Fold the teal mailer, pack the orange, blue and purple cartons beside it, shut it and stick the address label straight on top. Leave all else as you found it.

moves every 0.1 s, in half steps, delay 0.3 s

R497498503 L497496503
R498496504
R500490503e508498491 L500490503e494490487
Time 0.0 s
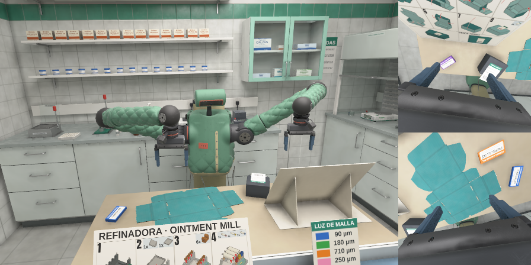C516 R468603489500600500400500504110e373565571 L619603528500600500400500504110e686542636

R500482503e508490491 L500482503e494482487
R498476501e507482492 L498476504e494474487
R497470503e507478492 L497470503e493468485
R497464503e505472491 L497462503e493462485
R498458504e505466491 L497456503e496456485
R498452504e508460491 L498452504e494452487
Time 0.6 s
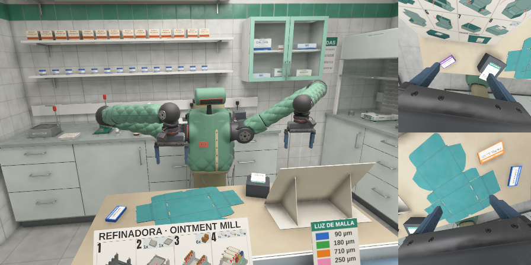C516 R468598489500600500400500504110e373560571 L619599528500600500400500504110e686538636

R498448501e508458491 L500448503e493452488
R498444501e511460491 L500444503e491450486
R498448501e508460491 L498448501e493450485
R497454503e507460492 L497452503e493452485
R497456503e507462492 L497454503e493454485
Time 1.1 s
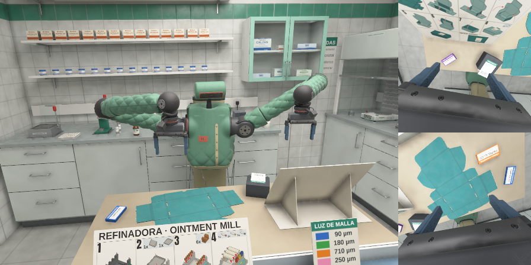C516 R468586489500600500400500504110e373549571 L620586528500600500400500504110e686527636

R498454504e508464491 L498454504e494454487
R498454504e508462491 L500452503e494452487
R497456503e507462489 L500456503e495452484
R497452503e508460491 L497450503e493450485
R497454503e508462491 L497452503e493452485
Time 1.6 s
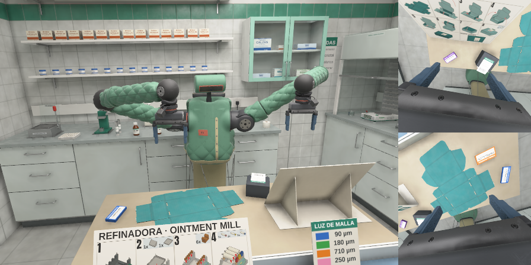C516 R468575489500600500400500504110e373538572 L619575528500600500400500504110e686516636

R500456503e508462491 L497454503e493454485
R498456501e508462491 L498458504e495454484
R498458504e507464489 L498458504e495454484
R497452503e508460491 L498452501e493450485
R497454503e508462491 L497452503e493452485
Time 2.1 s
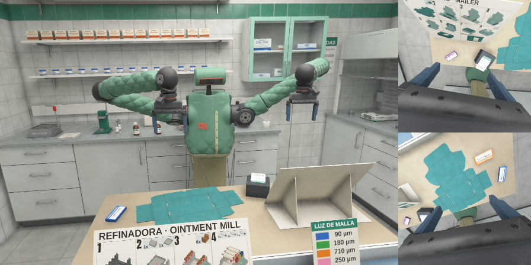C516 R468564489500600500400500504110e373527572 L619564528500600500400500504110e686505636

R497454503e508462491 L497452503e493452485
R498458504e507464489 L498456504e495454484
R498452504e508460491 L500452503e493450485
R500452503e510460490 L498452504e493452485
R497454503e510462490 L497454503e492452483
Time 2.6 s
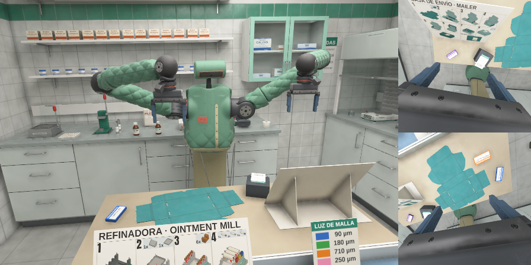C516 R468552489500600500400500504110e373515572 L619553528500600500400500504110e686493636

R497458503e507464489 L497456503e493454482
R497454503e507460489 L497452503e492450483
R498454504e510462490 L498454504e493452485
R498454504e510462490 L498456504e493454485
R498456504e510464490 L498454504e493454485
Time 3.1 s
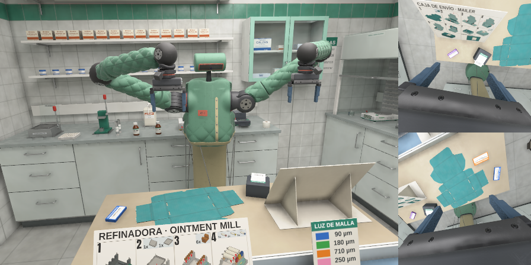C516 R468541489500600500400500504110e373504572 L619541527500600500400500504110e686482636

R497456503e510462490 L497454503e493452482
R497456503e508464488 L497454503e493452482
R497456503e508462488 L498454504e493452482
R497450503e510458490 L498450504e493448485
R498450504e510458490 L498450504e492448483
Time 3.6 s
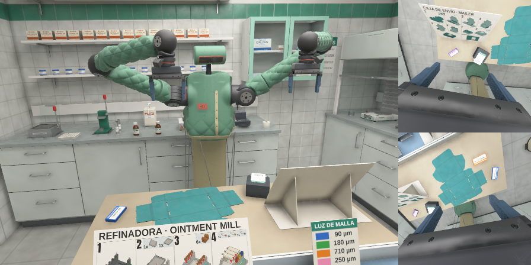C516 R468530489500600500400500504110e373493572 L619531528500600500400500504110e686471636

R498450504e510460490 L498450504e492450483
R498454504e510462490 L497452503e492452483
R497456503e510462490 L497454503e492452483
R497460503e508466488 L497458503e493454482
R497454503e508464488 L498454504e493452482
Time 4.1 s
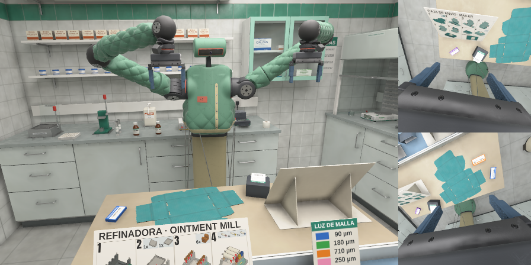C516 R468518489500600500400500504110e373481572 L620518528500600500400500504110e686459636

R497452503e510460490 L498454504e493450482
R498456504e510460490 L498456504e493450482
R498464504e508464488 L498462504e494454479
R498470504e508470488 L497468503e492460481
R497478503e508482488 L497476503e492470481
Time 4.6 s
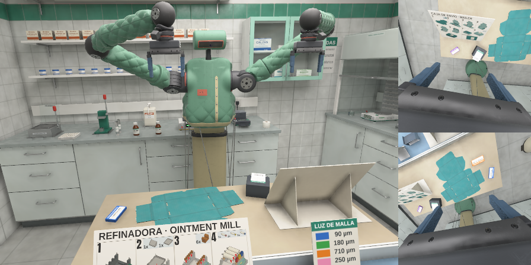C516 R468507489500600500400500504110e373470572 L620508528500600500400500504110e686448636

R497484503e510492490 L497484503e492480483
L497488503e492488483
hold
hold
hold
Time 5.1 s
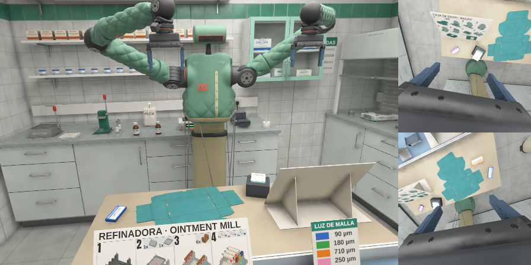C516 R468503489500600500400500504110e373465572 L620503527500600500400500504110e686443636

B499499502
B497493511
B494484525
B491475540
R491494508 B488467553
B486460563
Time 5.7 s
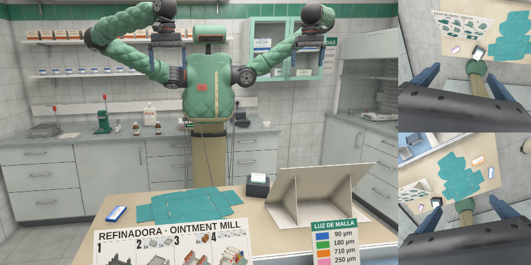C516 R472503488500600500400500500110e373465568 L622504532500600500400500500110e685443643

B485455570
B484452575
B484453575
B484455572
B485458567
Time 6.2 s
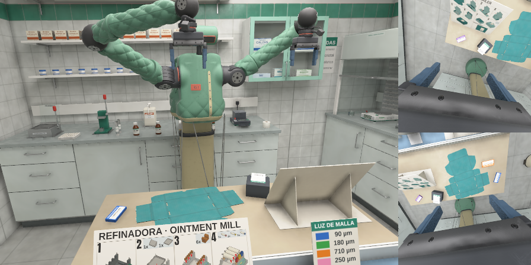C516 R495502491500600500403500478110e381465546 L631503567500600500403500478110e668442689

B487465555
B490472544
B493482529
B496492515
hold
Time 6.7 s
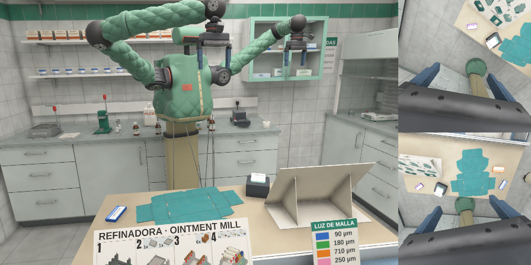C516 R517503497500600500410500457110e395465526 L633503601500600500410500457110e643443728

hold
hold
hold
hold
hold
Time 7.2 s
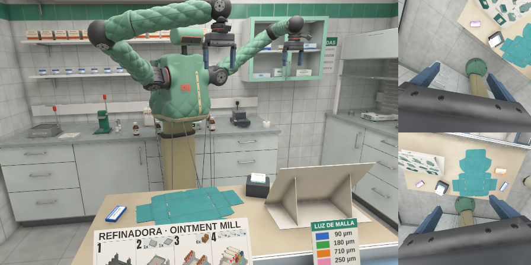C516 R521503498499600500411500455110e397465524 L634504605500600500411500455110e639443733

hold
hold
hold
hold
hold
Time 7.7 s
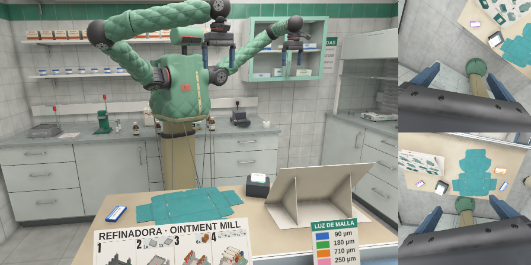C516 R519503498500600500411500455110e396465524 L633503605500600500411500455110e639442733

hold
L495496507
L496496508500498500500
L502498509
L506500511498496501500
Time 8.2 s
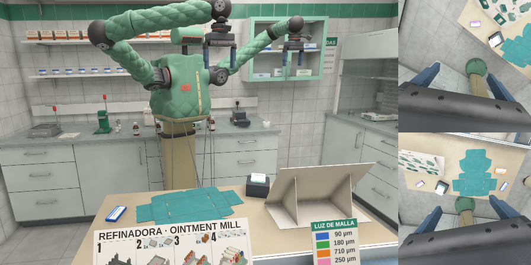C516 R520503498500600500411500455110e396465524 L634503605500600500411500455110e639443733

L509500514e502502499
L509502518497496500500
L509502521497494500500
L509502521498494501500e503504503
L510502522498494501500e500500503
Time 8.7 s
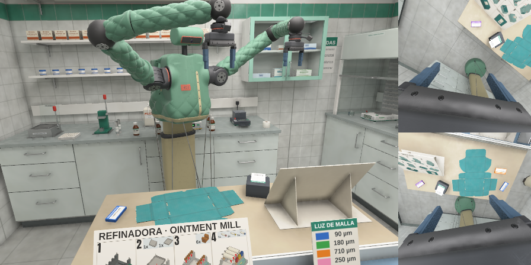C516 R520503498500600500411500455110e396465524 L636504608499600499412499452110e640445737

L512504524498494501500e502506506
L513508526498494501500e505512509
R496498501 L514510527497492503500e506516511
L515512529497492503500e506516513
L514512530497492503500e506518513
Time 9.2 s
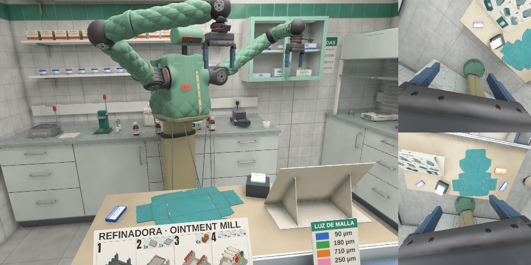C516 R520503498500600500411500455110e396465524 L640507614498600497415496447110e640449743

L512514531498492504500e506522513
L511516530498492504500e507524512
L513520528498492504500e507524515
L510522528495492504500e507526515
L510524528497492505500
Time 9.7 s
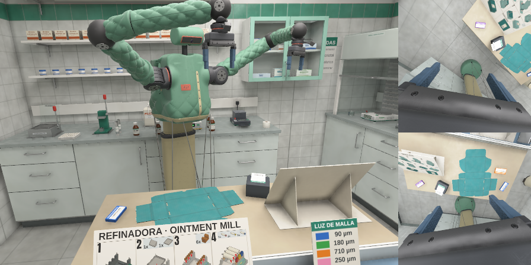C516 R520503498500600500411500455110e396465524 L644511621495600494419492442110e641457752

L507524528497492505500
L506528526497492505500
L503532523497494505500
L501534520498494507500
L498534517496494508500e513544507
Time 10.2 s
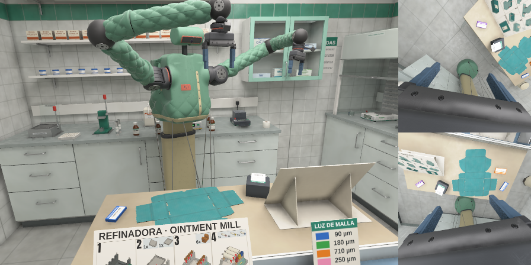C516 R520503498500600500411500455110e396465524 L648518627490599490424486436110e643468760

L493534513496494508500e517552505
L490536510496496508500e520558502
L488538507498498507500e522560498
L485538504498498507500e523566494
L482538499496498508500e525574490
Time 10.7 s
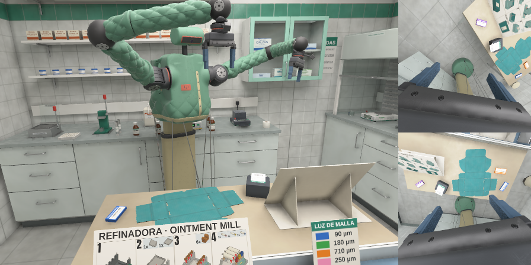C516 R520503498500600500411500455110e396465524 L648528631484598486429479433110e644480765

L478538495496498508500e527578486
L474538490498500507500e530584480
L470536486498502507500e531582472
L468536482498502507500e530582470
L465534479498502507500e531584465
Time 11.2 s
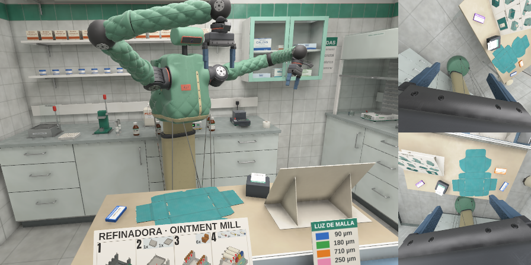C516 R520503498500600500411500455110e396465524 L644539630477596483431472433110e648494766

L460532476498504507500e530580460
L457530473497506505500e530574455
L455530473497506505500e528570452
L454522468497506505500
L449524466498506504500
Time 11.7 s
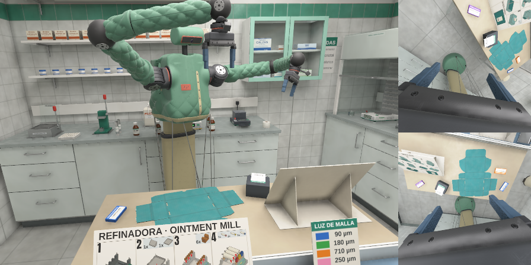C516 R520503498500600500411500455110e396465524 L635549624471594482431466436110e653509760

Re516504495 L449520466498508504500e525554439
L447518466500508503500e525544439
L440516464498510501500e525542429
L436516462498510501500e525540429
L441512465498510501500e520532430
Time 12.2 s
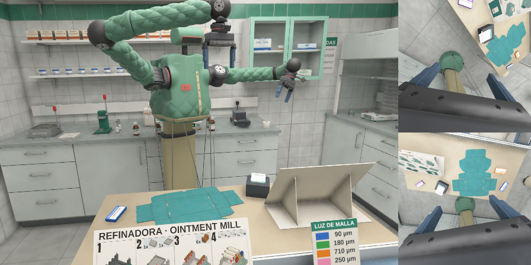C516 R520503498500600500411500455110e396465524 L624555615466592482429463440110e658520750

L442508467500510500500e520522430
L445506470500510497500e518516426
L443504471500510497500e516514425
L445502473500510497500e516510431
L446502474500510497500e512504426
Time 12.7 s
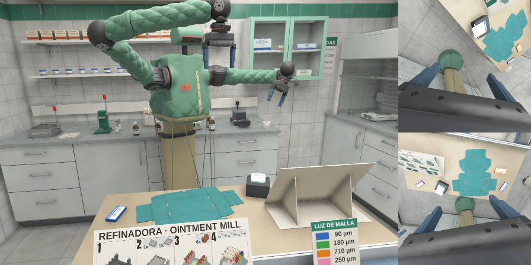C516 R520503498500600500411500455110e396465524 L607559604465593486423463448110e663526734

L446502477499512496500e510498427
L447502479501510494500e510490430
L448500480501510494500e508492427
L452496482501510494500e507490432
L455500485501510492500e505486434
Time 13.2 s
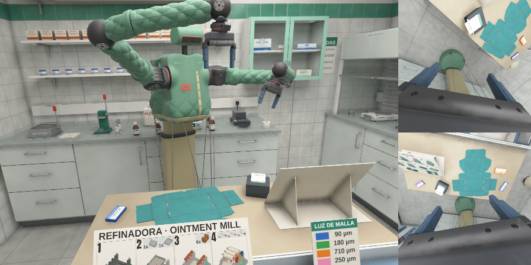C516 R520503498500600500411500455110e396465524 L595560598467594489418466454110e666525718

L456498487501508492500e504480435
L458496490501508492500e503474441
L462500492501508492500e502478442
Re518506493 L465498492501508492500e500476443
Re515508493 L467498494501508492500e499474444
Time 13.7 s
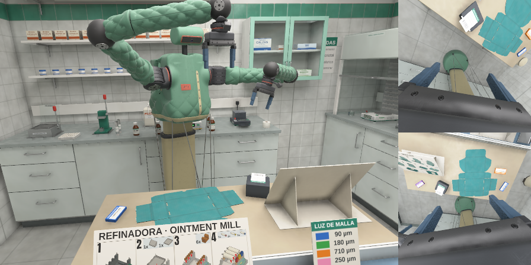C516 R520503498500600500411500455110e396465524 L584561594473596493412472461110e667520704

L468498495501508492500e498472450
L472498497501506492500e496472454
L475498497502506490500e498470456
Re513498494 L479496499502506490500e495472455
L479498499501504492500e494474458
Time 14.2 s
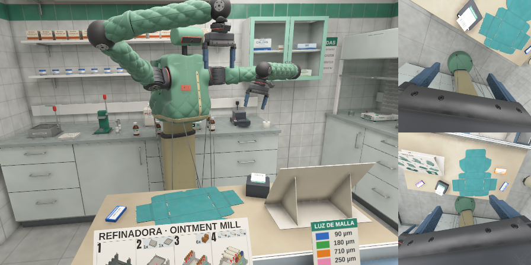C516 R520503498500600500411500455110e396465524 L577561592480598496408479467110e667512693

L482498499501504492500e495476463
L483498501501504492500e494476464
L486496501501504492500e494478467
L487498500501504494500e494476474
L488498502501502494500e494482474
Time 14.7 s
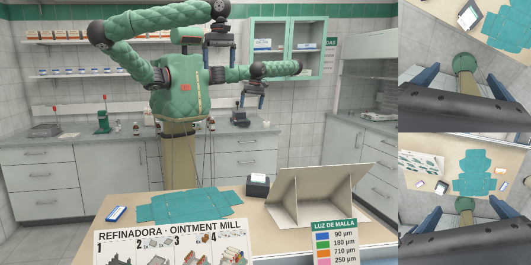C516 R520503498500600500411500455110e396464524 L573561592487599498405487471110e665504685

L491498502501502494500e493482475
L491496502501502494500e494482477
L491498502501502494500e495486478
Le495488481
L494498502500502497500
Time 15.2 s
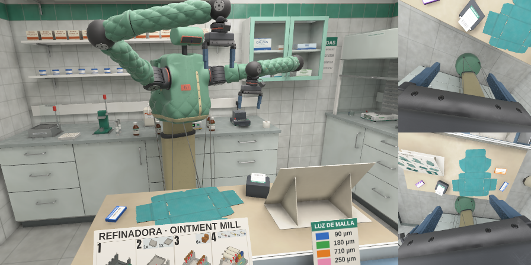C516 R519503498500600500411500455110e396465524 L570562592492600499404492473110e664498681

hold
hold
hold
hold
hold
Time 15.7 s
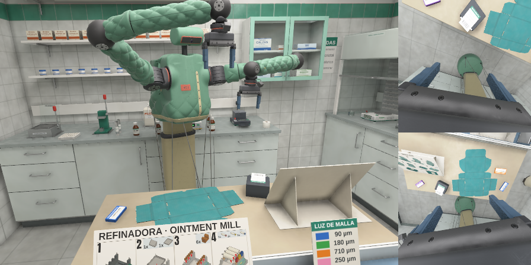C516 R519503498500600500411500455110e396465524 L570561592495600499404495474110e663496679

hold
L494494502
L493494503
L494496502500500497500
hold
L497496503500500500500
L497496503
R498498504
R499500506503502497500
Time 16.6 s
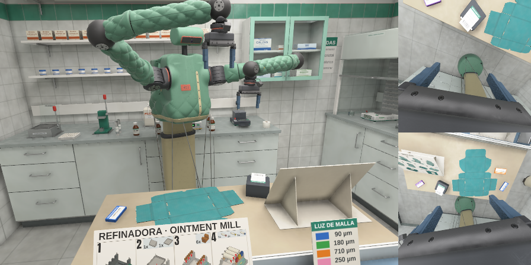C516 R519503498500600500411500455110e396465524 L569561592496600499404496474110e663496678

R502506509506506495500
R503512513509510492500
R508518519514512491500e507516492
R510522525518516488500e504518492
R512524531523520487500e501526489
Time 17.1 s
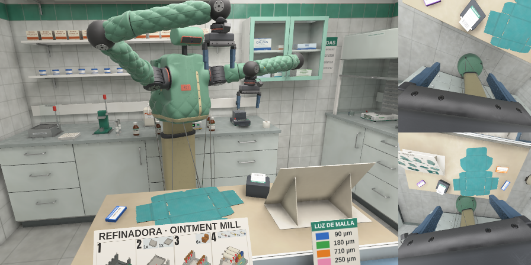C516 R520504499502600503410503457110e395466524 L569561592495600499404495474110e663496679

R515526534529526485500e497534487
R519526539533530484500e497536487
R520524543539534484500e494540487
R522520546544538485500e491544486
R524516545550542485500e491546486
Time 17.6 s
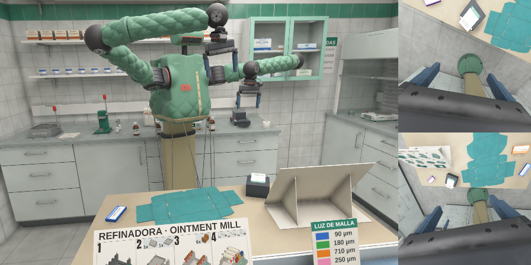C516 R524510506515597521405520477110e392471523 L569561592495600499404495474110e663496679

R525512547557546487500e487550487
R525504544561550489500e486552489
R525498537567552494500e480554491
R523492528573556498500e482556491
R522488518581558501500e477560493
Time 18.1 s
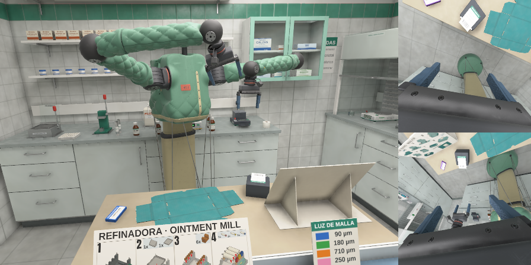C516 R531516517539578549408531524110e385482521 L569561592495600499404495474110e663496679

R519484505586558505500e478560495
R518486491594558508500e476562496
R514488476598556513500e473560499
R507494461605556515500e474564500
R500502449608554518500e468558505
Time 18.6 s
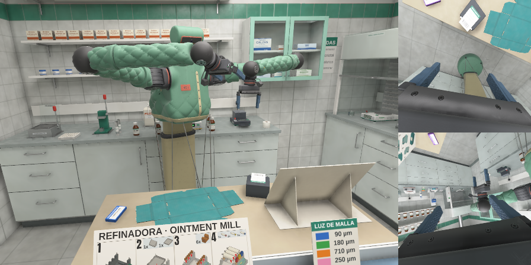C516 R537514522568538563435491576110e376494521 L569561592495600499404495474110e663496679

R494516435612552520500e469558507
R486530426617550521500e471556508
R479550420620548521500
R471566420619544520500
R464584424620544518500
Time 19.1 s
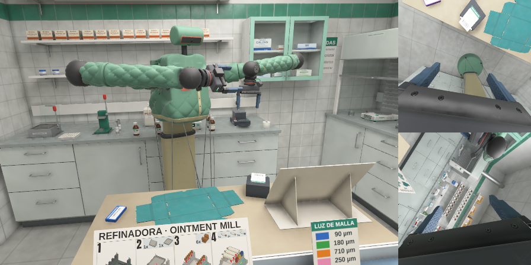C516 R538515508592500539479416549110e365508524 L569561592495600499404495474110e663496679

R456600430620542518500
R448614442619540520500
R441626453619540520500
R438634471615542518500
R434650482613544519500
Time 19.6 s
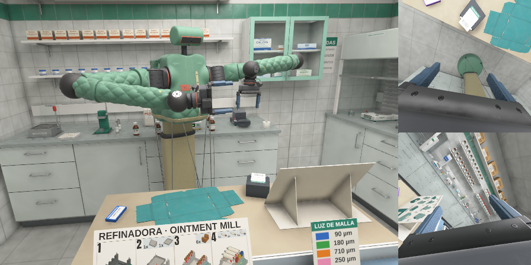C516 R529537488600498496497414449110e354519530 L569561592495600499404495474110e663496679

R431664491609544523500
R430674500602544528500e497510503
R431672507590542532500
R433660516577540535500
R433648526570536536500e517512489
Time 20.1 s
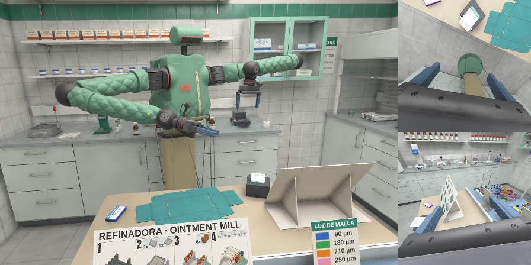C516 R512575481590534474474495404110e345528535 L569561592495600499404495474110e663496679

R433630531562534535500e518508488
R432614537555532533500e515512490
R434602546551530531500e514514491
R438588548547526529500
R444572543541524526500
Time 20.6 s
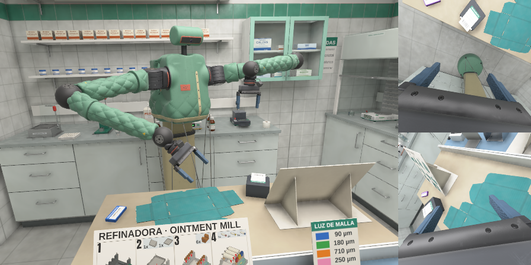C516 R494615486566573483438539432110e346530535 L569561592495600499404495474110e663496678

R450558540535520524500
R458546537528516521500
R465536533522514518500
R473524527519512513500
R481516521513508510500
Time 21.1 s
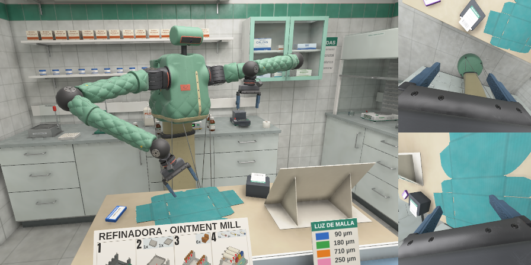C516 R479636496545589501417542464110e346533535 L569561592495600499404495474110e663496678

R489508512508504507500
hold
hold
R501496504
hold
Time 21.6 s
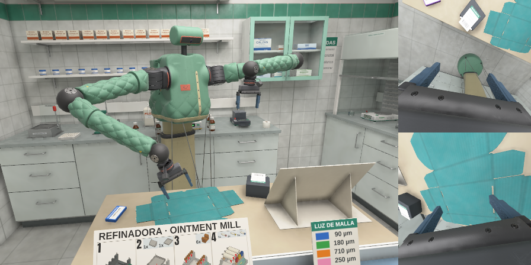C516 R473642501537593510411538476110e347534535 L569561592495600499404495474110e663496678

hold
hold
hold
R501494504
hold
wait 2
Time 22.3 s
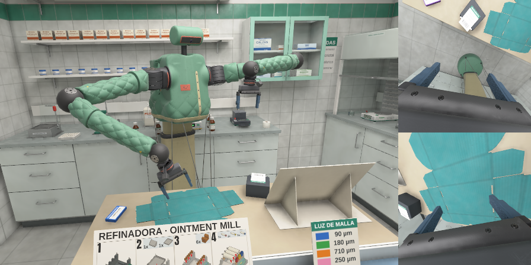C516 R473642501536593510411538476110e347534535 L569561592495600499404495474110e663496678

R503524503500500500460e524510485 L488536479
R505552503500500500460e533520481 L476572455
R504568502500500500460 L471592441
R502564499498500501460 L471590439e480536408
R500538503498500501460 L471588441e478536412
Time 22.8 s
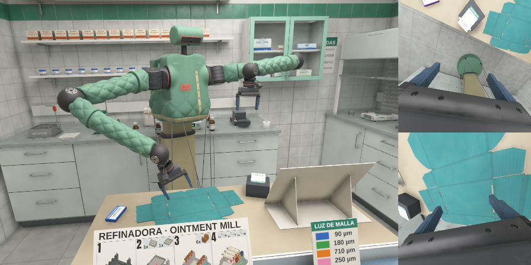C516 R474647502536593510411538476087e349535534 L566568587495600499404495474110e662498671

R499510506498500501460 L469586446497500500496e472542412
R499494506500500500471 L467588447e473548416
L469588446497500500494
L472586443
L471588441
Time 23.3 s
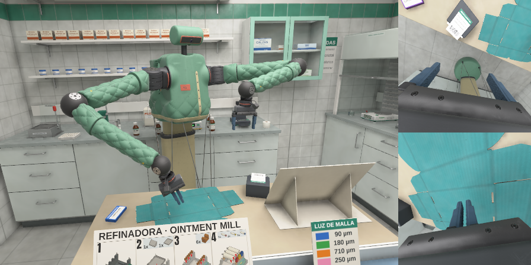C516 R474656501536593510410537476000e352539533 L558592571495600499404495474106e656508649

L471588441e458556423
L470586444498500501496e456552427
R501496504 L470584444e455556431
L470586444e456556436
L470590444
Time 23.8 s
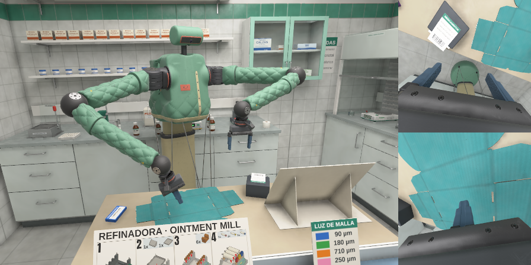C516 R474656501536593510410537476000e352539533 L550617554495600499404495474100e648521631

L471592441
L472590443
L474588446e443562446
L477588449e444558450
L478584454e442560454
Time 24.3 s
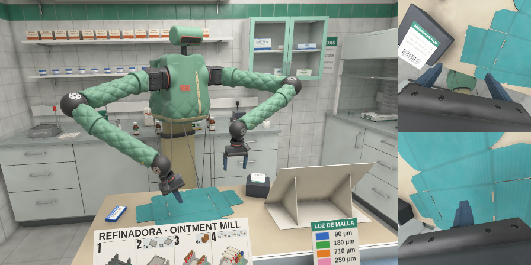C516 R474656501536593510410537476000e352539533 L542641539495600499404495474100e636536616

L486556473
hold
hold
hold
hold
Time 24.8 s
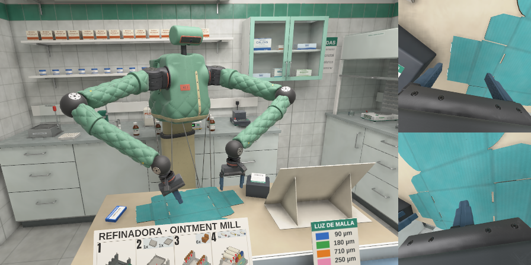C516 R474656501536593510410537476000e352539532 L538656531495600499404495474100e626546608

hold
L503498500
hold
hold
hold
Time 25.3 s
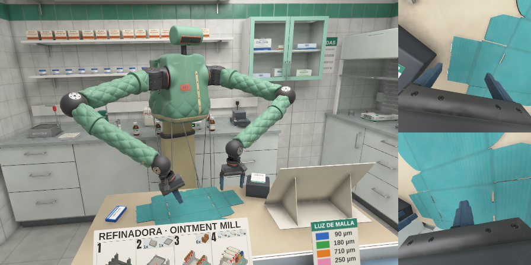C516 R474656501536593510410537476000e352539533 L538656531495600499404495474100e626546608

R501536504 L501542504
R500574503 L498584504500498500500e469556487
R500572503 L498580504e469552487
R500540500 L499538498e478530489
R501520502497502500500 L497512503499500498500
R502514506 L490504503
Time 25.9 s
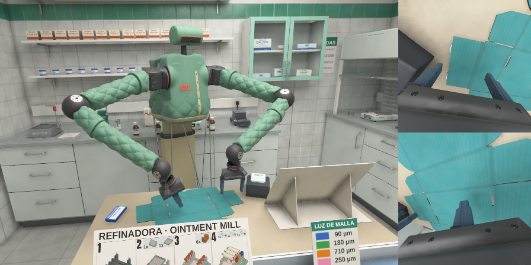C516 R474666502536593510410537476000e355544531 L538667531495600499404495473100e623553607

L483504501
L479502499
R502512506 L483502498
L492502499
R502512506
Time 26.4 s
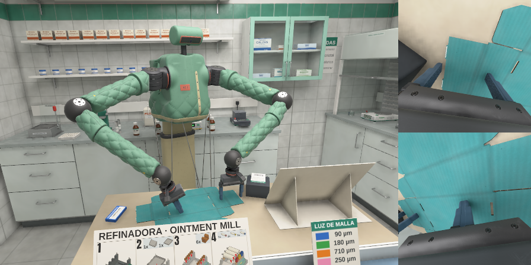C516 R474669501536593509410537476000e356545531 L537669530497600499404497474101e621554605

hold
hold
L493498501
L493496501
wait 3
L493488501499500506500
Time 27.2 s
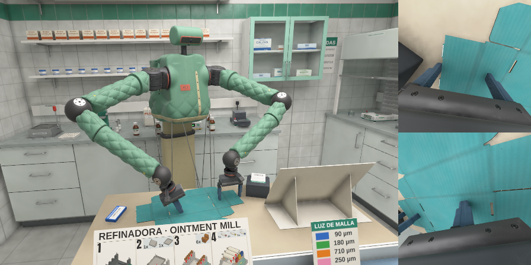C516 R474669501536593509410537476000e356545531 L536669530497600499404497473102e620554605

L492480499498500507500
L492470499498500510500
L489464499496502511500
L483458498496502514500
L479456496496500514500e508494507
L475458495496500514500e505494503
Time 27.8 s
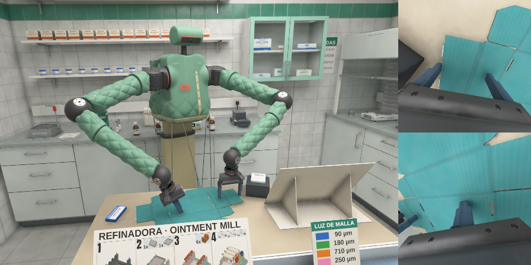C516 R474669501536593509410537476000e356545531 L536666530494600499404494473102e623553607

L473464496496500514500
L493484501496502508500
L515508506500502500500
L526530510501500494500
L525542508501500492500
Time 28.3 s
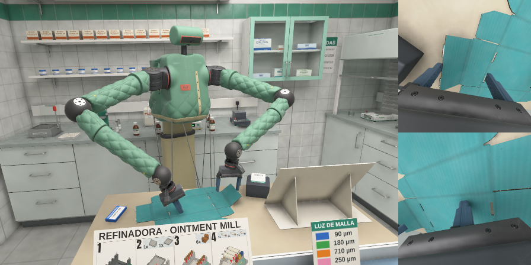C516 R474669501536593509410537476000e356545531 L532656529486599496405485473101e626550608

L518548506501500492500e481522490
L507544505502500493500e476518483
L496528501e476518483
L486506499500500500500
L486478499498500507500
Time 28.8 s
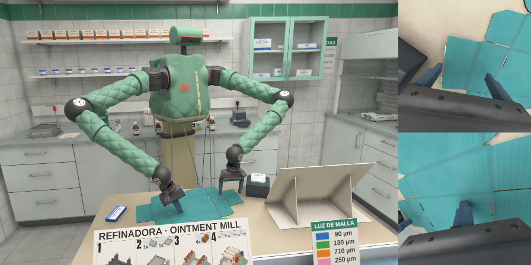C516 R474669501536593509410537476000e356545531 L537666530492600498404492474100e624553608

L486458499496500514500
L479444496494500521500
L472442494493500523500e517500517
L458448490494500518500e501498502
L446458487496500511500e485500484
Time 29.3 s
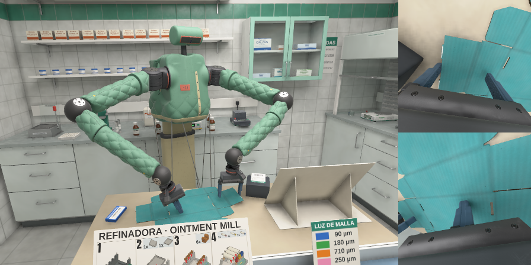C516 R474669501536593509410537476000e356545531 L535663530487599497405487473102e626553610

L435474486e468508470
L442490488e464512468
L483500498500502500500e482506484
L539508510501500494500
L571518502501500492500
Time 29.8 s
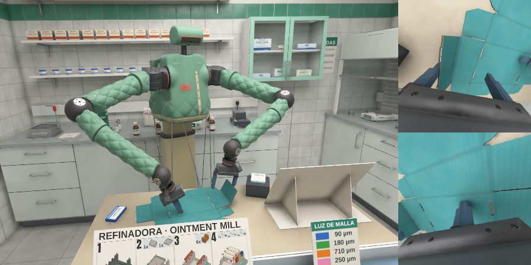C516 R474669501536593509410537476000e356545531 L523653527478597494406477474100e622552606

L577526484502500490500
L566526457504500492500
L549518437502500493500e467508472
L528510426502500493500e453504458
L512506426501500492500
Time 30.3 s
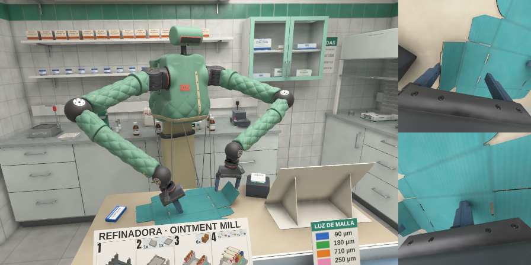C516 R474669501536593509410537476000e356546531 L534658524484599496405483474100e624552608

L484510439501500492500
L461512452500500490500
L438524468501500489500
L431532481501500492500e414526448
L452530492501500494500
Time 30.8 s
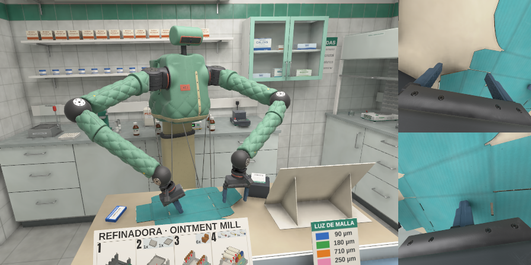C516 R474669501536593509410537476000e356545531 L537662506490599498404490474100e612553597

L483518498
L496510501
L493502501
L486498499
L482498497
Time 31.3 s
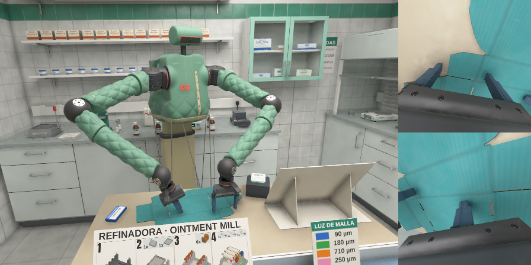C516 R474669501536593509410537476000e356545531 L526669502496600499404496473100e601557591

L486498499
hold
hold
L496498501
L493496501500502503500
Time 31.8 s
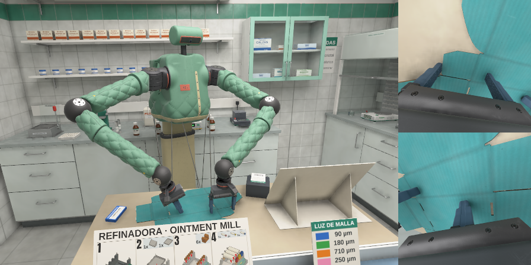C516 R474669501536593509410537476000e356545531 L523669502496600499404496474101e598557589

L493490501
L493480501497502505500
L493470501496500508500
L490462500498500510500
L486458499497500513500
L480456498496500514500e506494501
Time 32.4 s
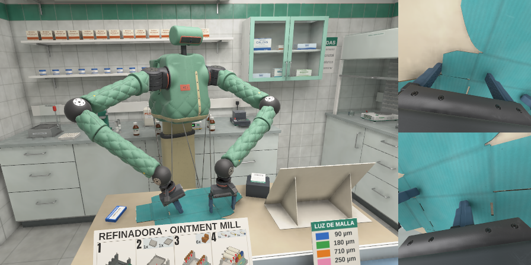C516 R474669501536593509410537476000e356545531 L523667501495600498403495474102e600556590

L475456497496500514500
L475462497497502513500
L497486503499502506500
L519510508499500498500
L530532509501500494500
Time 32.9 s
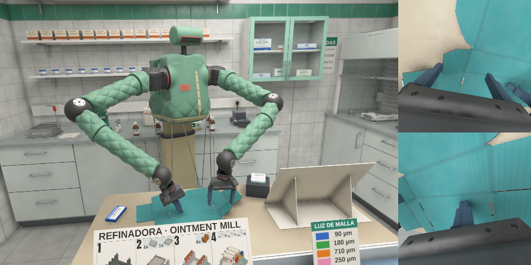C516 R474669501536593509410537476000e356545531 L520657501487599496404486474101e604553591

L529544507502500493500
L517550505502500490500
L508546501502500490500e462524485
L494528499e465518485
L486504499498500501500e477512490
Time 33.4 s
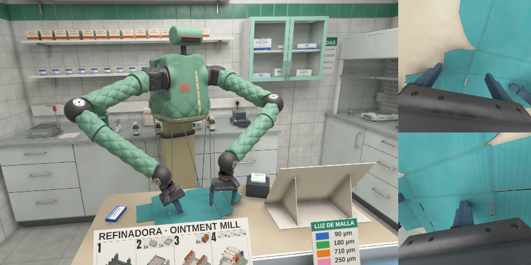C516 R474669501536593509410537476000e356545531 L524663501490599498404489475100e603557592

L486478499496500508500
L489456499496500514500
L485442497495500519500
L476442496494500521486
L472448494495500519500e508504507
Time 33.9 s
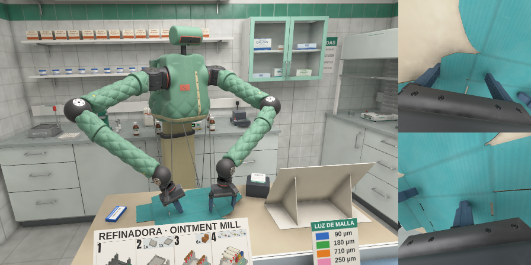C516 R474669501536593509410537476000e356545531 L522666501489599497404489475100e602557592

L468458495495500517464e498506501
L465478492495500519500e493522503
L465496492495500522478
L469508494495500522500
L473514496495500519500
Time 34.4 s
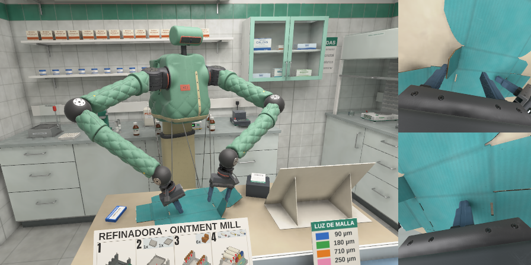C516 R474669501536593509410537476000e356545531 L515653499474596493407473476064e606557594

hold
L494504502497500505500
L498496501
hold
hold
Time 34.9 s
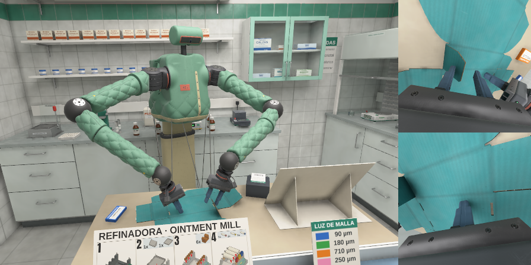C516 R474669501536593509410537476000e356545531 L509656497460591490412458477044e606564597

L489518499500500500484
L476538496
L473548496
L482538497e461526487
L494512502
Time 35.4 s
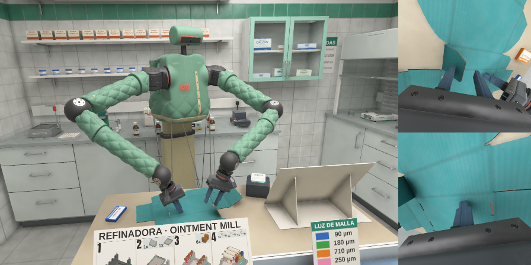C516 R474669501536593509410537476000e356545531 L507658497459591489412458477042e603567597

L509480505
L522460508
L534458511
L541464513
L547472513
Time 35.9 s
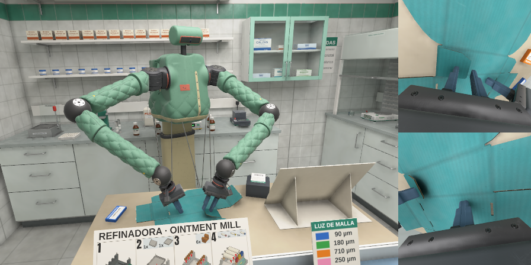C516 R474669501536593509410537476000e356545531 L506661496459591489412458477028e603567596

L545484515e521494514
R501508507 L542494517500500500497e520498515
R501490507 L516500541501500502500e519504518
R495474507501502502530 L483504565500500503487e519512520
R460468504498502510500e485478504 L456506567498500507500e508520517
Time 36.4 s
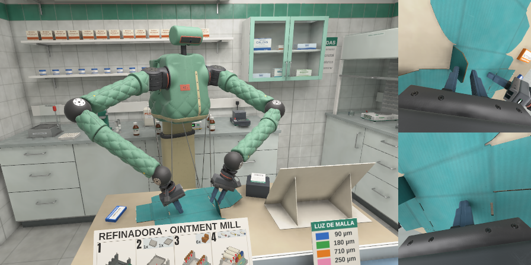C516 R474669501536593509410537476000e356545531 L516655499459591489412458477028e612563602

R419474504495500519540e469470512 L442510555496500511492e493532511
R396480505493500523540e462472520 L428520535497500515500e473546501
R391488506495500525540e465480521 L417530516495500517495
R394494503495500525540e470484520 L414538502495500517500
R396506505495500525540e471486518 L423540498496500514500
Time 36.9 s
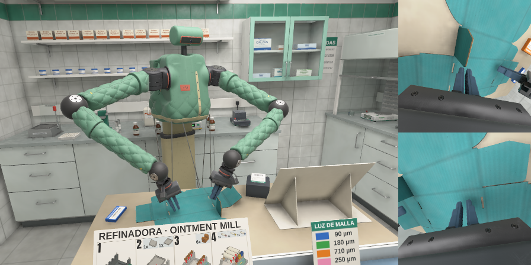C516 R463664501528596507407529476032e348539535 L508658512454588487415452478003e615568606

R401514505495500522500 L453534499
R410522506495500519500 L484526503500500503500
R441522507497500513500 L500516503
R479518506 L503516503
R505510503 L503516503
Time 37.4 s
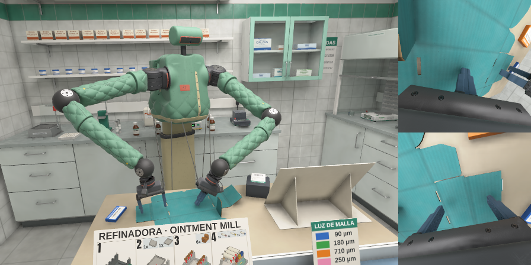C516 R436665502508600502403508475100e337535542 L491668512445582486420443479000e606579605

R513504503 L503516503
R515500503
R518498506
R518498506
hold
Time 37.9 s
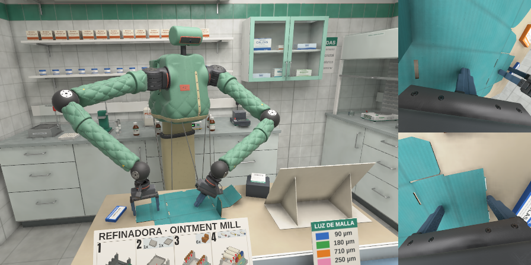C516 R432669503504600501403504475101e338536542 L491668512444582485421442479000e605580605

hold
R512488506501498494500 L498514504
R512480506501498492500
R512468506501500489500
R515462506503500487500e492490506
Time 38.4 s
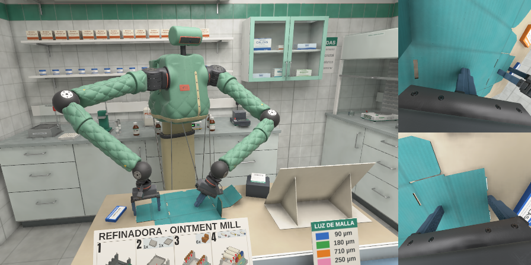C516 R433669503503600501403503476103e339536541 L491668512444582485421442479000e606580605

R521456506503500487500e491484505
R525456508501500486500
R530458509503498485500
R528464509504498486500
R510484502502500493500
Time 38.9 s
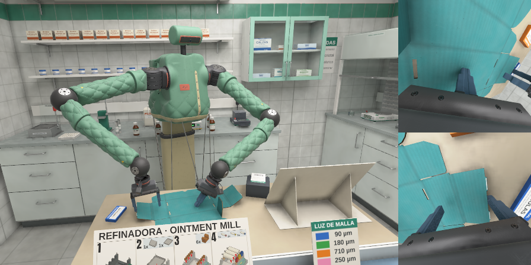C516 R434661503509600502403509476103e335533544 L491668512444582485421443479000e606580605

R486510499500500500500
R476530496498498504500
R477542498497498505500
R484548500496500508500
R491544502496500508500e535518474
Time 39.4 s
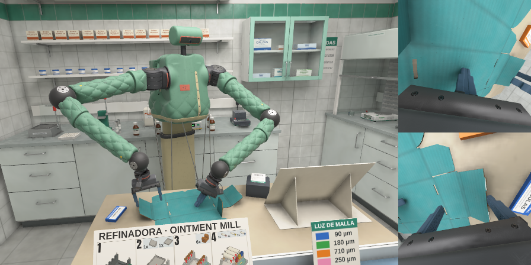C516 R435658503512599503404513476100e333533546 L491668512444582485421442479000e606580605

R505526503498500504500
R517504505
R516480507502500493500
R518458509503500485500
R523444510505500478500
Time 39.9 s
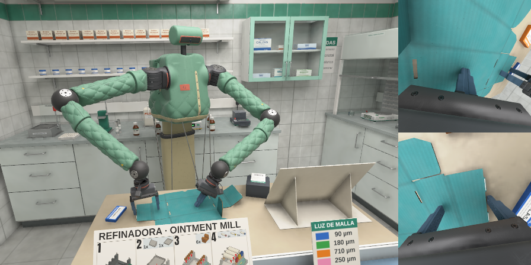C516 R433668503507600502403507475101e337535542 L491668512444582485421442479000e605579605

R533440512505500478500
R545446515506500482500
R558458517503500487500
R568474520e531502472
R561490518
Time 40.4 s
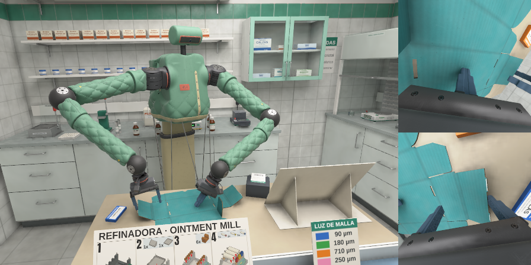C516 R437657504519598504405520476101e332532547 L491668512445582485421443479000e605579605

R517500505501500502500
R467506491499500506500
R442516470498500510500
R443526449496500511500
R466524430498500510500e533508474
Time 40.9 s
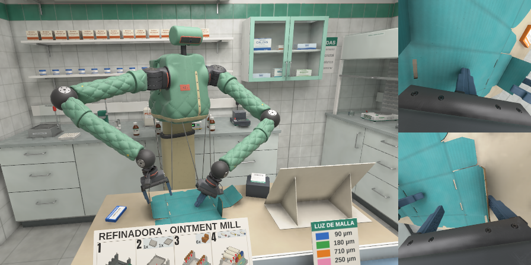C516 R445654506520598505405521476101e335532544 L491668512444582485421442479000e605580605

R491516422498500507500e545508463
R514510419498498507500e559512455
R529508430498500507500e563514454
R546506455496500508500
R560512479495500509500
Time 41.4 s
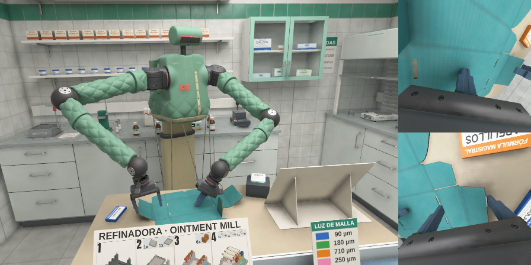C516 R438660490514599504404514476100e341534539 L491668512444582485421443479000e606580605

R572524503496500511500
R571532517498500510500
R547528516e559522471
R520522509e537514483
R505510503
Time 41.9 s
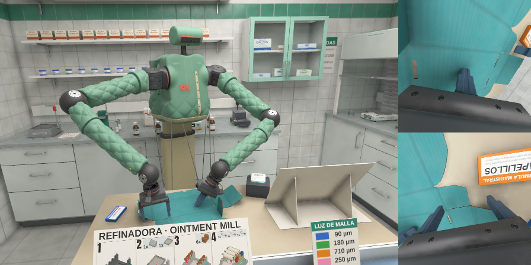C516 R452665483506600502403506475100e357538529 L491668512444582485421442479000e606580605

R508502507
R513496507
R518496506
R514498504
hold
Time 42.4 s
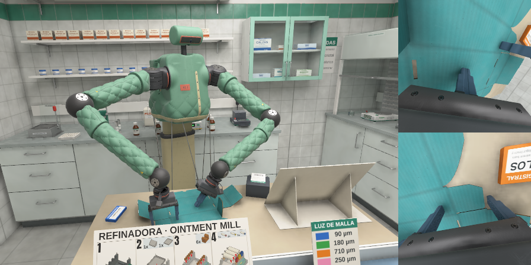C516 R457669484504600501403505475100e362539527 L491668512444582485421443479000e605579605

hold
R508488504499498496500
R508480504501498494500
R509468505501498492500
R512462506502500490500
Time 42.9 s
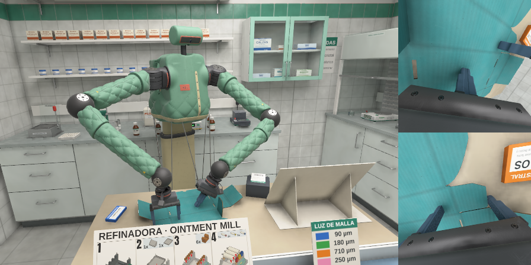C516 R458669484503600501403504475102e362539527 L491668512445582485421443479000e606579605

R516458507503500487500
R522456508504500486500
R526456510504500486500
R526462510503500487500e503496497
R503484503501500494500e503496497
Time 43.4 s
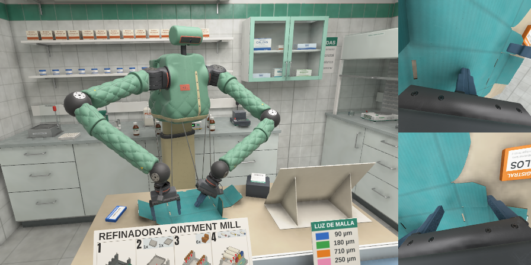C516 R460660485511599503404511475102e357537529 L491668512445582485421443479000e606579605

R481508495500500503500
R471530493499500508500
R477542493498500510500
R483550495496500511500
R495546497496500508500
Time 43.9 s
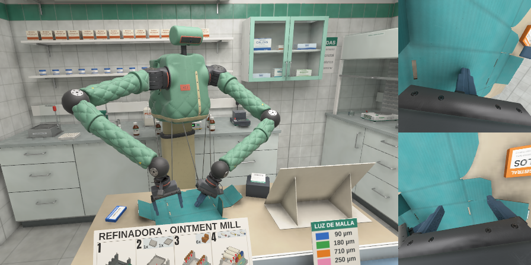C516 R460659485513599504404513475100e356536529 L491668512444582485421442479000e605579605

R507528502
R515506506500500500500
R516476507502500493500e511498494
R519456508503500485500
R526442510504500479500 L495514507500500500500
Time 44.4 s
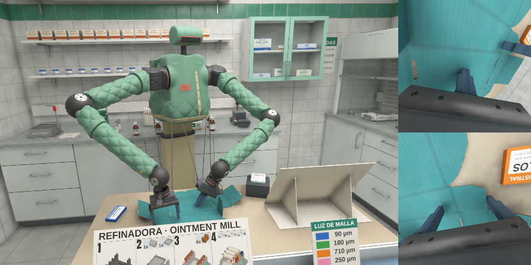C516 R459668484507600502404507475102e361540528 L491668512444582485421442479000e606579605

R533440512505500478483
R540446514505498478500
R540458511505500481464 L497514505
R540478511505500478500
R539492513507500477479e509520498
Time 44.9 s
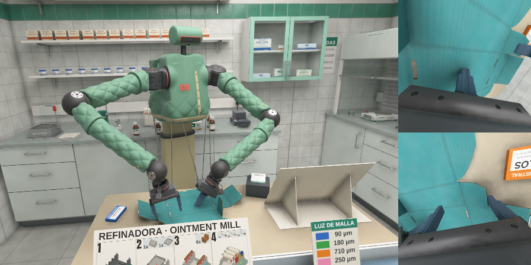C516 R463657485520598505405520475089e355537530 L492668512444582485421442479000e606579605

R533508512507500477500e507522499
R532514510505500481483
R529530510503500487500
R530540512
R526546510
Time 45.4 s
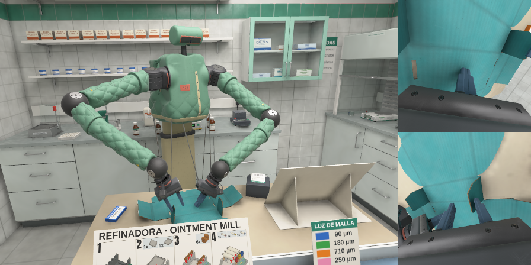C516 R473655488537592510411539476034e354540531 L492668512444582485421442479000e606580605

R519538508
R504510502
R496482501
R493476501
hold
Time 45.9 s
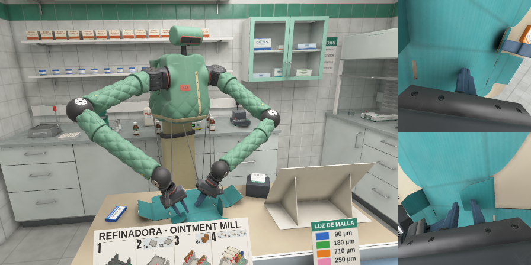C516 R479665489541591511412542477028e359546530 L492668512444582485421442479000e606580605

hold
hold
hold
hold
R486480499e497490500
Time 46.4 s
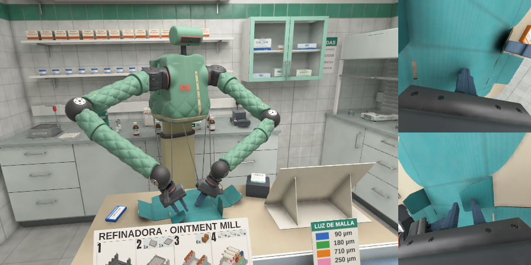C516 R478662489541591511412542477028e358545530 L492668512444582485421442479000e606580605

R472466494
R460462492
R455472492
R453484489
R456494497500500500503
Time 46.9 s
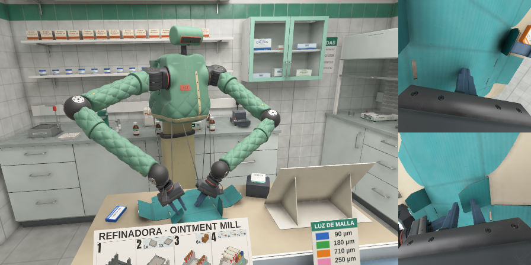C516 R474658488541591510412542477028e353541532 L492668512444582485421442479000e606579605

R464500535498496501500
R475500571497490503509e474490516
R482500586493480503500
R491500582489468506510
R495504573485456510500
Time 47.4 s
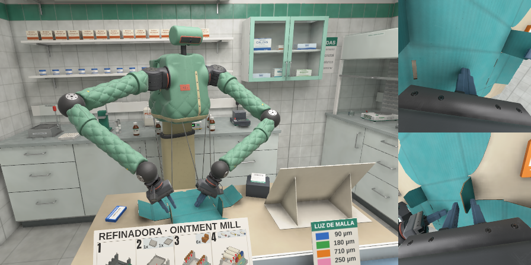C516 R463656491540591511413542475037e344539537 L491668512444582485421442479000e606580605

R502506566482448509511
R504506562480446511500e521502485
R504506562480444511510e525500483
R504504562480444511500e525500483
R499506562480444511510e521502485
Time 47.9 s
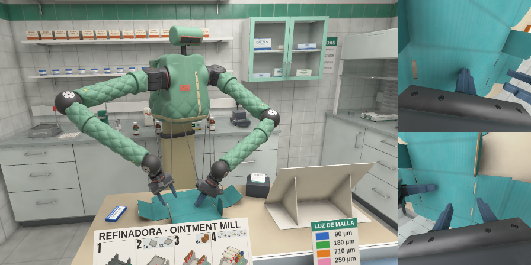C516 R461657510531595511425531441058e343538538 L491668512444582485421442479000e606580605

R504506559482446512500
R508506558482444512509
R518508557483442511500 L497518505
R526508554484444513508 L497522505
R535510549486444514500e571508458 L497524505
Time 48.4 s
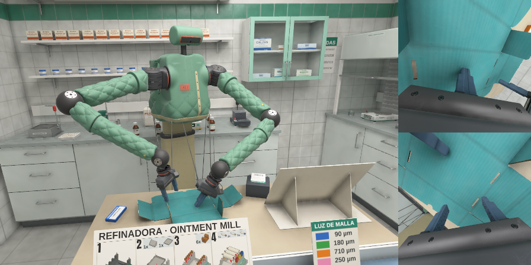C516 R462659525516598506462512408086e347538535 L491668512444582485421442479000e605580605

R539514545487444513505e580510456 L497526505
R537524539489452512500e578514460 L497528505
R529534533490460510500e570524469
R516532520495476507500
R505524506
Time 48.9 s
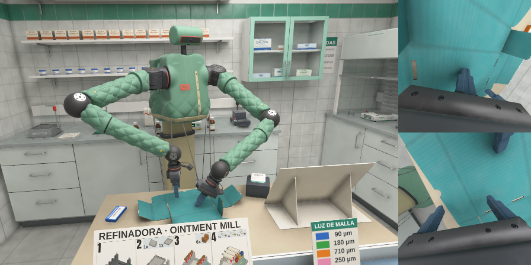C516 R469663537505600498512497401100e363540526 L492668512444581485421442479000e605580605

R500512497
R502502490
R505496483
R506496482
R504498489
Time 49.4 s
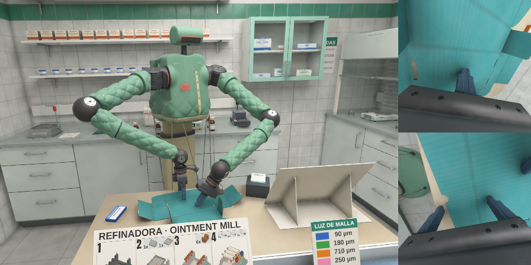C516 R472669540501600495526495404100e369544524 L491668512444581485421442479000e605580605

hold
R504496492
hold
hold
R504496489
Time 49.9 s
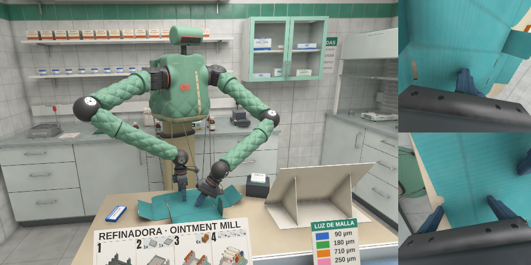C516 R473669538501600496526496404102e370543524 L491668512444581485421442479000e605580605

hold
R504490489494500499500
R504482489493500498500
R506470488490500498500
R506462485487500497500
R508456481486502496500e494480499
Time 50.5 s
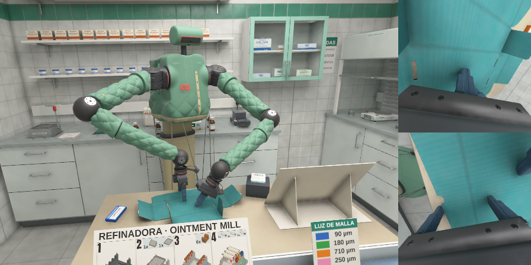C516 R473668538501600496526496404102e369543524 L491668512444581485421442479000e605580605

R510454477485502494500
R513454474485500494500
R510462474486502496500
R500484503494502499500
R491508528504500502500
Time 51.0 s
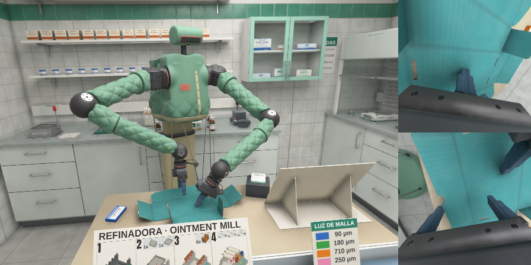C516 R474658534504599486526486405100e366538525 L491668512444581485421442479000e605580605

R481530534508500501500
R473542524510500502500
R470550511510500502500e501514502
R476546502507500502500
R487530493
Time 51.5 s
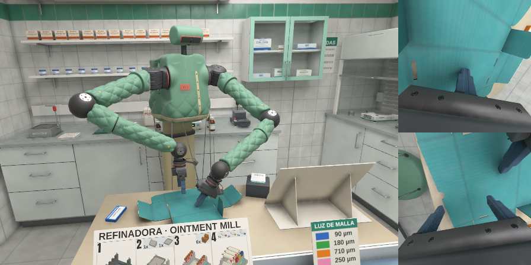C516 R471662538503599489526489404100e364540526 L491668512444581485422442479000e605580605

R500504487
R506476485493500498500
R507456487486500496500
R506444479479500494500
R509440472477500493479
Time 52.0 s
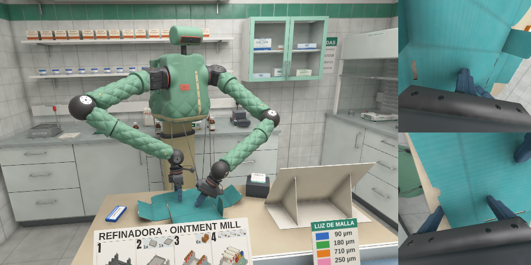C516 R468667536502600491526491404101e363541526 L491668512444581485421442479000e605580605

R509446467478502495500e493480501
R511454463481502495460
R513474459486500496463
R512494457490500498471
R513508453
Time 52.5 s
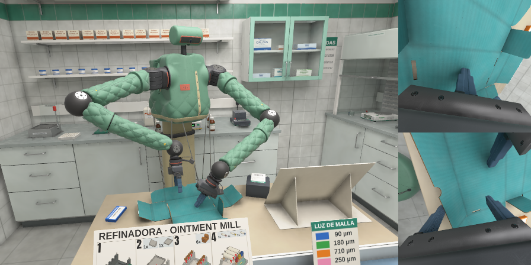C516 R469654530507597475525474407073e359536528 L491668512444581484421442479000e605580605

R513518456
R513530456
R510534461
R504510489503500500500
R494482521507500502500e500486497
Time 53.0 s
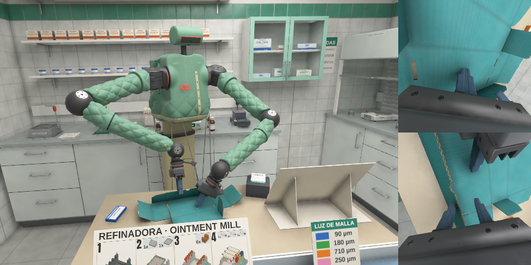C516 R472657519508596472525471408044e362537527 L491668512444581485421442479000e605580605

R488474543511500504500e496480498
R486478555514500504500
R483492565517500505500
R477506567519500505500
R454514542522500508500
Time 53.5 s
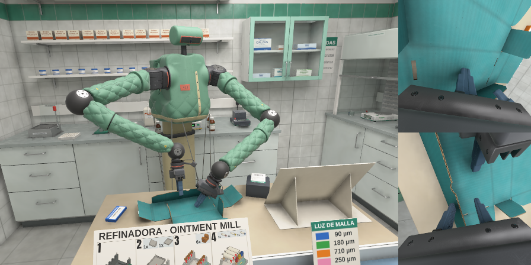C516 R470655526505598481526480405044e361535527 L491668512444581485421442479000e605580605

R429514508522500508500e461484519
R413512488519502505500e444480530
R412508484513500503500
R417506474e437502543
R428506471e444510543
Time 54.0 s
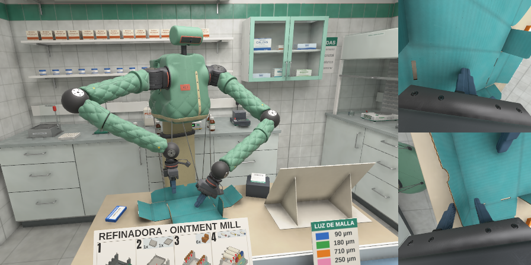C516 R457658531501600497526497404044e352533532 L491668512444581485421442479000e605580605

R456504481
hold
hold
hold
hold
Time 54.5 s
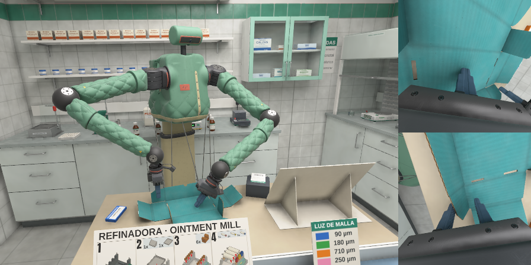C516 R442660526500600499527499404044e340533540 L491668512444581485421442479000e605580605

hold
hold
hold
R500498500
hold
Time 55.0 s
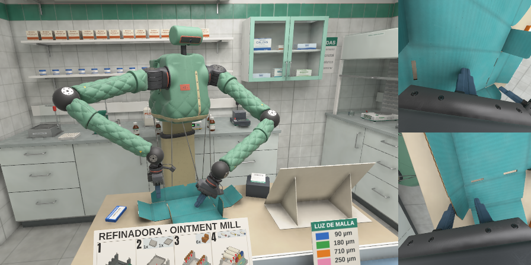C516 R443660526500600499526499404044e340533540 L491668512444581485421442479000e605580605

hold
hold
R497502471
R499506442
R511510434502498499500
R528512449
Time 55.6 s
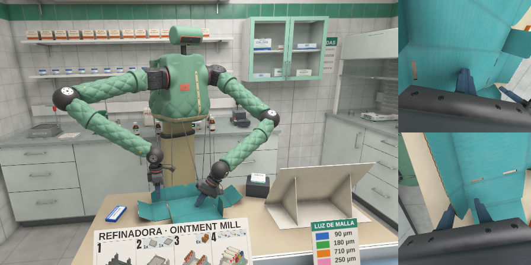C516 R442660524500600499527499404045e340533540 L491668512444581485421442480000e605580605

R544514462500500500500
R552516476e563514460
R556516486
R554512497
R550508514
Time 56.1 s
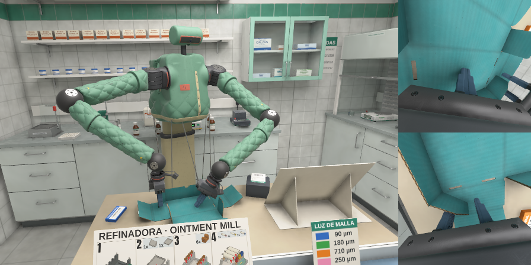C516 R450664511500600500527500404044e350535533 L491668512444581485421442479000e605580605

R544502529
R531500539
R524500542
R518500545e522506490
R513498536e517504492
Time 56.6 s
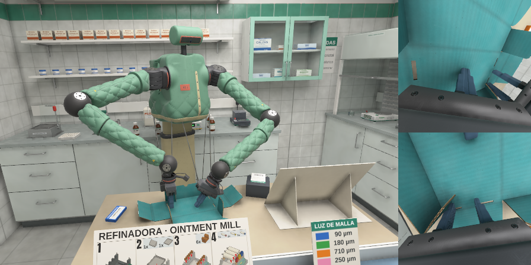C516 R461666515500600500527500404044e359539528 L491668512444581485421442479000e605580605

R502498506
R491498476
R480496457
R475494456
R464488465
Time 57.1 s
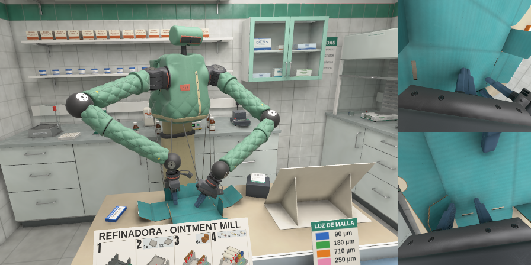C516 R463666518500600500527500404044e360539528 L491668512444581485422442480000e605580605

R455484477
R447480494e464482519
R443476503500500500515 L498522507
R455474477501500494500 L499500506500498497500
R475476438503500487540 L497476503500496497500
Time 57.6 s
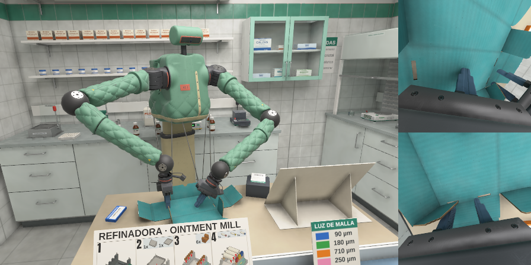C516 R453664511500600500527500404044e352536532 L491668512444581485421442479000e605580605

R499480413503500487527 L469476497495496491500
R517486409502500490526e534500478 L437488489489498486500e448480452
R534488415502500490500e550504467 L413502488485498484500e425488442
R547490428501500492504e556508465 L417506487485498484500
R562496462501500494500 L449512495491500489500
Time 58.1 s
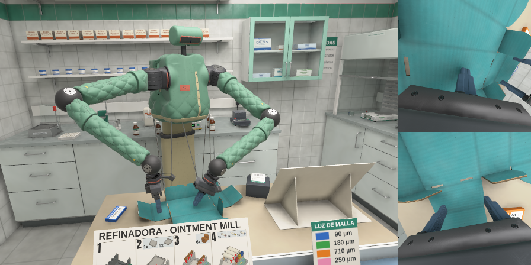C516 R448659495508600502527500404106e347533535 L485666510449584481419445480000e602577601

R571498492500500497500 L482516499496500495500
R552500507 L504520505
R521498506499500498500 L504522505
L502522506
hold
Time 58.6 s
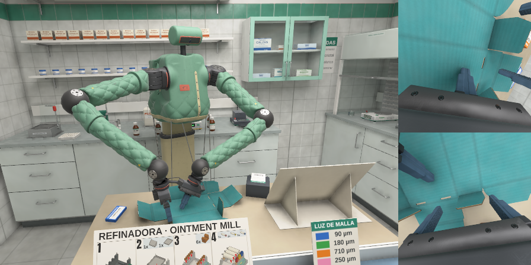C516 R463658485513599504527500404110e359534528 L473668508455586474415450483000e592577595

hold
hold
hold
hold
R501496502
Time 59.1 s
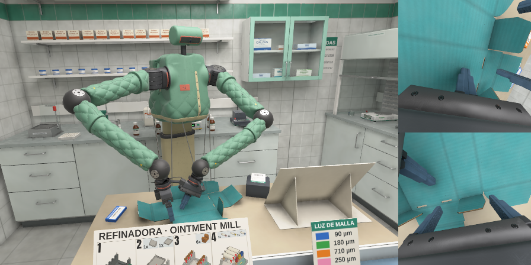C516 R463659485514599504527500404110e359535528 L473668508455585474415450483000e592577595

R501496502
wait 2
R496504511
R494508521501500502500
R492498525
R495482522504500502500
R495474525507500502500
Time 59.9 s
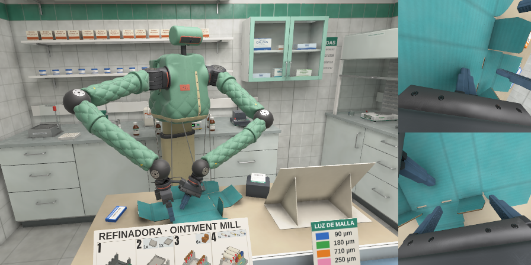C516 R462660486514599504527500404110e358535528 L473668508454585474415450483000e592577595

R494470531510500502500e503490497
R492468538511498504500
R488468543514498504500
R486474550517500505500
R487480554517500505500
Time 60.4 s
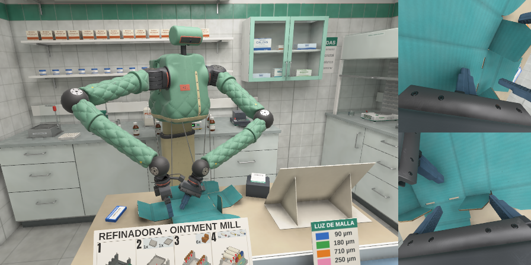C516 R461655491512599508527504404110e355532530 L473668508454585474415450483000e592577595

R486488555517500505500
R486496553514500504500
R488504546511500504500
R490512542505500503500e503502497
R490518532494500499500
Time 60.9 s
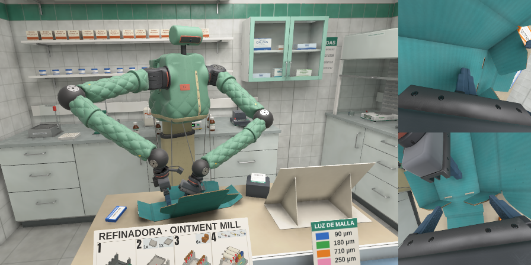C516 R458648502510598518527515405110e350530532 L473668508454585474415450483000e592577595

R490522523485500497484
R496520511489500496500
R501516502496500498473
R505514493497500500500
R507512492494500499487
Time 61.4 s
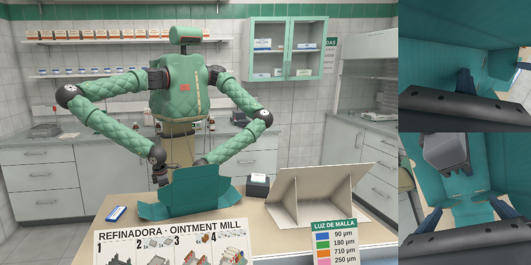C516 R455651509511599511527508404096e346530535 L473668508454585474415450483000e592577595

R505514491489500499500
R504512492486500499496
R505514496490500498500
hold
R504518502
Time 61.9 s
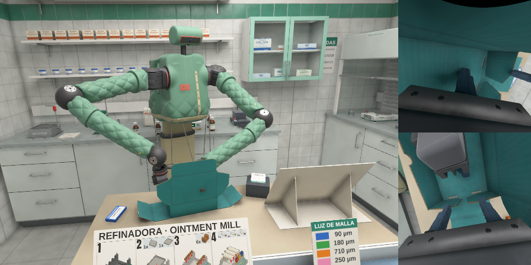C516 R456652507513599504527500404060e346531535 L473668508454585474415450483000e592577595

R503522503
R501522502
hold
hold
L501498504
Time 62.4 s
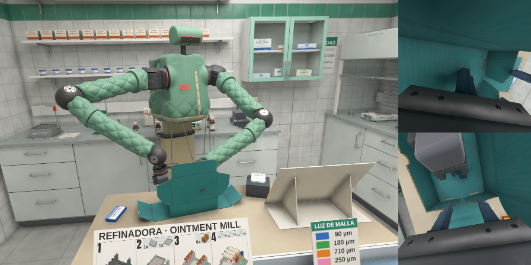C516 R457652506515599500527496404059e346532535 L473668508455585474415450483000e592577595

L505472506503500497500
L532446520512500496500e525462493
L563430534521498491500e547440498
L585428544524498485500e555430502
L584438556522500482500e553434506
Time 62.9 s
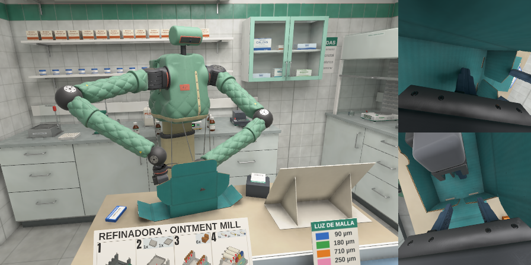C516 R457652506515599500527496404059e346532536 L474665508455586475415451482000e595574594

L586444564518500478500e552432507
L586454572514500473500e549434509
L583462577510500471500e544436510
L578468584510500471500e541442513
L566482591510502474500e534454514
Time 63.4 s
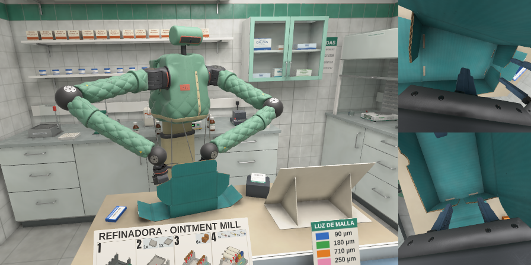C516 R457652506515599500527496404059e346531536 L495650521469595490409468473000e610556597

L558494594510502474500e526468513
L545514590508500478500e516486510
L531536573506500482500e504506505
L513564548504500489500e487528497
L503580523502500493500
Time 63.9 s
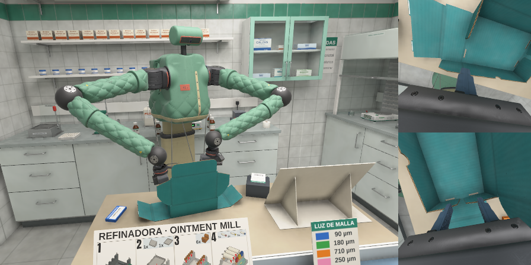C516 R457652506515599500527496404059e345532536 L512645543493600497404492472000e620545601

L515556490
L534522462
L528498449
L507498451
L482496450e463502471
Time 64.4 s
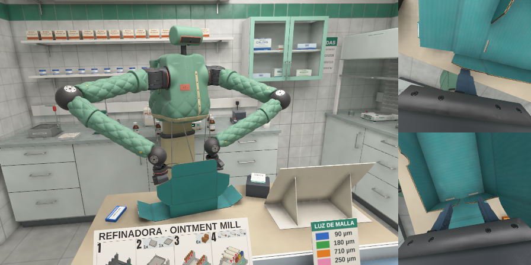C516 R457652506515599500527496404059e346531536 L517660548500600500404500472000e618551601

L471498451e457502466
L462500453
L459500459
L457500476
L456500490
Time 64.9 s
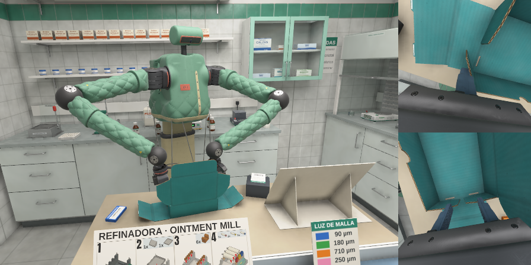C516 R457652506515599500527495404058e346532536 L515659536500600500404500472000e611551595

L470498501
L486498501
hold
hold
L486498514e485502491
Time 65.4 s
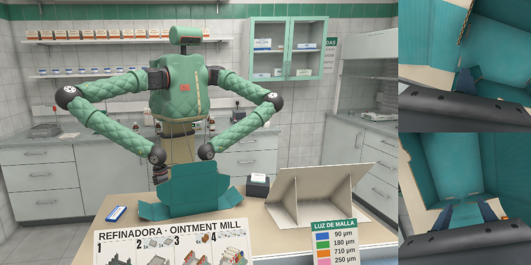C516 R457652506515599500527496404059e346532535 L505660531500600500404500472000e604553591

L470498524
L461498529
L467498526
L495498507
L524498485
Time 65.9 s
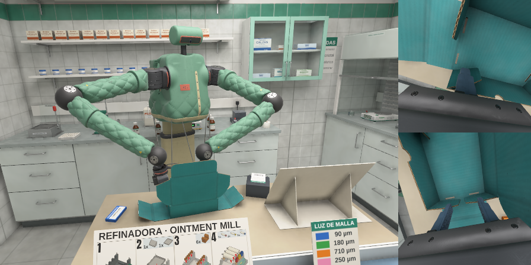C516 R457652506515599500527496404059e346531535 L502660534500600499404500472000e602553590

L545498473e512494506
L548498477
L549498494
L555498507
L570488507499500506500
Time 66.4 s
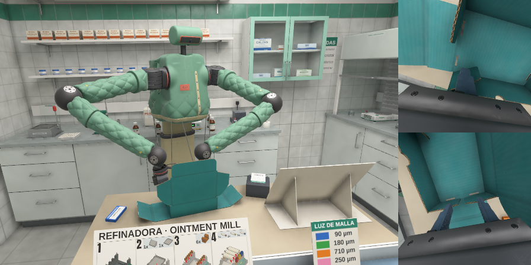C516 R457652506515599500527496404059e346531535 L504660532500600500404500472000e604552591

L586478498498500510500e566486547
L595472487494500518500e575486558
L590474484493500523500e575496568
L593478484493500529500e577510579
L585484490491500530500e567518580
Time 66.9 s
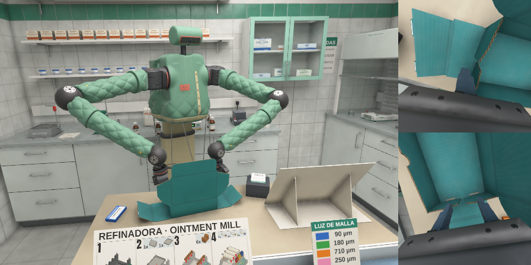C516 R457652506515599500527496404059e346532535 L522657531495600498404495472000e619549602

L584496499492500525500e559520576
L573502505494500515500e541516557
L554512510502500499500e516506523
L536516509506500479500e489492483
L521518506510500461500e462476443
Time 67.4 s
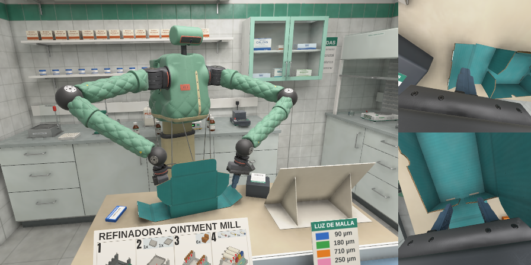C516 R457652506515599500527496404059e345532536 L544653529472596492408471473000e637551622

L512518506515500449500e440468417
L505514503516500443500e423472405
L505514503514500445500e417476407
L505506503509500464500
hold
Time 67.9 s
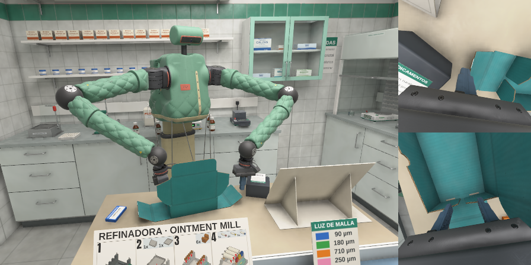C516 R457652506515599500527496404059e346531536 L552658530499600500404499472000e628545609

hold
hold
hold
L500498500
L500500500
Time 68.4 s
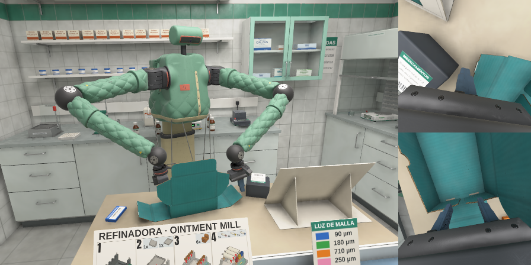C516 R457652506515599500527496404059e346531535 L553659531520598506406521472000e622542602

hold
L498500501
hold
hold
hold
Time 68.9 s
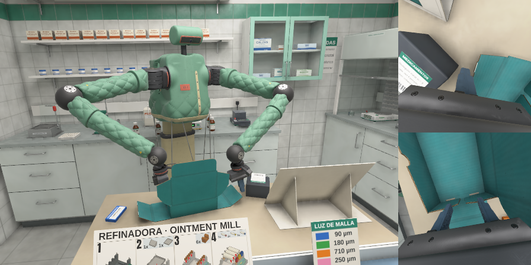C516 R457652506515599500527496404059e346531535 L553660530520598506406521473000e621542602

L498530504493498523500
L494556505487496544500
L488542504484496554500
L473504496483500555500e543550566
L460470489481500556500
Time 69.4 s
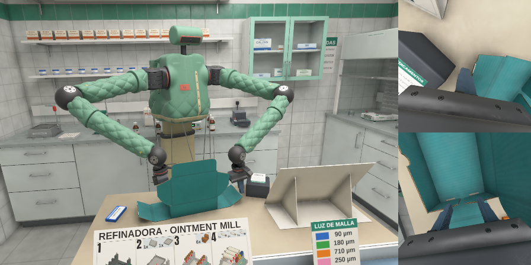C516 R457652506515599500527496404059e346531535 L552666531506600502405506471000e626549609

L453456487481500556500
L447458486485500545500
L449472485491500528500
L457496488498500501500
L472518494505500481500e460490445
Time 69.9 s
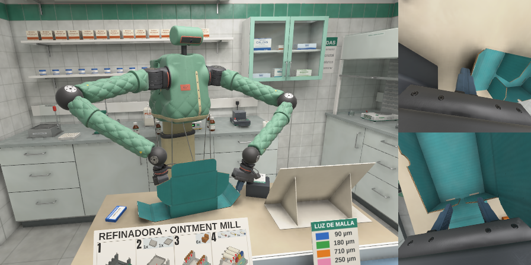C516 R457652506515599500527496404059e345532536 L542661528461591488413459473000e636560625

L482524497507500474500e458482439
L489530499506500479520
L490516500501500502500
L494476499495500525537
L492462499491500528500
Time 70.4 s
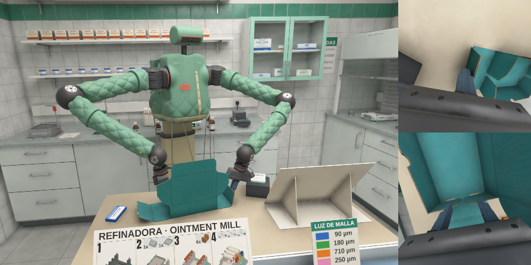C516 R458652506515599500527496404059e346532535 L536663526471595490409469472001e630558616

L482460497491498520515
L465464492487496513500e500506503
R497520505501500502491 L461472490483492508500
R497522505 L455480485477490506500
R497524505 L452486482475486505492
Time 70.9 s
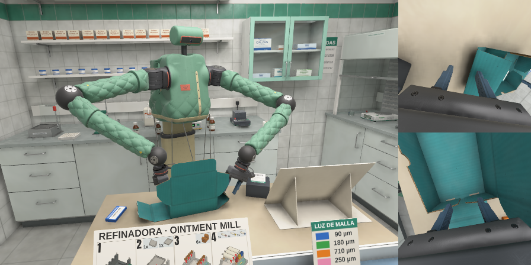C516 R457652506515599500527496404059e345532536 L532656525455588484416453474052e634561622

L452492482473484499500
L456498481474484493496
R501518504504500502500 L456502481474482490500e469554497
L461504483473482489500e466566502
L461506487473482483500
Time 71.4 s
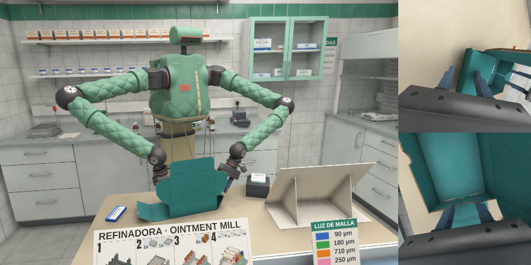C516 R457653506515599500527496404048e346532535 L521653520458581460419446475044e631567623

L468510492476484473500
L476514496483486460500
L486518499490488449497e439518447
L494520499499494454500
L500520500505498465491
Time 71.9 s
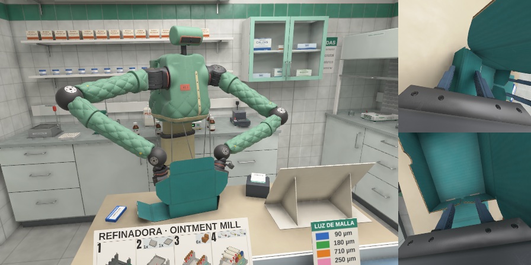C516 R457653506515599501528497404048e346532535 L512655516481577439413458474045e621582622

L504522502509498470500
L508524504510500471487
L511520504510500468500e462484456
L512516506509500470490e463484458
L518510506505500483485e485490481
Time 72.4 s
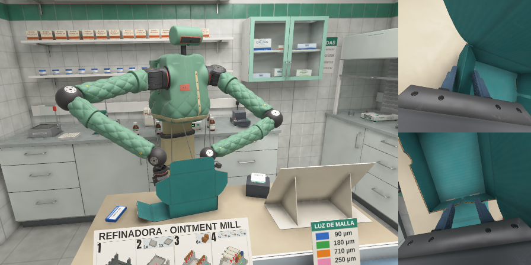C516 R457653506515599501528497404048e346532535 L512660516509580441405489471024e611581611

L519508508502500499500
L515504506500498503500
hold
hold
L511502504500498497497
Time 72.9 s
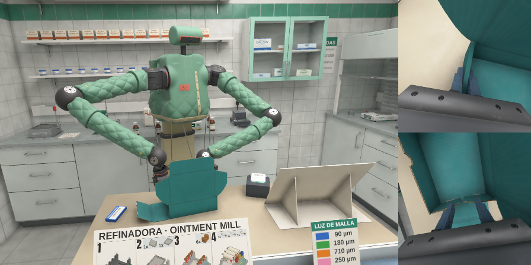C516 R457653506515599501528497404048e346532535 L513662517516581443404499472010e609579607

R497516505
hold
hold
hold
hold
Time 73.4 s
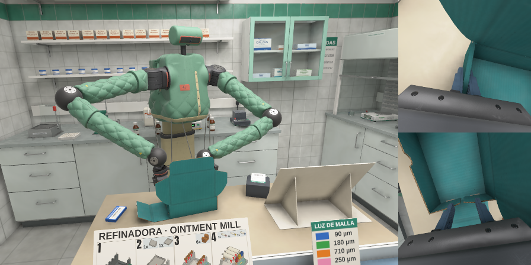C516 R457653506515599501528497404048e346532535 L513662517516581443404500472009e609579607

hold
hold
L507510497500500500500
L507520492500502500500
L507528492
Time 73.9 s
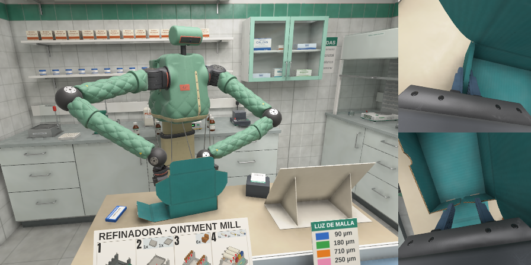C516 R457653506515599501528497404048e346532535 L514662517517581443404500471009e609579607

L506532495
L504534499501500502500
L504538499
L504538499
L506536498498500501503e489514499
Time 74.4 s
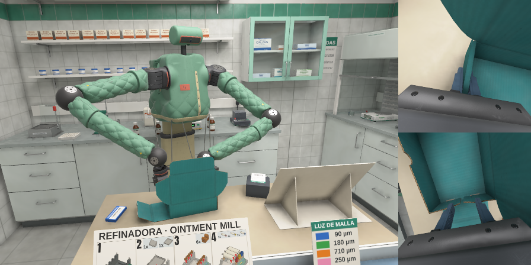C516 R457653506515599501528497404049e347532535 L514665516516581443404500473009e608580607

L505534496497500500497
L505532496494500499496
L506530495
L505526493
L505512493
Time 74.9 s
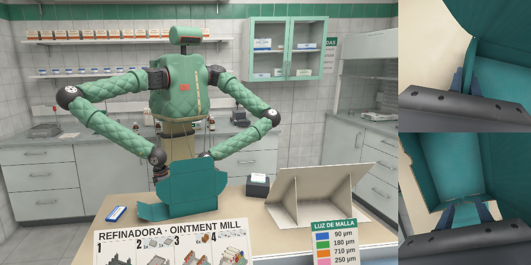C516 R457653506515599501528497404048e347532535 L514666517515583447404500473009e608580607

L505496493
L505492493
hold
hold
hold
R498502507 L503498500496498498505
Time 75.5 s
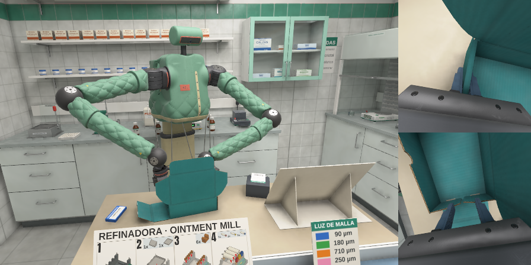C516 R457653506515599501527497404048e346532535 L514666516515582445404500473010e608580607

R495488507501504502496
R478474508506522501500e485490510
R454462507510546500483e465486526
R434468504513568500500e451488537
R426486504517582499490e450494540
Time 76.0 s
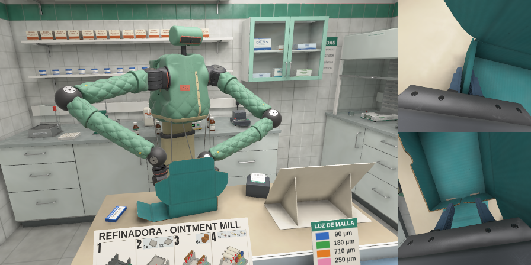C516 R455651506514599502522499402044e344531537 L514665516516582445404500473014e608580607

R432498493520588499500 L503502503497500500500
R442504483520592499489
R461510475520590499500 L503502503
R471514467522590498495e498504501
R474514465522584495500
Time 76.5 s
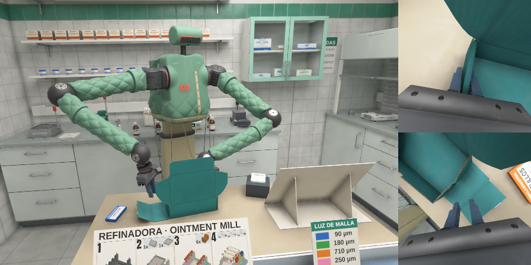C516 R439648504518598505452513413012e330529548 L514665516516581444404500472014e608580608

R467512465519574492495
R453518471517554486500
R444524476516536479500
R445540483513518474500
R454554488507506474500
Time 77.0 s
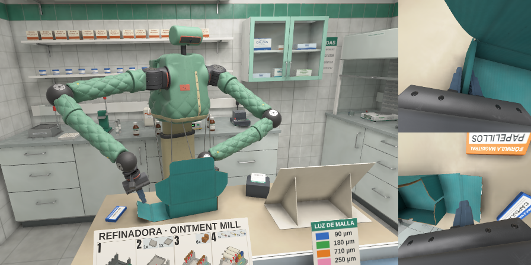C516 R429652495529595508410530468000e326530552 L514665516516582444404500472014e608580608

R489562499503500482500
R525556508e538532467
R534528511e536518465
R525496508
R522466508
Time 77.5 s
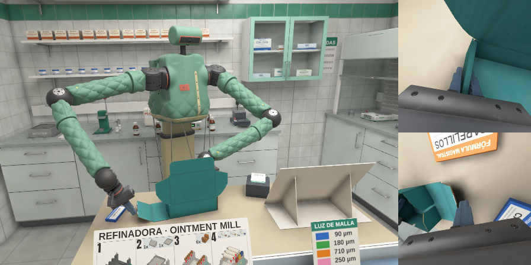C516 R423666493546588513415547477000e327536553 L514665516516582444404500472014e609580608

R531454513
R543458514
R547474513
R540498511500500500500
R527518511
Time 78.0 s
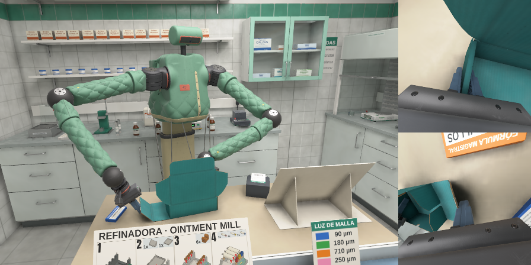C516 R430660495545588512415547477000e327534552 L514665516516581444404500472014e609580608

R515518509
hold
hold
hold
hold
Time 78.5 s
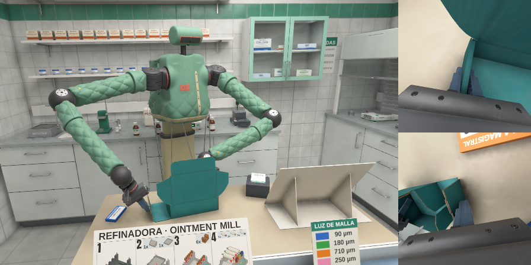C516 R436662496545588512415547477000e330535549 L514665516516581444404500472015e609580608

R503508503
R504514505500500500520
R504498505
R507476505500500500538
R513462507
R523458510499500498514e507490492
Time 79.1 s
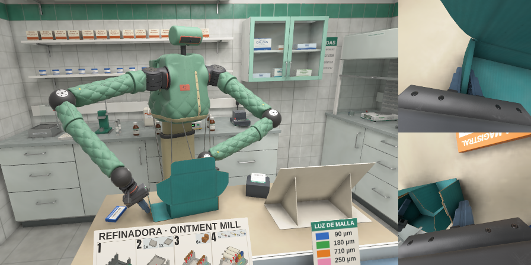C516 R436663496545588512415547477019e330536549 L514665516516582444404500473015e609580608

R532462510493504495500
R540470511488508489500
R546482512485512484500
R552486510481514482493
R548492508480514488500
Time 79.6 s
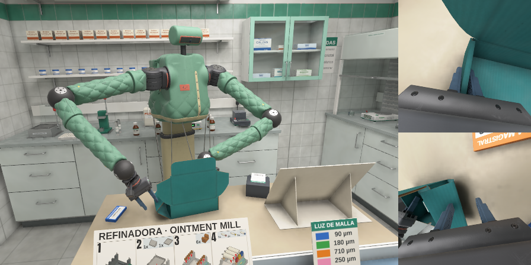C516 R442655498549587507416549478051e329533550 L514665516516582444404500472015e609580608

R541496506478514495500
R538500505477512498500
R536500507479512496500
R535500508481512495500
R530502509480514498500
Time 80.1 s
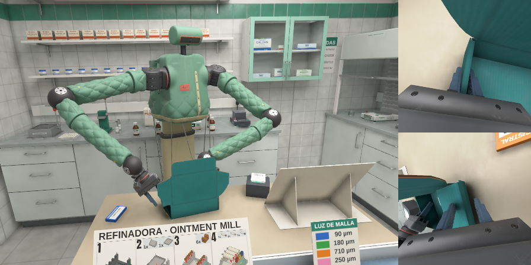C516 R453653499556581486418553478044e329534550 L514665516516581444404500472015e608580608

R526504510477514503500
R524506511474512509500
R520510509470510520500
R516516507467510532497
R509520505472508538500e549544468
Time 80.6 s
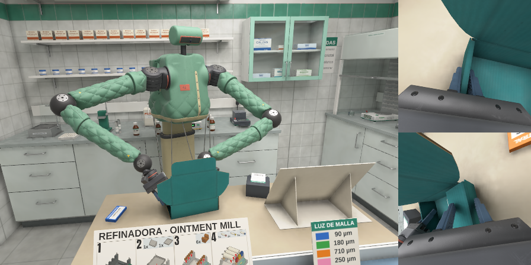C516 R460654500553577465416549478045e329544552 L514665516516582444404500472015e608580608

R504520502482504535491e549528465
R498522501490502532500e545518466
R496524501493500529486e543520470
R492522499494500531500
R494520502494500533490
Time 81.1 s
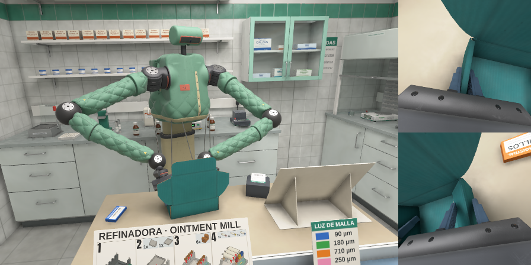C516 R462659501527580446404515475029e338553546 L514665516516582444404500472016e608580608

R489518499495500522490
R486516499500500503490
R487512500502502496491
R490506500502502499500
hold
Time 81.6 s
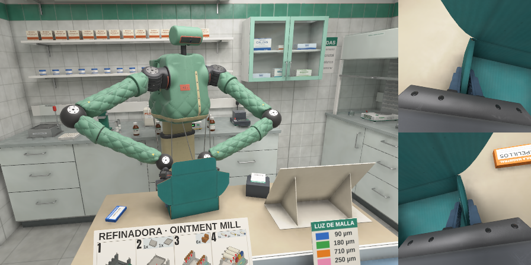C516 R460662501515581443403499474016e343555543 L514665516516582444404500472015e608580607

R497502500
hold
R497500500500502503497
R497500500500502503497
R497500500500502503497
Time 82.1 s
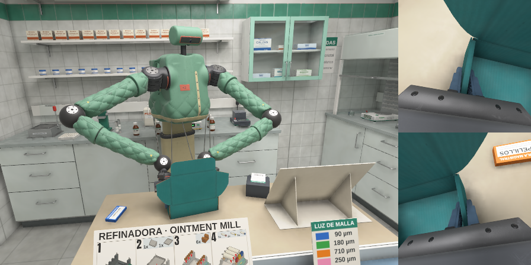C516 R459662500516581443403501474011e342555544 L514665516516582444404500472014e608580608

hold
hold
hold
hold
hold
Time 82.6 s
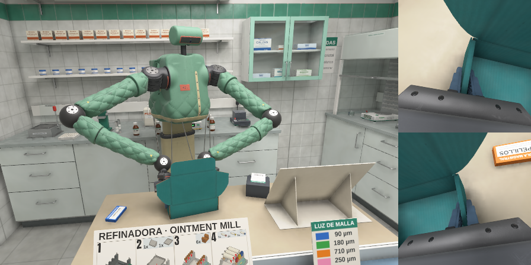C516 R459662500516581443403501474011e342555544 L514665516516582444404500472014e608580608

hold
hold
hold
hold
hold
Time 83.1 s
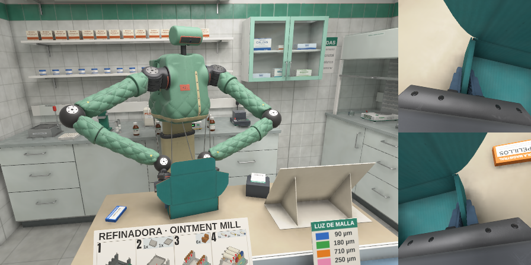C516 R459663500516581444403501474010e342555544 L514665516516582444404500472014e608580608

hold
R502508499498500501500
R505518496498498501500
R503524497
R502528499
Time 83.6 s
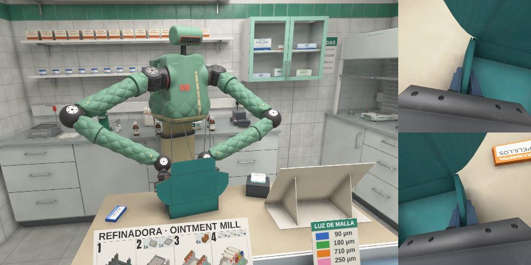C516 R459663500516581443404500473010e342555544 L514665516516582444404500472014e608580608

R502530499
R502536499
R502534499
R500532497
hold
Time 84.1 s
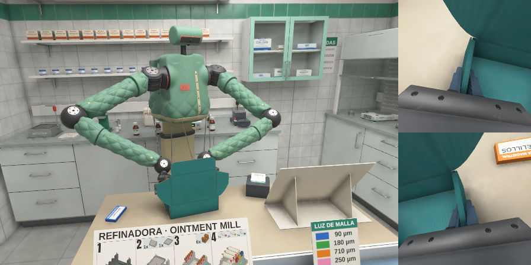C516 R459666500516582445404500473010e343557543 L514665516516581444404500472015e608580607

R502530496
hold
R503526495
R503510495e509508495
R503496495
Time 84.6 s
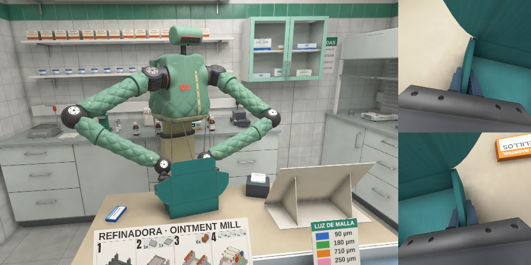C516 R459666501515583446404500473010e344556543 L514665516516582444404500472015e608580607

R503492495
L501500502
hold
R500496503494500499500
hold
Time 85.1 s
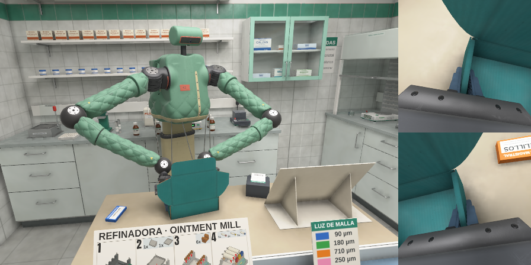C516 R460666500516582445404500472010e344556543 L514665516516582445404500472015e608580608

hold
R500496500497500500514 L503500500497500500509
R500494500 L504496499
R500484500 L504486499
R500472503 L503472500e500484490
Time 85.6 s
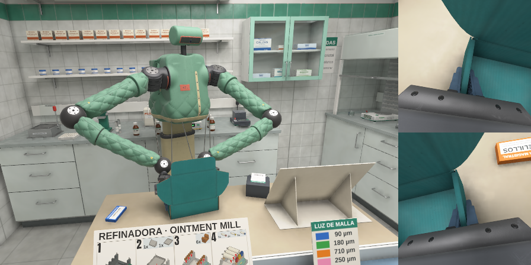C516 R460665500516582445404500472010e343556543 L514665516516581444404500472015e608580608

R500448503 L501450502e504472486
R500430503 L501430502e508468488
R501422502 L500422503e511466488
R497424500500498500500 L508428507e514466491
R479426486503484507500 L543444512e536466512
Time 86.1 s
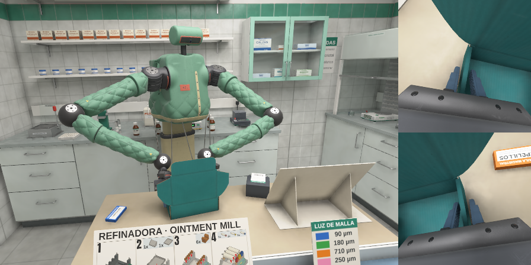C516 R459654499516581444404500472024e340551544 L515654515516581443404500472024e611575606

R456426471510466515516 L579460521e559468537
R448440465514452520500 L601476529504504499500e571468553
R445458464515446521531 L602486531506510498506e570462554
R444476460516442523500 L606492530509516498500e571454556
R452490457516442523515 L604492529513520497511e567446554
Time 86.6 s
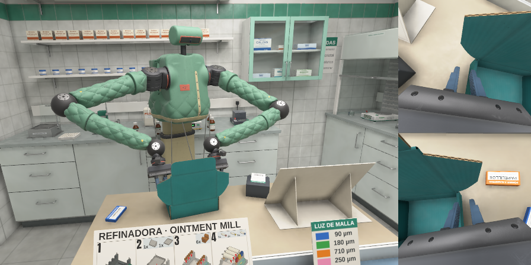C516 R452638495520586452412494453040e330537549 L528643519516581444404500473024e624565613

R458504454515442524500 L605494531515524496500e563444555
R461510452515442524514 L606494532516526495510e558440556
R464518452516442526500 L606496535517530496500e551440554
R464518449516442526500 L606494535519532495509e546440550
R464524447515442524500 L603494535519532495500e537442542
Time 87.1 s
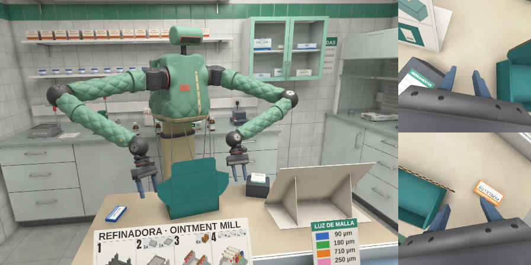C516 R440637483519595475449488415084e328530550 L555642526509587451400505492048e642551629

R461530442516440523500 L603494535521532494509e533438538
R462540441516444523500 L600496535520532496500e524444530
R463548442513450523503 L605500534522534495509
R477534462507470515500 L607504534521534494500
L605506534521534494503
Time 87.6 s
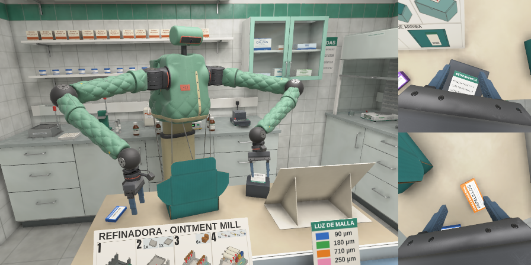C516 R430645468506600497500497400084e339531541 L582641535501594465403509522066e653535643

R498498504498498501500 L604506536521532494500e508480517
L605504534519532495500e507484515
L603508532519530495500e503490507
L612512533519530495500e502502506
L608510528516526495500e503504510
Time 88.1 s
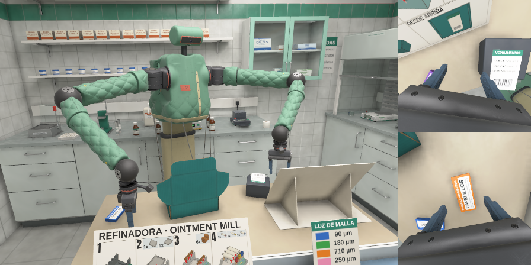C516 R427649463500600500514500401087e343532537 L612644544497599485416506554078e658527653

L604514529513522494500e501510504
L598520529512520496500e499512498
L594524527510516497500e497516497
L556516519506510498500
L523504510
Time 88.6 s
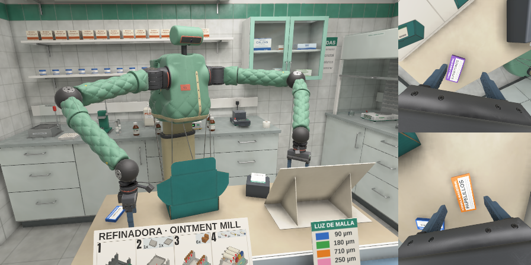C516 R427650462500600500514500401087e344533537 L636647550499600498428501570078e660526659

L501498502
hold
R501500502500500500497
R498524501
R498548501
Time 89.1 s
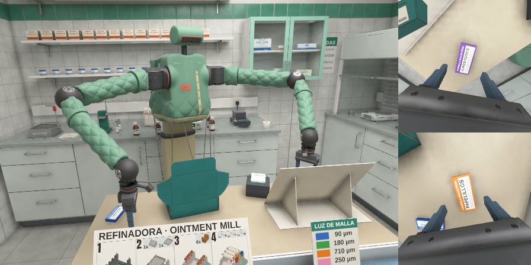C516 R427650463500600500514500401087e344532537 L644650552500600500432500573078e660527660

R497562503
R498562501
R500546503
R500530503497500500494
R500520503
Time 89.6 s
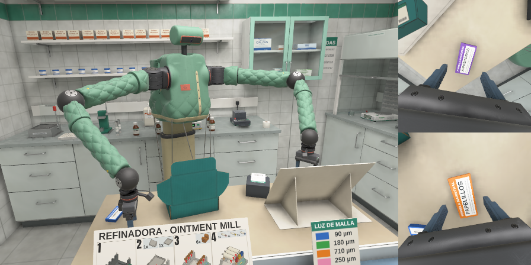C516 R427662462500600501514501401084e347538535 L644650552500600500431500573078e660527660

R500518503500500500500
R500510503
R501500502
hold
R501496502500500500460
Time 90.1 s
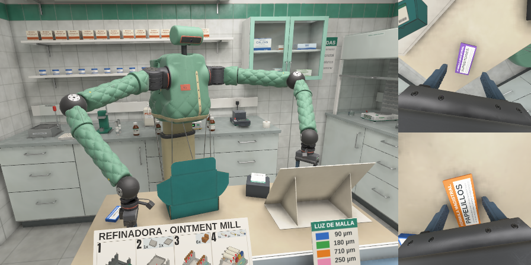C516 R426669462500600500514500401078e350541534 L644650553500600500431500573078e660527660

R500496503500500500460
R501496504500500500460
R501496504498500501460
R501496502498500501490
R501496502500500500490
R500496503500500500490
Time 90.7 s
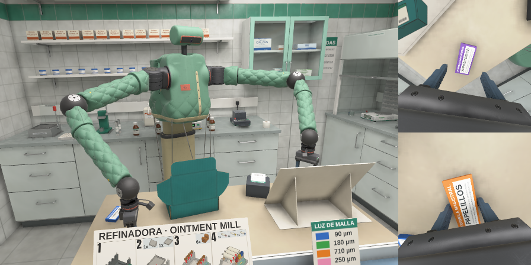C516 R426669462500600500514500401055e350541534 L644650552500600500431500573078e660527660

hold
hold
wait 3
R501470502e509492492
R503444507e501478494
R510426531500506500500
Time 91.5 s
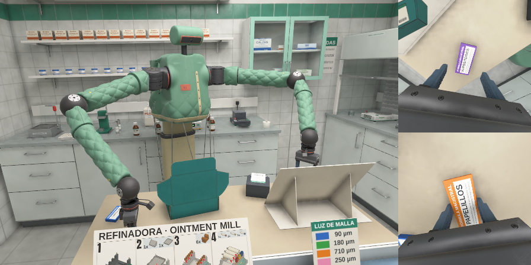C516 R426669462500600500514500401054e349541535 L644650552500600500431500573078e660527660

R515426563500516500500
R518436583500532500500
R521446596500544500500
R524458599502552499500
R525466601502558499500e483494514
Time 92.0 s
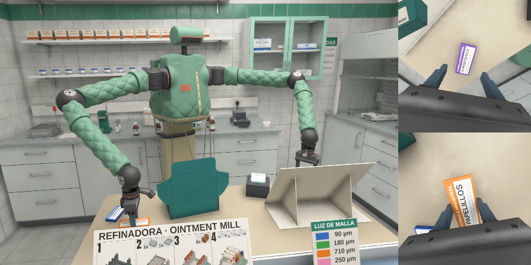C516 R429653473500600499502499400054e341534539 L644650552500600500431500573078e660527660

R529472600503562500500e492496506
R537476593503562500500e502500499
R552480584500562500500e516508487
R568484574500564500500e534512472
R584490556500562500500
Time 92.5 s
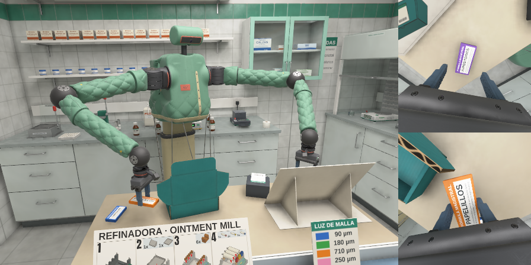C516 R435646495500600500458500409054e334531545 L644650552500600500431500573078e660527659

R597494540502562499500
R608496526502558499500
R604496514500550500500
R603500507500540500500e596526443
R595504503500530500500e595526449
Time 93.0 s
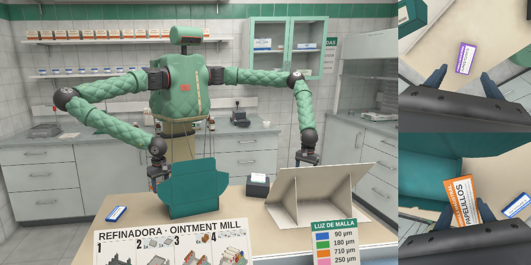C516 R456643510500600500416500446054e346536536 L644650552500600500431500573078e660527659

R560502501499518498500e566518467
R521498504
R500496503
hold
hold
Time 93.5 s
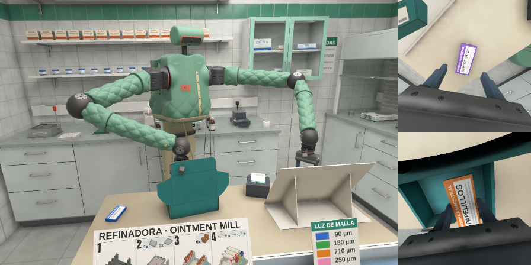C516 R477644511500600500404500472054e361540528 L644650552500600500432500573078e660527659

hold
R499500498
hold
hold
R497496503
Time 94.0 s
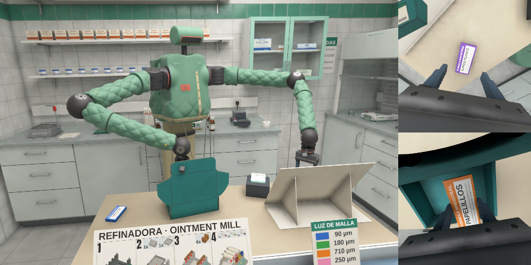C516 R477644511500600500404500472054e361540528 L644650553500600500431500573078e660527660

hold
hold
R500538503 L497524500500500500497
R500578503 L495552497500498500500
R498602501e541548490 L493570498e482544458
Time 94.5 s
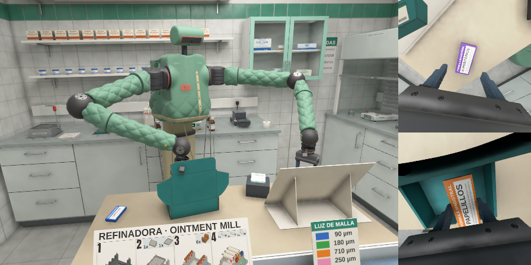C516 R477644510500600500404500472054e361540528 L644650553500600500431500573078e660527660

R499592498500500500500 L497562497e481538461
R500564503 L497544500497500500500
R497536505498500501510 L498528504499500498494
R498512504497500500509 L499518506
R498502504500500500500 L498518504
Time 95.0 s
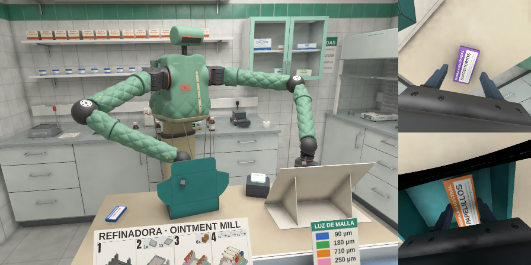C516 R477665510500600501404500472054e367550527 L643664551500600501431499572075e658535654

L500510503
hold
hold
L498498501500500500460
L498496501500500500460
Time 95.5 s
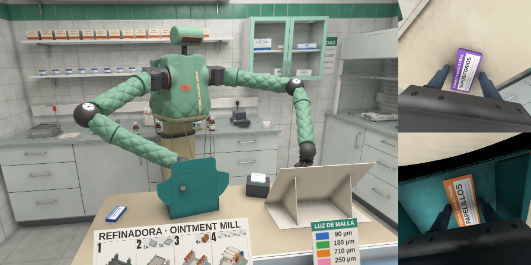C516 R477668511500600500404500472063e367551527 L643669552500600500431500572069e657537653

L498496501498500501460
L500496503498500501460
L500498503500500500490
L500498503500500500490
L498498501500500500490
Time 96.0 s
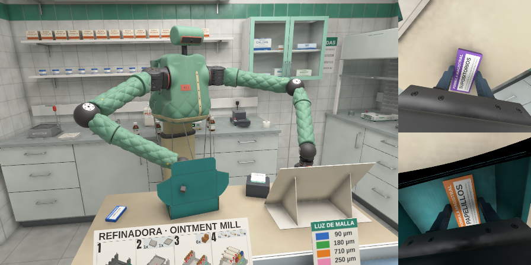C516 R477668511500600500404500472063e367551527 L643669552500600500431500572046e657537654

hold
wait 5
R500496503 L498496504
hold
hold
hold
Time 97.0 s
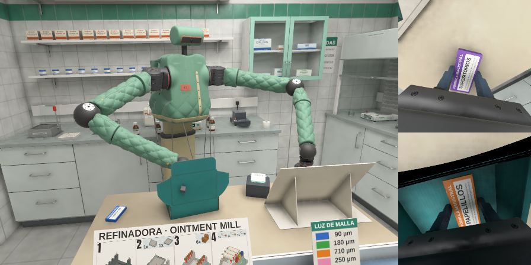C516 R477668511500600500404500472063e367551527 L643669552500600500431500572046e657537653

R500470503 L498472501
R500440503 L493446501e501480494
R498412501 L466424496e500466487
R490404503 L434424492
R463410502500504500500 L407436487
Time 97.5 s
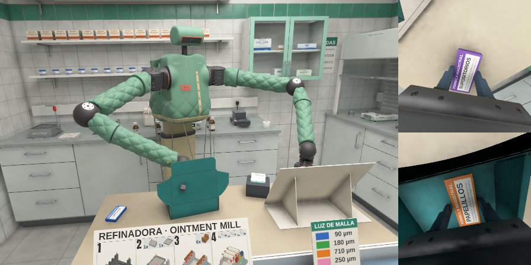C516 R477660511500600500404500472063e365548527 L642662552500600500431500572046e658535655

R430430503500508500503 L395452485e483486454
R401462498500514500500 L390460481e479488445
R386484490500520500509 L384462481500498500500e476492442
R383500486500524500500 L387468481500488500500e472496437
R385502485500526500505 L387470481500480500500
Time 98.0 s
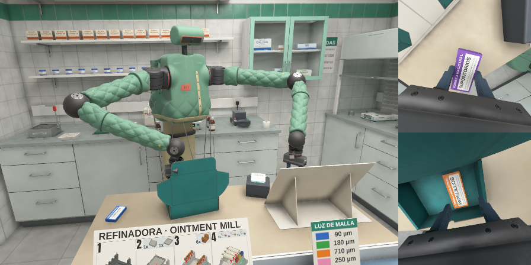C516 R464643511500600500403500477066e349538534 L620649548500600500431500572046e657526650

R387502484500528500500 L387474481500474500500
R387504484500528500504e442482549 L387478481500470500500e460508429
R389502484500528500500e450480546 L390480481500466500500e458508429
R389502484500526500500 L388482480501462502500e456514430
R386504487500522500500 L386484477500460503500e451518427
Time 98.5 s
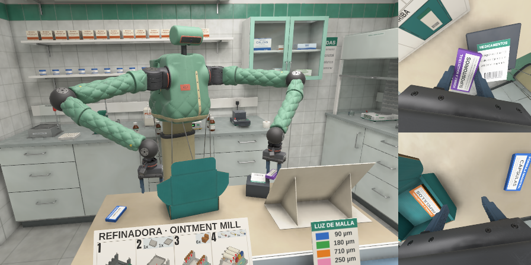C516 R434645506500600500400500500081e329533550 L590643542501600500419501558046e650525635

R388508485498518501500 L385488475498458501500e444518422
R391518486 L387492475500458500500e441518421
R401522485500504500500 L388492473500456500500e437520422
R438516494 L389494471500458500500e430528423
R479502499 L386498471498458501500e425528424
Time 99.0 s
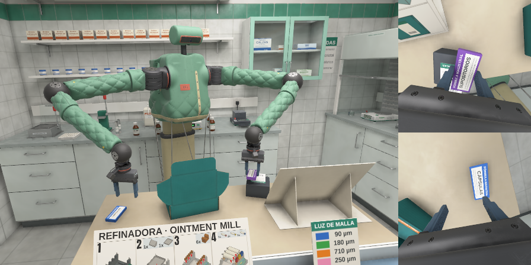C516 R405647501500600500402500518081e315528565 L560640535500600500403500526046e638527617

R501496502500500503500 L392502472498462501500e424532428
L396504474498466501500e426530434
R503494503 L395502472498468501500e416530432
L389506471500470500500e409534432
L387506468500476500500e403536434
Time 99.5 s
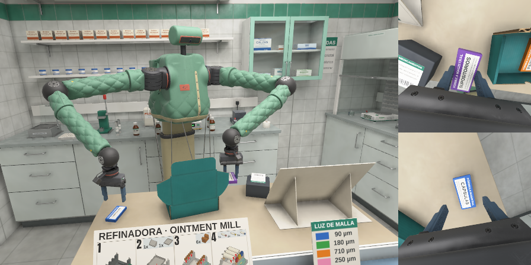C516 R397650500500600500402500519081e313527568 L532640527500600500400500490046e621532600

L387508468498484501500e402536440
L394512470498492501500e402534446
L403514473e404534452
L441508484
hold
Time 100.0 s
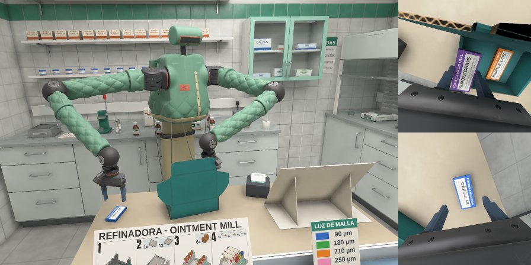C516 R396650500500600500402500519081e313527568 L503643518500600501404500472046e599539585

L503496503
hold
hold
hold
R498526501 L500538500
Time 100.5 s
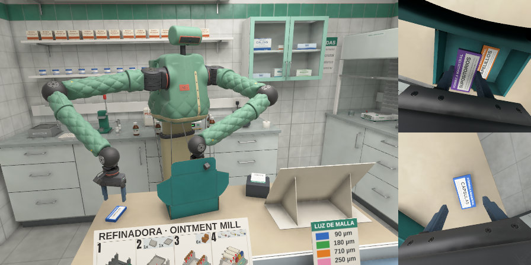C516 R397650500500600500402500519081e313527568 L495644516500600500404500472046e593541582

R498552501 L501576502
R498566501 L503598503e466568499
R498560501 L503590500e462560497
R501544504499500498500 L501566502e468546498
R499528506499500498495 L501540504499500498510
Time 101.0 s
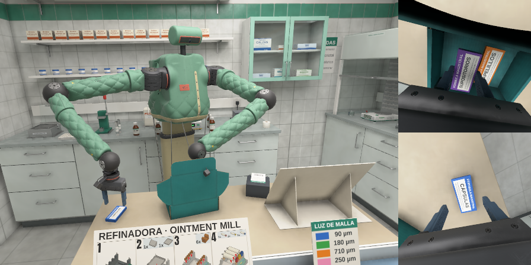C516 R396659500500600500402500519081e316530564 L495658516500600501404500472046e590550582

R499520506 L499514506497500500509
R501518504 L499502506
R501510502
hold
hold
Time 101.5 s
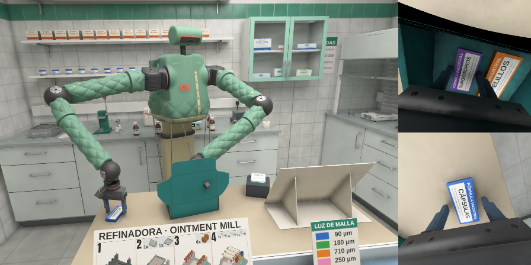C516 R396668500501600500402501519076e318533561 L495668516500600500404500472055e587555583

R500496503500500500460
R500496503500500500460
R501496504498500501460
R501496504498500501490
R501496504500500500490
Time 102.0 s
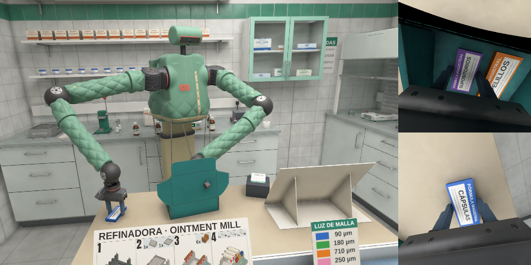C516 R396669500501600500402501519051e319533561 L495668516500600500404500472055e587555583

R501496502500500500490
hold
hold
hold
R500496503
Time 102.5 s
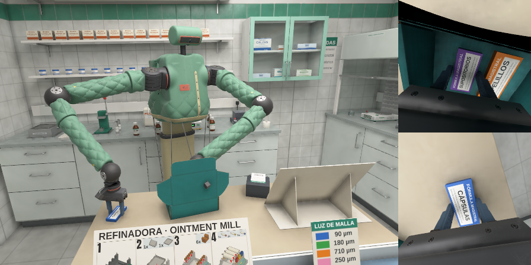C516 R396669500500600500402500519050e319533561 L495668516500600500404500472055e587555583

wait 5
R503496503 L503496503
hold
hold
hold
R501470504 L501470502
R507444505500502500500 L501440502
R536428507 L503410503e508456491
R574430512501498502500 L503400507500502500500e511448491
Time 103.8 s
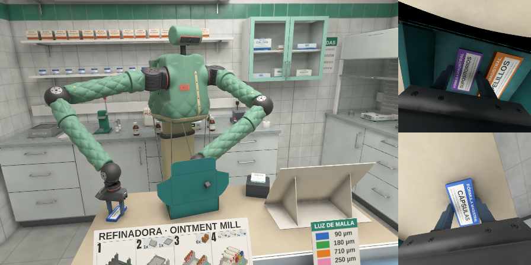C516 R396669500500600500402500519050e318532562 L495668516500600500404500472055e588554583

R599438515501490502500 L512394511494516502500e530442502
R609450514500482500500 L522398518488530507500e552444517
R611460516500476500500 L536414522480542511500e573450533
R613464519500472500500 L546426525477552513497e583462546
R614472520500468500500e565516434 L549438525476556515500e585470554
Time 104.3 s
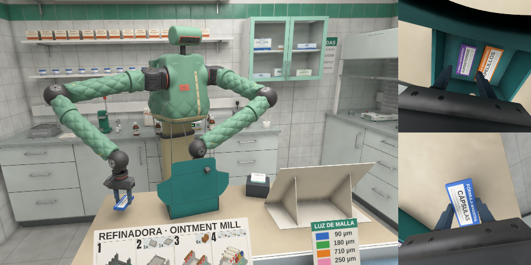C516 R412653502500600500401500515050e321531558 L497644517499600496402498479055e598539584

R613480519500468500500e574518432 L549442519476556515500
R616484516500468500500e581516429 L547448513476556515500
R615486518500470500500 L546452509477554513500
R616486516500476500500 L548456505476554515500
R618490518500482500500 L554458500476556515497
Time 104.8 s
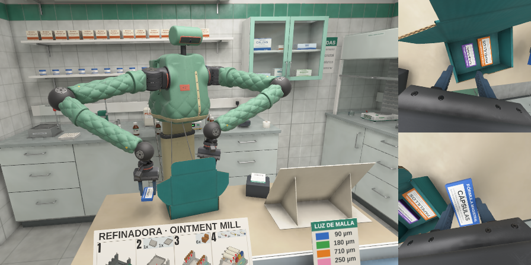C516 R441646506500600500401500489050e336535543 L508627522481596480405487527052e620529599

R616492516499490498500e600522439 L556464493476556515500e552510558
R605496515 L556468486474554513500e540522550
R564498510 L556478477474550513500
R523498507 L559484471477550513500e523586548
L566494457477550513500e512602540
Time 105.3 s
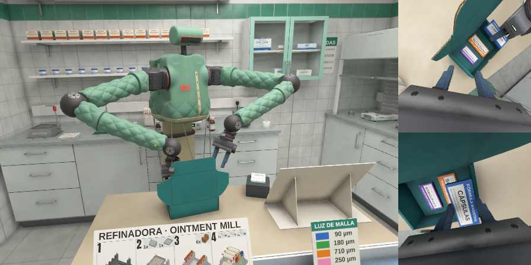C516 R474644510500600500404500472050e359539528 L523616521456586475435489575049e636529615

L566502451479546512500e494590518
L549504463483532508500e488562504
L523500484e488532494
Le491514492
hold
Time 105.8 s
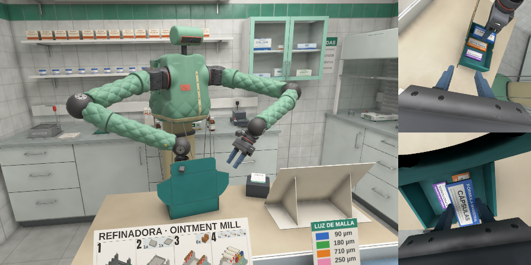C516 R477644511500600500404500472050e361540527 L538615511439577481469499595049e640547625

L499496506
hold
hold
hold
L500498503
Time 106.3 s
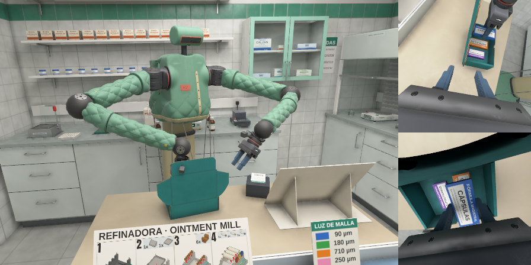C516 R477644511500600500404500472050e361540527 L539616510439577481471500596049e640547625

hold
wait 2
R501528502
R503562503500498500500
R501582504
R501576502
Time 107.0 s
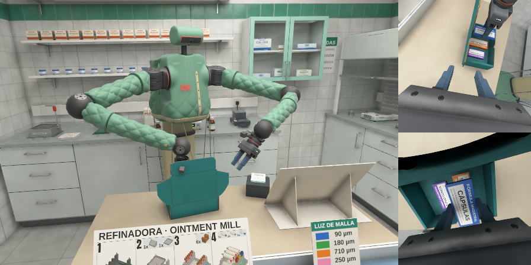C516 R477646510500600500404500472050e361541527 L539616510439577481471500596049e640547625

R501558502500500500500e528528493
R501532504500500500510
R500512503500500500509
hold
hold
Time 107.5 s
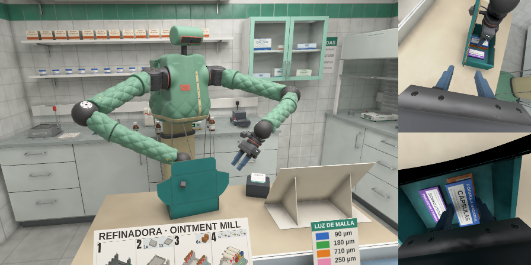C516 R477663511500600500404500471050e366549527 L539616510439577481471500596049e640547625

hold
hold
R501470502
R500442503
R500424503
R498420504499498498500e490468498
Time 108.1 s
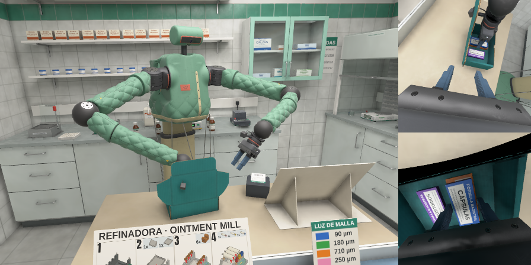C516 R477664511500600501404500471059e366548527 L539616510439577481471500596049e640547625

R490410503495484494500e472462507
R476402499493470488500e445454521
R463406496489458480500e427454536
R456422497488450476496
R452432495487444474500
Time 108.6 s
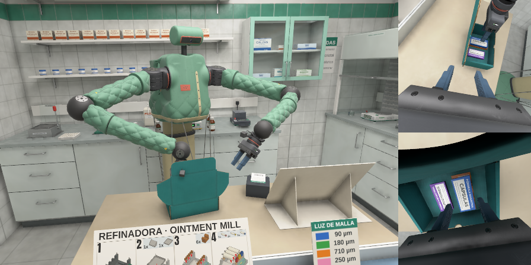C516 R475644511503600498407502464059e355538530 L539616510438577481471500596049e640547625

R451438493485442476495
R457442491485444476500
R461446487487446474500
R462452479487446474500
R465458472485446476496
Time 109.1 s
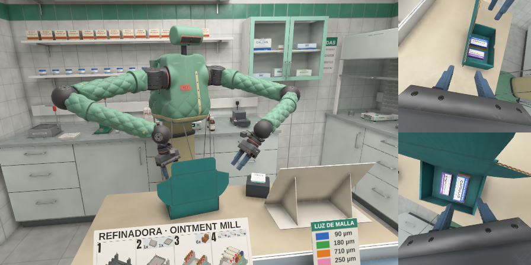C516 R464625509526596494435513425054e332529546 L539616510439577481471500596049e640547625

R466466461485444476500
R467476452487446474500
R466486442487446474500
R464494439485446476500
R463502432487450477500e524510473
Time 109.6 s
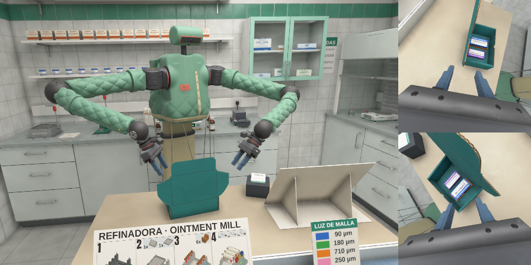C516 R454615501548588502481512403050e321526557 L539616510439577481471500596049e640547625

R461508426488454479500e530518468
R472506443491468486500e532516466
R487502477495486494500e522508477
R499496498e513508487
Re513508487
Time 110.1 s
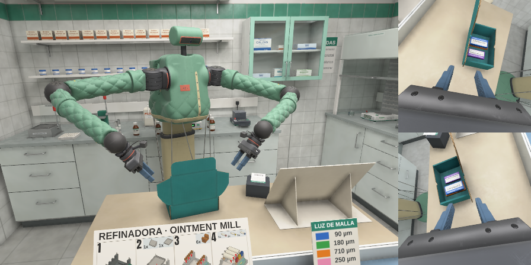C516 R444615483561577517526501403050e323528555 L539616510439577481471500596049e640547625

hold
hold
R518522509501500502494 L482522497500500500495
R535546515500500500484 L464544491500500500485
R544554516500500500500 L456554490
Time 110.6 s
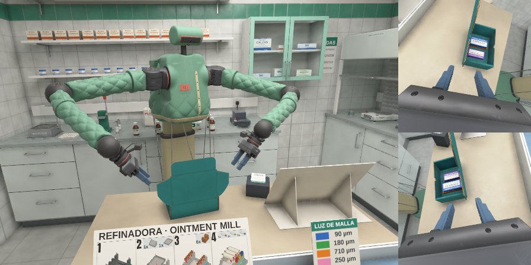C516 R443616481562576518528500404050e324528555 L539616510439577481471500596049e640547625

R539546513500502500484 L463546489500500500486
R533534512 L468536495e466524468
R524524511498500501480 L476524499499500498480
R512510508 L490508500
R506502508
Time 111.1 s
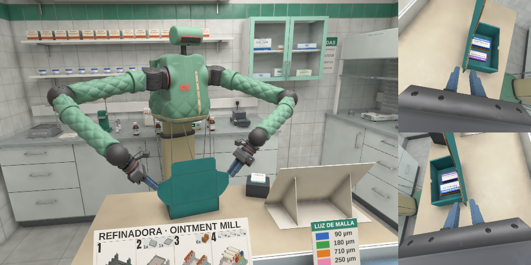C516 R452627484562576518528501404020e329533549 L530627507438577482472499596020e633554619

L496502501
hold
hold
R507502505500502500500 L496502501500498500500
R506502513500518500500 L492502509500482500500
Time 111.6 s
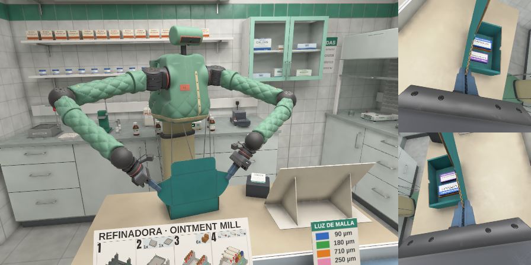C516 R453629484562577518528500404002e330534549 L529629507439577481471500596002e633554618

R505502522500538500500 L490504516500462500500
R503504529497546500500 L485504523497452500500
R504504530497546500500e484488515 L483504524497452500500e505492503
R506504529497546500500e489486509 L482504522498454501500e500536516
R509504524499546498500 L482504519498456501500e493578526
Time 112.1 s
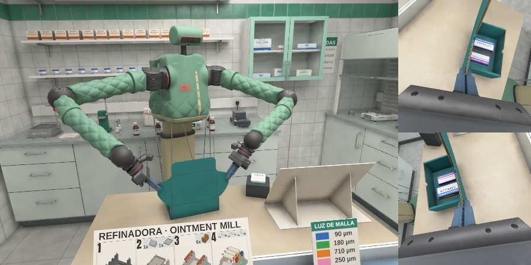C516 R453629486564577507511500401002e325532553 L528629508443577471455500589002e636550620

R510504522499540498500 L483504517498460501500e485590525
R510506522499534498500e501514502 L483504514498466501500
R509506521499532498500e498522504 L482506512497468503500
R508506522499532498500e501532504 L482506512496468501500
R510506522497534497500 L480506514496466501500
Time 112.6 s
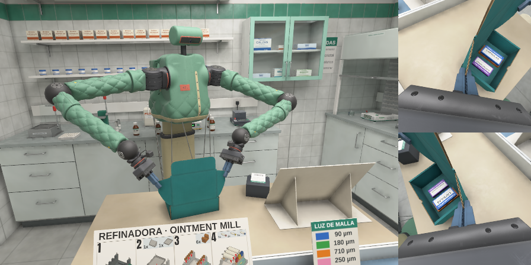C516 R454629492562575477469497405002e320529558 L525629513461576448422503563002e636564628

R512506521497538497500 L480506511497464503500
R513506523497538497500 L480506511495462504500
R513508523496538495500 L480506511494462502500
R513508523496540495500 L479506512493460503500e451564493
R517510525492550491500 L474510513488450504500
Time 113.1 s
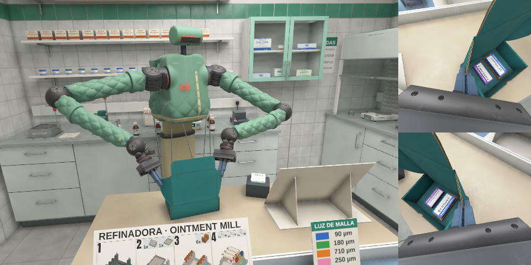C516 R455630496554573458443495418002e319536561 L521630516478573435408505538002e630581632

R521514529490560488500 L469510515483442504500
R522516531486564483500 L465514518477436506500e399602497
R524518530481562480500 L466516515474436509500e394596496
R517520527475546479500 L474518516468454505500e415574507
R509524526469528481500 L481522521464474501500e448554519
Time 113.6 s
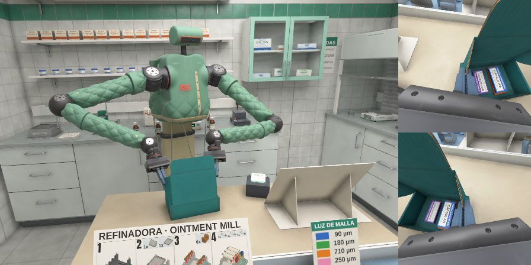C516 R458632502534564431412496452002e326550557 L515632519508564423400505493002e612603632

R500526526465510485500e522554505 L490524523462490492500e477534526
R497530525463500489500 L495528525460500489500e490524526
R492530522461494493500 L499528524462506485500e503514523
R491530518459488497500 L501528520464512481514e509506518
R492524512469490500500 L501522514473510483500e509500511
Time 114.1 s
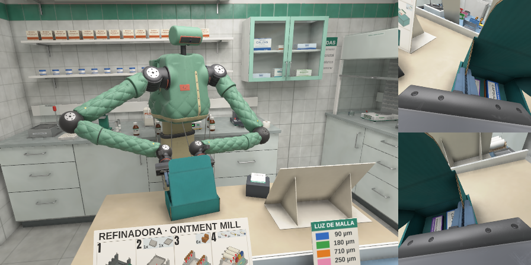C516 R460638508521537410402504479002e334568557 L510638522531538413407496465002e600616637

R495512507 L502510509485506491500
R498502504496498501500
hold
hold
hold
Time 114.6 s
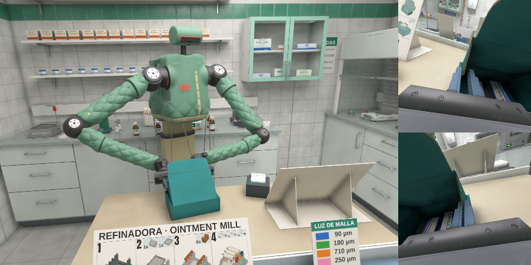C516 R459643511528514405404500472002e335573559 L510643526528514405404500472016e602617641

L497494518
L488490546
L494486572e511508527
L510480585500500500513e527502537
L522458572518504491500e548476521
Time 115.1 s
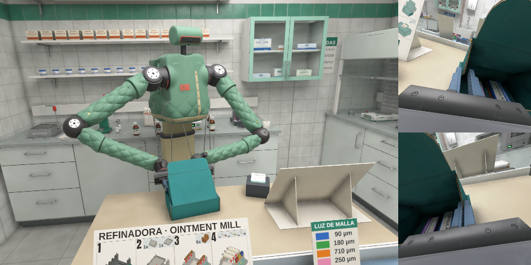C516 R459643511528514405404500471002e335573559 L509643530528514405404500472016e603618643

L522428552548512477500e559444483
L516406533569522467523e558416445
L509404521575528465500e545414432
L503412510572534465512e511454450
L494416492570542466500e492464442
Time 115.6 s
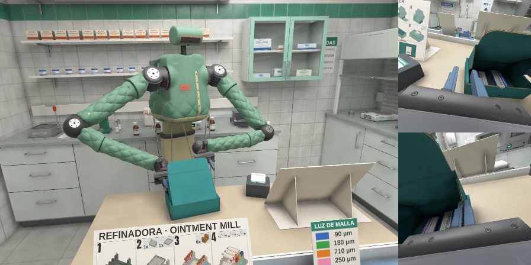C516 R459643511528514405404500471002e334573559 L512629545524537410404520483042e615608643

L487418477572550468512
L480422462569554470500
L472428453568558473507
L458442439569564477500
L442462426564566484504
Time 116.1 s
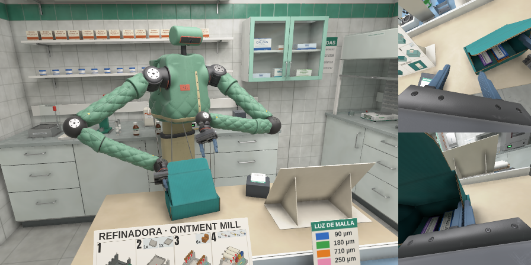C516 R459643511528514405404500471002e334573559 L511610542513580441418542539066e616591624

L424488412561568492500
L414504407553564498500
L436506434537546501500
L473500473
hold
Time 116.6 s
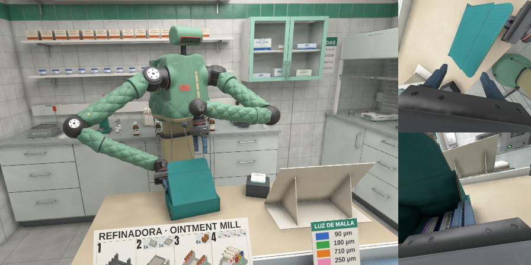C516 R459643511528514405404500471002e334573559 L494603521503599489464511592078e597570594

hold
hold
hold
L498500501
R498498501 L498500501
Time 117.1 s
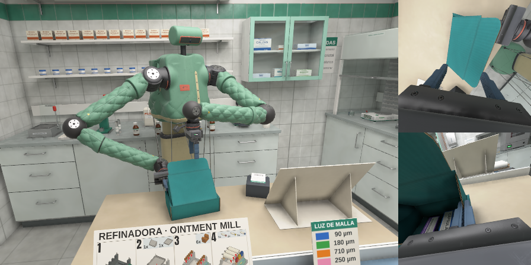C516 R459643511528514405404500471002e334573559 L491603518502600495472505596077e593569591

hold
L501498502
hold
hold
L506530495500502500500
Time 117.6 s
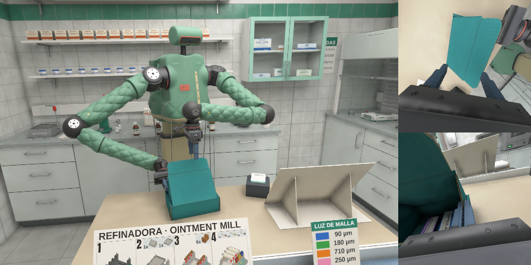C516 R459643511529514405404500471002e334573559 L491604517502600495471505596077e593569591

L511558488
L509554498500502500500
L502528512
L496516521
L496518524
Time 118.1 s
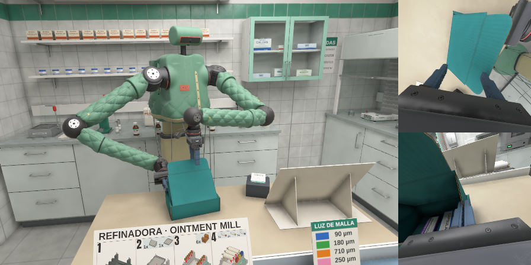C516 R459643511528514405404499471002e334573559 L492613516502600495472505596077e593573593

L495526525497500500500
L496532524496500498500
L497540518492500499500
L499544511487500497493
R501496502 L501544504483500495500
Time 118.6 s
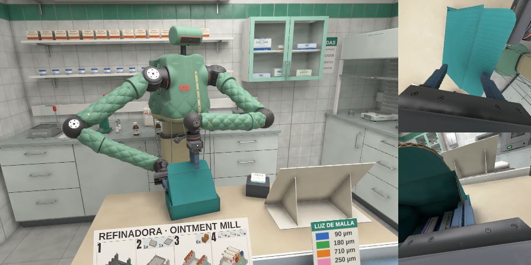C516 R459644511529513405404499471002e334573559 L491619521502600494473507596077e594577595

L503540497482500494480
L504534492483500495500
R502498506500498497514 L504526489487500497497
L503510500499500498500
R502496506502498499500 L500494510506500501500
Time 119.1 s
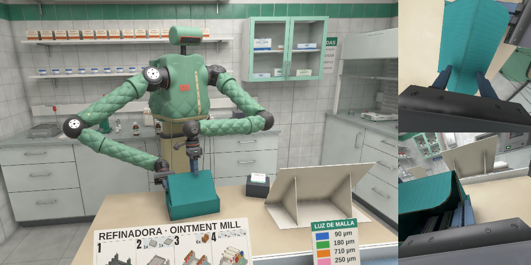C516 R459644510527513405404499472002e335573559 L491629521505598481473519594058e595581598

R501496504
R500496510 L499494506501500502500
R492492532
R483488555
R462484564
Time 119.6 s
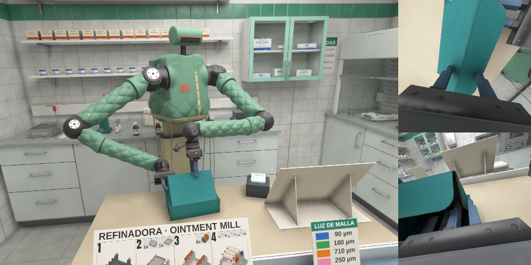C516 R459643511528513405404499472016e335573559 L491630521505598483473518595055e595581599

R443482554504500502509e460458520
R434482507528502509500e449420513
R435486458551502515510e444388507
R450490435561502518500
R468492436559500516500 L503500500
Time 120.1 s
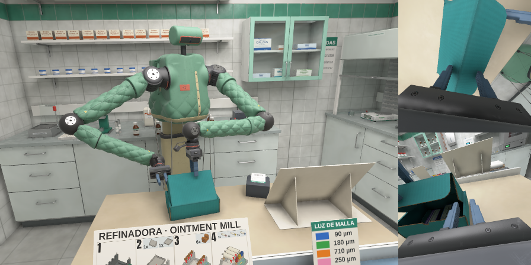C516 R448640521527522406404499472025e325564564 L491630521505598483473518595055e595581599

R482496443555500514509
R495498443553500514500
R506498441553500514500
R512498439553500514510
R515500439554500516500
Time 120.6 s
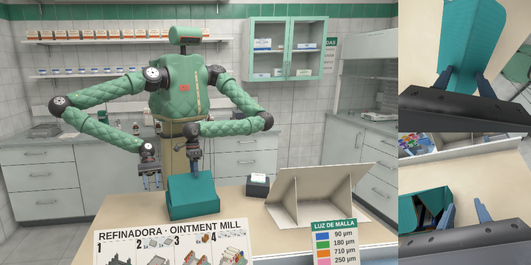C516 R439640505520568429404500472044e319544564 L491630521505598483473518595055e595581599

R518500439554502516500e558506438
R519498438557502516513e570518433
R534500444561500518500
R553506452565500517518
R579508467562500516500
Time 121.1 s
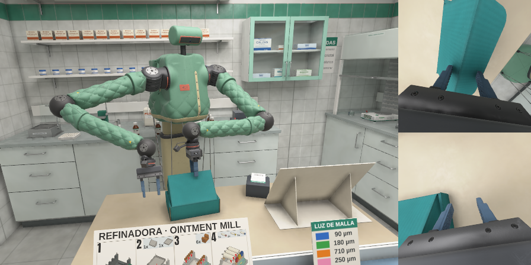C516 R443640488509594468404500473067e329544552 L491630521505598483473518595055e595581599

R595514484558500517515
R604518498552500517500
R608520503547500513507
R604530514537500511500e646548451
R599540523525500508500
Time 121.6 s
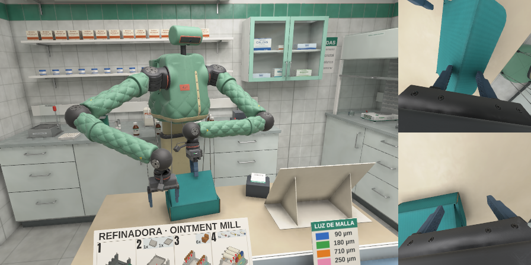C516 R463644479494598521404500473101e362556531 L491630521505598483473517595055e595581599

R589550533512500506500
R582556544
R551538544
R515512537
R495498522
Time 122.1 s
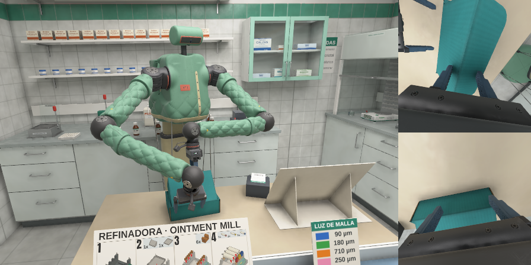C516 R488656485488590541404500473108e390568524 L491630521505598483473518595055e595581599

hold
hold
hold
L505508496492500496495
L505516493483500495488
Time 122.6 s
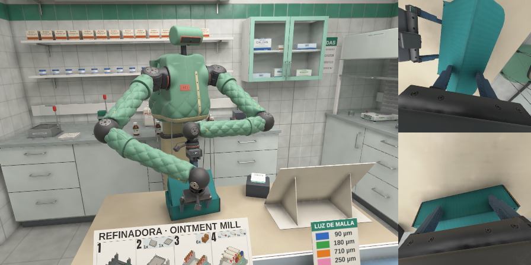C516 R490658490488591541404500473108e389569525 L491630521505598483473517595055e594581599

L503522497477500493500
L503528503474500493496
L501532507472500491500
L500534510474500493500
L499534511472500491500
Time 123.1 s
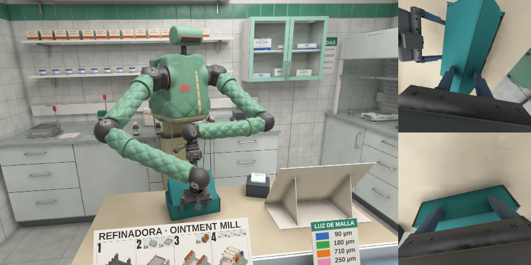C516 R490658490488591541404500473108e389569525 L491634521509595470474531591042e596583600

L499536511470500491500e499516511
L497532513475500495500
L497528513487500497524
L497520515517500505500
L495512522542500510540
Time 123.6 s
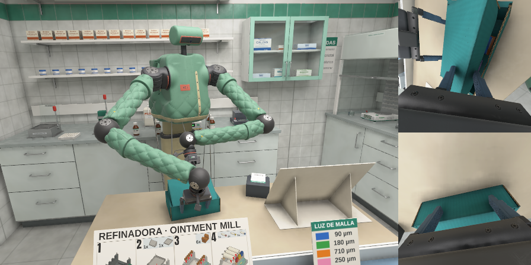C516 R490658490488591541404500473108e389569525 L490642524515584448477554581042e597587604

L493510529551500515527
L489516537547500513500
L494524533533500509500
L495530525518500506500
L499528514508500504500
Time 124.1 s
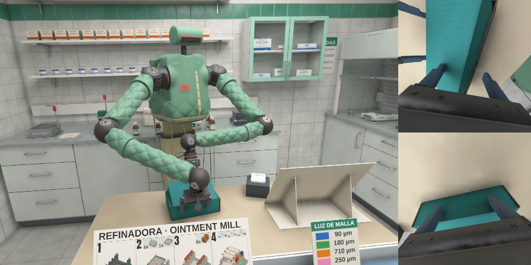C516 R490658490488591541404500473108e389569525 L489647529507597475474526593088e595590604

L498522507
L500516503
L500510503
L500504503
hold
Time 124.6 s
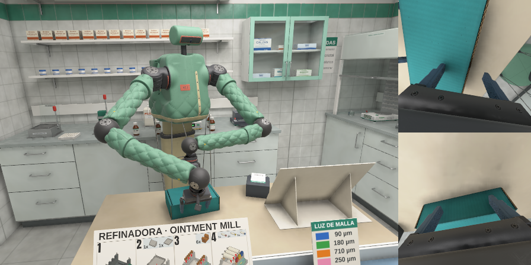C516 R490658490488591541404500473108e389569525 L488653532505598483473518595088e593593606

hold
R505486491 L500486503
R509472480499500498460 L508474507e507486492
R509446482496498498460 L543466524e540480511
R505426493493498498460 L584470543500500500497e574480538
R499418496492498499460 L605476554
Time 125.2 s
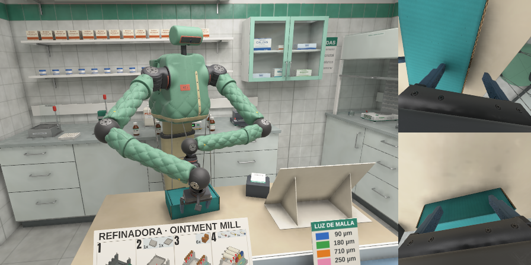C516 R491656488489591541404500473108e390568524 L488652532505598483473517595088e594592606

R492430491494498499460e497470490 L605486556
R491460492497500500468 L605492556500500500486
R496486495 L605496554499500498477
R498500501 L604496552489506499500
L600496547479512499488
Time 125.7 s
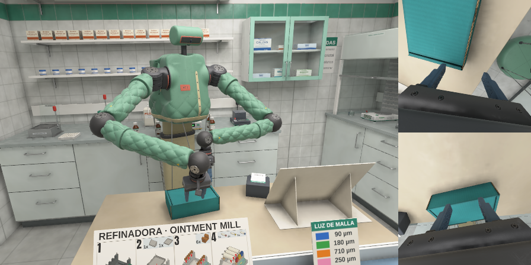C516 R490640485489593535404500471040e386560522 L512647545504598483473518595072e617587621

L598494544466518499500
L601494545456522500488e591468635
L600490547447526502500e589466657
L596488546443528500496e579468670
L597496540442530501500
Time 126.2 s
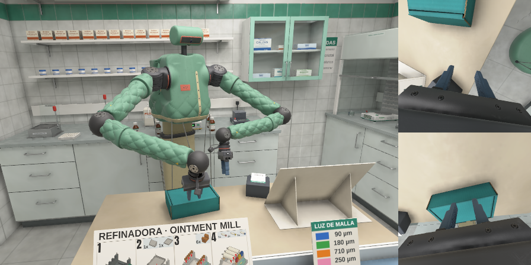C516 R490640485489593536404500471036e386560523 L539647557502592461484539591038e640581650

L603502532439530501500
L601506529444528501500
L595506528450526499500
L589510521459520500500
L591518514467516501500e491508590
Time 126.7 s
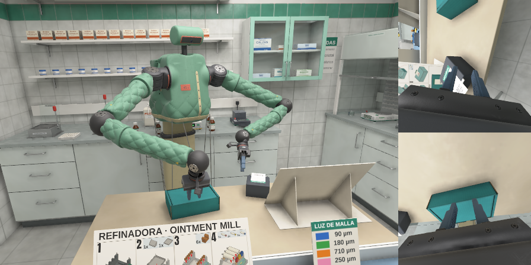C516 R490640485489593536404500471036e386560523 L567646567484558420506581558034e655574696

L574518509479512499500e491508556
L542510504490506500500e493508523
Le496510501
L497498500
hold
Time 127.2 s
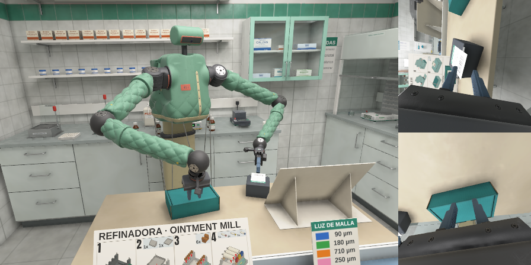C516 R490640485489593536404500471036e386560523 L584649570475541412511591540034e654573718

hold
hold
R496496501 L497496500
hold
hold
hold
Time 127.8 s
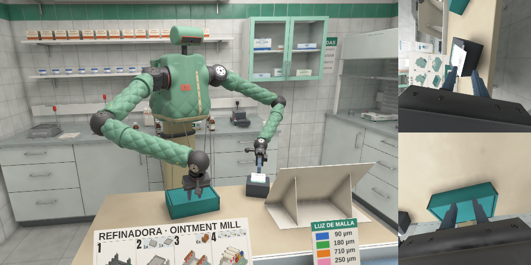C516 R490640485489593536404500471036e386560523 L584649570475541412511591540034e654574718

L493498485
L488500469499500498494
L486500460
L488498466500500500491
L491496474
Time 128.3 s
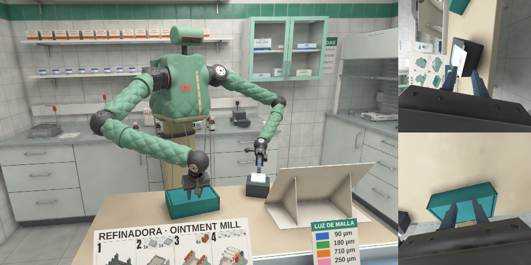C516 R490640485489593536404500471036e386560523 L583649567475541412511591539034e654575715

L493498485
hold
hold
hold
L498498501500500500480
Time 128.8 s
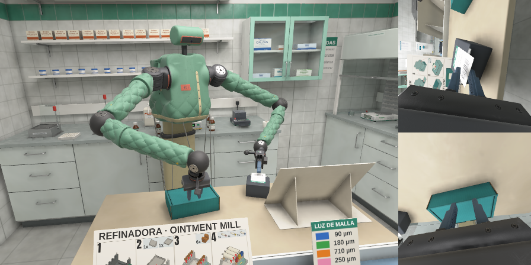C516 R490640485489593536404500471036e386560523 L581650560475541412511591539019e653577709

hold
hold
hold
hold
hold
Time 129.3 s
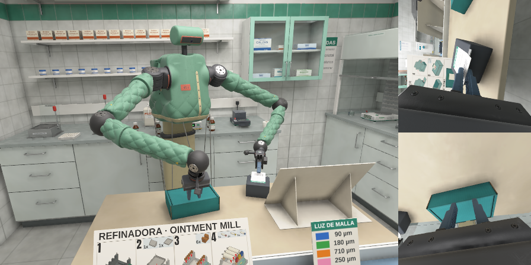C516 R490640485489593536404500471036e386560523 L581649560475540412511592539000e653577709

L498496504
L498486501
L497472500
L497464497
L495458494
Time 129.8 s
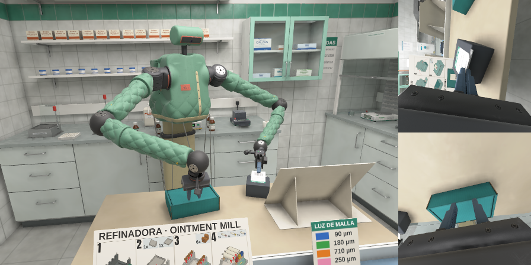C516 R490640485489593536404500471036e386560523 L581649560475540412511592538000e654576709

L495456491
L497454493
L497450497
L498442501
L493440503
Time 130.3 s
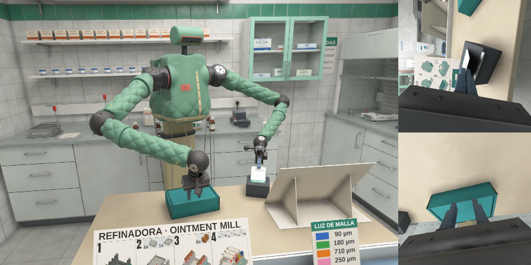C516 R490640485489593536404500471036e386560523 L580639558475541412511591539000e657569706

L457456494e506484457
L418474479
L395488466
L393492466
L397492468500494500500
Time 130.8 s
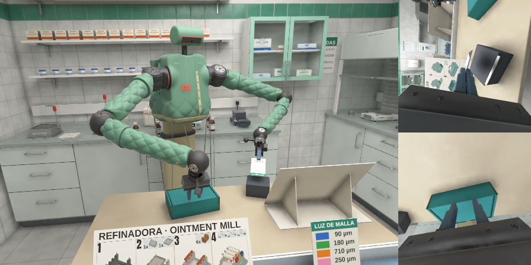C516 R490640485489593536404500471036e385560523 L575627557475541412511591539000e659564699

L398490469500490500500e462554399
L400490468500486500500
L404492464499482498500
L404500462500478500500
L407504462500474500500e415580399
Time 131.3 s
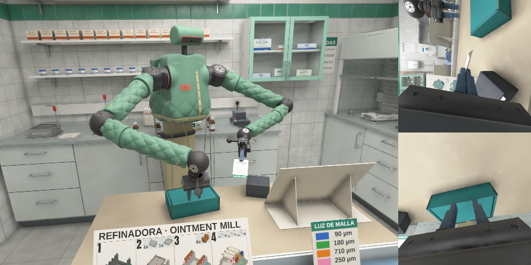C516 R490640485489593536404500471036e385560523 L549625547479541411509591540000e651578676

L404508462500472500500e404580398
L404508462499472498500e394580401
L409508463500472500500e389576410
L409506463500474500500e384568417
L407508465500474500500e376560420
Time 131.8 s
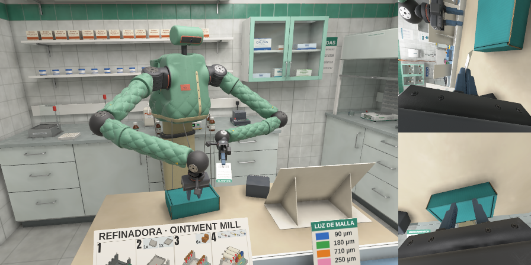C516 R490640484489593536404500471036e385560523 L523627537499541409500591541000e628599651

L404510464499476498500e371554424
L406510463499478498500e374544430
L406510463500482500500e379534436
L408512466500488500500e391522444
L415514468e405516453
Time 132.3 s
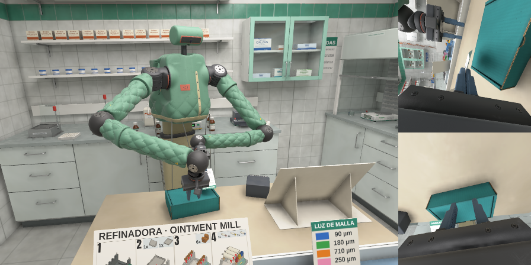C516 R489640485489593536404500471036e386560523 L499629526520541411492591540000e597614631

L448506480e443506471
L482500497e480500488
hold
hold
hold
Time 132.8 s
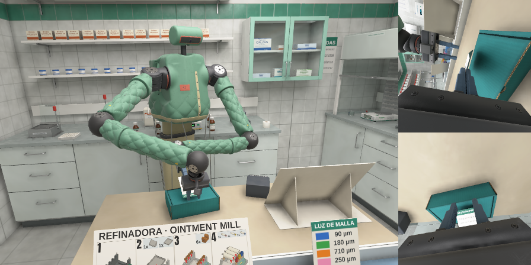C516 R489640484489593536404500471036e386560522 L480633518526541413489591539000e578618622

hold
L501498502
L503498503
hold
hold
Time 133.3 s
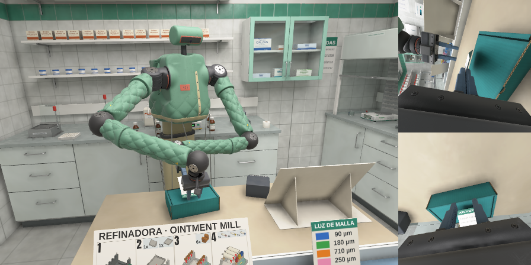C516 R489640485489593536404500471036e386560523 L480633518526541412489591539000e578618622

hold
hold
L499510506
L501520507
L501522507
R501496507 L501516504
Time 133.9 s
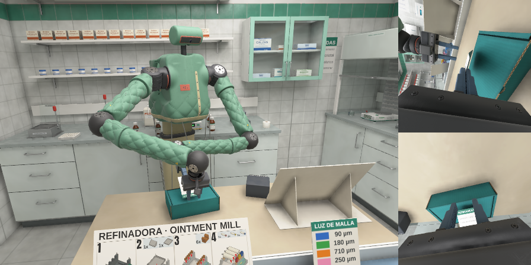C516 R490640485489593536404500471036e386560523 L480633518526541412489591539000e578618622

R493504529497500500500 L498516507
R486514553493500498500 L499518511
R480522565490500498500 L496520514
R482522564490500498500 L497522513
R484534559490500498500 L497524513e497504503
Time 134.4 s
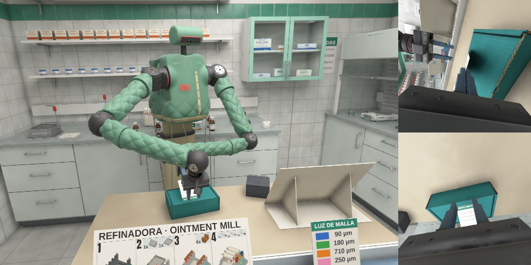C516 R489641488489593535404500471036e382561524 L480639519526541412489591539000e578621625

R489540550492500496500 L499524511
R494538533 L499522508
R497528515 L501520507500500500512
R499516506e512506498 L502506506
R499516506500500500500 L501496504
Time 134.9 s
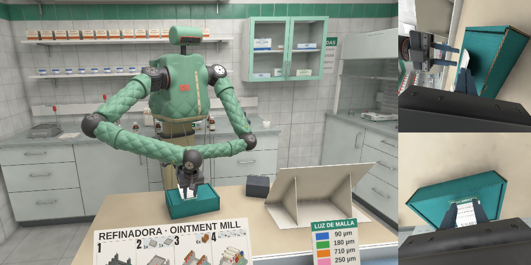C516 R484650502492596527404500471036e374565528 L479645522526541412489591539000e577622627

hold
L500494503
L495490519
L493486539498500501509
L502478553
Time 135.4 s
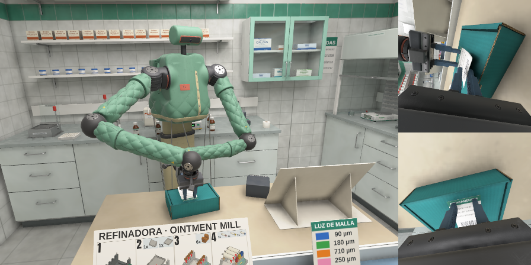C516 R484651503492596526404500471036e374564528 L479647523526541412489591539012e577623628

L517470556500498500507e528500516
L538466554e544492519
L556464547500500500506e557488526
L568466540e566486531
R499514506500500500500 L576466536500500500506e571482530
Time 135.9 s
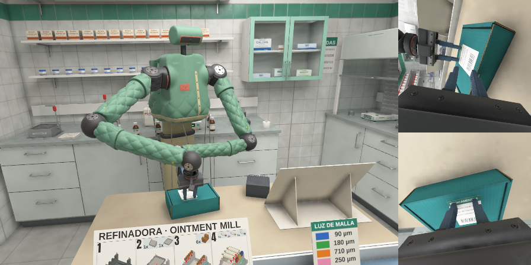C516 R484651503492596526404500471036e374564528 L480642533526541412488591539028e583623633

R498504507497500500500 L577466535e570478533
R496492511494500499500 L572468532e565476532
R487484539483500495500 L546478522
R480478568471500490500
R474480585466500489500 L498494507
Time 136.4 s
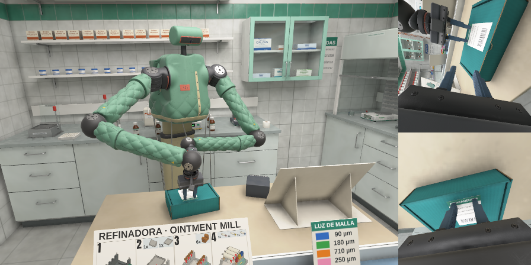C516 R484651503492597524404500471036e372564529 L500634544526541413488591539040e601619642

R475490587468500490500
R487506560481500495500
R496520527e498508504
R502524506500500500500e509506498
R501520502
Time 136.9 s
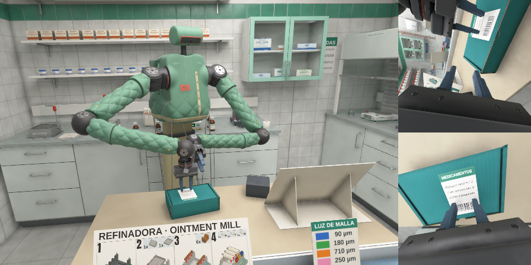C516 R479648520500600501404500471036e358562535 L502632545526541412489591539040e603618643

R500510503
hold
hold
hold
R498494504 L513490503509496508512
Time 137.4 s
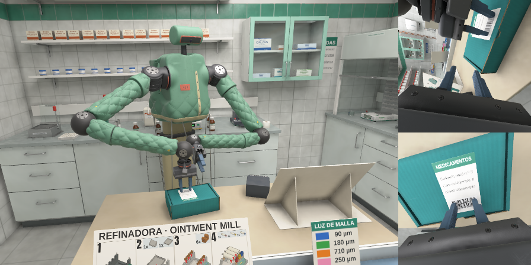C516 R479652521500600500404500471036e358562536 L502632545526541413488591539040e603618643

R495480504501500502523 L523482502518492516523
R482450494 L529478504524488520500
R466422484500500500540 L528476506524488520516
R452410479500500500540 L528476506524488520500
R446420484500500500532 L526478507524490520512
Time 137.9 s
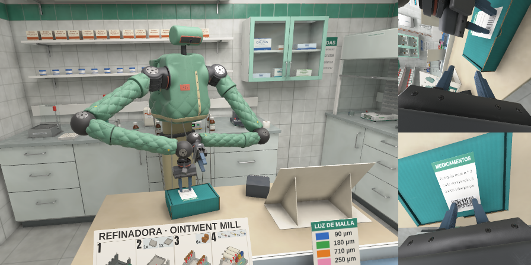C516 R478650521500600500404500471036e356561536 L505631545526550417480587546063e603618644

R438428484 L528478506524490520500e503496495
R427438487500500500509e443450528 L528478506524488520511e502496493
R419444489 L528476506525488518500
R416448491500500500510 L526476507525490518512
R411450495 L526476507525490521500
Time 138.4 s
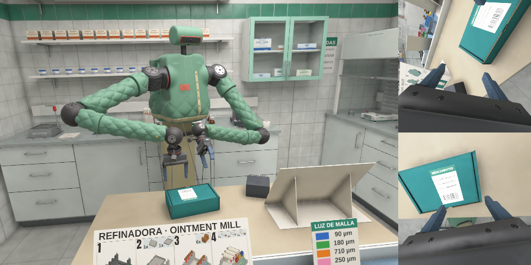C516 R462629516500600500404500471100e341547542 L513625546522572435459568561098e604618645

R417452496 L523478507524488520500
R449468498 L515484506514492511500
L507492502
R501498502501500502500
hold
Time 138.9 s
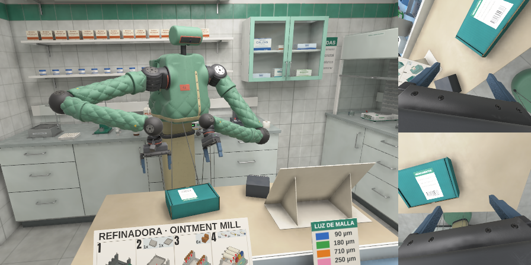C516 R442617514501600499404500471110e325536554 L518620547514587452444547568110e603619645

hold
R501496504
R502496506
R503496507 L499496506
R504496505
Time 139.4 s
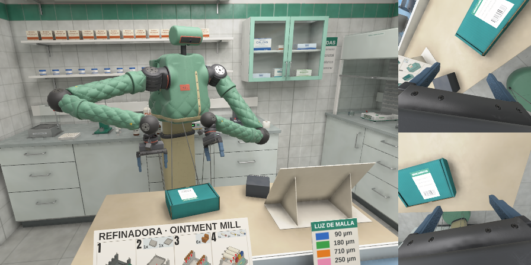C516 R442617513500600500404500471110e325536554 L519620547514587453444547568110e603619645

hold
hold
hold
hold
hold
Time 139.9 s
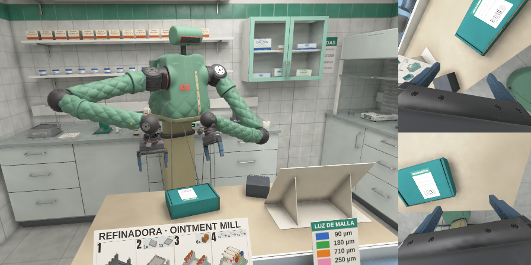C516 R442617514500600500404500471110e325536554 L518620547514587452444547568110e603619645

hold
hold
hold
hold
hold
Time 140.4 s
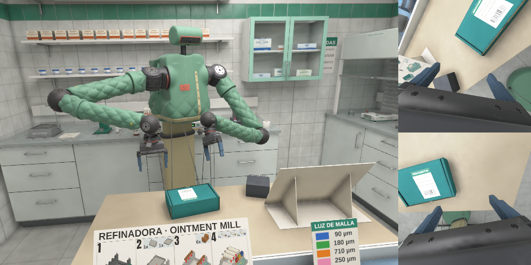C516 R442617514500600500404500471110e325536554 L518620547514587452444547568110e603619645

hold
hold
hold
hold
hold
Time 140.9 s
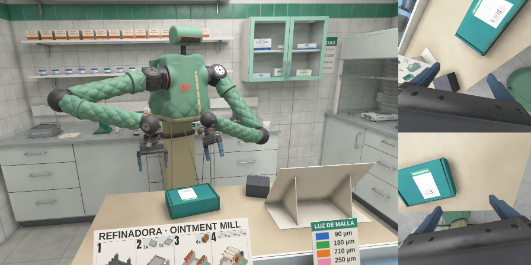C516 R442617514500600500404500471110e325536554 L518620547514587452444547568110e603619645

done
